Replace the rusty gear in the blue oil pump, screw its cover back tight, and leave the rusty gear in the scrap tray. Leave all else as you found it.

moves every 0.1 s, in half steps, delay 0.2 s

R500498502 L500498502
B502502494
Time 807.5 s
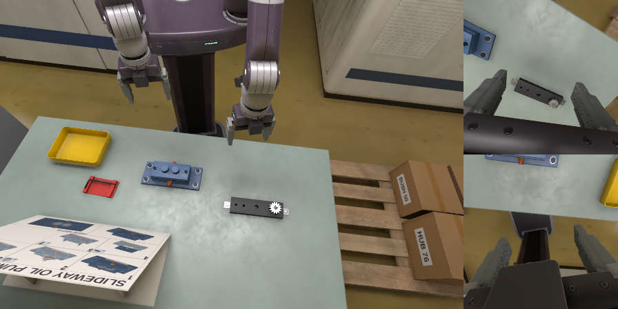C560 R448635375500600501402500479094e434517406 L519642347500600500598500521094e517536397

B506505480
B511510462
B516514447
B519517438
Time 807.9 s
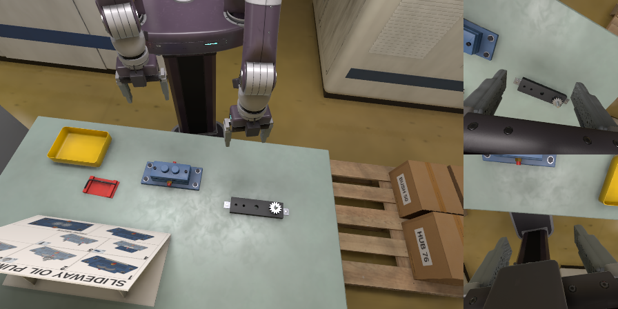C560 R446635375500600500402500483094e434517405 L516642345500600500599500517094e516536395

B520518436
B518516441
B515513453
B509508470
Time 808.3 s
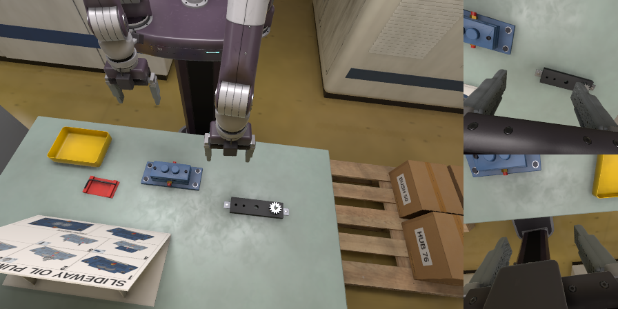C560 R441635372500600501400500500094e433517405 L504643330500600500600500500094e513536381

hold
hold
hold
hold
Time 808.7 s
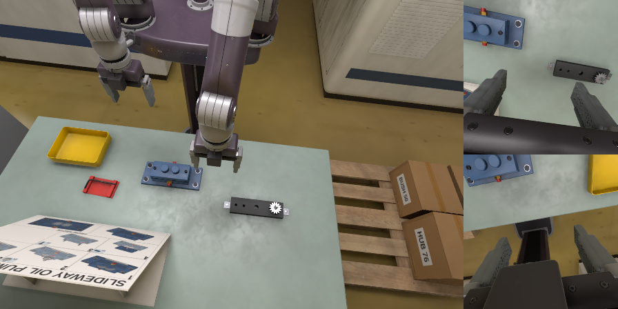C560 R437635371500600501400500507094e432517405 L498643325500600501600500493094e509536374

hold
R483516477500478500460 L486502513502500514460
R463534457500454500460 L469502529502500530460
R446548443500436500460 L458500538503500540460
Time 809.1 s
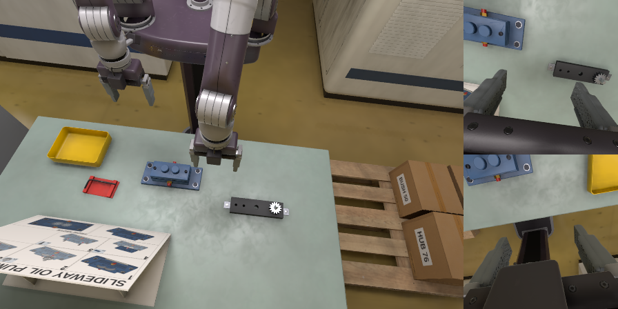C560 R437635371500600501400500506094e432517405 L497643326499600500600501493094e509536374

R440552435498428501471 L453500543503500547477
R438554429498426501500 L452498544504502549500
R438554429498426501500 L452498544505502550500
R438554429496424502500 L452496545505500550500
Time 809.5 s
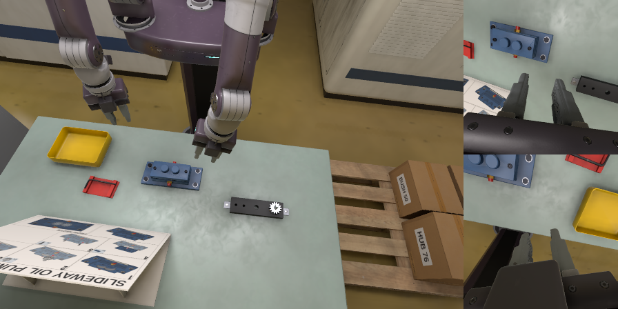C560 R427646358501600501408501461030e427525392 L488643333471596503595529493036e513534376

R438554429496424502500 L454496545503500551500
R438556429497424503500 L459494540503500547500
R439556431497426503500 L465494533502500539500
R443556436496432502500 L478496521502500523500
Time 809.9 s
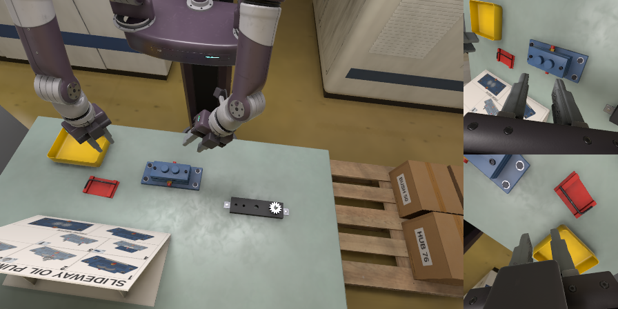C560 R414658343501600501441502419030e419537379 L479643342440580505580560494036e517537376

R450558446498442501500 L491498510500500511500
R467558465498460501500
R486554482496480502500
R497534497
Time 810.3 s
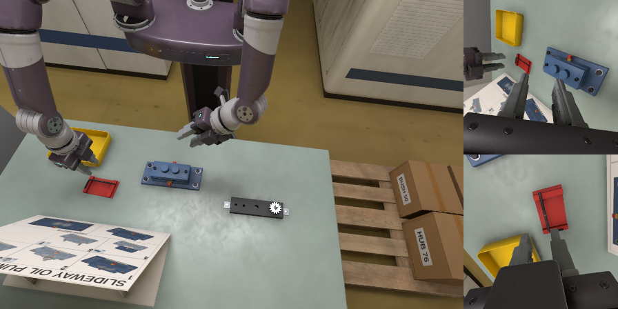C560 R403670330501600501482501402030e412553369 L475642345430571505571570494036e519540375

hold
hold
L501498502
hold
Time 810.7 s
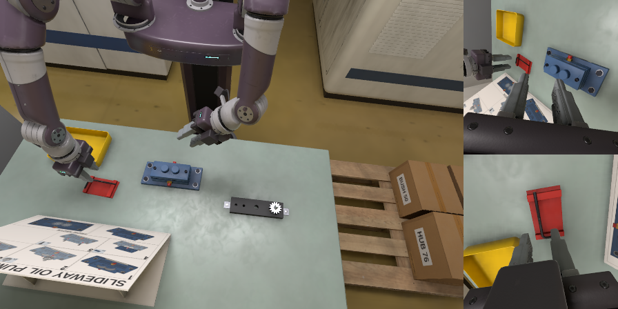C560 R402676329500600500487500401030e410560367 L475642345430571506571571494036e519540375

hold
hold
R501496502 L502496504
hold
hold
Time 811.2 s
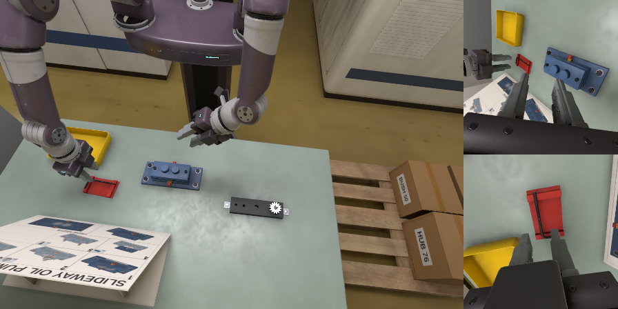C560 R402676329500600500487500401030e410560367 L475642345430571506571571494036e519540375

hold
R513522499500500500496
R522544499500502500500
R524558500
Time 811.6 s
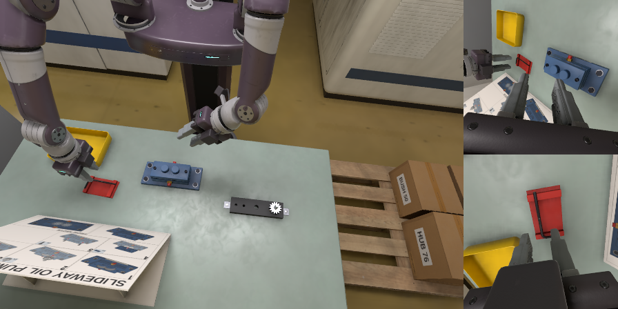C560 R402676329500600500487500401030e410559367 L475642345430571506571571494036e519540375

R517556499500502500500
R509550500
R503540503
R502522504
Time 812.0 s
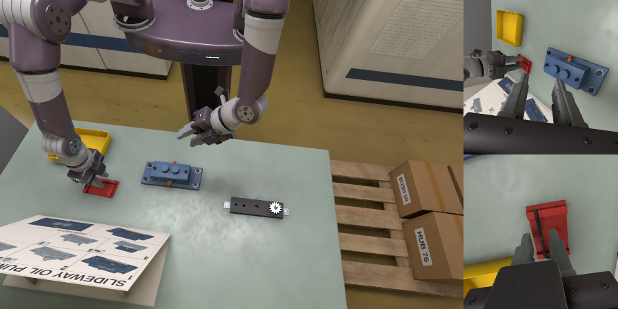C560 R406688328500600501486501401026e412568364 L475642345430571506571571494036e519540375

R501506502
hold
R501498502500500500474
hold
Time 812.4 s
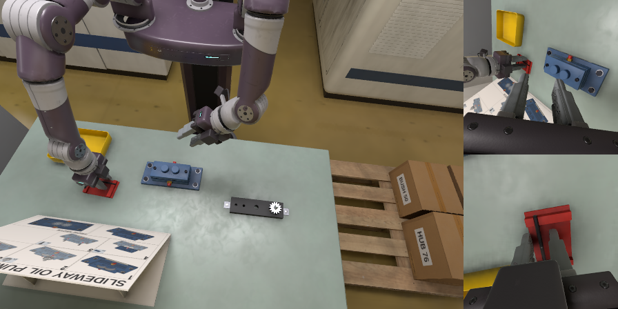C560 R407692329500600500486500401026e412573362 L475642345430571506571571494036e519540375

hold
hold
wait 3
R501470502
R503444503500502500500
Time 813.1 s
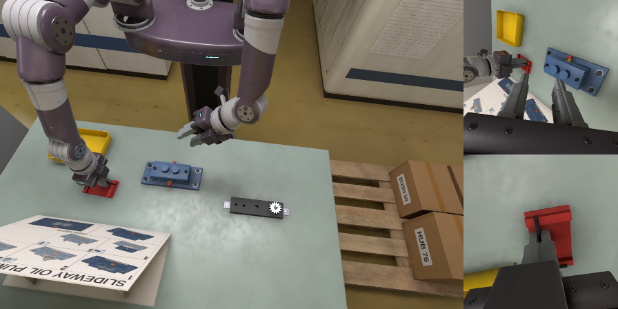C560 R407692329500600500486500401005e412573362 L475642345430571506571571494036e519540375

R522428505499514494500
R545428508500530485500
R577432510503550472500
R603438511507568462500
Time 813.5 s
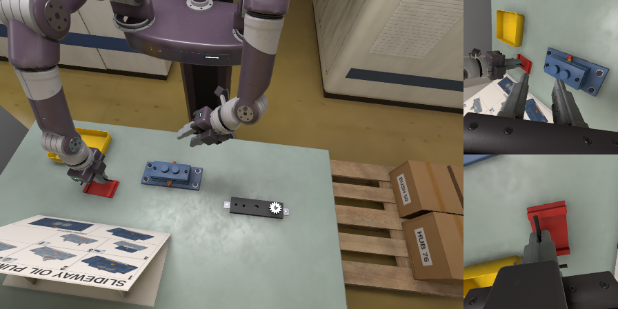C560 R408683329502600500482500402005e413565364 L475642345430571506571571494036e519540375

R618444513513576455500
R622442513516578453500
R621442512523576453500
R621440512528574450500
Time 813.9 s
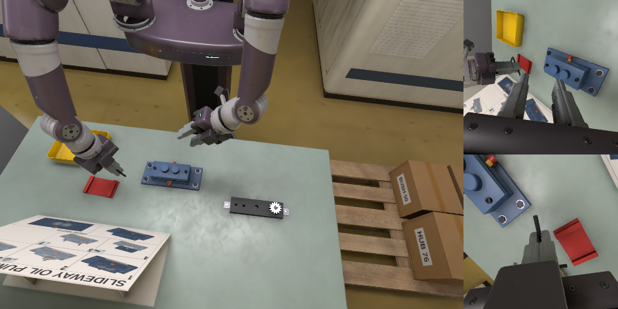C560 R427671331523597499443513419005e417554368 L475642345430571506571571494036e519540375

R619440512534572450500
R616440514539568450500
R606444512539560454500
R590452510535548460500
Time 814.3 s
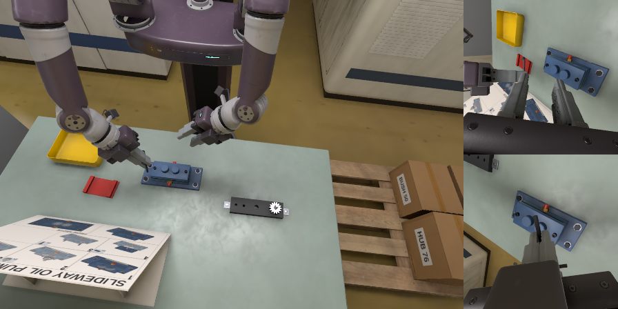C560 R451659334551586497419547464005e423549371 L475642345430571506571571494036e519540375

R556470508524528474500
R521486504
hold
hold
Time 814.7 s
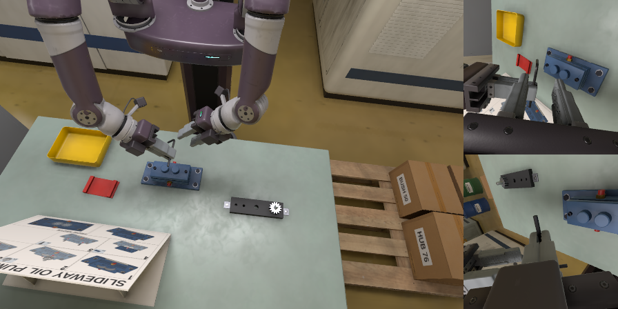C560 R469650336569572495428570504005e427547372 L475642345430571506570571494036e519540375

hold
hold
R500500504
hold
hold
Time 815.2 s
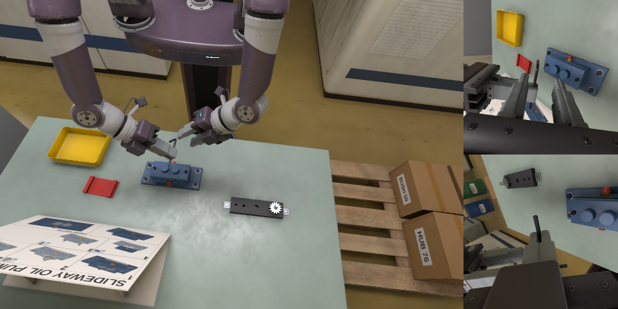C560 R469650336571571495429571506005e427547372 L475642345430571506571571494036e519540375

hold
L484508503500500500486
L469518503
L460526505
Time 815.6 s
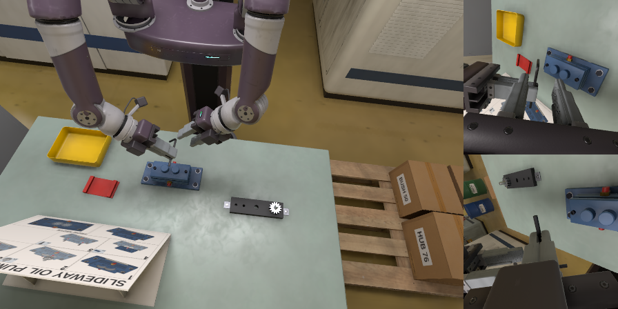C560 R469650336570571495429571506005e427547372 L475642345430571506571571494035e519540375

L460526505
L467526504
L476520504
L488510503
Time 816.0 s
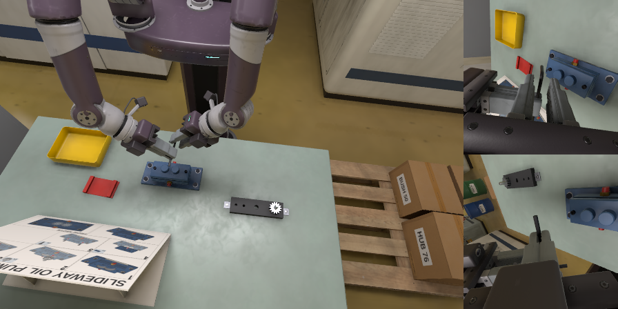C560 R469650336570571495429571506005e427547372 L467648345430571506571571494022e514544373

hold
hold
L501498502498500501478
hold
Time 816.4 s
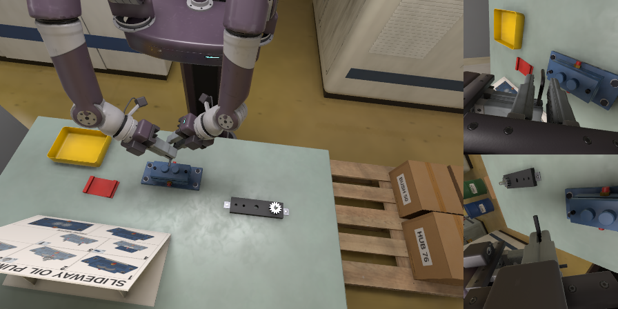C560 R469650336570571495429571506005e427547372 L464650345430571506571571494022e512547372

hold
hold
hold
L501500502500500500500
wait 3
R502498504500500500525
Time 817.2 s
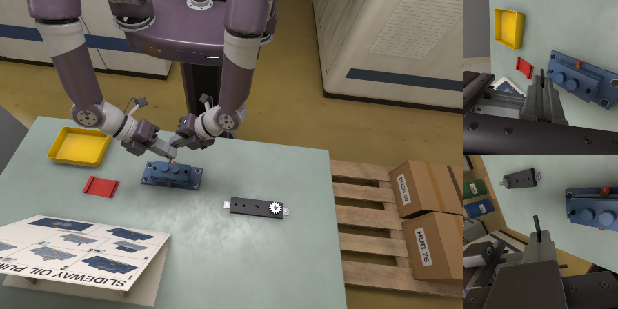C560 R469650336570571495429571506005e427547372 L464650345429570505570571494004e512547372

hold
hold
hold
R493490503
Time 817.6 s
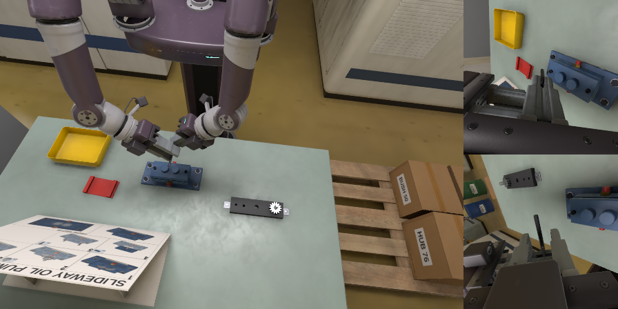C560 R469650336571571495430571506030e427547372 L464650345429571505570571494004e512547372

R477476503
R456472509494494505538 L493502499499500492500
R434478514484482514500 L479512492498500475500
R410494520472464526500 L464522483497500460500
R388512524462448537500 L457528478497500449500
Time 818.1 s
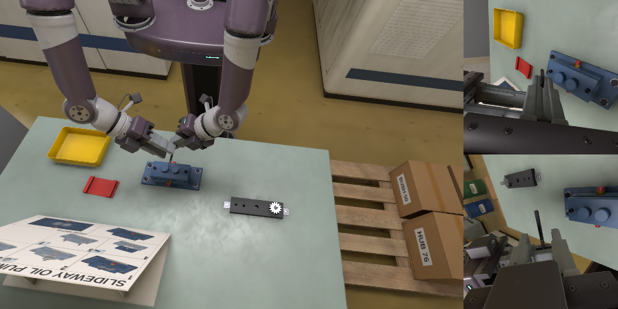C560 R465646337570571494429570504047e424544374 L464651345431572505572570494004e511547372

R376522527460436544500 L455528474495500445500
R374524528462428548500 L455524472493500444500
R374524528467424548500e472486510 L455524472492500447500e447508504
R374524528471422548500 L457524471492500447500
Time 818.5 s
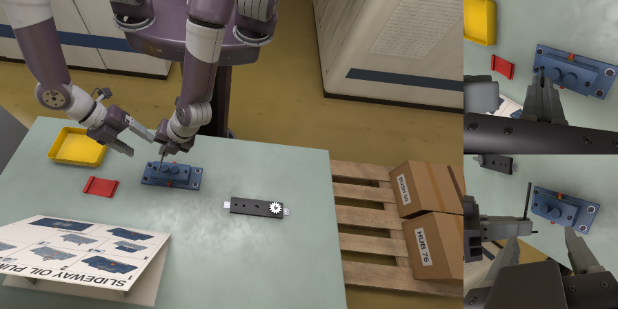C560 R443648341554584496421549463068e417539379 L456656341458591505590542493004e497546372

R373522528477420547500 L467530475492498453500
R373522528484418547500 L479538483494498468500
R379520528491420543500 L491542491497498484500
R392516524496428539500 L499542498498500495500
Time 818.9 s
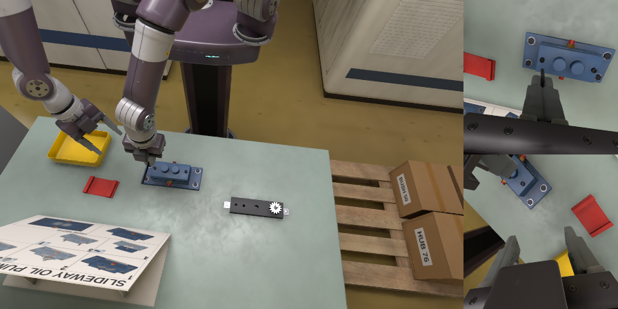C560 R417653345528596498446514417068e411537381 L447662335493600501599507492004e480554373

R422510517499448531500 L503530501
R465504509499474518500 L503514503
L503502503500500500500
R501498502
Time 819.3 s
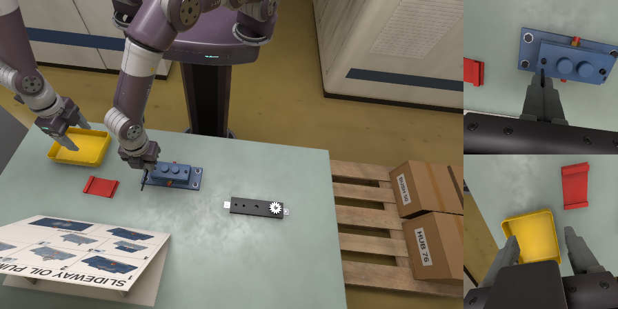C560 R395656349503600500490500400068e406538383 L445670334500600500600500492004e476562372

hold
L503502507
L505508515
L506512517
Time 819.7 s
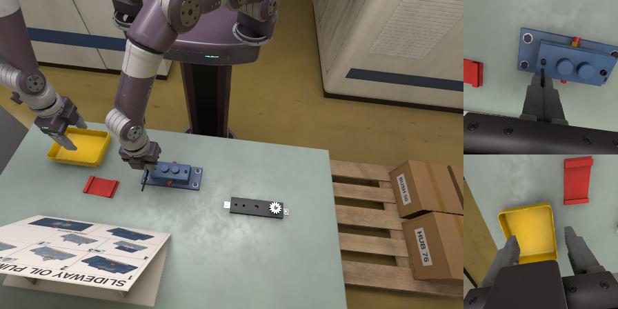C560 R394657350500600500494500400068e406538383 L446671334500600500600500492004e476563372

L505508511
L503506503
L502504499
L502506499
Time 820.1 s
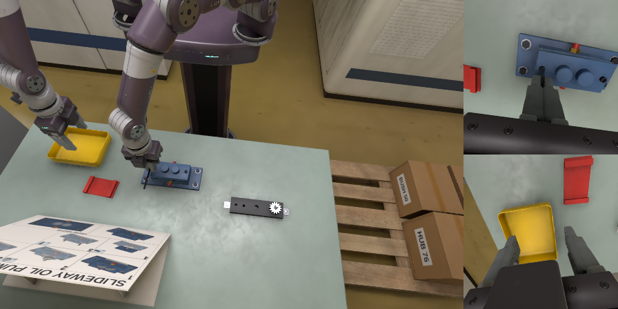C560 R394657350500600500493500400068e406538383 L446673336501600500600499492004e475563372

L503508501
L505508502500474500500
L512504501500428500500
L516504506498392501500
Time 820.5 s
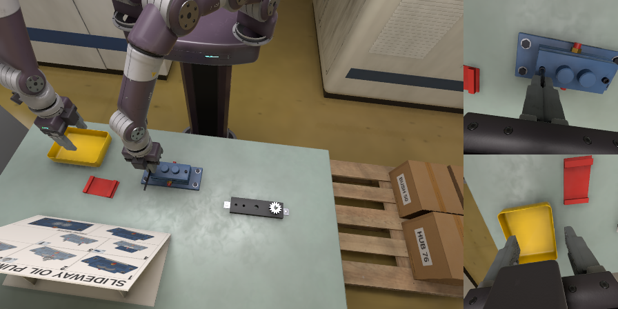C560 R394657350500600500493500400068e406538382 L446675336500600500600500492004e475565372

L517504510498380501500
L515504513500378500500
L511504515502378499500
L507504516502378499500
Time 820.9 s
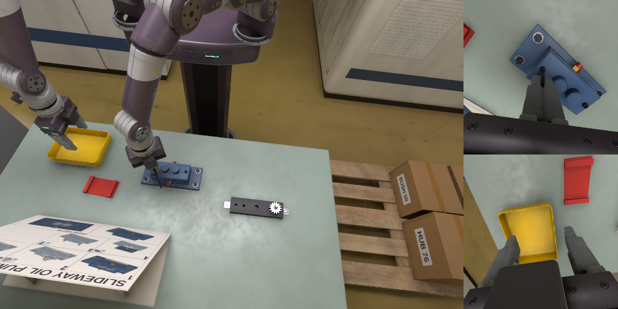C560 R394657350500600500493500400068e406538382 L448675336500600499584501554004e476564371

L506504517500378500500
L505504515500404500500
L502504510502450499500
hold
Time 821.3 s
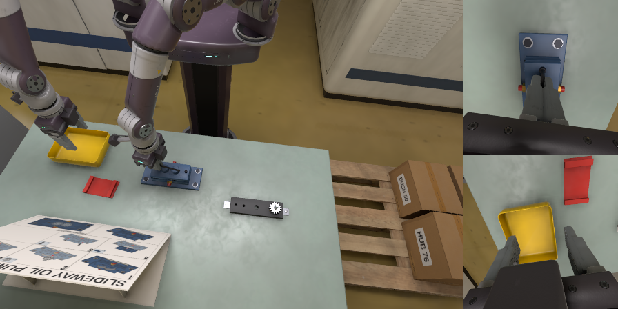C560 R394657350500600500493500400068e406538382 L450675339500600500512500599004e477562372

L502504504
hold
L502496504
L502484504
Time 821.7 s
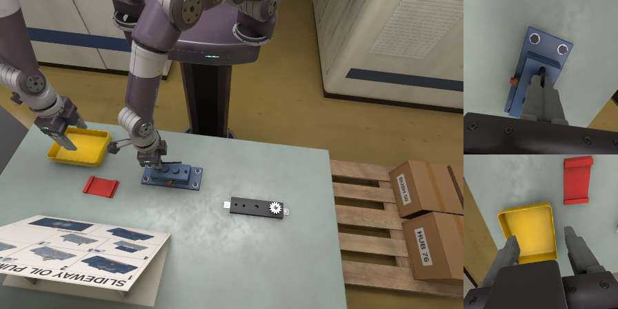C560 R394657350500600500493500400068e406538382 L450675340500600500491500600004e476562372

L503470503500502500500
L510462502499508503500
L521468497500530500500
L537482494500558500500
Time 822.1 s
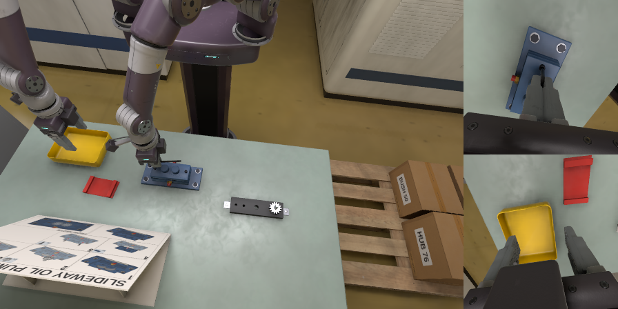C560 R394657349500600500493500400068e406538383 L450671340500600500492500600004e477560373

L551492491500582500500
L559496489500594500500
L560498488501600497500
L560498487501602497500
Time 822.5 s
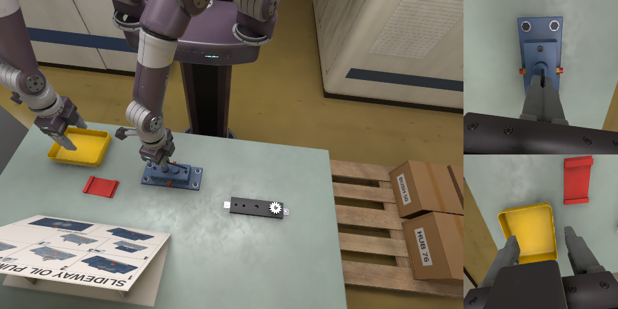C560 R394657350500600500493500400068e406538382 L458668338500600500536500593004e481555373

L556500488499602498500
L549504487500602500500
L536510486500596500500
L516518486500586500500
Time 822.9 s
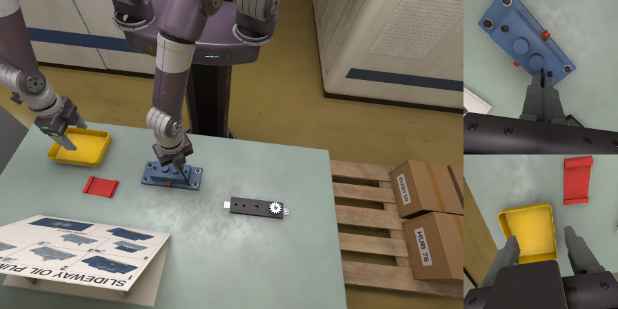C560 R394657350500600500493500400068e406538383 L469668335500600499589500545004e488553370

L502516490499562498500
L498508495499530498500
hold
Le499494494
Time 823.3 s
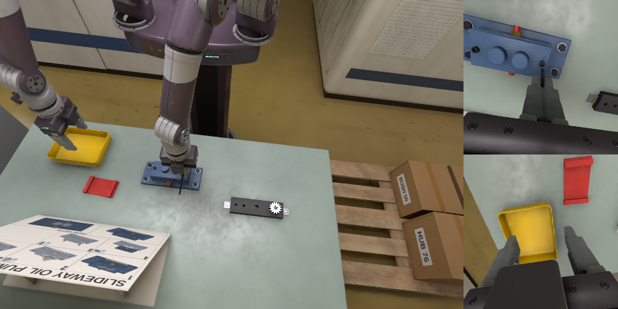C560 R394657350500600500493500400068e406538383 L472671332500600500600500494004e490556367

hold
hold
hold
hold
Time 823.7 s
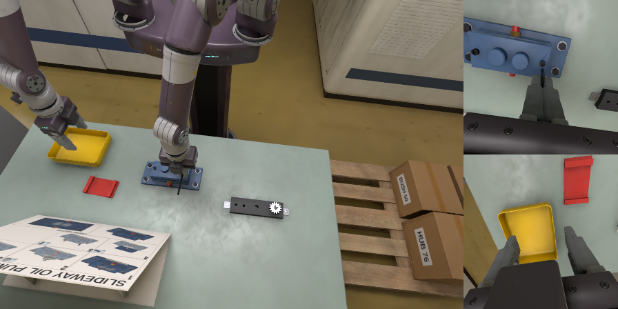C560 R394657350500600500493500400068e406538383 L472671332500600500600500493004e490556367

hold
L503498503
hold
L503498503
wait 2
L501502508499502503500
L500508515
L500508511
L500506504
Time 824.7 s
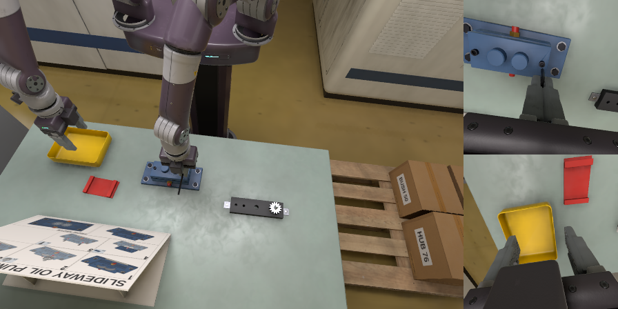C560 R394657350500600500493500400068e406538383 L472672333500600500600500492004e490556367

L500504500
L502506499
L503506501
L503508501500492500500
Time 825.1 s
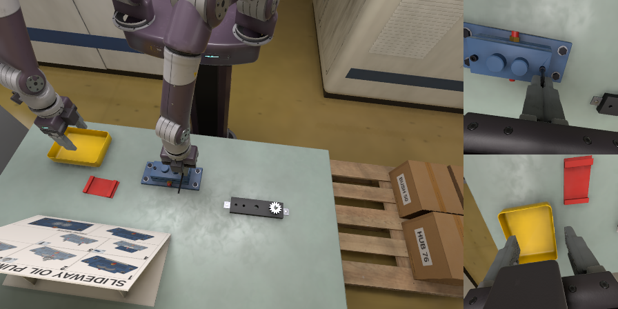C560 R394657350500600500493500400068e406538383 L472673334499600499600500492004e490557367

L507506501500452500500
L514502502501408502500
L517502508498382501500
L516502511500376500500
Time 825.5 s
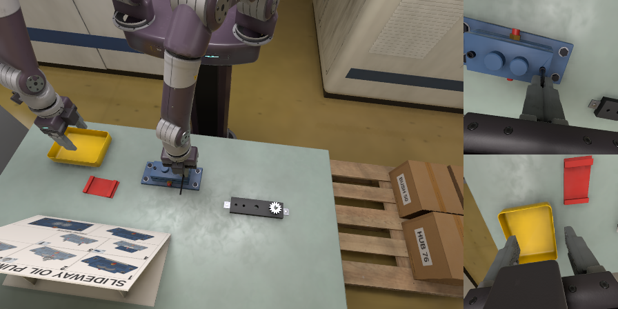C560 R394657350500600500493500400068e406538382 L472675333500600500600500505004e490558366

L513502514500378500500
L509502516500378500500
L507502515502378499500
L505502515502386499500
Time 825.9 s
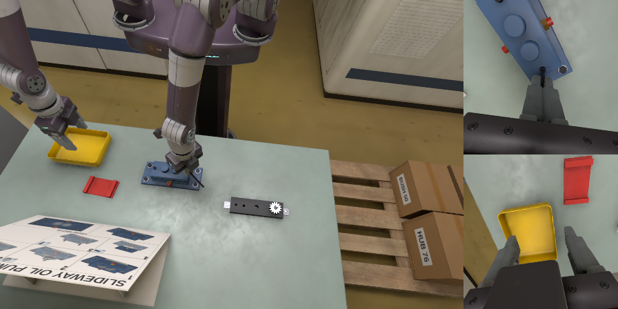C560 R394657350500600500493500400068e406538382 L475675335499600499562501578004e491556367

L503502512500426500500
L502502505500470500500
hold
hold
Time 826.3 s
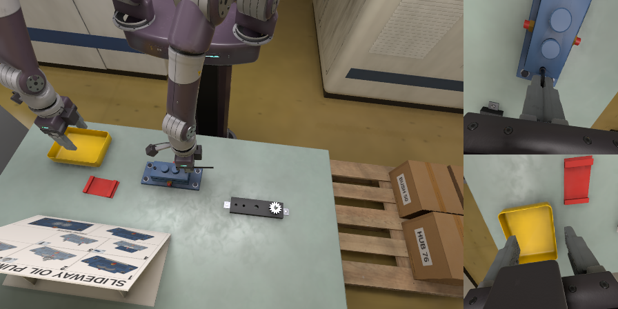C560 R394657350500600500493500400068e406538382 L476675337501600499493501600004e491556367

L501488502
R507500501500504500460 L503474503
R536506493500528500460 L513460505500496500500
R570514486500556500463 L532458512500488500500
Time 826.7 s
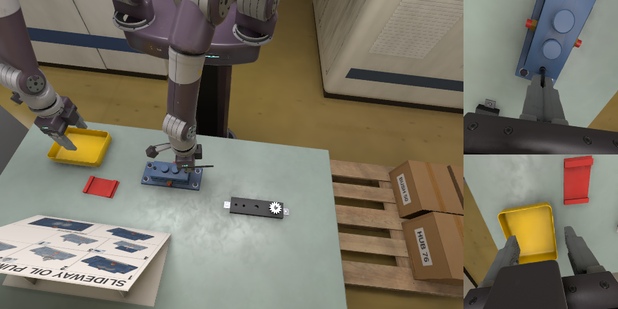C560 R394657350500600500493500400068e406538382 L476674337501600499491501600004e491555368

R598520478500578500500 L565458517500476500500
R609522475500590500500 L595462526500466500500
R616524475500596500500 L612464531500460500500
R616526475499596498500 L618466533502458499500
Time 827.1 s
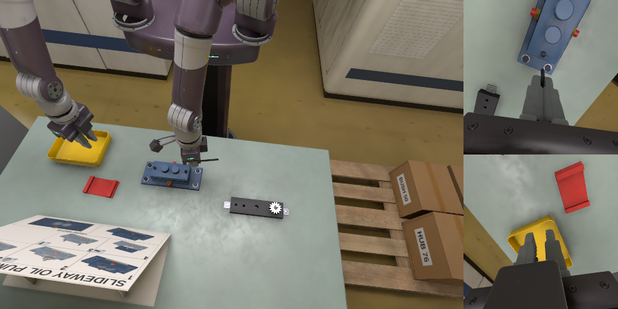C560 R406660347500600500460500408017e413540379 L482666339501600499482501598004e496547370

R616526475497596499500 L619466532502456499500
R613526474497594499500 L619466532502456499500
R603530476499586498500 L618464535501456497500
R588534481498574496500 L618464535501456497500
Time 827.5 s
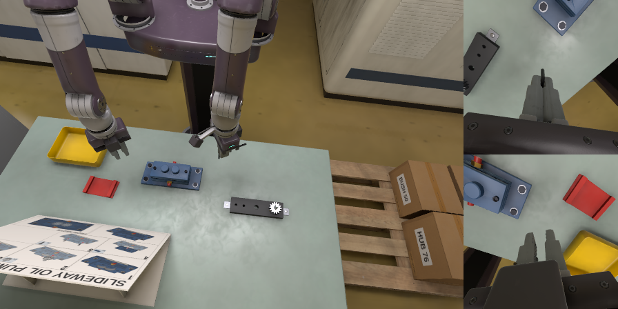C560 R429665342499600501411500455017e428545373 L505659345500600499454501589004e511538374

R557540490498548496500 L618466533501456497500
R527540497499522498500 L616466534501456497500
R509526500 L616464534501458497500
L615464532501458497500
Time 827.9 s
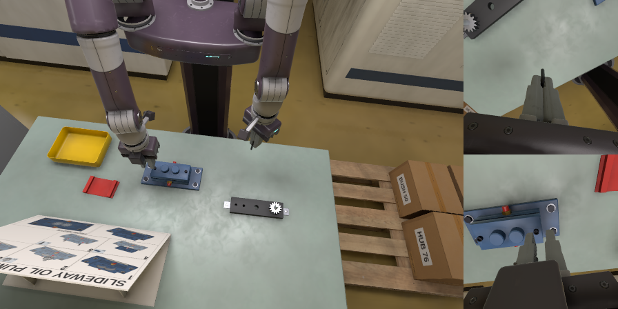C560 R447672338499600500400499504017e440553370 L530652351499600499429500570004e528530380

L607468529504460498500
L590472525504466498500
L554482518501480497500
hold
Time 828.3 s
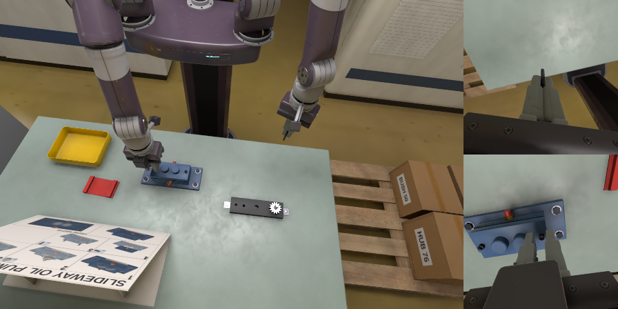C560 R448676338500600501400500507017e441556369 L553645358499600500411499546004e541526388

R496500502 L501498502
hold
hold
hold
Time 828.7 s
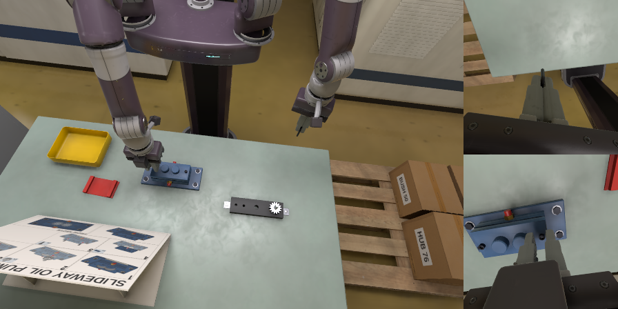C560 R448676338500600500400500507017e441556369 L560643360500600500408500538004e544525391

hold
L496498502
hold
hold
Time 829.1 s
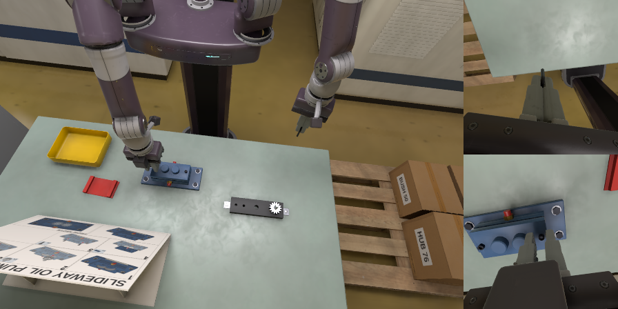C560 R448676338500600500400500507017e441556369 L560643359500600500408500538004e544525391

hold
hold
R498500501
R499504498
R498508496
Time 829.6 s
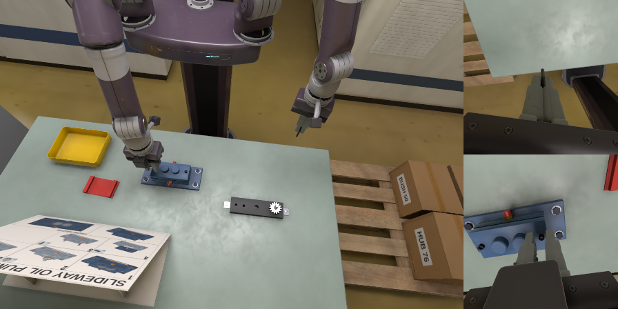C560 R448676338500600500400500507017e441556369 L560643359500600500408500538004e544525391

R499510498
R498510501
R498508501
R499508503
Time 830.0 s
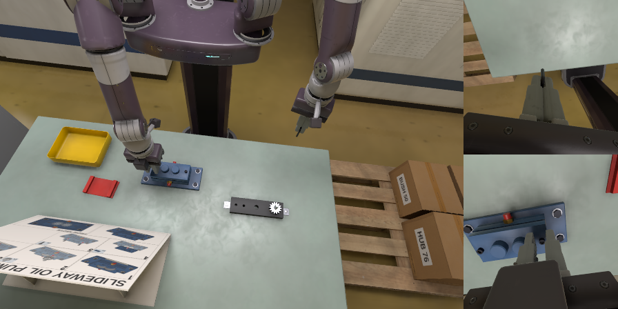C560 R448678337500600501400500507017e441557368 L560643359500600500408500538004e544525391

R499508503
R499508503
R498506501
R498506501
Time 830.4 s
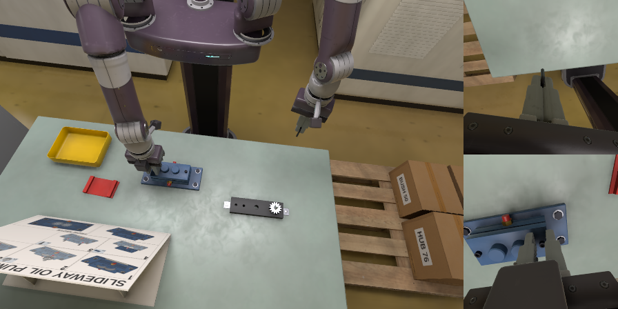C560 R448680337500600500400500507017e441559367 L560643359500600500408500538004e544525391

R499504503
R499504503
R499498503
hold
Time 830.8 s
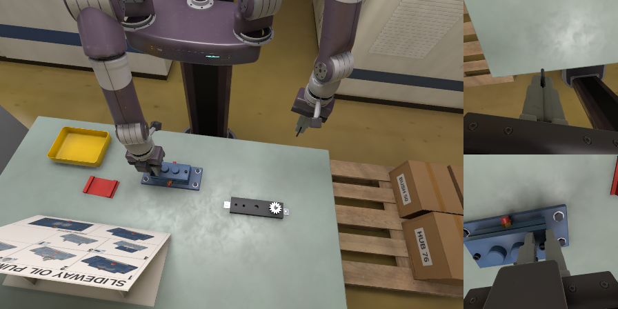C560 R448681337500600500400500507016e441560367 L560643359500600500408500538004e544525391

hold
hold
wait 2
R486496504500502500497
R480494509
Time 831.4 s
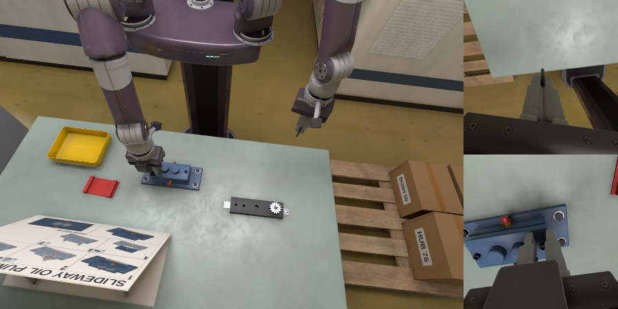C560 R448681337500600500400500507017e441560367 L560643359500600500408500538004e544525391

R484496529
R493496549
R510498546
R522498521
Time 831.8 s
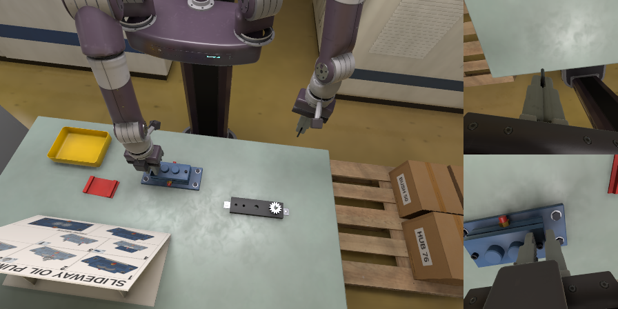C560 R447680338500600499400501508017e440559367 L561644359500600500408500538004e544525391

R518498477
R503498448
R485498452
R473498484
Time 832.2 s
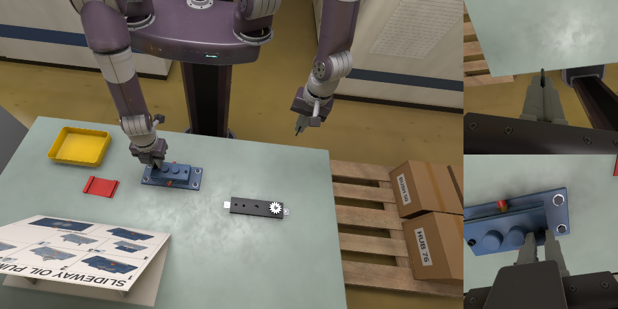C560 R449680342500600501400500508016e443558368 L559643360501600500408501538004e543525391

R478500529
R493498558
R509500555
R522498521
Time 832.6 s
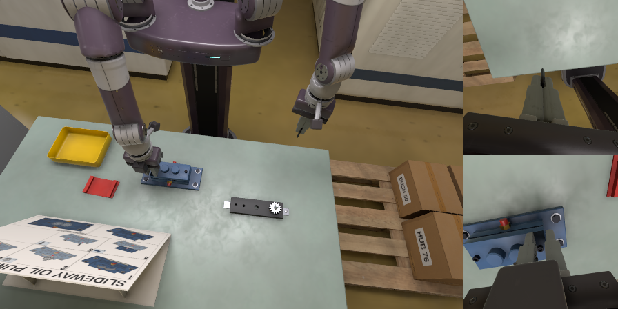C560 R447680337500600500400500508016e440559367 L561644359500600500408500538004e544525391

R517498475
R503500448
R485498452
R473498484
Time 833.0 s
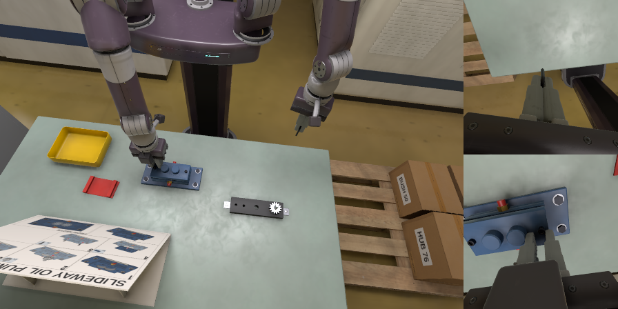C560 R449680342500600501400500508015e443559368 L559643360500600500408501538004e543525391

R478498529
R493498558
R511500559
R522500525
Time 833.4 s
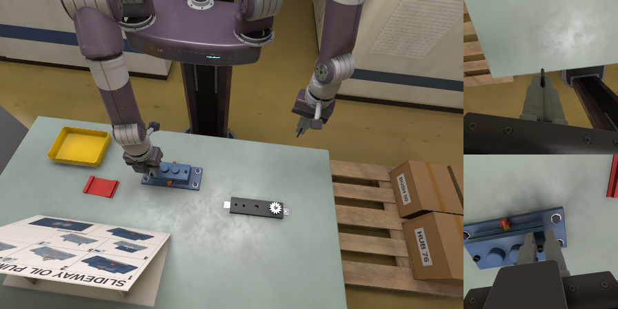C560 R447680336500600499400500508017e440559367 L560644359500600500408500538004e544525391

R516500477
R503500448
R485498452
R472498482
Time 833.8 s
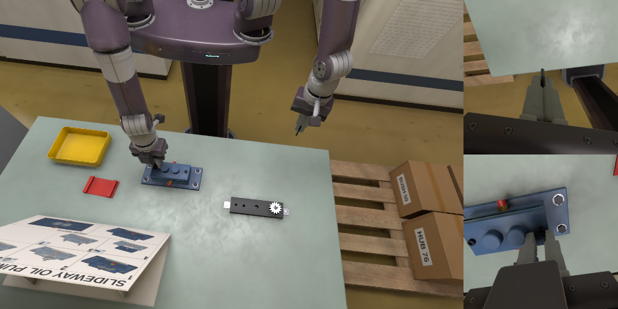C560 R449680342500600501400500508015e443559368 L559643360500600500408501538004e543525391

R478498529
R492498556
R510500557
R522500525
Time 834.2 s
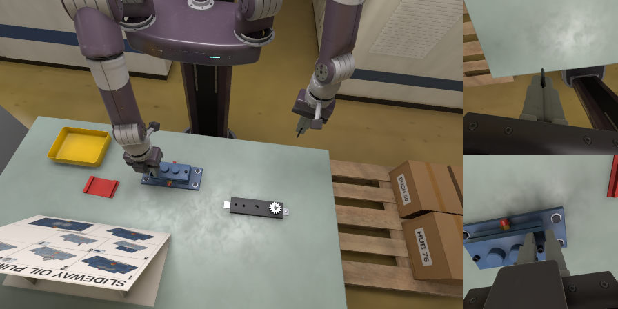C560 R447680336500600499400500508016e440559367 L561644359500600500408500538004e544525391

R518498477
R503498448
R488498453
R478500486
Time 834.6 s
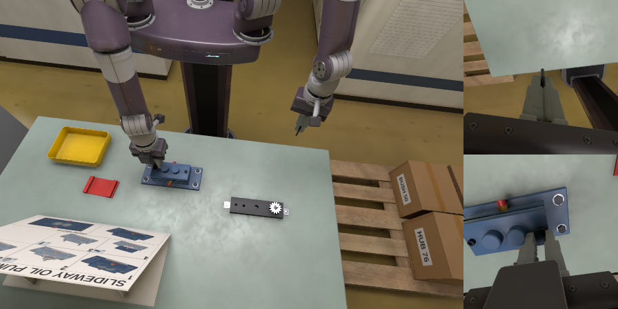C560 R449680342500600501400500508015e443559369 L559643360500600500408501538004e543525391

R482498528
R495496553
R509498549
R516498521
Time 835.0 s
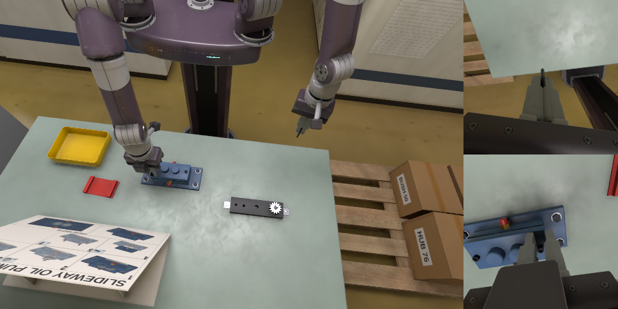C560 R447680337500600500400500508016e440559367 L560644359500600500408500538004e544525391

R513498479
R501500453
R487500460
R479498487
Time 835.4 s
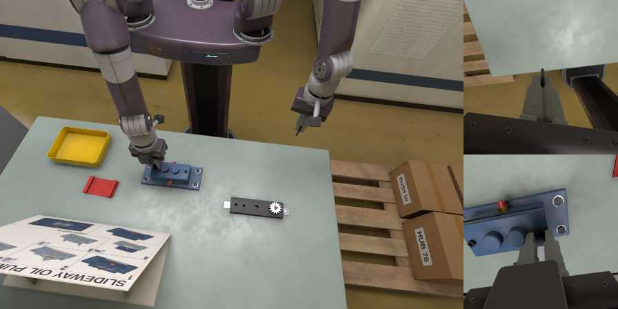C560 R449680342500600501400500508015e442559369 L559643360500600500408500538004e543525391

R484498527
R496496550
R508498547
R516498517
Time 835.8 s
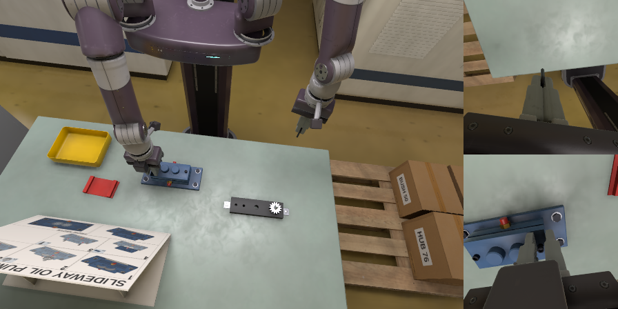C560 R447680337500600500400500508015e440559367 L560644359500600500408500538004e544525391

R512500477
R501500453
R486500464
R479498492
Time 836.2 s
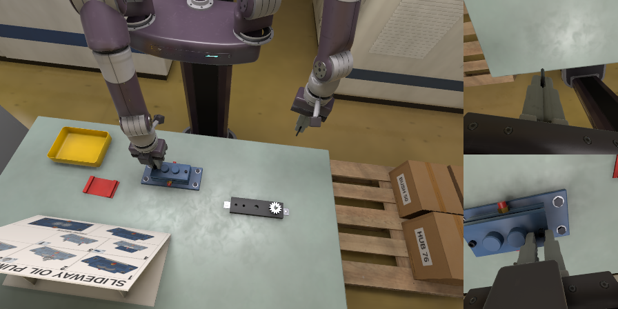C560 R449680341500600500400500508015e442559368 L559643360500600500408500538004e543525390

R483498530
R496498550
R508498542
R517498514
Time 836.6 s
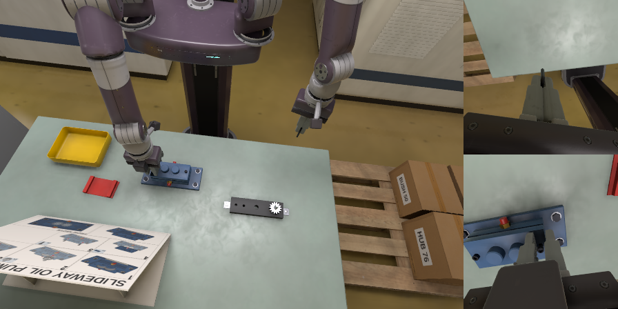C560 R447680338500600500400500508016e440559368 L560643359500600500408500538004e544525391

R512498477
R500500456
R486498464
R478498490
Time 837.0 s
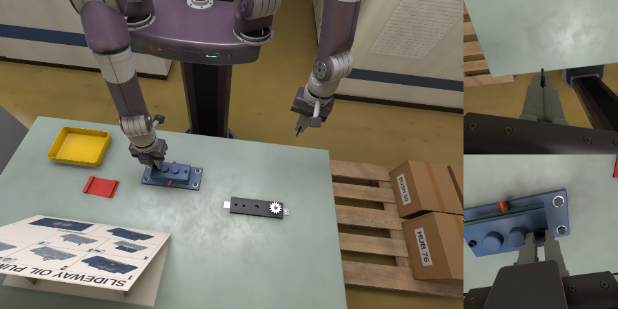C560 R449680341500600501400500508015e442559369 L559643360500600500408500538004e543525390

R483498525
R494498546
R500500539
R506498519
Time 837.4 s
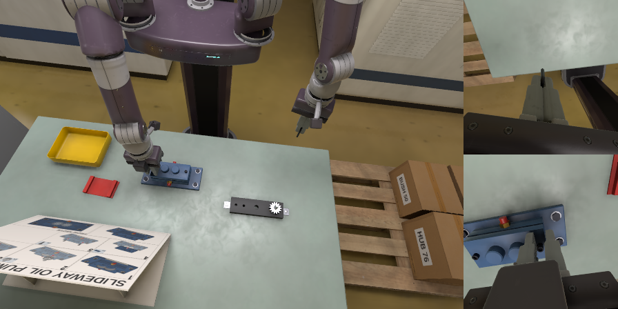C560 R447680338500600500400500508016e440559368 L560643359500600500408500538004e544525391

R504484505
R504472500
R518472492
R537482486500500500503
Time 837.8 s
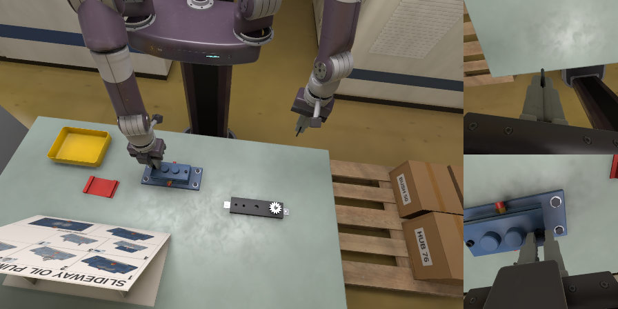C560 R448679343500600500400500508014e441557369 L560643359500600500408500538004e543525391

R569492489
R596498494
R603500500497500499500
R591502503
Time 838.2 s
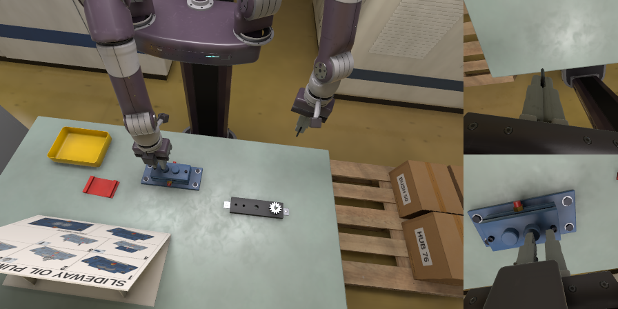C560 R456675340500600501400500508017e446555371 L560643359500600500408500538004e544525391

R556500503
hold
hold
hold
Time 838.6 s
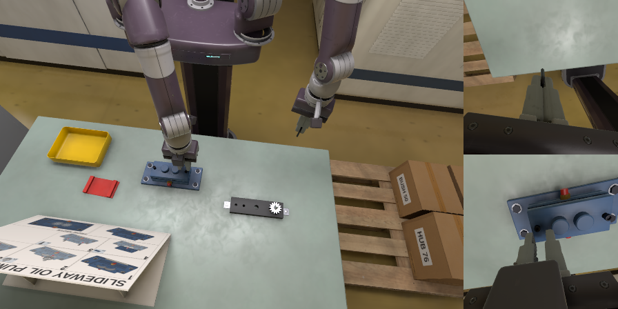C560 R474676340499600500400499508017e458558373 L560643359500600500408500538004e544525391

hold
hold
R499502503
R499506503
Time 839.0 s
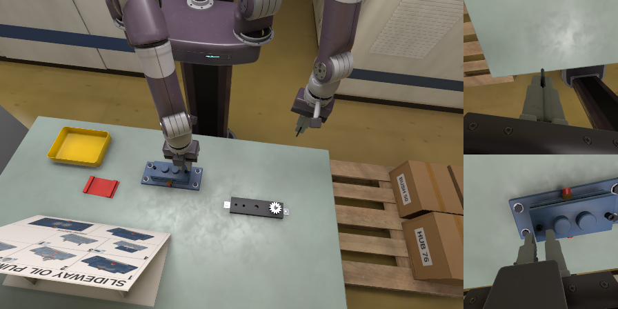C560 R474676340500600500400500508017e458558373 L560643359500600500408500538004e544525391

R499510503
R499514503
R497516503
R499512503500500500497
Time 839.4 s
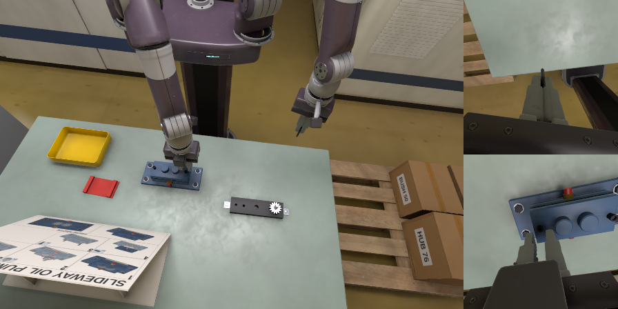C560 R474677340500600500400500508017e458559373 L560643359500600500408500538004e544525391

R509506500
R516502497
R511500475
R504500455
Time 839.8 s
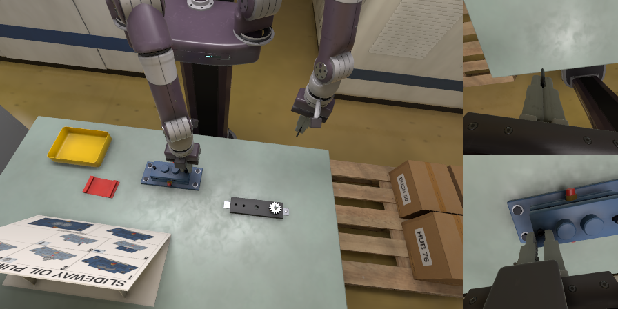C560 R475680341500600500400500508015e459562372 L560643359500600500408500538004e544525391

R489498461
R476498485
R479498527
R494498555
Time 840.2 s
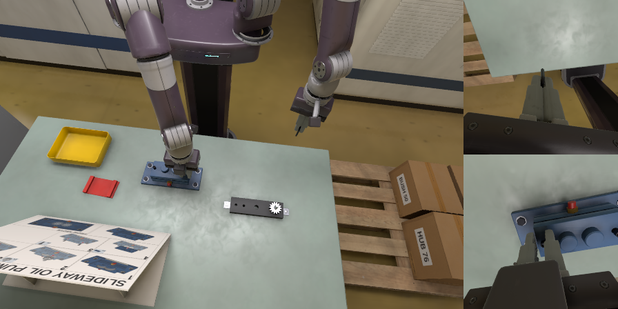C560 R474680335499600500400499508014e458565370 L559643360500600500408500538004e544525390

R510498552
R523500523
R521498478
R505498447
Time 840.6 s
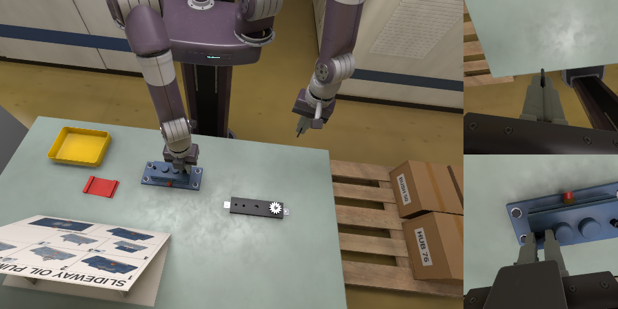C560 R474680341500600499400500508014e458561372 L560643359500600500408500538004e544525391

R489498450
R474498481
R477498528
R494498555
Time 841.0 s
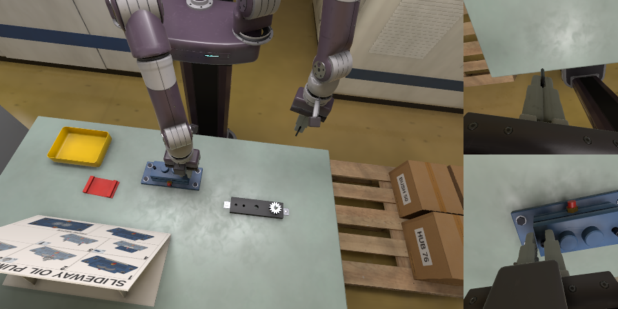C560 R474680335499600500400499508014e458565370 L559643359500600500408500538004e543525390

R511500554
R524498520
R520498476
R504498446
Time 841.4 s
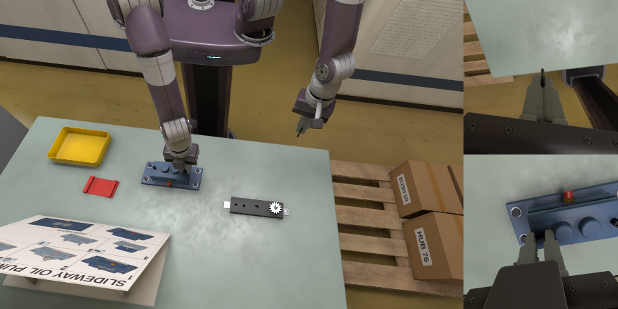C560 R474680341500600499400500508014e458561372 L560643359500600500408500538004e544525391

R488498448
R475498483
R478498529
R494496555
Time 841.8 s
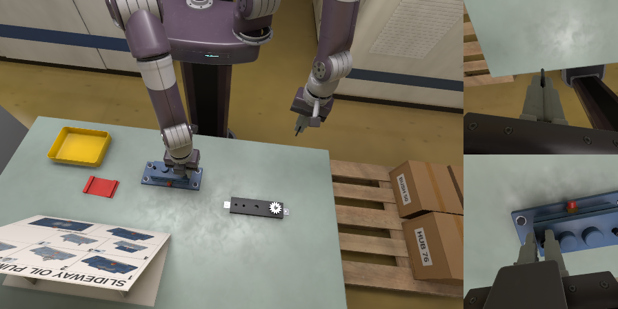C560 R474680335500600500400499508014e458565370 L559643359500600500408500538004e543525390

R510498552
R524498520
R520498476
R505500447
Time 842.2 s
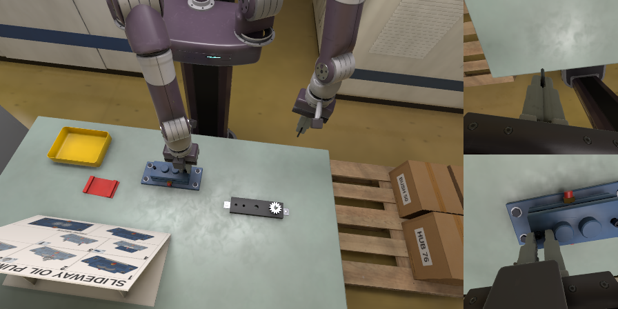C560 R474680341500600499400501508014e458561372 L560643359500600500408500538004e544525391

R488498448
R474498481
R479500527
R494498555
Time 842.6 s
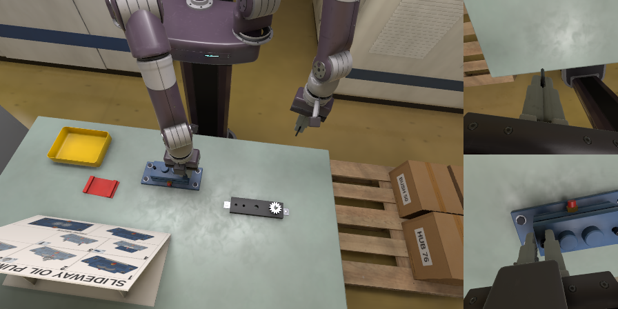C560 R474680335499600500400499508014e458565370 L559643359500600500408500538004e543525390

R508498551
R518498521
R516498477
R503500453
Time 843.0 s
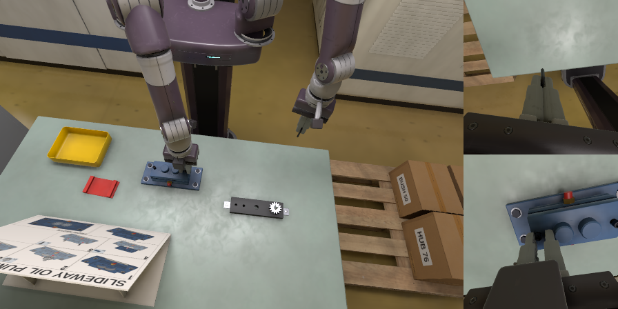C560 R474680341500600499400500508014e458561372 L560643359500600500408500538004e544525391

R489498457
R480498485
R485498524
R496498550
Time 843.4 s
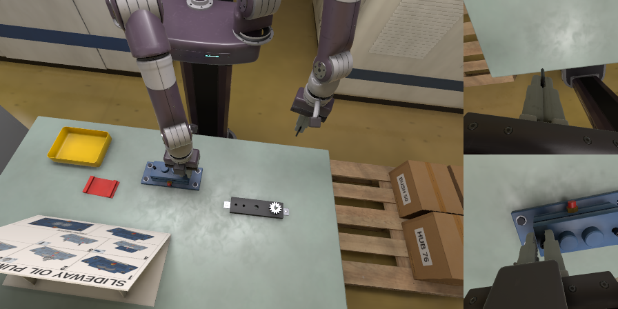C560 R474680335500600500400500508014e457565370 L560643359500600500408500538004e544525390

R511498543
R519498513
R514498476
R501500453
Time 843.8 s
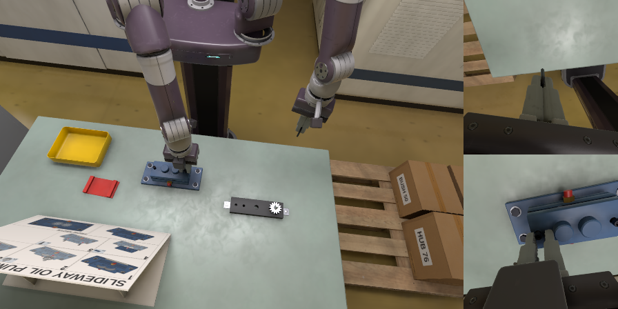C560 R474680341500600500400500508014e458562372 L560643360500600500408500538004e544525391

R489498461
R481498491
R484498529
R496498550
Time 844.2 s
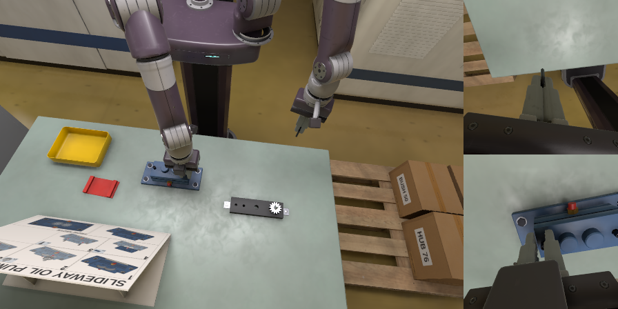C560 R474680335500600500400500508014e457565370 L560643359500600500408500538004e544525390

R510500542
R519500513
R513498475
R501498453
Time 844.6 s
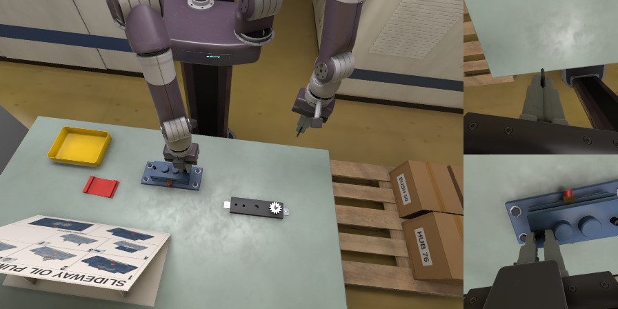C560 R474680341500600499400500508014e458562372 L560643360500600500408500538004e544525391

R489498461
R481498491
R484498529
R496498550
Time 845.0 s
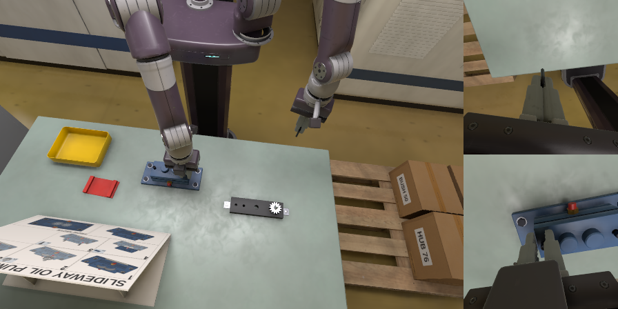C560 R474680335500600500400500508014e457565370 L560643359500600500408500538004e544525390

R510498542
R519498513
R514498478
R501498458
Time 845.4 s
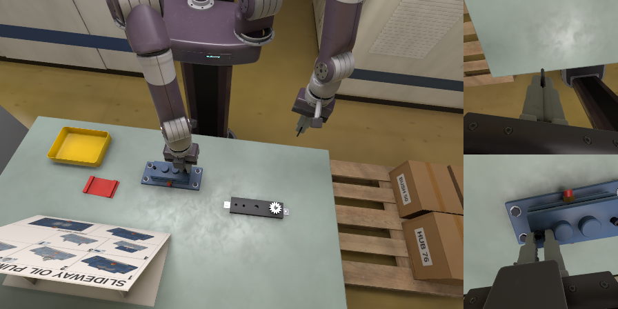C560 R474680341500600499400500508014e458562372 L560643360500600500408500538004e544525391

R495498465
R492496486
R494484501
R493470503499494498540
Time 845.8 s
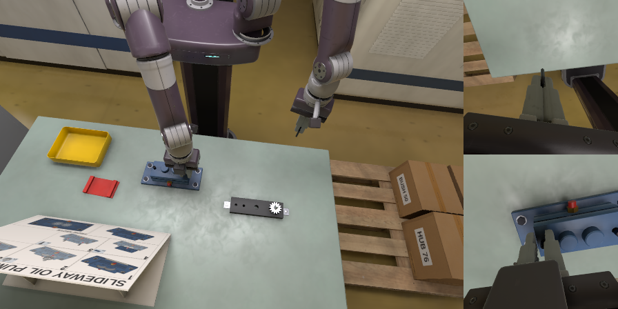C560 R475680335500600500400500508014e458564371 L559643359500600500408500538004e544525390

R487472506500470500540
R479482507500444500540
R475488509500422500500
R474486510500408500500
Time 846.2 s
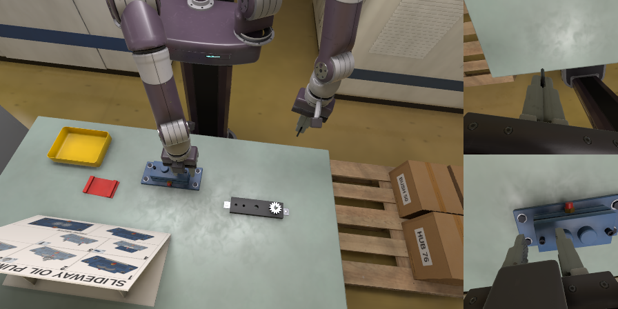C560 R474676335500600500400500499054e456561371 L560643360500600500408500538004e544525391

R472484510501404502500
R470484511501404502500
R472486510500402500500e486480498 Le498500501
R473486512500404500500
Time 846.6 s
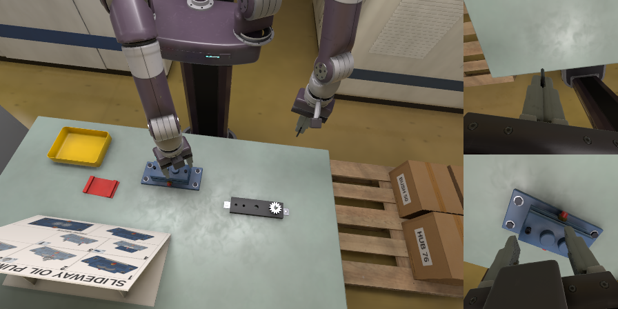C560 R468673337500600500419500441068e453557372 L560643359500600500408500538004e544525391

R474486510501412502500
R477488508500426500500
R485492507500456500500
hold
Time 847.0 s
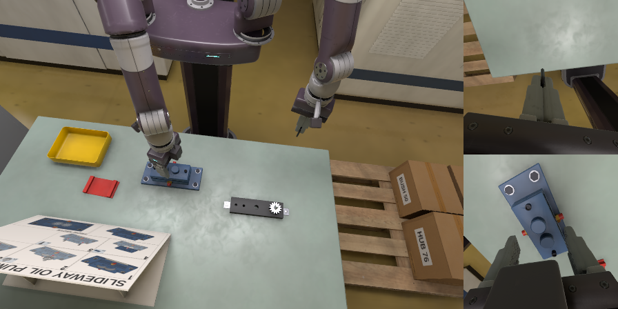C560 R463671338500600500473500404068e450553372 L560643359500600500408500538004e544525391

hold
R499500503500500500500
hold
hold
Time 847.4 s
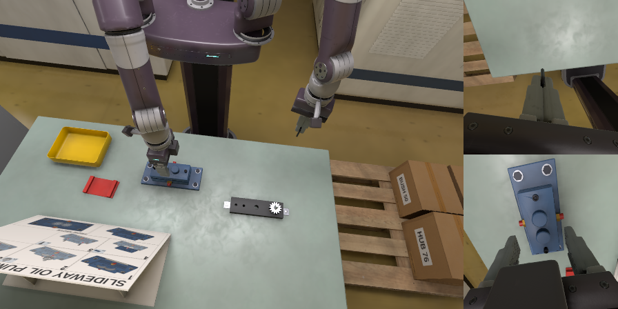C560 R461670339501600500493500400068e449552372 L560643359500600500408500538004e544525391

hold
hold
R498498501
hold
R496498502
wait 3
R499518503498500501500
R498538501
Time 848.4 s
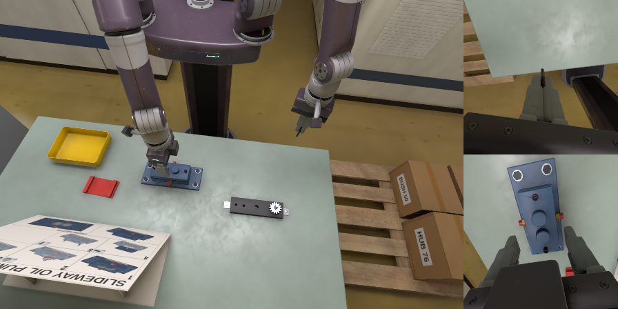C560 R461670339501600500493500400068e448552372 L560643359500600500408500538004e544525391

R498546501
R498544501
R498538501
R499532503
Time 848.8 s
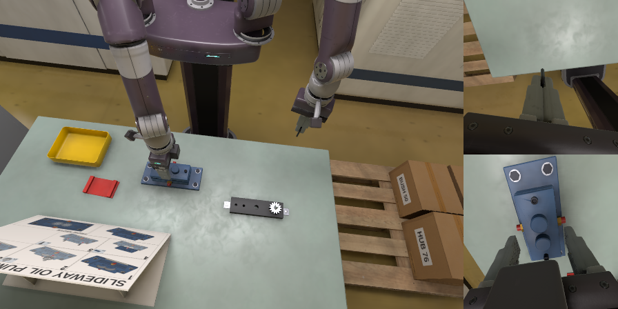C560 R461676339500600500493500400068e449557370 L560643359500600500408500538004e543525391

R499518503
hold
hold
R498498501500500500460
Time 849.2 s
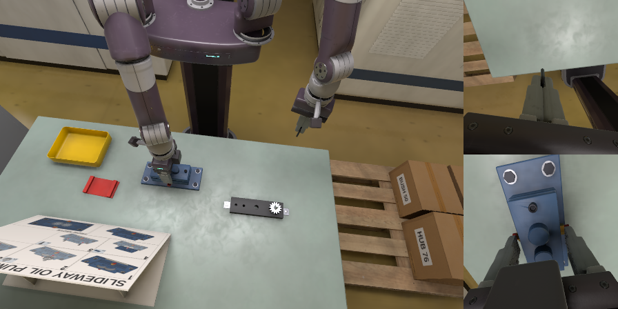C560 R461683339500600500493500400068e450563368 L560643359500600500408500538004e543525391

R498498501500500500460
R498498501500500500460
R499498503500500500490
R499498503500500500490
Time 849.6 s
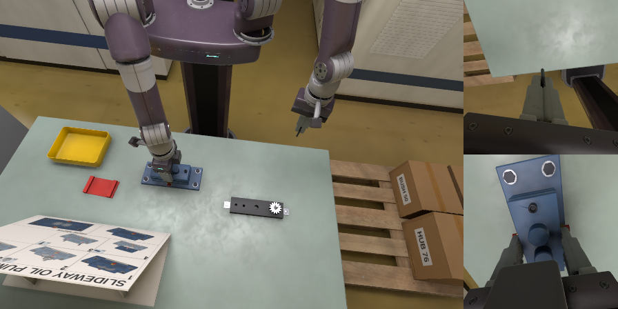C560 R461683339500600500493500400056e450563368 L560643359500600500408500538004e543525391

R499498503500500500490
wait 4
R496492502
R496488502
R496484502
R496486502
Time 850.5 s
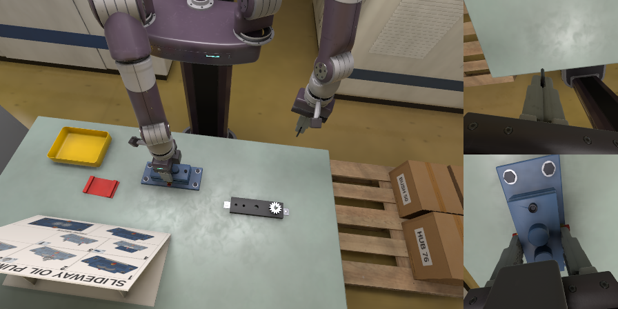C560 R461683339500600500493500400056e450563368 L560643359500600500408500538004e543525391

R496490502
hold
hold
R498472501
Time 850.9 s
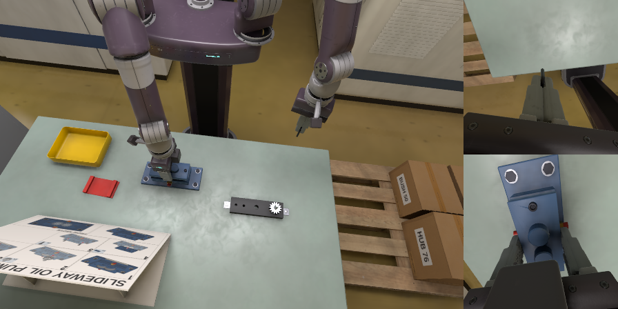C560 R461681339500600500493500400056e450561369 L560643359500600500408500538004e543525391

R497450503
R499440512
R501448526
R506480552
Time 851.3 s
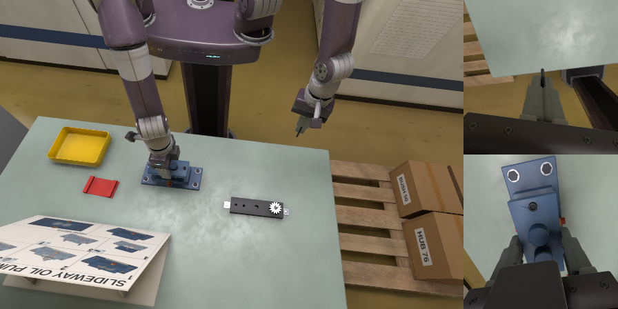C560 R461675339500600500493500400056e449557370 L560643359500600500408500538004e543525391

R506516578
R507540595
R508546597
R506556578
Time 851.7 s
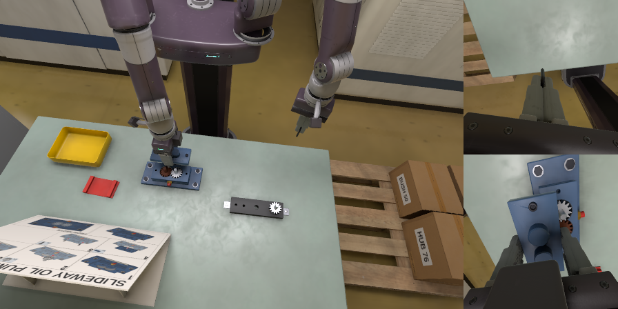C560 R462674351500600499493499400056e451551375 L560643359500600500408500538004e544525391

R503562551
R500560524
R500548509
R499534503
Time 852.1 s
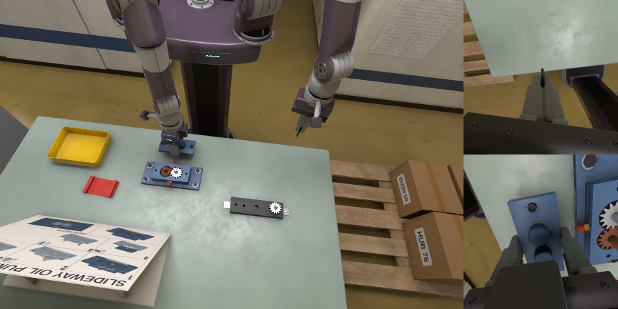C560 R463686365500600500493500400056e456558376 L560643359500600500408500538004e543525391

R499520503
R499508503
hold
hold
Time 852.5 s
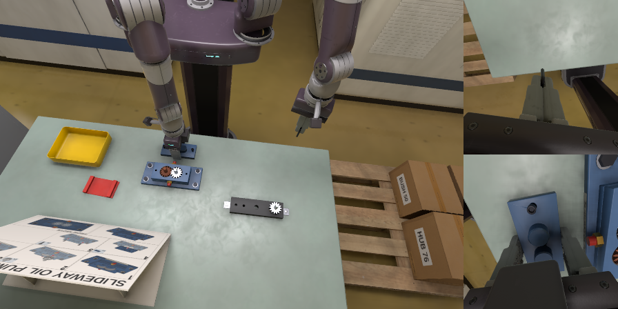C560 R463693365500600500493500400056e457566374 L560643359500600500408500538004e543525391

hold
R498498501
hold
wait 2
R499498503500500500514
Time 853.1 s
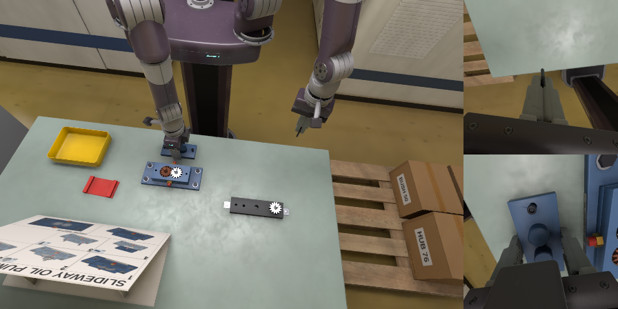C560 R463693365500600500493500400056e457566374 L560643359500600500408500538004e544525391

hold
hold
R496480502
R497456503
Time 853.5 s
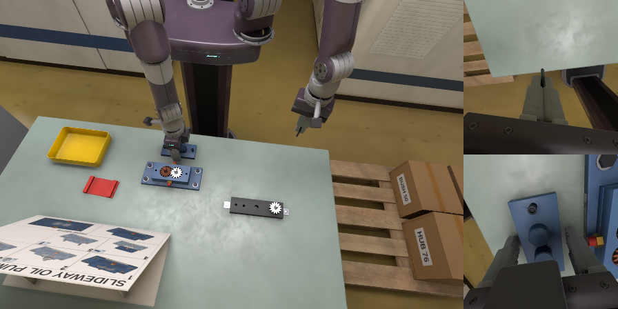C560 R463693365500600500493500400070e458566374 L560643359500600500408500538004e543525391

R498434501497504499500
R499424498500508500460
R497434484500530500460
R494454468500556500460
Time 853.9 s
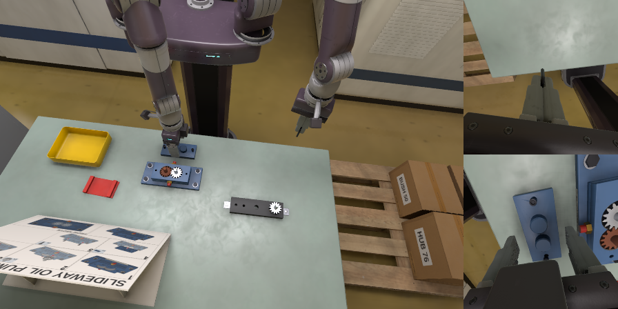C560 R463683365500600499491499400070e456558376 L560643359500600500408500538004e544525391

R492474453500576500481
R493484444500586500500
R492488442500592500500
R492488442500594500500
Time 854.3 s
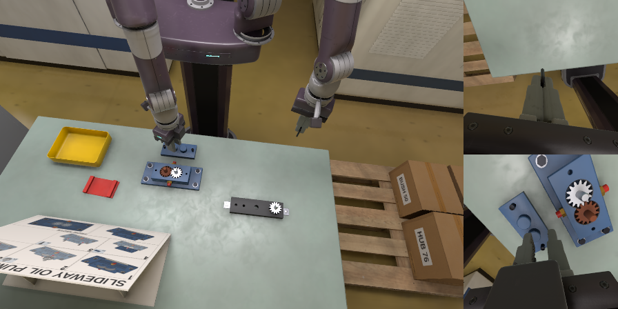C560 R462675357500600499451499413022e453550378 L560643359500600500408500538004e544525391

R493488444499592498500
R493490444499592498500
R492490449498586501500
R493490455498576501500
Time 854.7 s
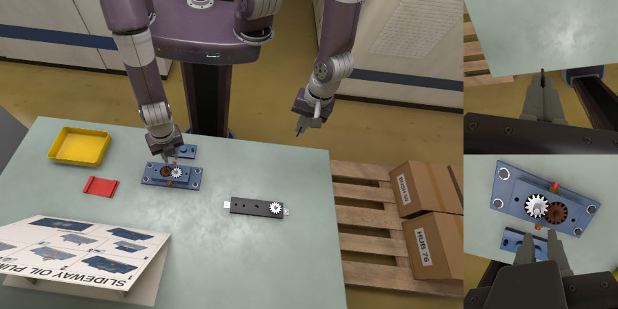C560 R461673345500600500408500462022e450552374 L560643359500600500408500538004e543525391

R493492470498552501500
R497496488
R498498501499504498500
R499498503
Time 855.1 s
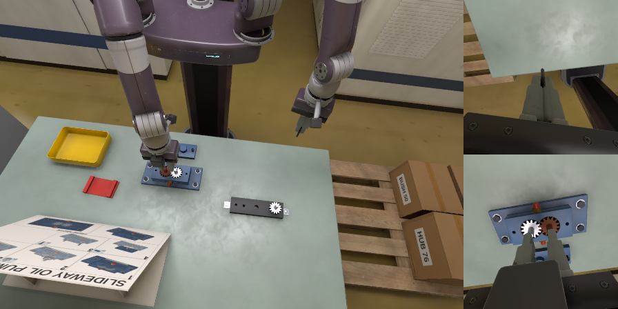C560 R461671336499600500400499507022e448554372 L560643359500600500408500538004e544525391

hold
hold
R491510509
R481524517
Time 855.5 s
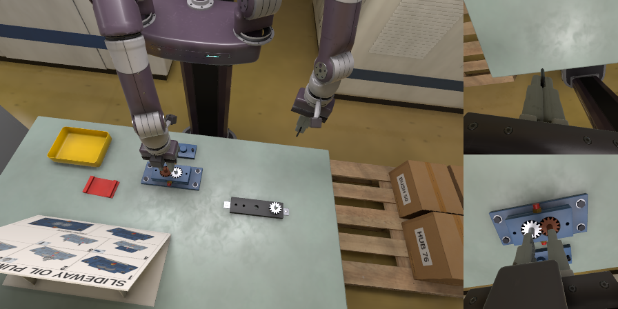C560 R461671336500600500400500508022e448554372 L560643359500600500408500538004e543525391

R478534519
R484540514
R492538506
R497536503
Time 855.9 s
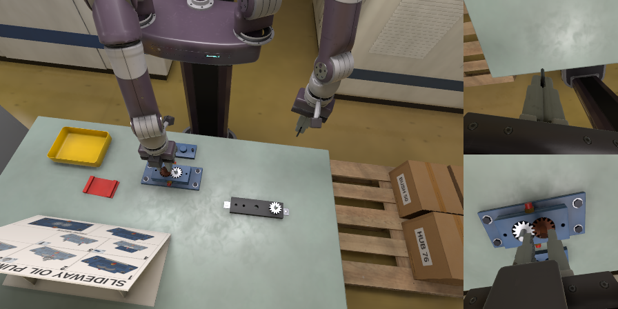C560 R457677339500600500400500507022e447557371 L560643359500600500408500538004e544525391

R499522503
R499508503
hold
R499498503500498500478
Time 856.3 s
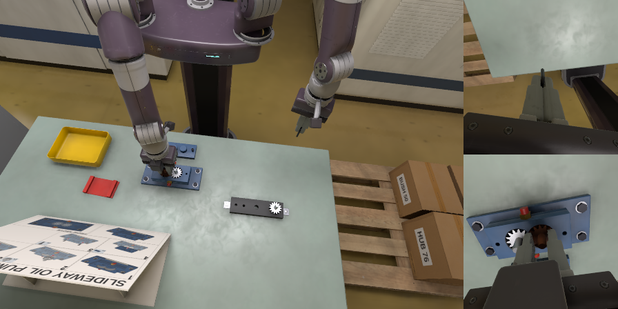C560 R457683339500600500400500507022e447562369 L560643359500600500408500538004e543525391

hold
hold
hold
hold
hold
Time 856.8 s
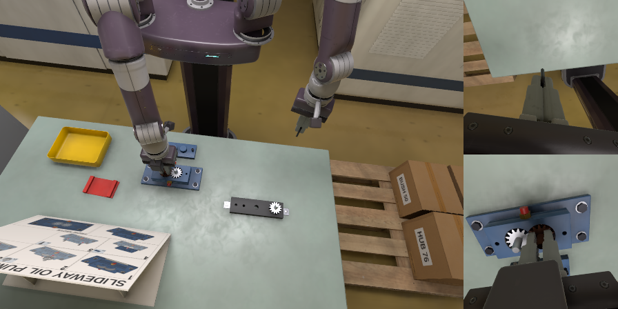C560 R457683339500600500400500507011e447563369 L560643359500600500408500538004e543525391

R499478503
R499456503
R499438503
R493432503
R474440510
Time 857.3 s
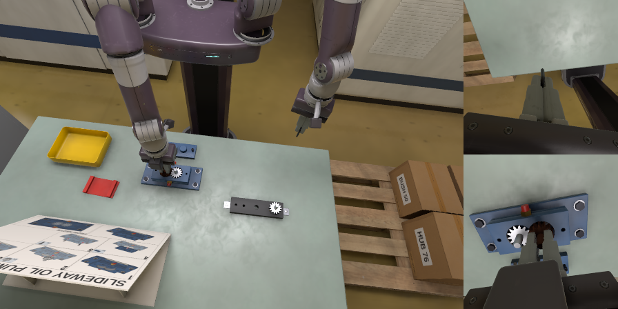C560 R457679339500600500400500507011e447559370 L560643359500600500408500538004e544525391

R448456517
R417478526500502500500
R394492532
R385498536
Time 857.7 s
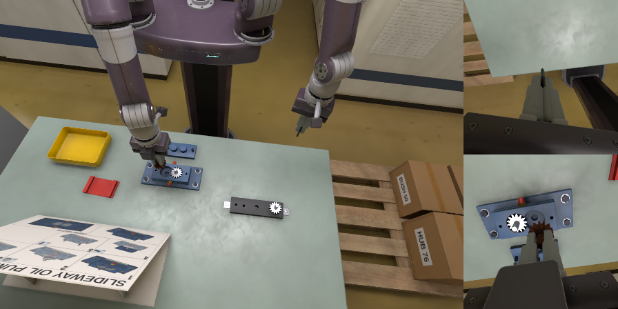C560 R452668341500600500400500506011e443549374 L560643359500600500408500538004e544525391

R383498537
R383496537
R384498539
R384498539
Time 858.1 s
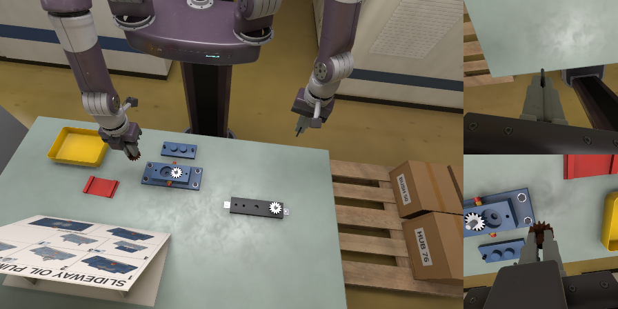C560 R430667347501600500400501507011e428545376 L560643359500600500408500538004e544525391

R383498537
R383496537
R385498536
R387500535
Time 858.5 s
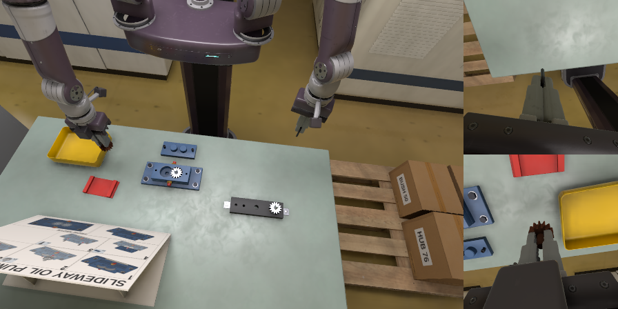C560 R406667353501600499400501507011e411544379 L560643359500600500408500538004e544525391

R395504534
R422518526
R452528515
R476522506
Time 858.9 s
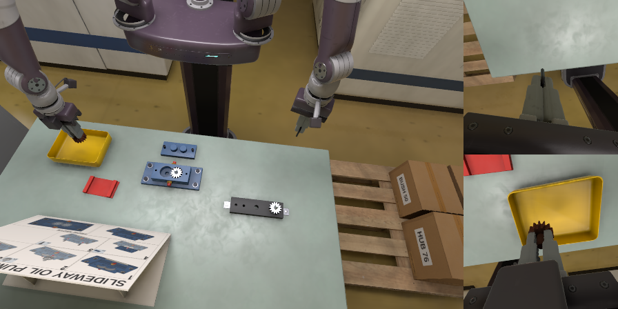C560 R383667360501600499400501507011e396545385 L560643359500600500408500538004e544525391

hold
hold
hold
hold
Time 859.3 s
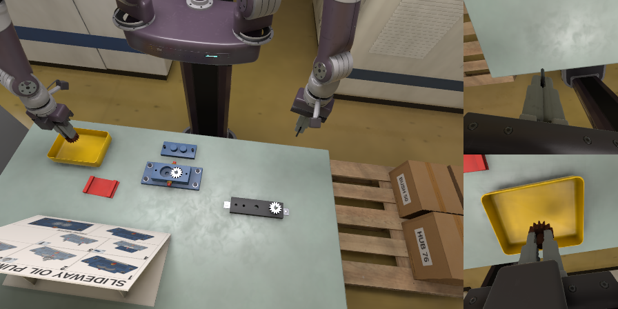C560 R376672361500600500400500507011e391549385 L559643359500600500408500538004e544525391

R501498502
hold
R503498501
hold
hold
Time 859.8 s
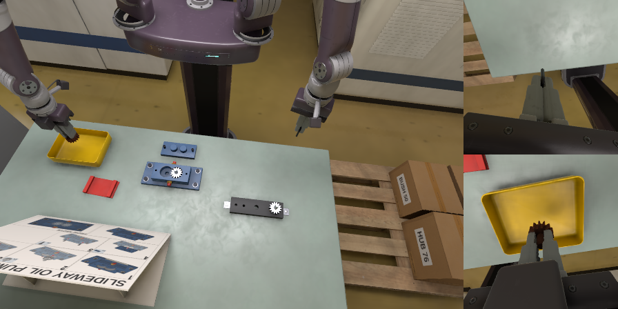C560 R377671361500600500400500507011e391549385 L560643359500600500408500538004e544525391

hold
R503524497
R506548493
R506560495
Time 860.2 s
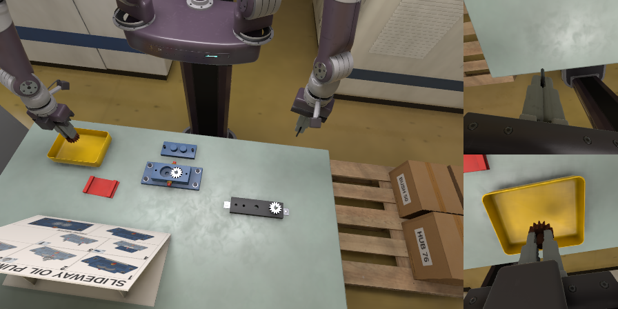C560 R377671361500600500400500507011e391549385 L560643359500600500408500538004e544525391

R504556498
R503542501
R501524502
R501508502
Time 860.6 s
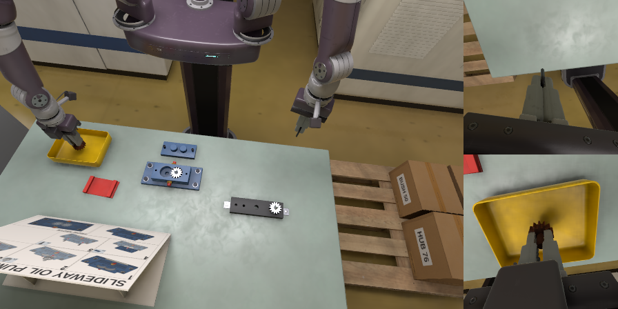C560 R378683360500600500400500507011e390559381 L560643359500600500408500538004e544525391

hold
hold
hold
R498498501
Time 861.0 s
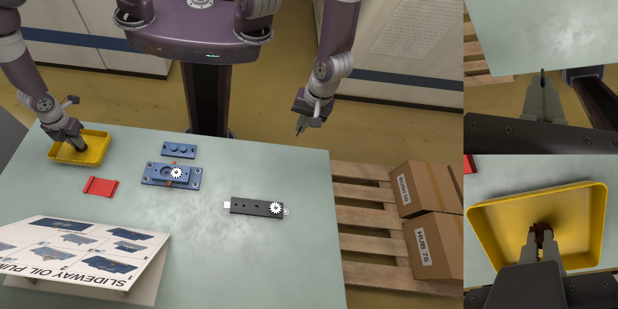C560 R378686360500600499400500507011e389562380 L560643360500600500408500538004e544525391

hold
hold
hold
R501500502498500501515
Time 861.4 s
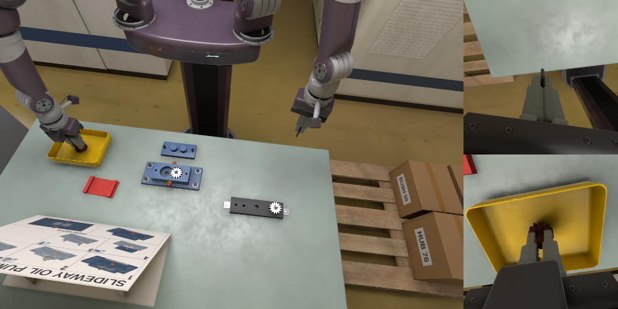C560 R378686360500600500400500507011e389562380 L560643359500600500408500538004e544525391

hold
R501500502500500500500
R501498502
hold
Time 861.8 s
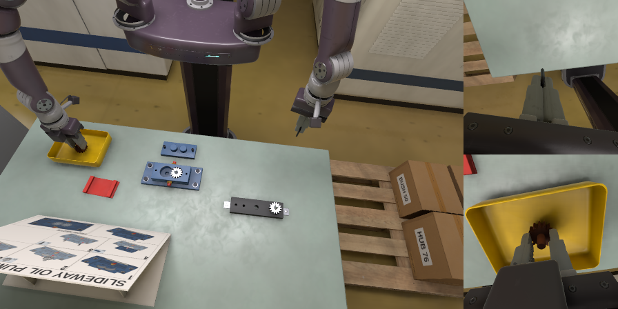C560 R378686360500600499400500507026e389562380 L560643359500600500408500538004e544525391

R502486504
R502468504
R501448502
R502432504502500499500
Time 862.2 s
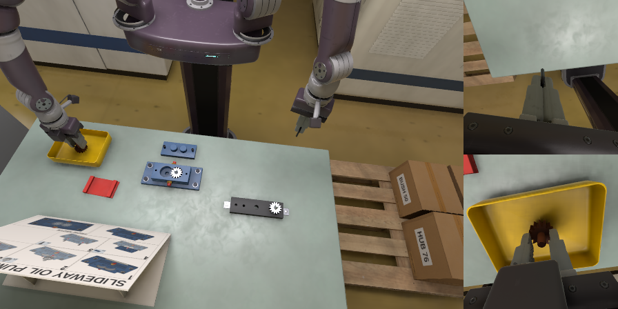C560 R378684360500600499400500507026e389561380 L560643359500600500408500538004e544525391

R502424504502506499500
R501424502502514499500
R501444502502528499500
R501468502502542499500
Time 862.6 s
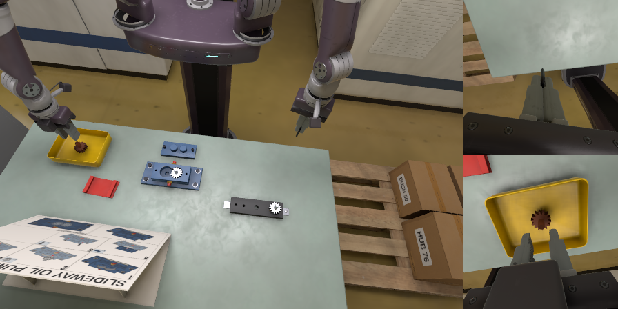C560 R378670360500600499401500510026e392550384 L560643359500600500408500538004e544525391

R501488502501536497500
R501496502499518498500
hold
hold
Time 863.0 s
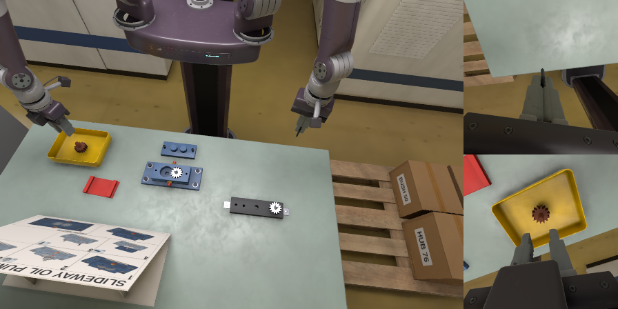C560 R378664360501600500406500533026e394544387 L560643359500600500408500538004e544525391

hold
B504504506
B512514519
B521527535
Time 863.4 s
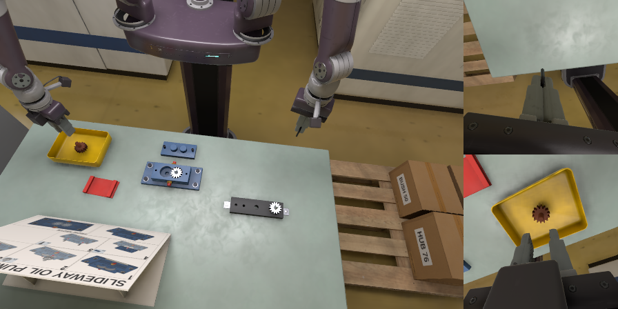C560 R378664360501600500406501533026e394544387 L560643359500600500408500538004e544525391

B528537549
R512496493 B533544558
B535545560
B532542555
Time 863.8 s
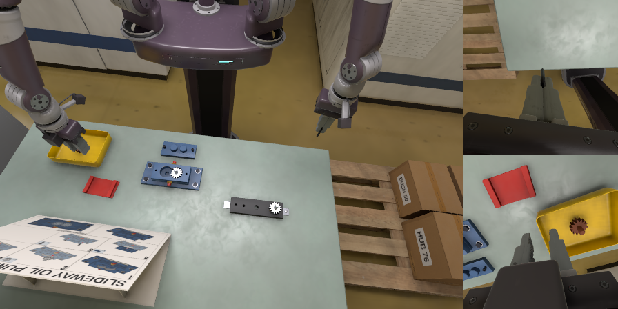C560 R399664340501600500403501523026e409544371 L580643360501600500404501528004e558526389

R493498506500500500500 B526533545
B517522530
hold
hold
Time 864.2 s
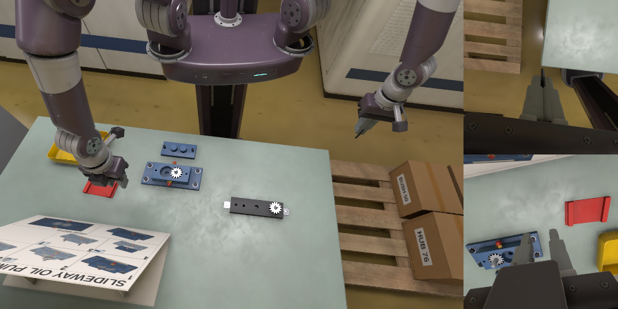C560 R433664316500600500400500508026e438544348 L609644362500600500401500513004e582525389

hold
hold
hold
hold
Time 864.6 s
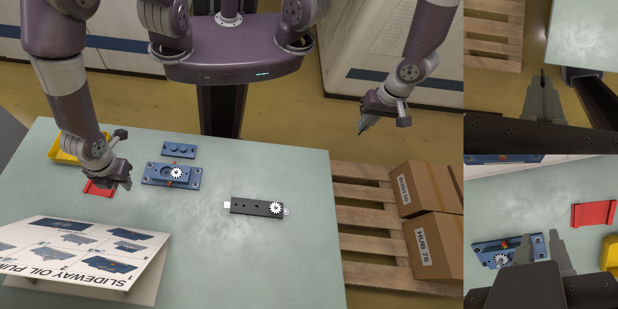C560 R433664316501600500400501507026e442544345 L608643363501600500401501512004e585525389

hold
hold
hold
hold
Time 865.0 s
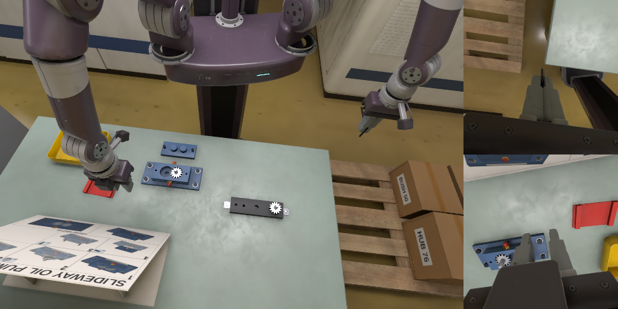C560 R434664315500600500400500507026e442544345 L610643363500600500401500512004e586525389

R506500501500500500496
R540500498
R576502494
R606502492
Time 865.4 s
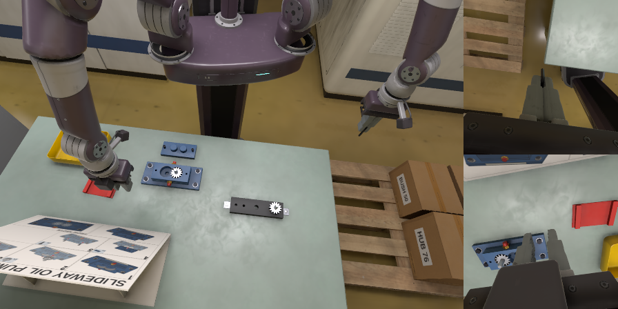C560 R435664315500600500400500507022e442544345 L609643363500600500401500512004e586525389

R622504489
R628504489
R628504489
R628504489
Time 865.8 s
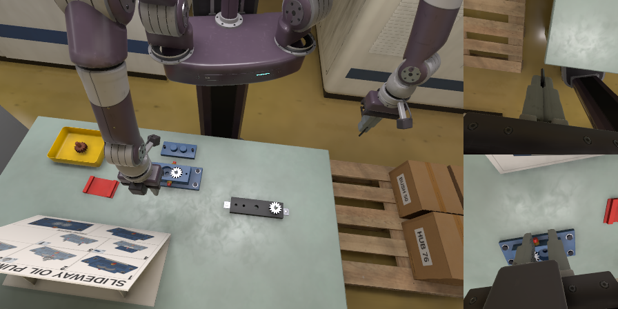C560 R457666314499600501400499507022e456544343 L609643363500600500401500512004e585525389

R628504489
R628502489
R628504489
R628504489
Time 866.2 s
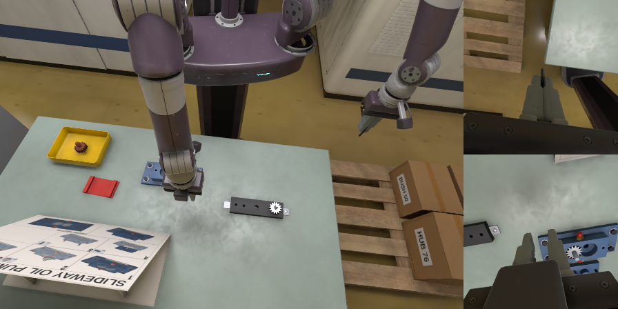C560 R483667312499600501400499507022e473546342 L609643363500600500401500512004e585525389

R628504489
R628502489
R626502489497502496500
R628502489
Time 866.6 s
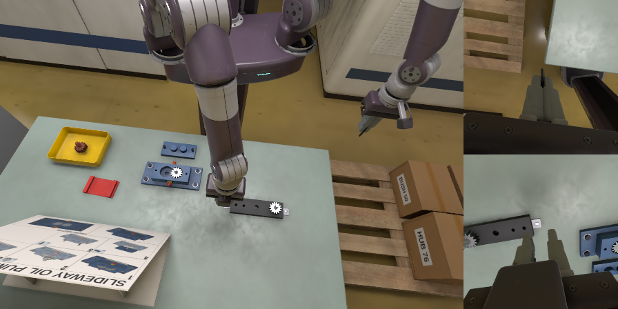C560 R510668310499600501400499507022e490551343 L610643363500600500401500512004e585525389

R626504489
R614504491
R594502492
R558500495
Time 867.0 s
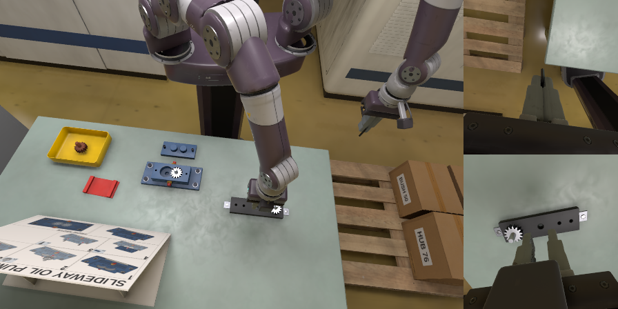C560 R536669308499600500400499508022e504559345 L610643363500600500401500512004e585525389

hold
hold
hold
R498498500500500500500
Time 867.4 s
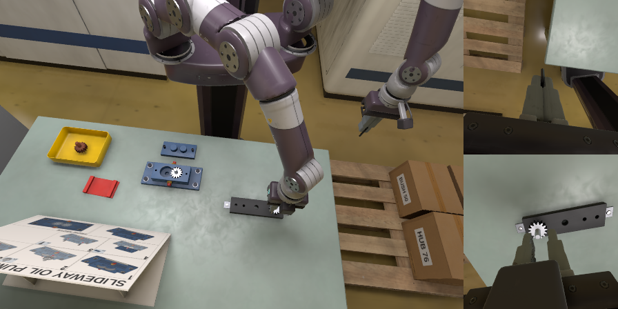C560 R546670307500600500400500508022e510566346 L610643363500600500401500512004e585525389

hold
R503508508
R511526521
R514544526
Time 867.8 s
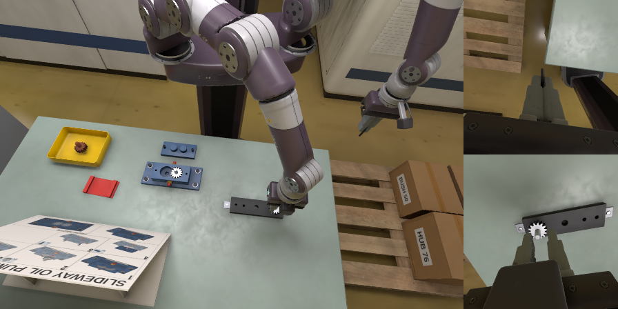C560 R546670307500600500400500508022e510566346 L610643363500600500401500512004e585525389

R512552524
R504550516
R501544508
R498530502
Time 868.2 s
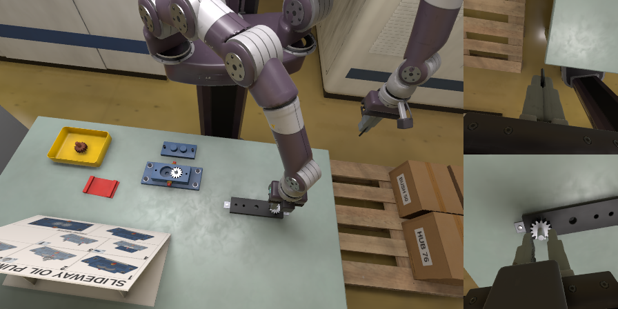C560 R549679312499600500400499508022e513571347 L610643363500600500401500512004e585525389

hold
R498500500
hold
R498498502500500500478
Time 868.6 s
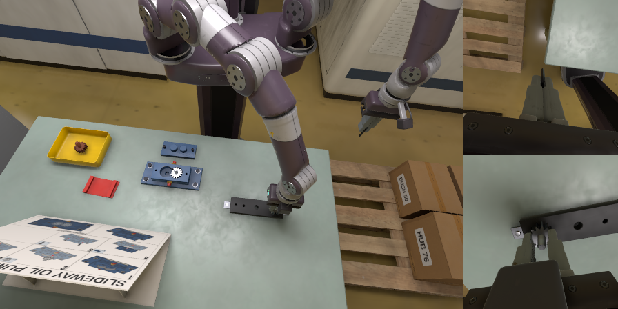C560 R549685312500600500400500508022e514577347 L610643363500600500401500512004e585525389

hold
hold
hold
hold
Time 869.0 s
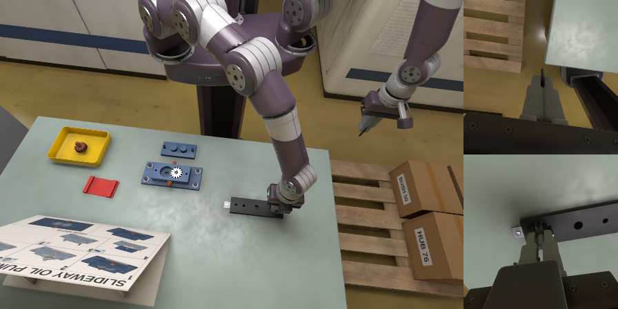C560 R549685312500600500400500508011e514577347 L610643363500600500401500512004e585525389

hold
hold
hold
R496498503
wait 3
R496476501
R496454501
R496436503
R491432505
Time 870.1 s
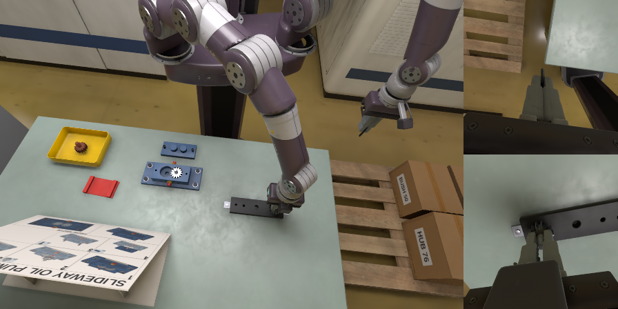C560 R549682312500600500400500508011e514576347 L610643363500600500401500512004e585525389

R474432512
R454438519500500500500
R439448525
R437458526
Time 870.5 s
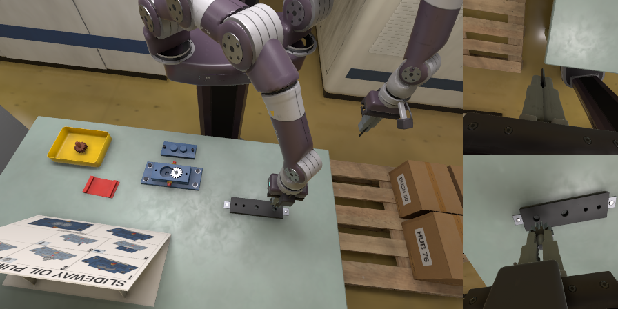C560 R545669314500600500400500508011e512563349 L610643363500600500401500512004e585525389

R458474519
hold
hold
hold
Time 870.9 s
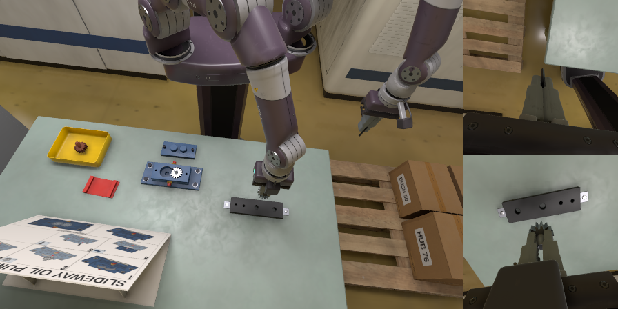C560 R536662317500600499400500508011e505551351 L609643363500600500401500512004e585525389

B500499499
B495493490
B487482473
R490496504 B478469455
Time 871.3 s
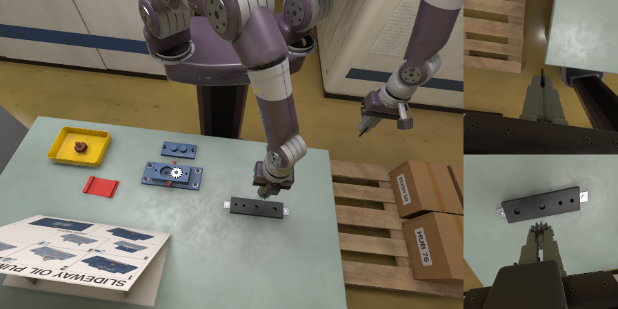C560 R535662317500600500400500508011e505551351 L609643362500600500401500513004e585525389

B472460443
B469456437
B470457438
B474463446
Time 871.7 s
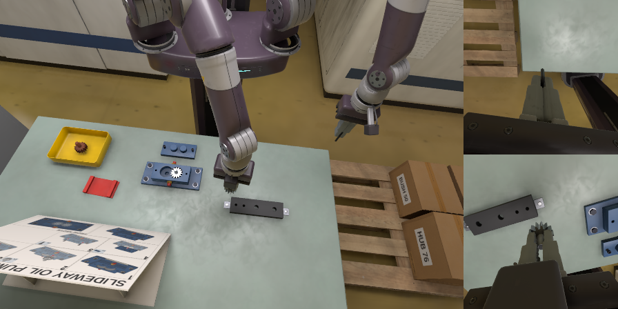C560 R505662321500600500402500521011e484550358 L585643356500600500403500526004e568525386

B481474461
B491487480
hold
hold
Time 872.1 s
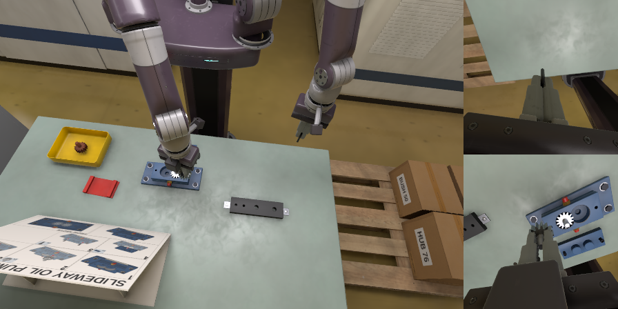C560 R475662330500600500406501535011e457551370 L558643354501600500408501539004e544525385

hold
hold
hold
hold
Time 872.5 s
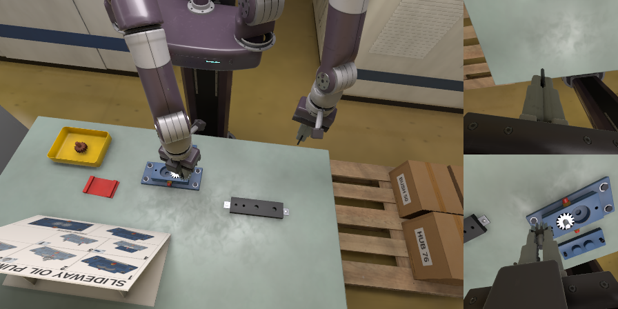C560 R476662329499600500406499535011e456551370 L560644352500600500408500539004e543525384

hold
hold
hold
hold
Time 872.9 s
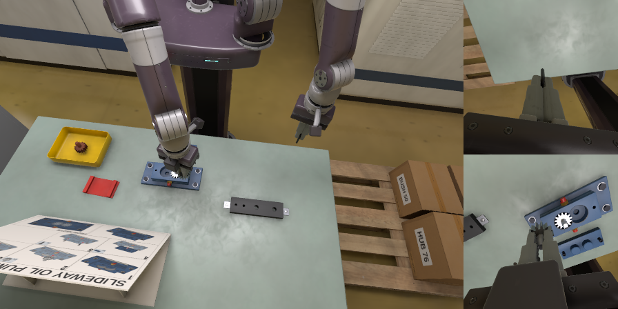C560 R475662329500600500406500535011e456551371 L559643353500600500408500539004e543525385

R467504519500498500500
R438510537500494500500
R420518547500492500500
R420522545500492500500
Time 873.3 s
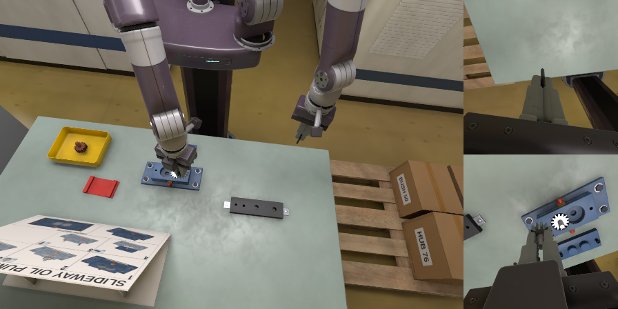C560 R472663331500600500406500534011e455551371 L559643353500600500408500539004e543525385

R439530535
R465532520
R486520508501498502500
R495506504
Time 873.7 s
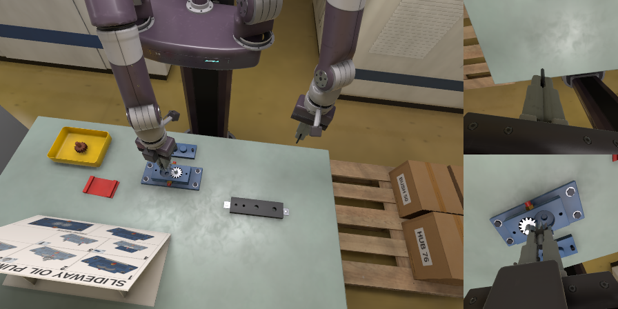C560 R458668339500600500405500530011e447549371 L559643353500600500408500539004e543525385

R499498503500500500500
hold
hold
R498514501
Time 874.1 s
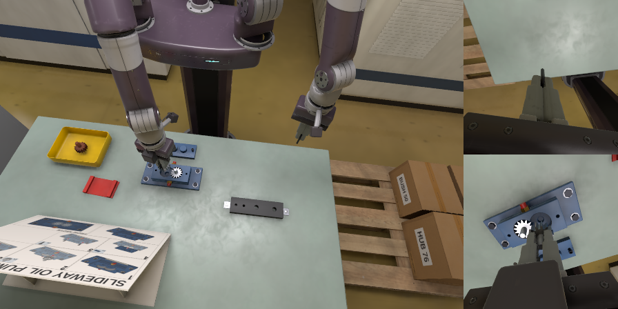C560 R457670339500600500404500529011e447551370 L559643353500600500408500539004e543525385

R498528501500502500500
R499536503
R499536503497502499500
R499532503
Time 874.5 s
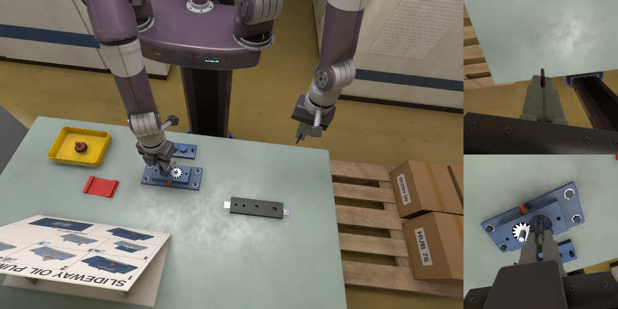C560 R457674339499600500405499530011e447553369 L559643353500600500408500539004e543525385

R498526501
R499522503
R499518503
hold
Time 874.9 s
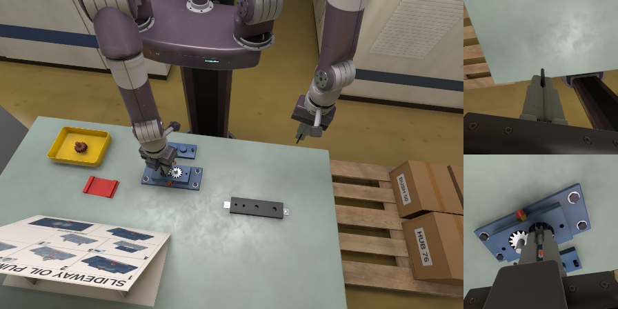C560 R457681339500600499405500531011e447559366 L559643353500600500408500539004e543525385

hold
R499498503
hold
hold
hold
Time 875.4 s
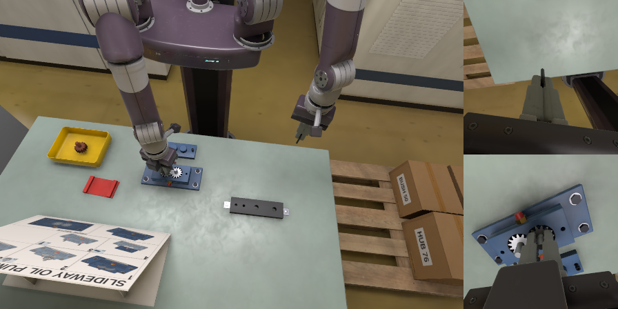C560 R457683339500600499405500531011e448561366 L559643353500600500408500539004e543525385

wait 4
R499498503500500500511
hold
hold
hold
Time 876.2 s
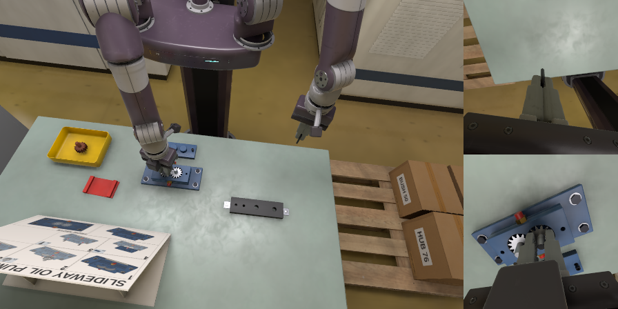C560 R457683339500600499405500531023e448561366 L559643353500600500408500539004e543525385

hold
R499482503
R499458503500500500540
R500444509500488500540
R502446519500468500531
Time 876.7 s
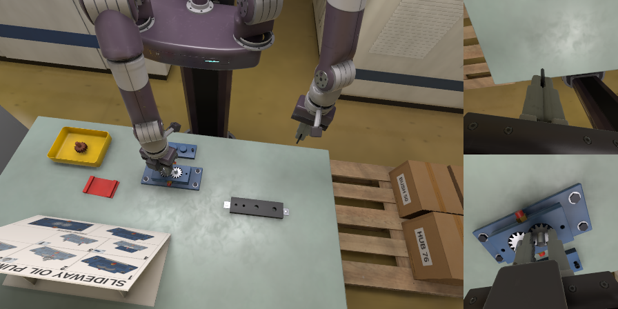C560 R457681339500600499405500531024e448560366 L559643353500600500408500539004e543525385

R516458530501442497500
R515486544502418499500
R512502551503402501500
R511506552501396502500
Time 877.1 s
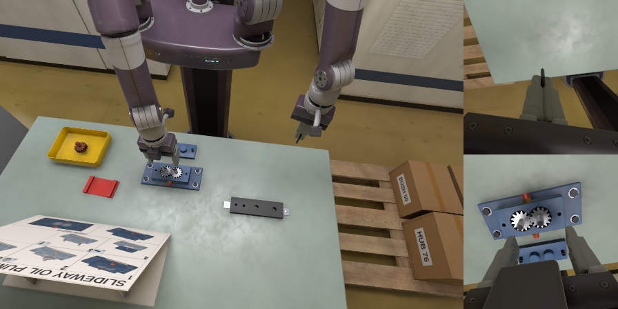C560 R458672344500600499400500502070e447551371 L559643353500600500408500539004e543525385

R509508553500396500500
R511508552500398500500
R511508554502398499500
R513508553503398501500
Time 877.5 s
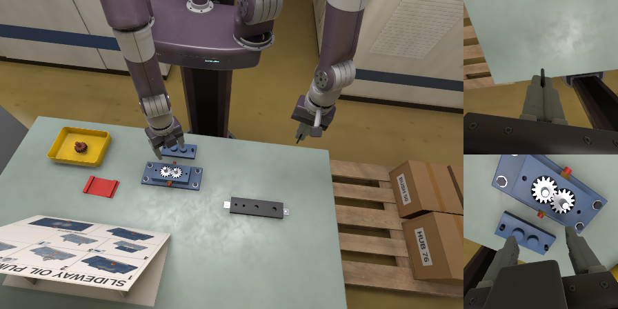C560 R460673354500600500425500434070e451549374 L559643353500600500408500539004e543525384

R509514544500414500500
R507524530500438500500
R502524519500466500500
R501512511500486500500
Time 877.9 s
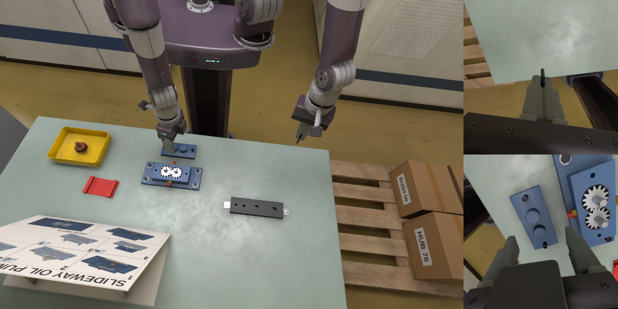C560 R463676363500600500482500402070e455549377 L559643353500600500408500539004e543525384

hold
hold
R498502501
R498520501
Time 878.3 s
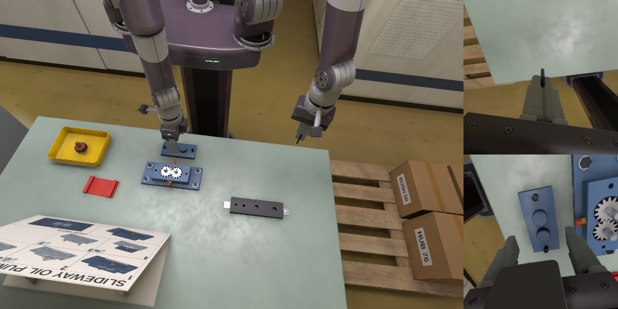C560 R463678365500600500492500400070e456552376 L559643353500600500408500539004e543525384

R498540501e500540491 Le502500499
R498548501499500498500e501548488
R498546501e500546491 Le500502500
R498540501e500542496 Le502500499
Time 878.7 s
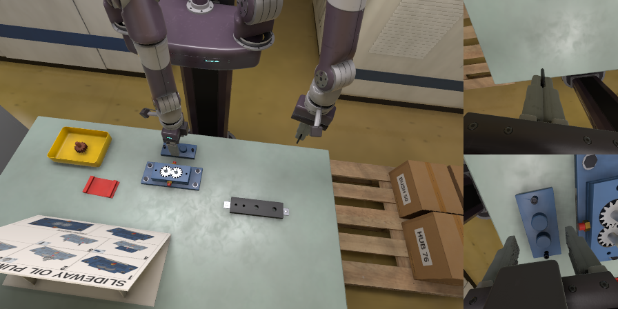C560 R463684365500600500492500400070e457556375 L559643353500600500408500539004e543525384

R497534503
R499518503
R499506503
hold
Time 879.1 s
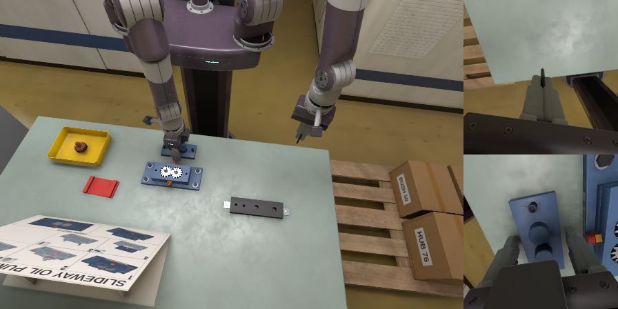C560 R463692365500600500492500400070e457565374 L559643353500600500408500539004e543525384

R498498501500500500460
R498498501500500500460
R499498503500500500460
R499498503500500500490
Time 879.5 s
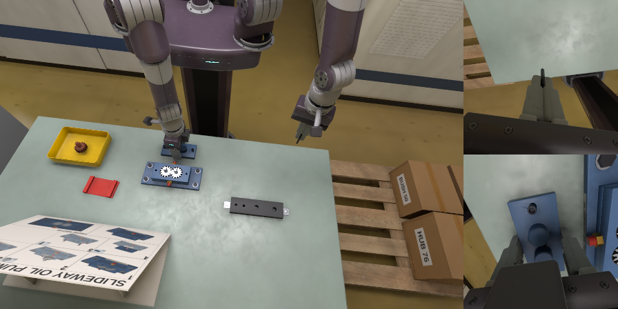C560 R463693365500600500492500400056e457566374 L559643353500600500408500539004e543525384

R498498501500500500490
R498498501500500500490
hold
hold
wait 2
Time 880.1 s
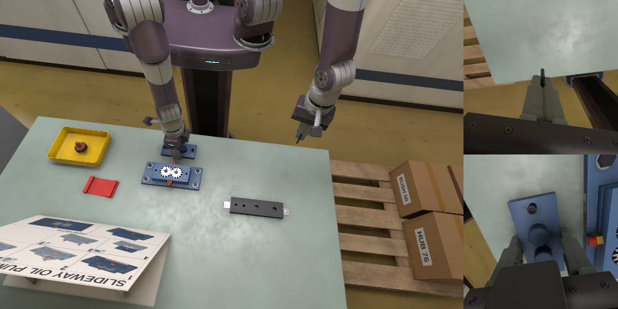C560 R463693365500600500492500400056e457566374 L559643353500600500408500539004e543525384

R499468503
R498436501
R498414496
R497412488
R492432459
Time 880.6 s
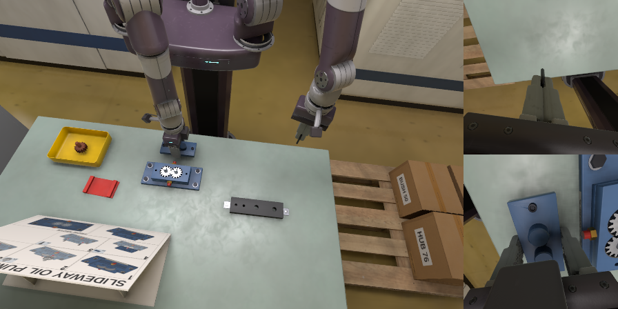C560 R463687365500600500492500400056e456560375 L559643353500600500408500539004e543525384

R488458426
R487480400
R488494396
R490508421
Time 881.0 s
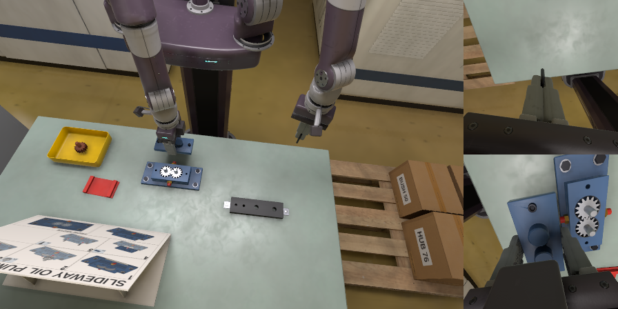C560 R462673356500600500492500400056e452550377 L559643353500600500408500539004e543525384

R494516452
R496510482
hold
hold
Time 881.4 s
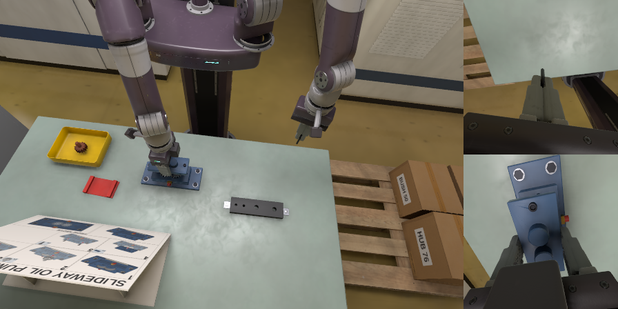C560 R461675339500600501492501400056e449555370 L559643353500600500408500539004e543525384

R499498503
hold
hold
R499500503
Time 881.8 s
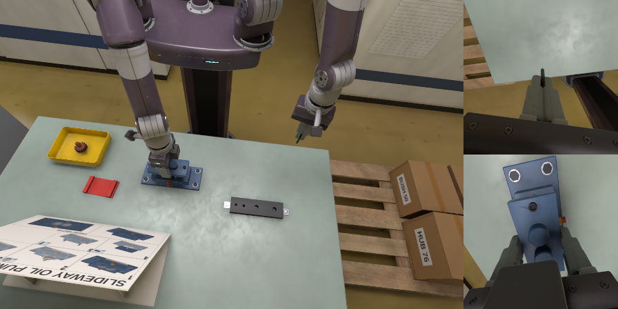C560 R461676339500600500492500400056e449556370 L559643353500600500408500539004e543525384

R499504503
R499508503
R498508501
R498508501
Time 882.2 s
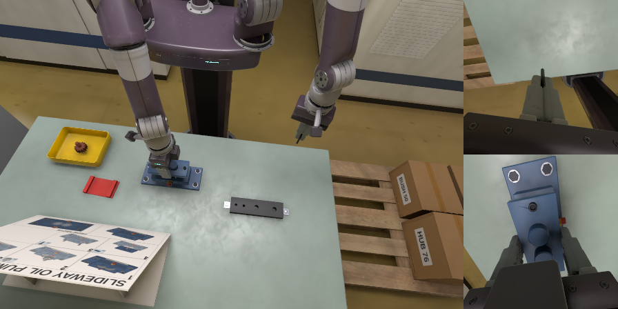C560 R461676339500600500492500400056e449557369 L559643353500600500408500539004e543525384

R498508501
R497510503
R496510502
R496508502
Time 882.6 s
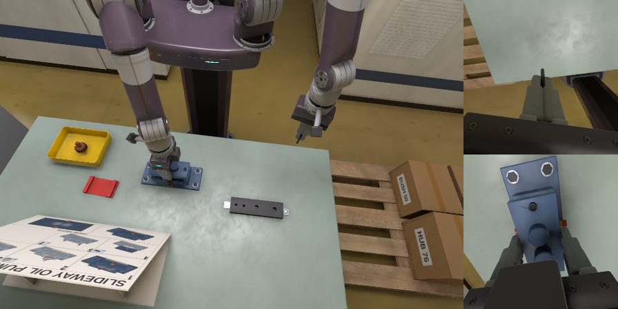C560 R461679339500600500492500400056e449559369 L559643353500600500408500539004e543525384

R496508502498500501500
R497508503
R497510503
R498508501
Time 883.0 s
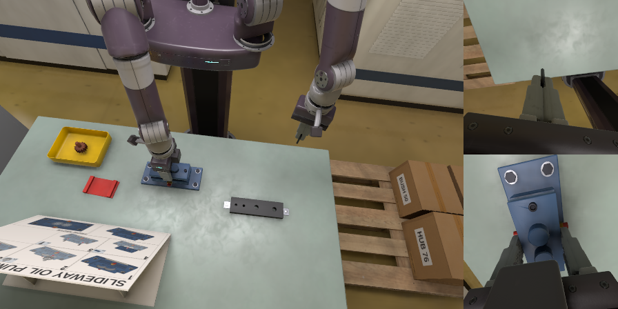C560 R461681339500600500492500400056e449561368 L559643353500600500408500539004e543525384

R496508502
R496506502
R499496503
hold
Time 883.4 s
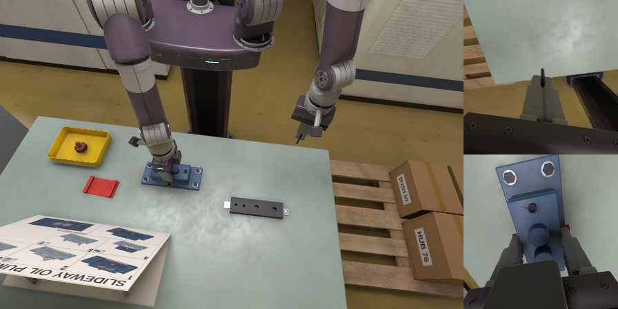C560 R461683339500600500492500400056e450563367 L559643353500600500408500539004e543525384

hold
R496496502
hold
hold
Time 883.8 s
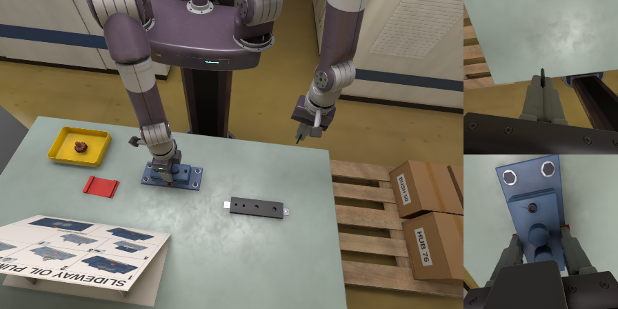C560 R461683339500600500492500400056e450562368 L559643353500600500408500539004e543525384

R496498502500500500514
hold
hold
hold
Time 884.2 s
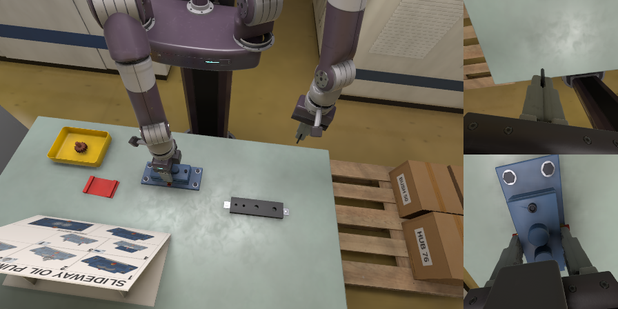C560 R461683339500600499492499400069e450562367 L559643353500600500408500539004e543525384

R501494502
R501472502
R501452502500506500460
R503450501500524500460
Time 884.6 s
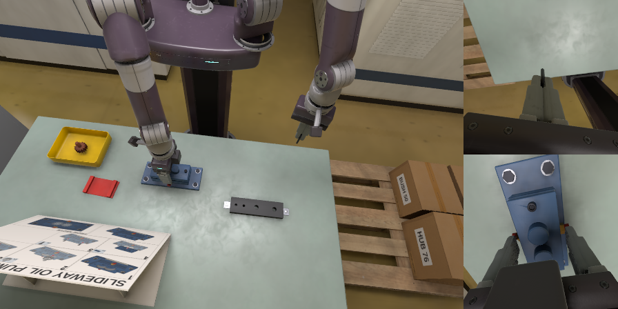C560 R461683339500600500492500400070e450562368 L559643353500600500408500539004e543525384

R511462499500546500461
R518478496502568499500
R522490495502582499500
R524498495499590498500
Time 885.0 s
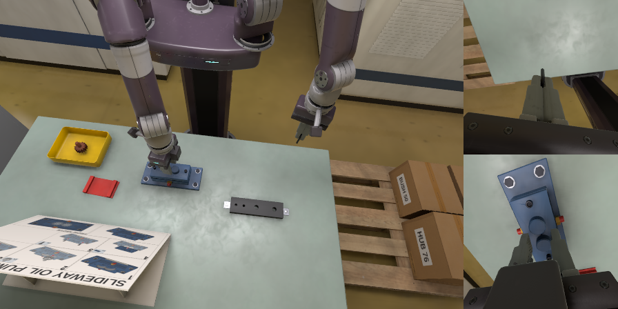C560 R462674338500600499476499403019e450555370 L559643353500600500408500539004e543525384

R526498495499592498500
R524496495499592498500
R524498495500590500500
R524500495500588500500
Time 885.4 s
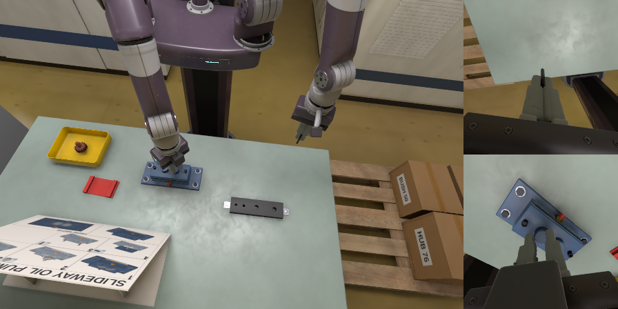C560 R468673337500600499424499435017e453555371 L559643353500600500408500539004e543525384

R522502495499580498500
R514510498499558498500
R506516499499534498500
R501512502
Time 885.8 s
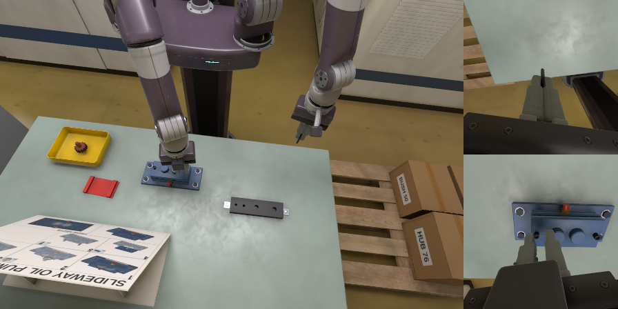C560 R473673336499600500400499492017e456557371 L559643353500600500408500539004e543525384

R498504501500504500500
R498498501
hold
R499498503
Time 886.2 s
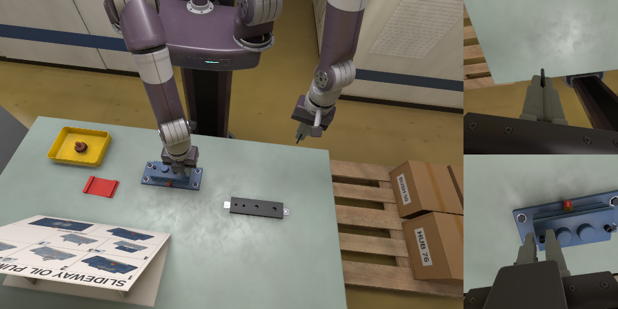C560 R474676335499600500400499508017e457560370 L559643353500600500408500539004e543525384

R499502503
R498508501
R498510501
R499510503
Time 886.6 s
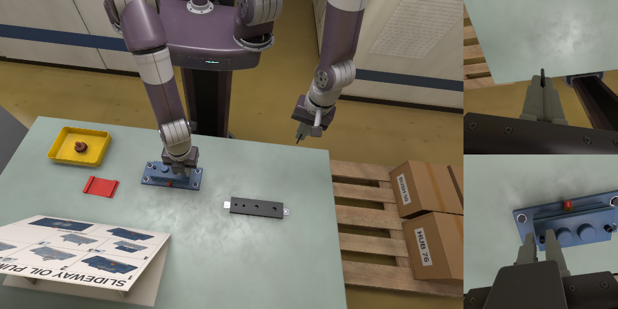C560 R474676335499600500400499508017e457560370 L559643353500600500408500539004e543525384

R499510503
R498510501
R498510501499500498500
R499508503
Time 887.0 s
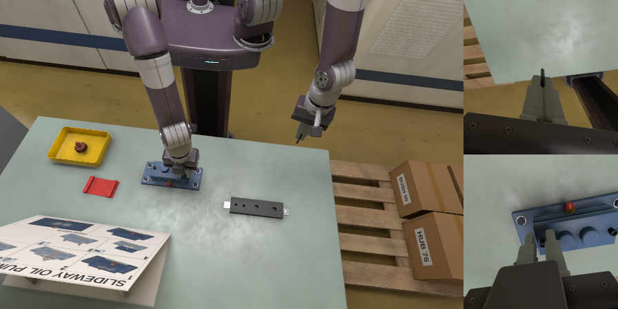C560 R474679335499600500400499508017e457562369 L559643353500600500408500539004e543525384

R497506503
R498504501
R498504501
R499504503
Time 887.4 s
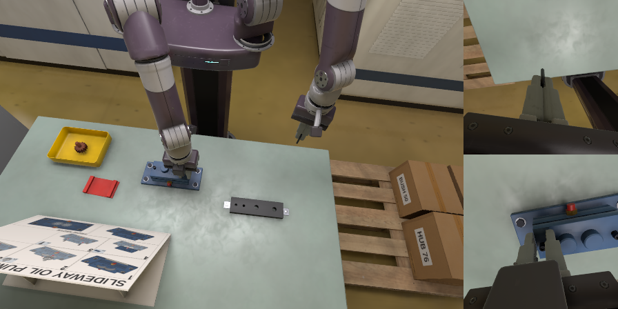C560 R474681335500600500400500508017e457563369 L559643353500600500408500539004e543525384

R499498503
hold
hold
hold
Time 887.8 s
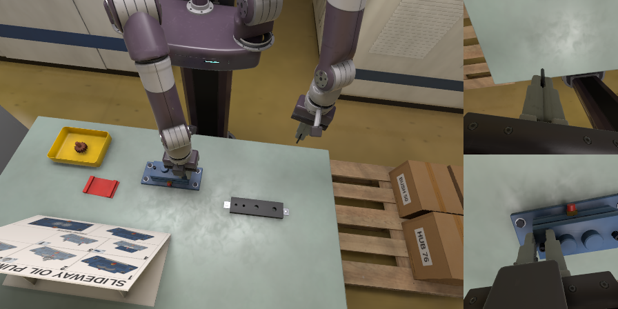C560 R474681335500600500400500508017e457564368 L559643353500600500408500539004e543525384

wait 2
R504494500500500500497
R511492504
R513494523
R510494542
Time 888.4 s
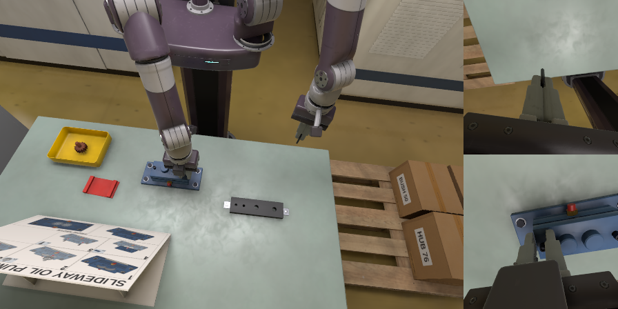C560 R474681335500600500400500508014e457564369 L559643353500600500408500539004e543525384

R496496539
R481496517
R478498481
R485500456
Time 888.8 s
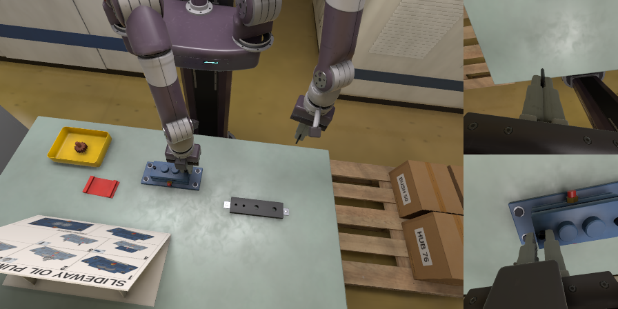C560 R475680341500600500400500508014e459561371 L559643353500600500408500539004e543525384

R501500460
R515500484
R519498522
R512496550
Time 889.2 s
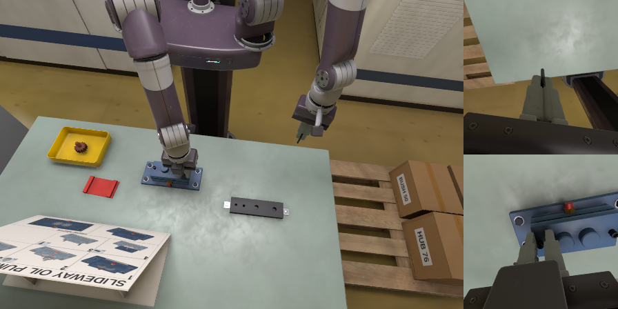C560 R474680335500600500400500508014e456563368 L560643353500600500408500539004e543525384

R497496546
R481496520
R478498481
R485500456
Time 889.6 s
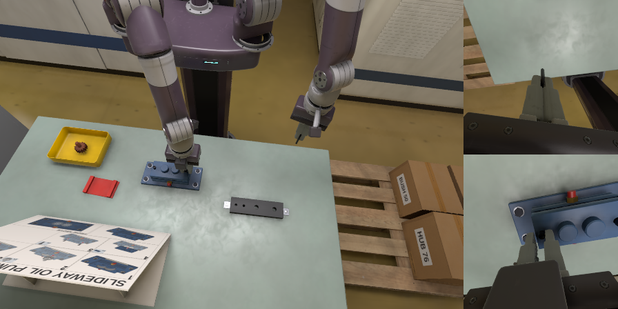C560 R475680341499600499400499508014e459561371 L559643353500600500408500539004e543525385

R501500460
R516500486
R519500522
R512498550
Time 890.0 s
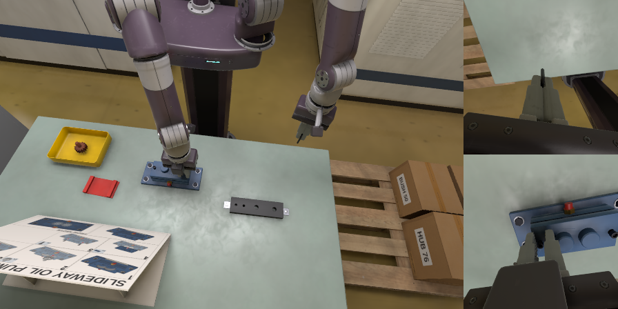C560 R474680335500600500400500508014e456563368 L560643353500600500408500539004e543525384

R497498546
R481496520
R478496481
R486500456
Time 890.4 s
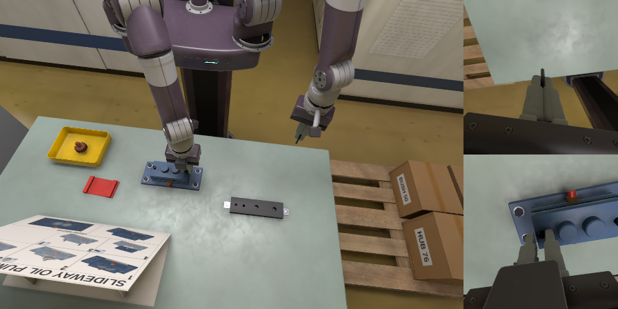C560 R475680341500600499400500508014e459561371 L559643353500600500408500539004e543525384

R501500458
R516500482
R521500521
R512498550
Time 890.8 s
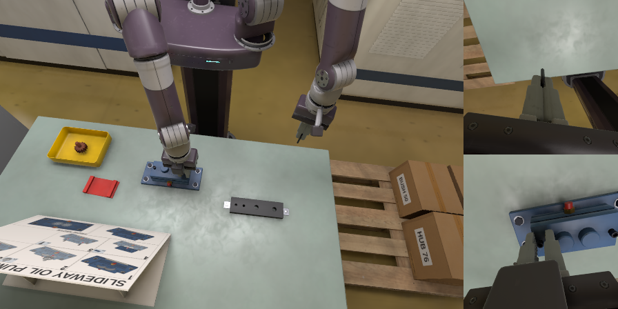C560 R473680335500600500400500507014e456563368 L559643353500600500408500539004e543525384

R497498547
R481496522
R476498482
R484500455
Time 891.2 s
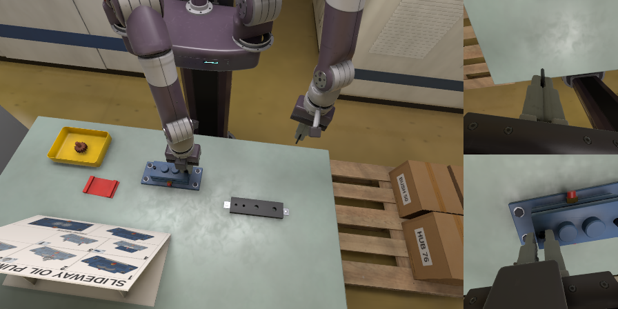C560 R475680341499600499400499508014e459561371 L559643353500600500408500539004e543525384

R501500460
R514500483
R517498523
R511496548
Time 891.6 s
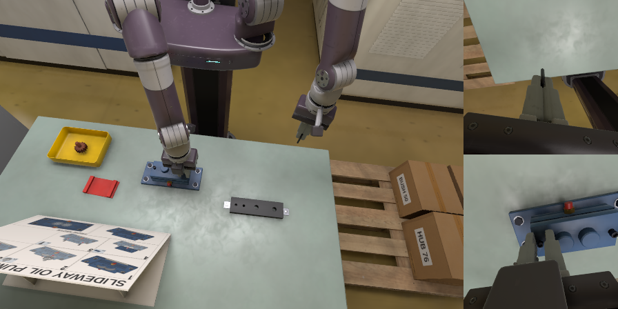C560 R473680335500600500400500507014e456563368 L560643353500600500408500539004e543525384

R497496546
R483498521
R480498481
R487500457
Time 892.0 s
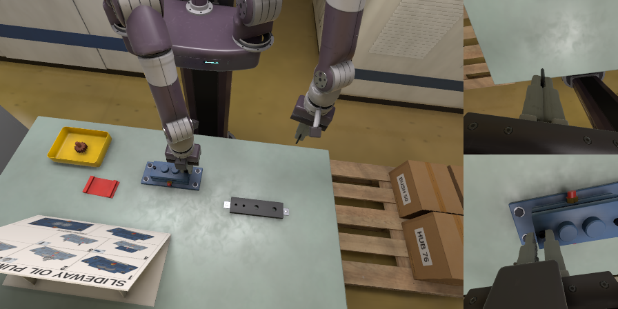C560 R474680341499600499400499508014e458561371 L559643353500600500408500539004e543525384

R501500460
R513500485
R516498521
R511496548
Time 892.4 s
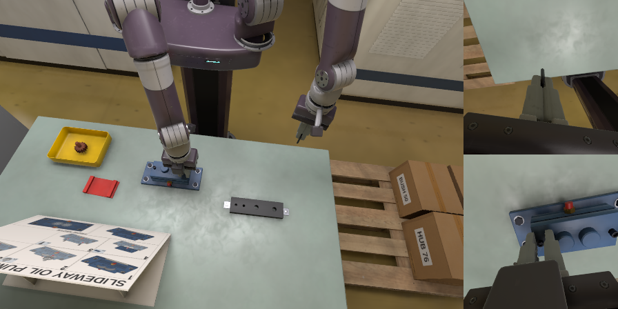C560 R474680335500600500400500508014e456563368 L559643353500600500408500539004e543525384

R497498546
R483498521
R481498482
R486498460
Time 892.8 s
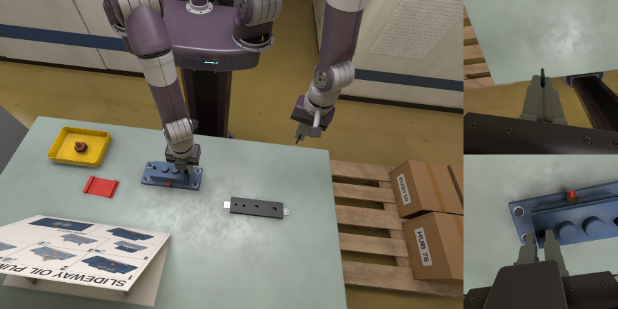C560 R475680341500600500400500508014e458561371 L559643353500600500408500539004e543525384

R493500466
R501496482
R503482497
R499468503
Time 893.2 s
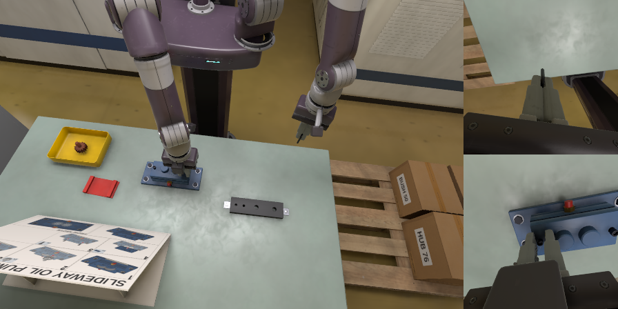C560 R473680336500600500400500507014e456563369 L560643353500600500408500539004e543525384

R485470516
R462482528500500500503
R428492531
R401500530
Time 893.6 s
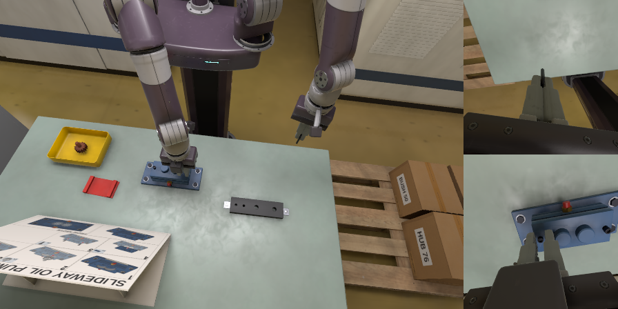C560 R472676336500600500400500508014e456559370 L559643353500600500408500539004e543525384

R395502526
R409502522
R445502514
R478500505
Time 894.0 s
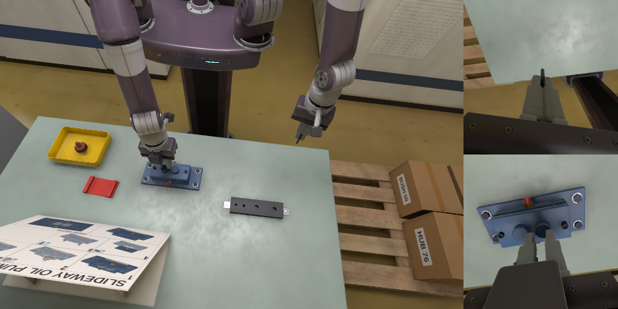C560 R455675341501600500400501508017e445554370 L559643353500600500408500539004e543525384

hold
hold
R499504503
R496510502
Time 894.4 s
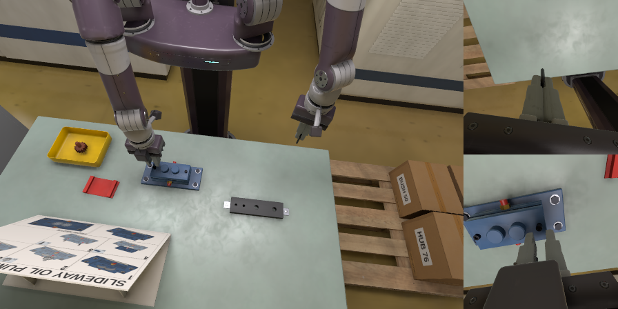C560 R448675342500600500400500508017e441554370 L559643353500600500408500539004e543525384

R496514502
R498516501
R501516502
R499514503500500500497
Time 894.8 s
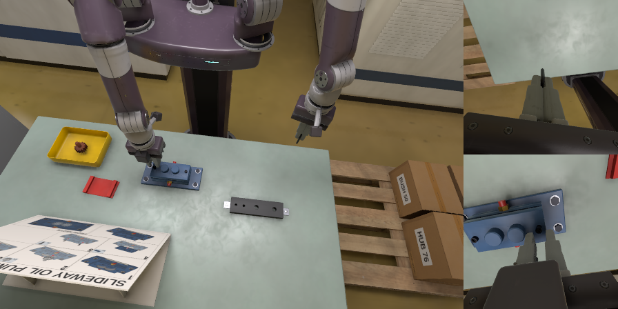C560 R448677342500600500400500508017e441555369 L559643353500600500408500539004e543525384

R490508502
R482502499
R484498479
R486498460
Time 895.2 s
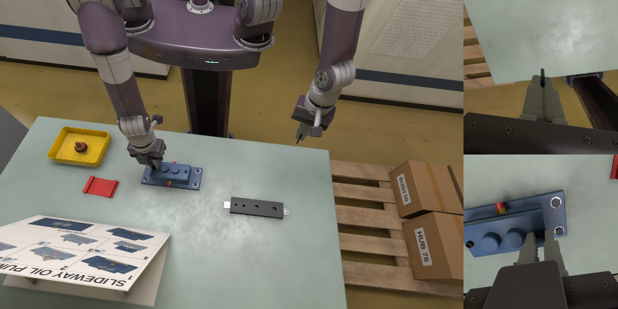C560 R448680342500600500400500508015e441558368 L559643353500600500408500539004e543525384

R500496462
R515498484
R516498521
R511498548
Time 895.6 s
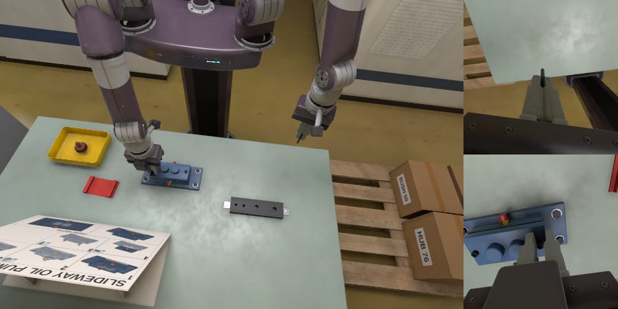C560 R448680337501600501400501508014e440560366 L559643353500600500408500539004e543525384

R495498546
R480498523
R476496480
R484498455
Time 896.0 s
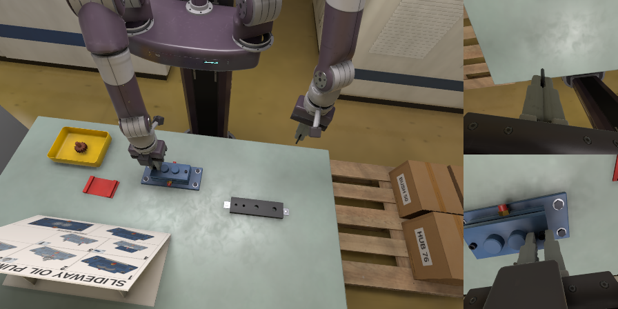C560 R449680343500600500400500508014e442558368 L559643353500600500408500539004e543525384

R500498456
R513498481
R518498520
R512498550
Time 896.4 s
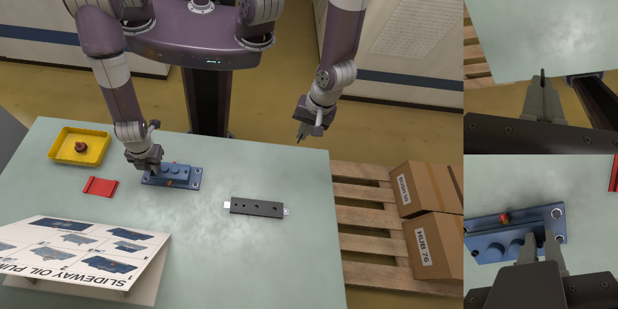C560 R448680337500600500400500507014e440560366 L560643353500600500408500539004e543525384

R495498546
R479498521
R477498480
R484500455
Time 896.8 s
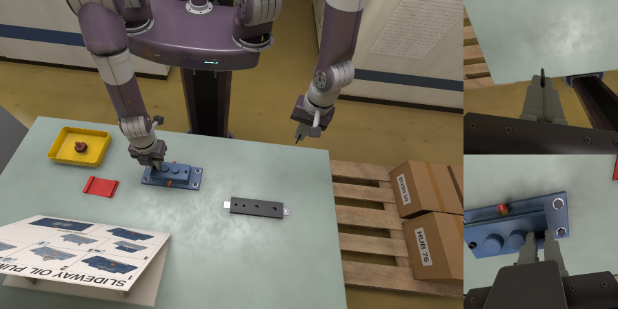C560 R448680343500600500400500508014e442558369 L559643353500600500408500539004e543525384

R498500457
R514500483
R519498522
R512496550
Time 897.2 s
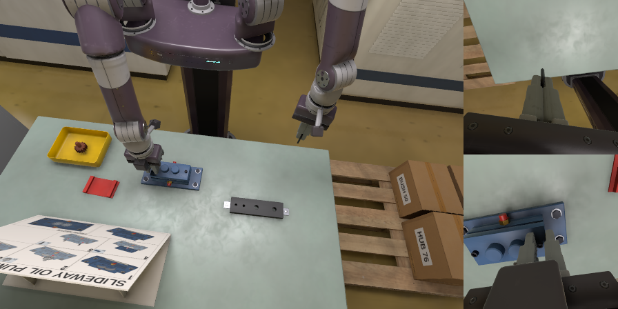C560 R448680337501600500400501508014e440560366 L560643353500600500408500539004e543525384

R494496545
R478498519
R476500480
R484500455
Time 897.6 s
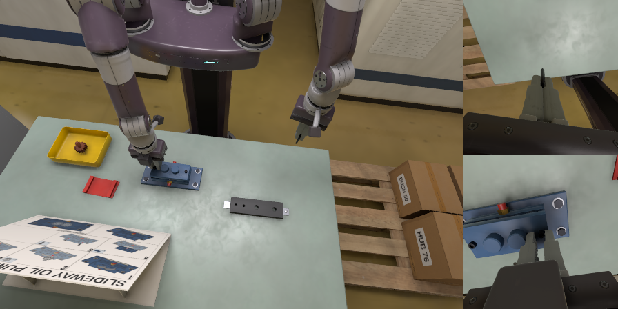C560 R449680343500600500400500508014e442558369 L559643353500600500408500539004e543525384

R498500457
R513500481
R518498520
R513496547
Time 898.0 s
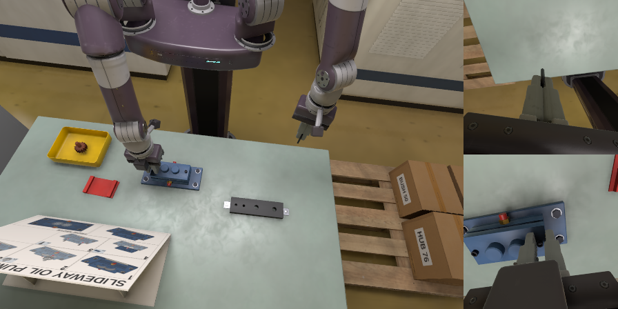C560 R448680337501600501400501507014e440560366 L560643353500600500408500539004e543525384

R497498546
R481498520
R478498481
R486498456
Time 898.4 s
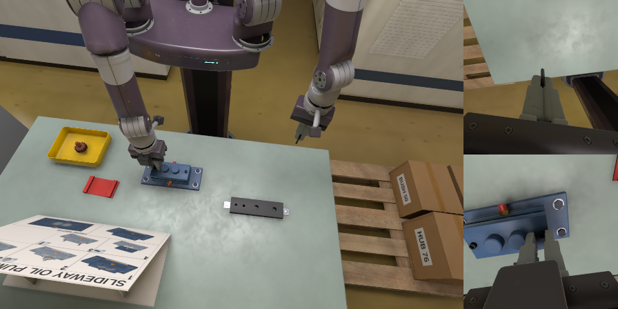C560 R449680343500600500400500508014e442558368 L559643353500600500408500539004e543525384

R498498457
R511500482
R516500521
R511498548
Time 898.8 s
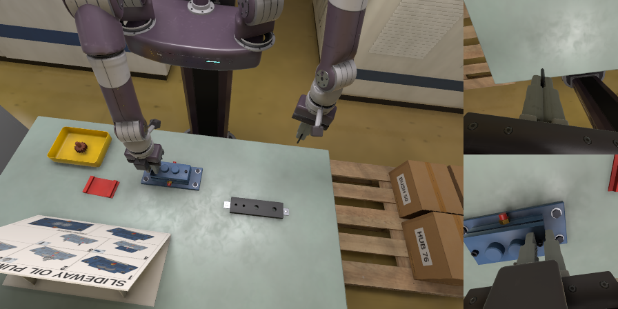C560 R448680337500600500400500508014e440559366 L559643353500600500408500539004e543525384

R494496545
R482498519 L495500504500502500500
R480498481 L463506495500512500500
R486500456 L425516486500526500500
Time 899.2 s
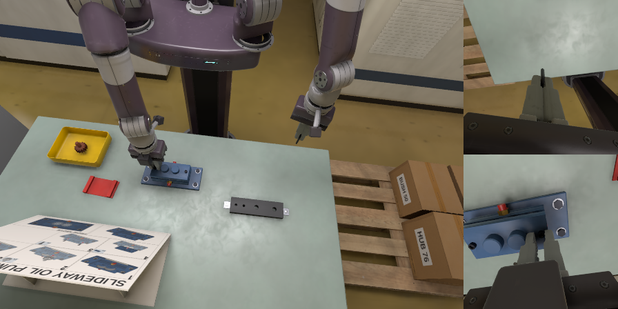C560 R448680343500600500400500508014e442558368 L559643353500600500408500539004e543525384

R498500457 L393522478500536500500
R511500480 L377526477498540501500
R515500518 L372528479498542501500
R511498543 L375528482499542503500
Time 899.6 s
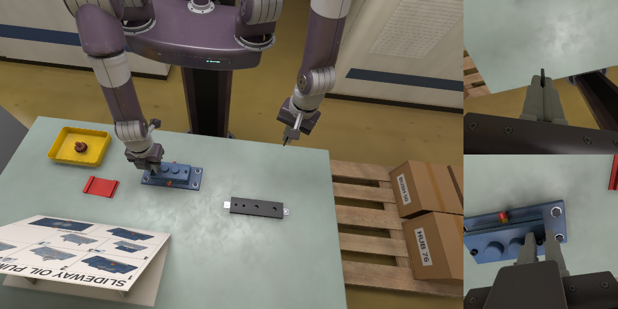C560 R448680337500600500400500508014e440559367 L547646351501600500415501553004e536527381

R501496541 L379526485499542503500
R495494522 L378526483499544503500
R494482505 L376528480499544503500
R493468499 L374530478500542504500
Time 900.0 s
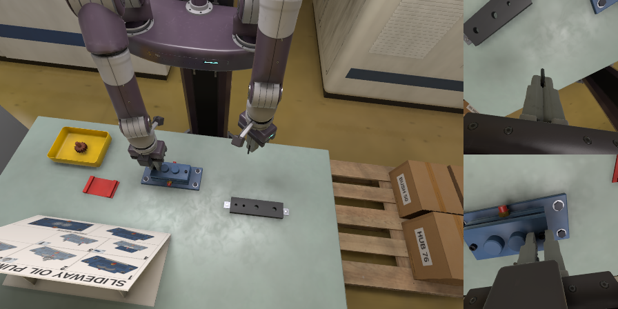C560 R449680342500600500400500508014e442558368 L521653346502600500435501576004e521531374

R481458493500494500500 L374528478500542504500
R465456492500484500540 L376528479499542503500
R441458501501460502540 L391532484499538503500
R419462511501436502537 L411538488499530503500
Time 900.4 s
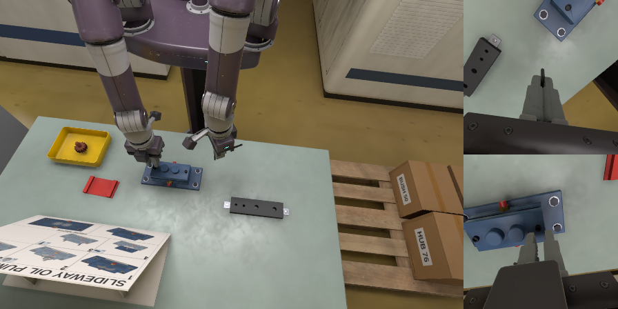C560 R447675342500600500400500506014e440553370 L496659341501600500460500592004e505538370

R405466517501418502500 L446544492499520503500
R397468521501412502500 L477544497
R396468523501408502500 L494528501
R397468525499408503500
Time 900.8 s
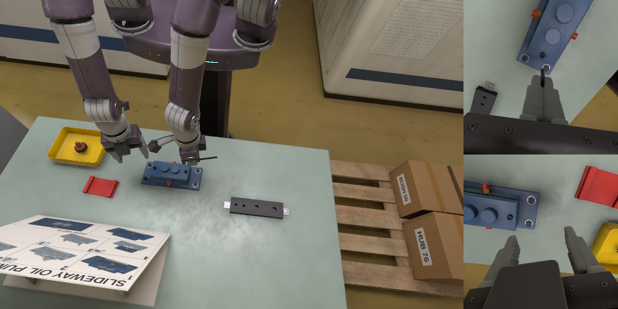C560 R432667342500600500406500466068e430546373 L478667339501600500481500598004e492547367

R397468525499408503500 L501500502
R397470525502410504500
R404472522502416504500
R420476517501430502500
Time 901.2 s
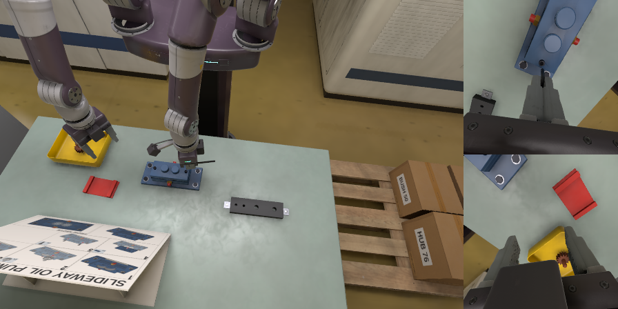C560 R410660346501600499446499416068e416540379 L477671338500600500482500598004e491550365

R454484510499458503500 L503498501
R485492505
R501498502501496502500
hold
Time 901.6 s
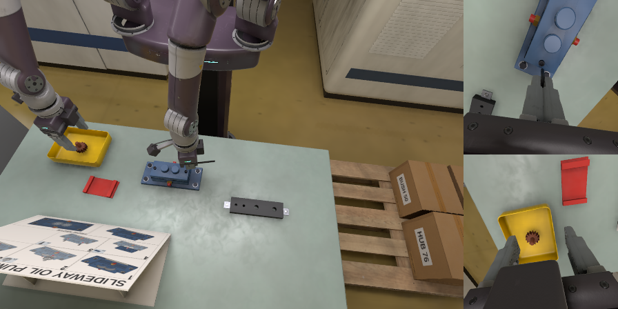C560 R394656349501600499492499400068e407538383 L477671338500600500482500598004e491550365

R501498502501500502500
hold
hold
hold
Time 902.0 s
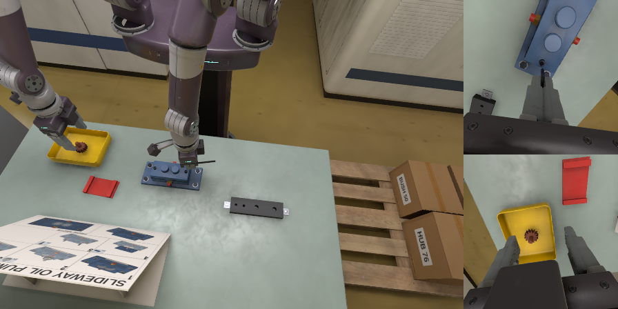C560 R394656349500600500493500400068e407538383 L477671338500600500482500598004e491550365

hold
R505498502 L503498501
hold
hold
R503498501 L503498503
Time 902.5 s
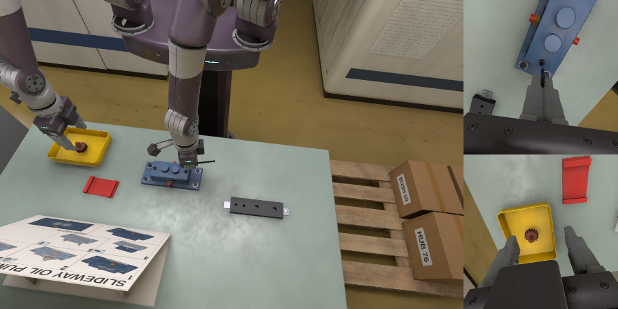C560 R394656349500600500493500400068e407538383 L477671338500600500482500598004e491550365

hold
hold
L496506495500522500500
L489512490497546499500
L491512491497556499500
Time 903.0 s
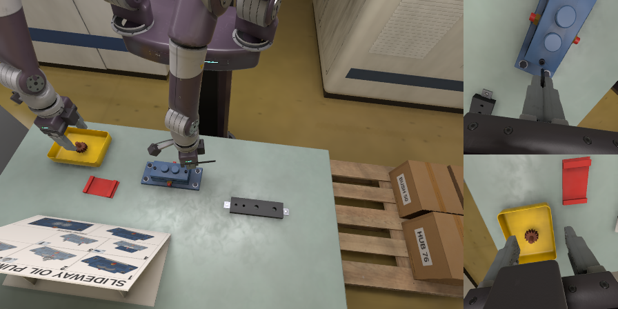C560 R394656349500600500493500400068e407538383 L477671338500600500483500599004e492550365

L498506495498552501500
L504504498501532502500
L503504503500512500500
L503506503500502500500
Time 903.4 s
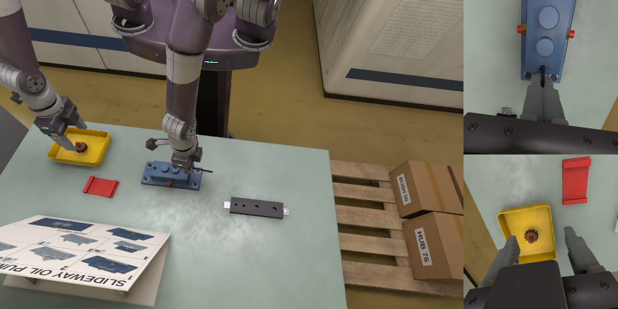C560 R394656349500600500493500400068e407538383 L476673336500600498520501598004e490553364

L501508502500506500500
L501508497500536500500
L499504494500572500500
L498502495500590500500
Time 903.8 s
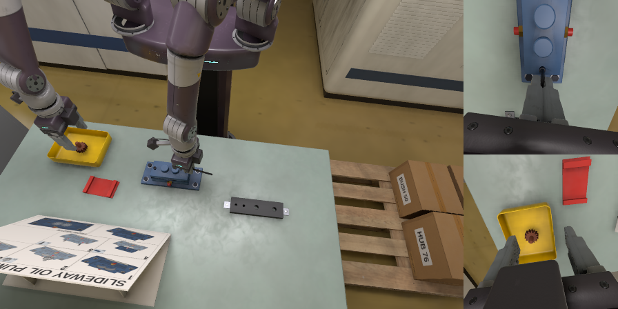C560 R394656349500600500493500400068e407538383 L476675336500600498527501596004e490554364

L496502495499588498500
L499502498500558500500
L501502502500526500500
hold
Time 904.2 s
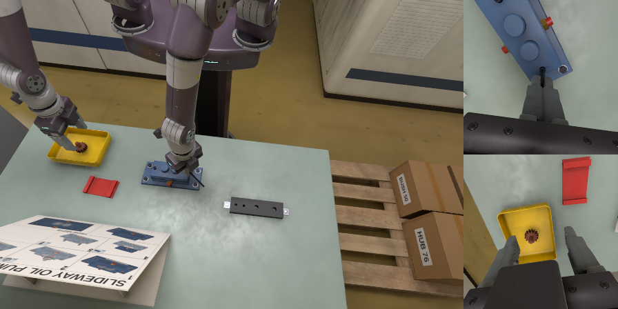C560 R394656349500600500493500400068e407538383 L475675334500600499574501567005e490555363

hold
L497502499500528500500
L490502498500552500500
L485502496500562500500
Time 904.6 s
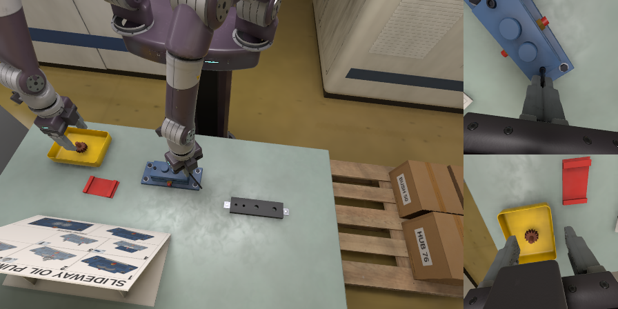C560 R394656349500600500493500400068e407538383 L474675334499600499578501562005e490555363

L479502497500564500500
L475502498501564502500
L472502502499560503500
L475502503499540503500
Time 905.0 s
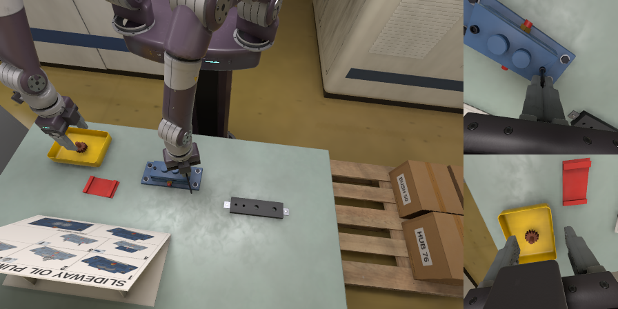C560 R395656349500600500493500400068e407538383 L473675334500600500597500525005e489556363

hold
L479502503500508504500
hold
hold
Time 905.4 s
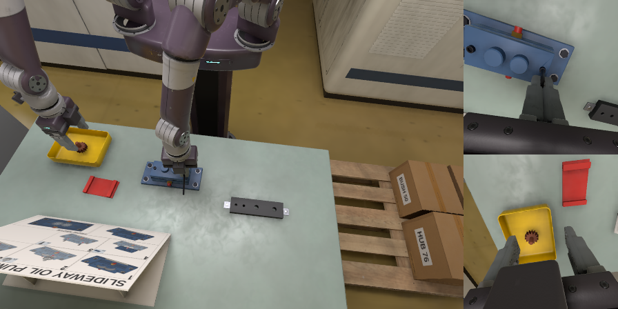C560 R395656349500600500493500400068e407538383 L472675333501600499600499505005e488556363

L488502503500494504500
L495500504500486504500
L500498504501482502500
L506496504501482502500
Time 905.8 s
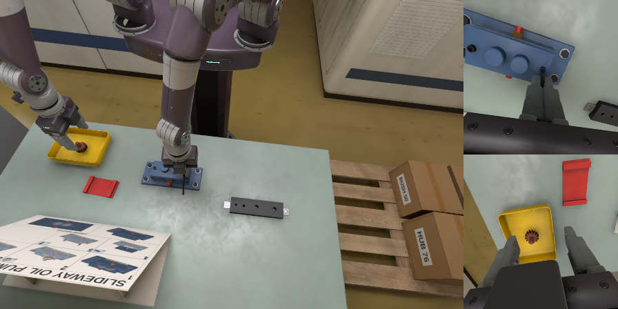C560 R395656349500600500493500400068e407538383 L472675333500600499600501507005e488556363

L506488504502486504500
L504478505501492502500
L500470504500492500500
L491468504500486500500
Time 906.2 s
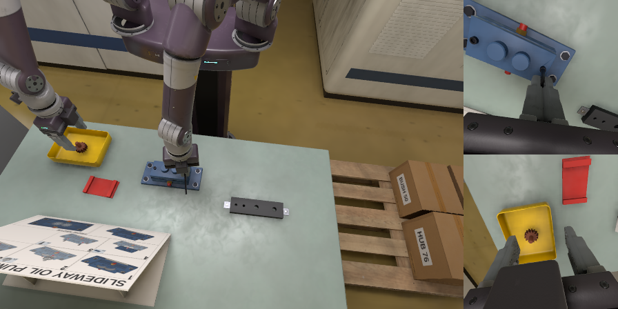C560 R394656349500600500493500400068e407538383 L473673334499600500599501517004e490555363

L472476506500460500500
L452486511500432500500
L436494514500412500500
L428498515500402500500
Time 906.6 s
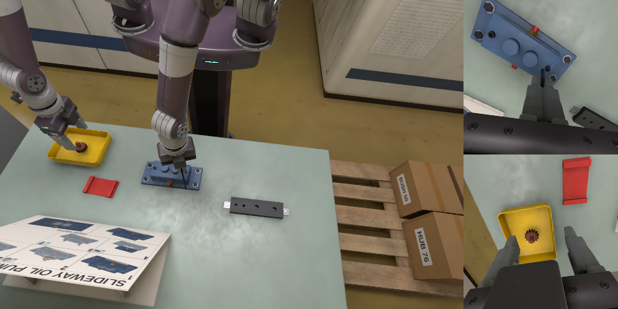C560 R394656349500600500493500400068e407538383 L469668335499600499593501537004e489551366

L431500516498398501500
L441504516499398503500
L466512513499408503500
L492520512499422503500
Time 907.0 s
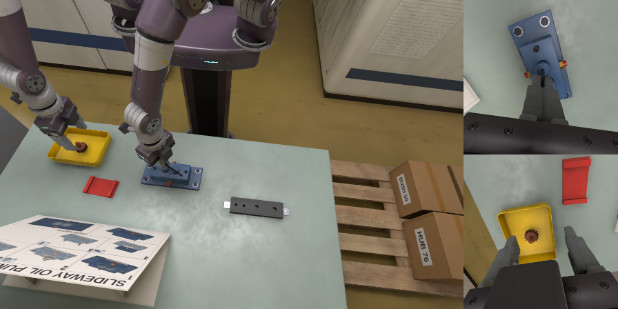C560 R394656349500600500493500400068e407538383 L454668337501600499548501588004e480553369

L503514507498452501500
hold
hold
hold
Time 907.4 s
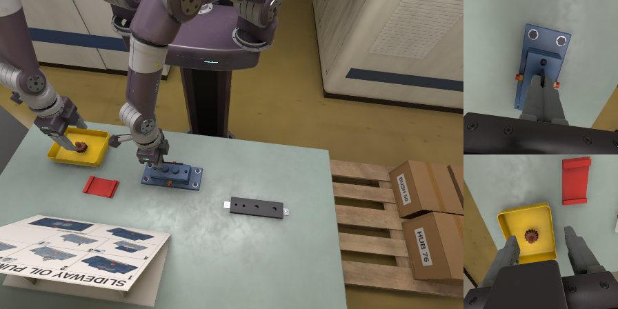C560 R394656349500600500493500400068e407538383 L452671339501600499503501600004e477556370

L494504501499506503500
L487510500499514503500
L491510500499518503500
L498506501498518501500
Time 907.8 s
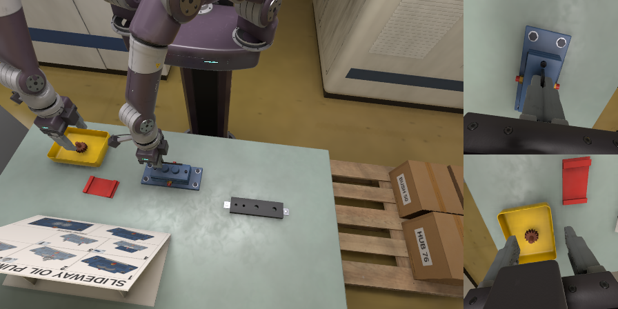C560 R394656349500600500493500400068e407538383 L451672339500600498506502600004e477557370

L503504503
L503504503500504500500
L503506501
L502508499500506500500
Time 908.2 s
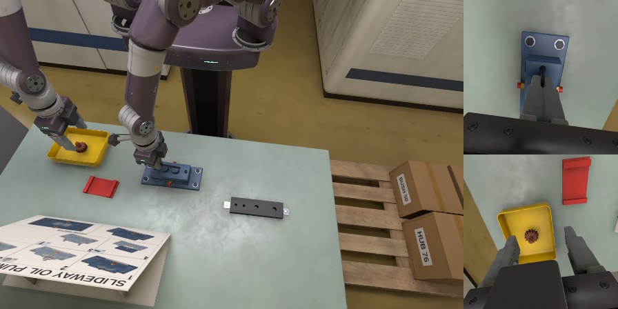C560 R394656349500600500493500400068e407538383 L450674339500600498516502599004e476558370

L501506497500538500500
L499502494500572500500
L498502492500590500500
L497502493500588500500
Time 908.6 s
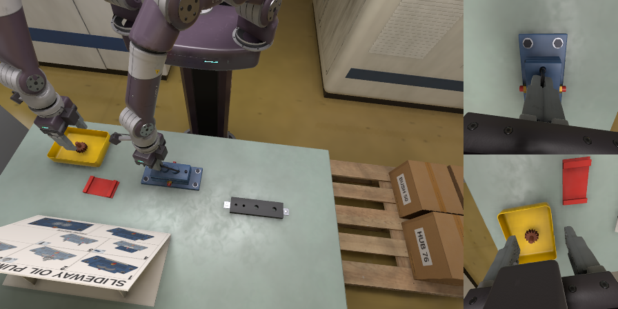C560 R394656349500600500493500400068e407538383 L450675338499600498533502594004e476560369

L498502496498558501500
L500502500498526501500
hold
hold
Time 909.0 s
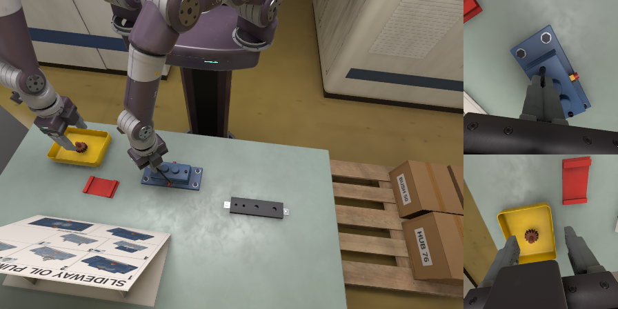C560 R394656349500600500493500400068e407538383 L449675337498600499573502569005e476561369

L497502499501528502500
L491502495501550502500
L484502494501562502500
L480502494501564502500
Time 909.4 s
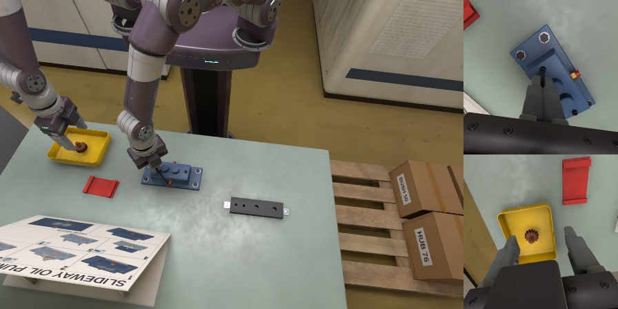C560 R394656349500600500493500400068e407538383 L448675336498600499580502560005e476561369

L474502496501564502500
R498500501 L472502497499560503500
L476502500498540505500
L478502499498518505500
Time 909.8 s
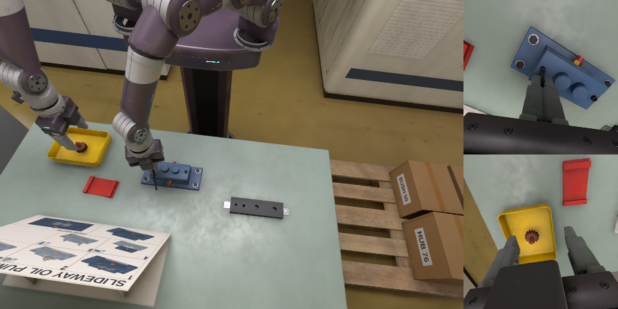C560 R395656349500600500493500400068e407538383 L447675336500600501598500522005e475563368

hold
hold
L487502501500496504500
L495500502500486504500
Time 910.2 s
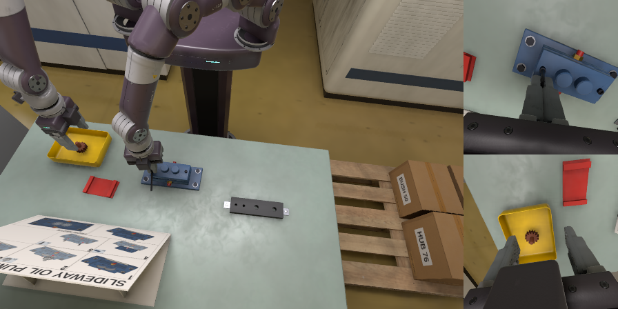C560 R395656349500600500493500400068e407538383 L447675336499600501599501512005e475563368

L501498502499482503500
R503498501499504498460 L506494504499482503500
R535492495499524487460 L504484505499488503500
R572484489500546476475 L504470505
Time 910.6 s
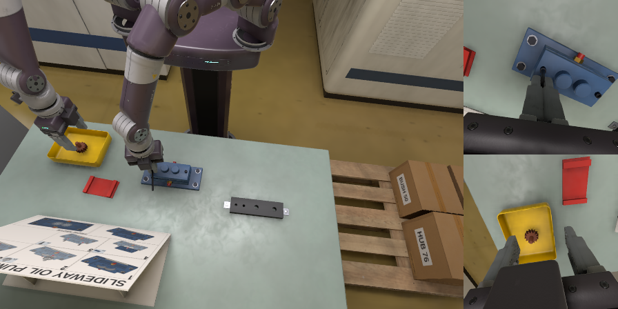C560 R394656349500600500493500400066e407538383 L447675336499600500598501520005e475562368

R600478483504564465500 L507462506501502506500
R615476478509574461500 L514460507502506514500
R620474474513578457500 L524458513503512531500
R618474475518578457500 L536458521503518545500
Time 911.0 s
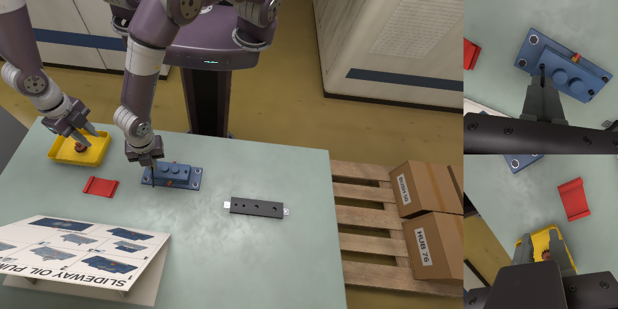C560 R409653347517599499459506409026e410537383 L448669336495600500597505523004e477557369

R619472476523576454500 L543456522501520550500
R619472476529572454500 L545456521498522554500
R619470476534570454500 L543454522497522556500
R615470476538566454500 L540454521495520557500
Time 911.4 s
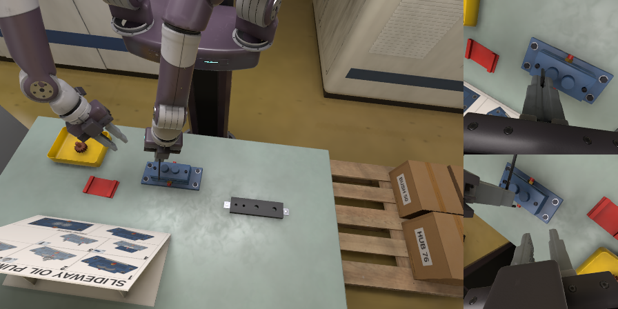C560 R433648342543590496423535446026e415537381 L455660340466594503593534511004e491548370

R605472479537558457500 L538456520493518552500
R588476482535548462500 L532462516492514545500
R553484491521528475500 L520476511495508528500
R521492497 L507490506
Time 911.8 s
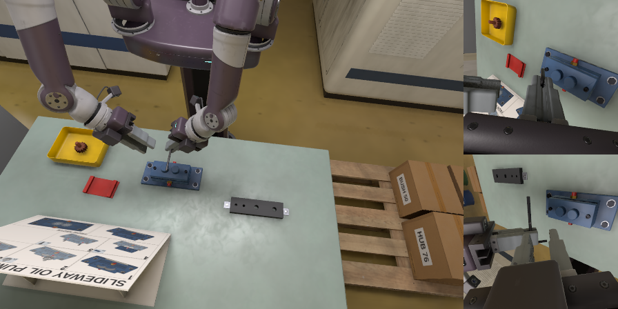C560 R456643337565576495424565495026e420539377 L463651344434575505575566497004e508547373

R503498501500502496500
hold
R499498503
hold
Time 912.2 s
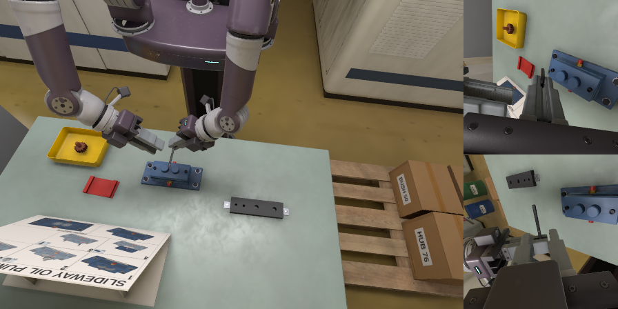C560 R460642336570571494429571506026e422541375 L464650344428569506569572494004e513548373

hold
R499498503
hold
hold
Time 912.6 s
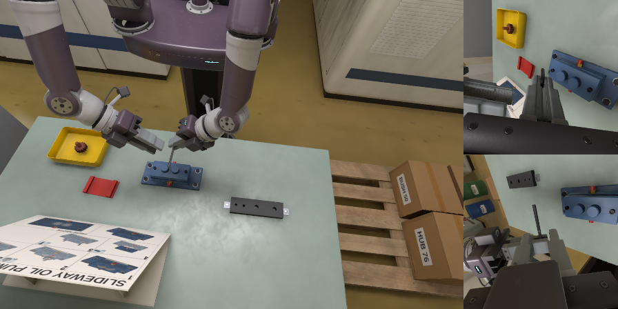C560 R460642336570571494430571506026e421541375 L465650344428569506569572495004e513548373

hold
R515508500501500502496
R530518497
R537526499501500502500
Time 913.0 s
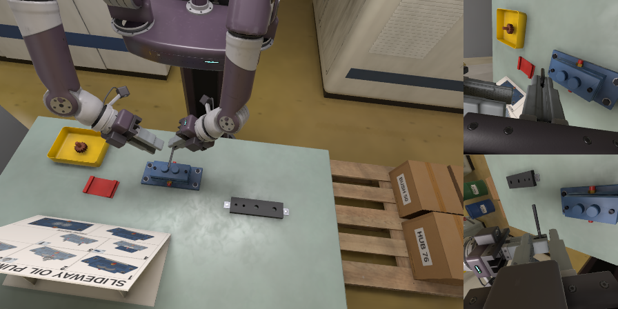C560 R460642336570571494429571506024e421541375 L464650344428569506569572495004e513548373

R534526498501500502500
R529524500
R522520501
R512510501
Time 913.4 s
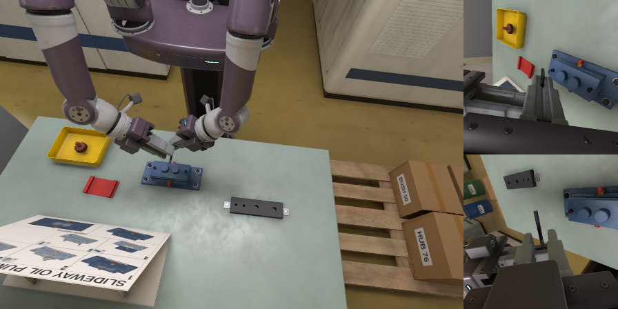C560 R467647336569572495428570506022e426544373 L465650344428569506569572495004e513548373

hold
hold
R501498502500500500478
hold
hold
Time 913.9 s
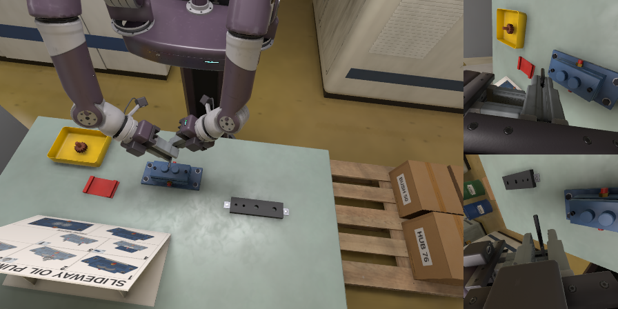C560 R469650335569572495428569506022e427546371 L464650344428569506569572495004e513548373

hold
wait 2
L501498502500500500526
hold
hold
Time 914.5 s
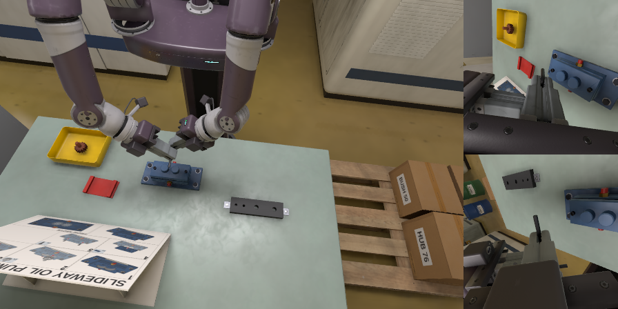C560 R469650335569572495428569506005e428547371 L465650344428569506569572495004e513548373

hold
L510490502
L527474501
R481506502493492508500 L553464500498500492530
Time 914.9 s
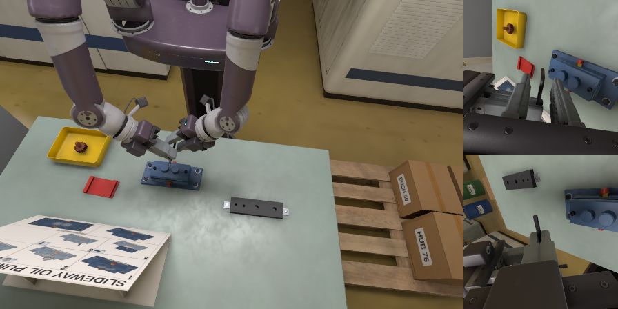C560 R469650335569572495428569506005e428547371 L465649344428569506569572495030e513548373

R451520498480476520500 L574466499498500481500
R421532494468460530500 L590476501497502469500
R401540495462448537500 L602486502498502457500
R389542493464440543500 L611492502496500449500
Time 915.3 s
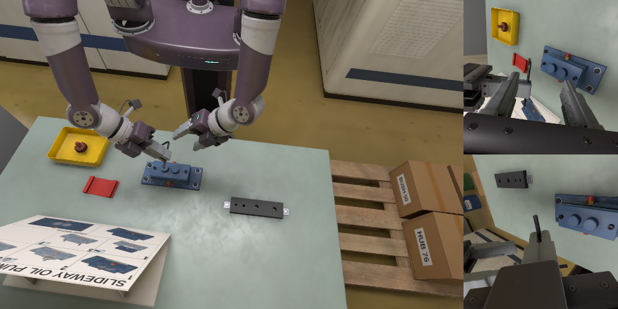C560 R463652335564577496423563492005e426547371 L477643344434575505575566494060e518542376

R385544493467436544500 L613494501496500447500
R385544493472434544500 L615492501496500447500
R387542492474432545500 L617490501495500445500
R387542492478430543500 L611490502496500447500
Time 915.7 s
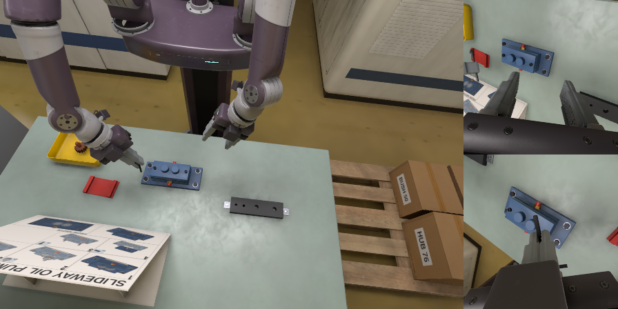C560 R440661333543590497424534444005e420549371 L499642344462593503592538492060e522532382

R385540493484428542500 L599490501496502453500
R391542493490430542500 L571490501497502464500
R402542492495436537500 L536494501
R428542496497450528500
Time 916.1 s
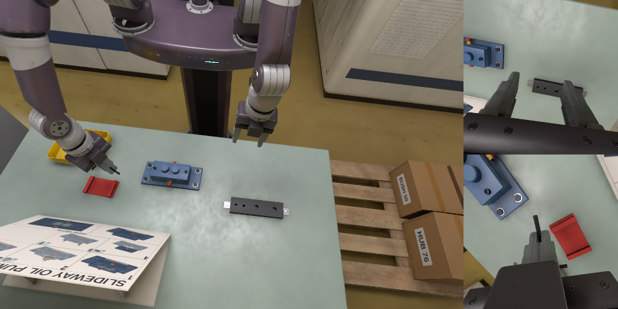C560 R417670331517598499456507410005e414553369 L521640344494600500599506491060e523527385

R460542499498472519500
R487534501498488510500
R499516503
hold
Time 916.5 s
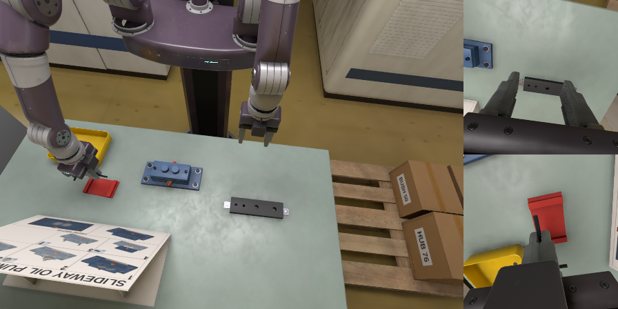C560 R405679329501600500484500401005e411561365 L523639344499600500600501491060e523526386

R501498502
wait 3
R500498500 L499500503
hold
hold
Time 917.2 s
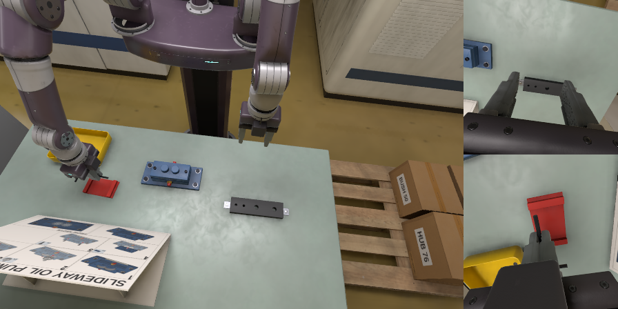C560 R405680329500600499485499401005e411562365 L523639344500600500600500491060e523526386

hold
R505520502
R511542499
R511548499501500502500
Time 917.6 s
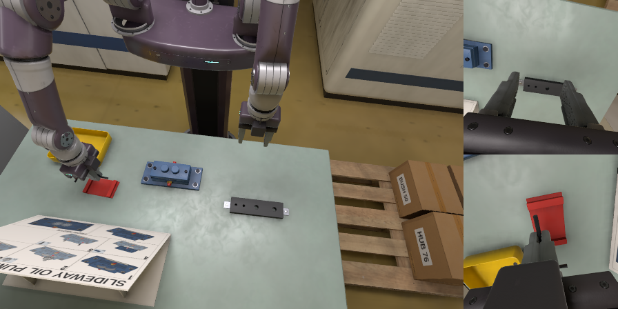C560 R405681329500600499485499401005e411563365 L523640344500600500600500491060e523526386

R506540499
R503530501
R502522504
R501510502
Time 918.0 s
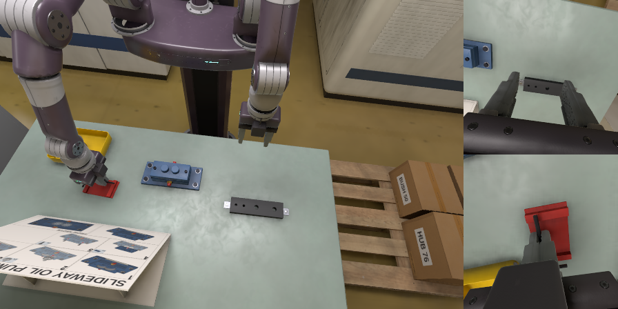C560 R406690328500600500485500401005e412570362 L523640344500600500600500491060e523526386

R501502502
hold
hold
R501500502500498500515
hold
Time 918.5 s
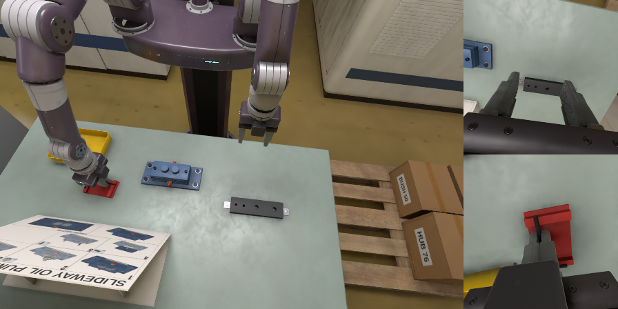C560 R406692328500600500485500401005e412573361 L523640344500600500600500491060e523526386

R501498502500500500500
hold
R501486502
R499466503
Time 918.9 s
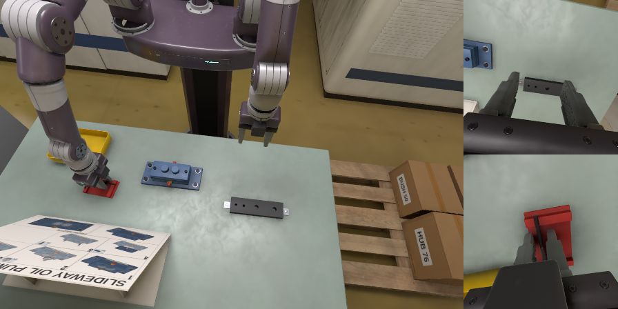C560 R406693328500600500486500401020e412573361 L523640344500600500600500491060e523526386

R501442502500500500540
R501424502
R501412502
R501406502
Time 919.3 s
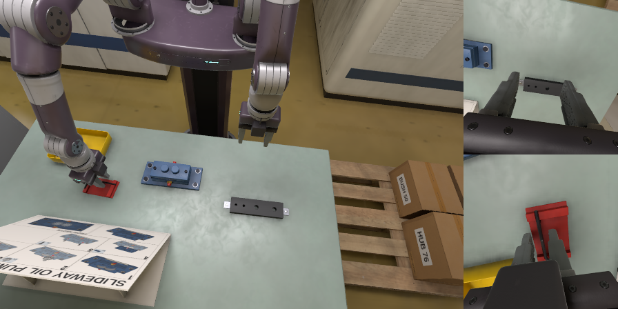C560 R406686329500600500485500401040e412568363 L523640344500600500600500491060e523526386

R501406502
R501414502
R499438503
R499468503
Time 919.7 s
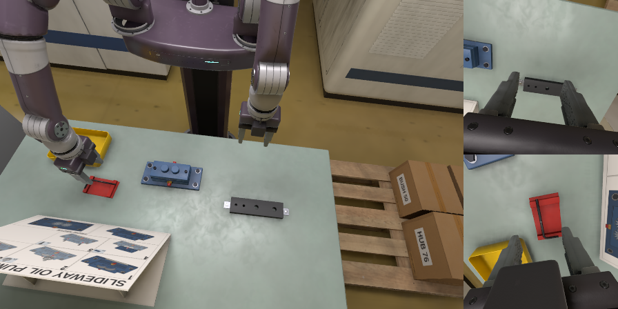C560 R407668328500600499485499401060e414553368 L523640344500600500600500491060e523526386

hold
hold
hold
R501498502
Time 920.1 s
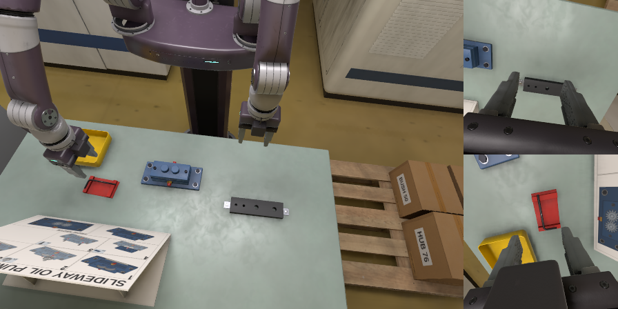C560 R406660329500600500485500401060e414547371 L523640344500600500600500491060e523526386

hold
hold
R501498502
hold
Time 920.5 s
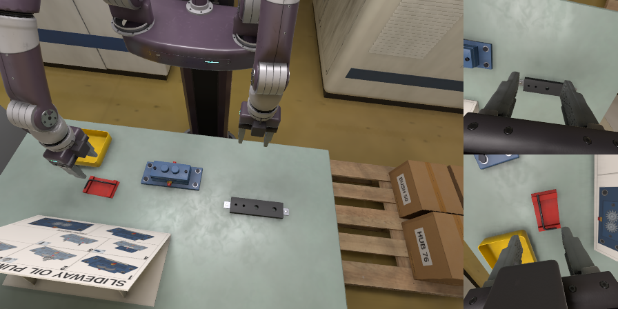C560 R406660329500600500485500401060e414547371 L523640344500600500600500491060e523526386

hold
hold
hold
hold
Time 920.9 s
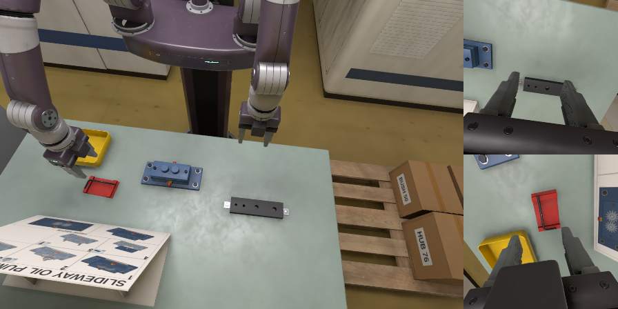C560 R406660329500600500485500401060e414547371 L523640344500600500600500491060e523526386

done
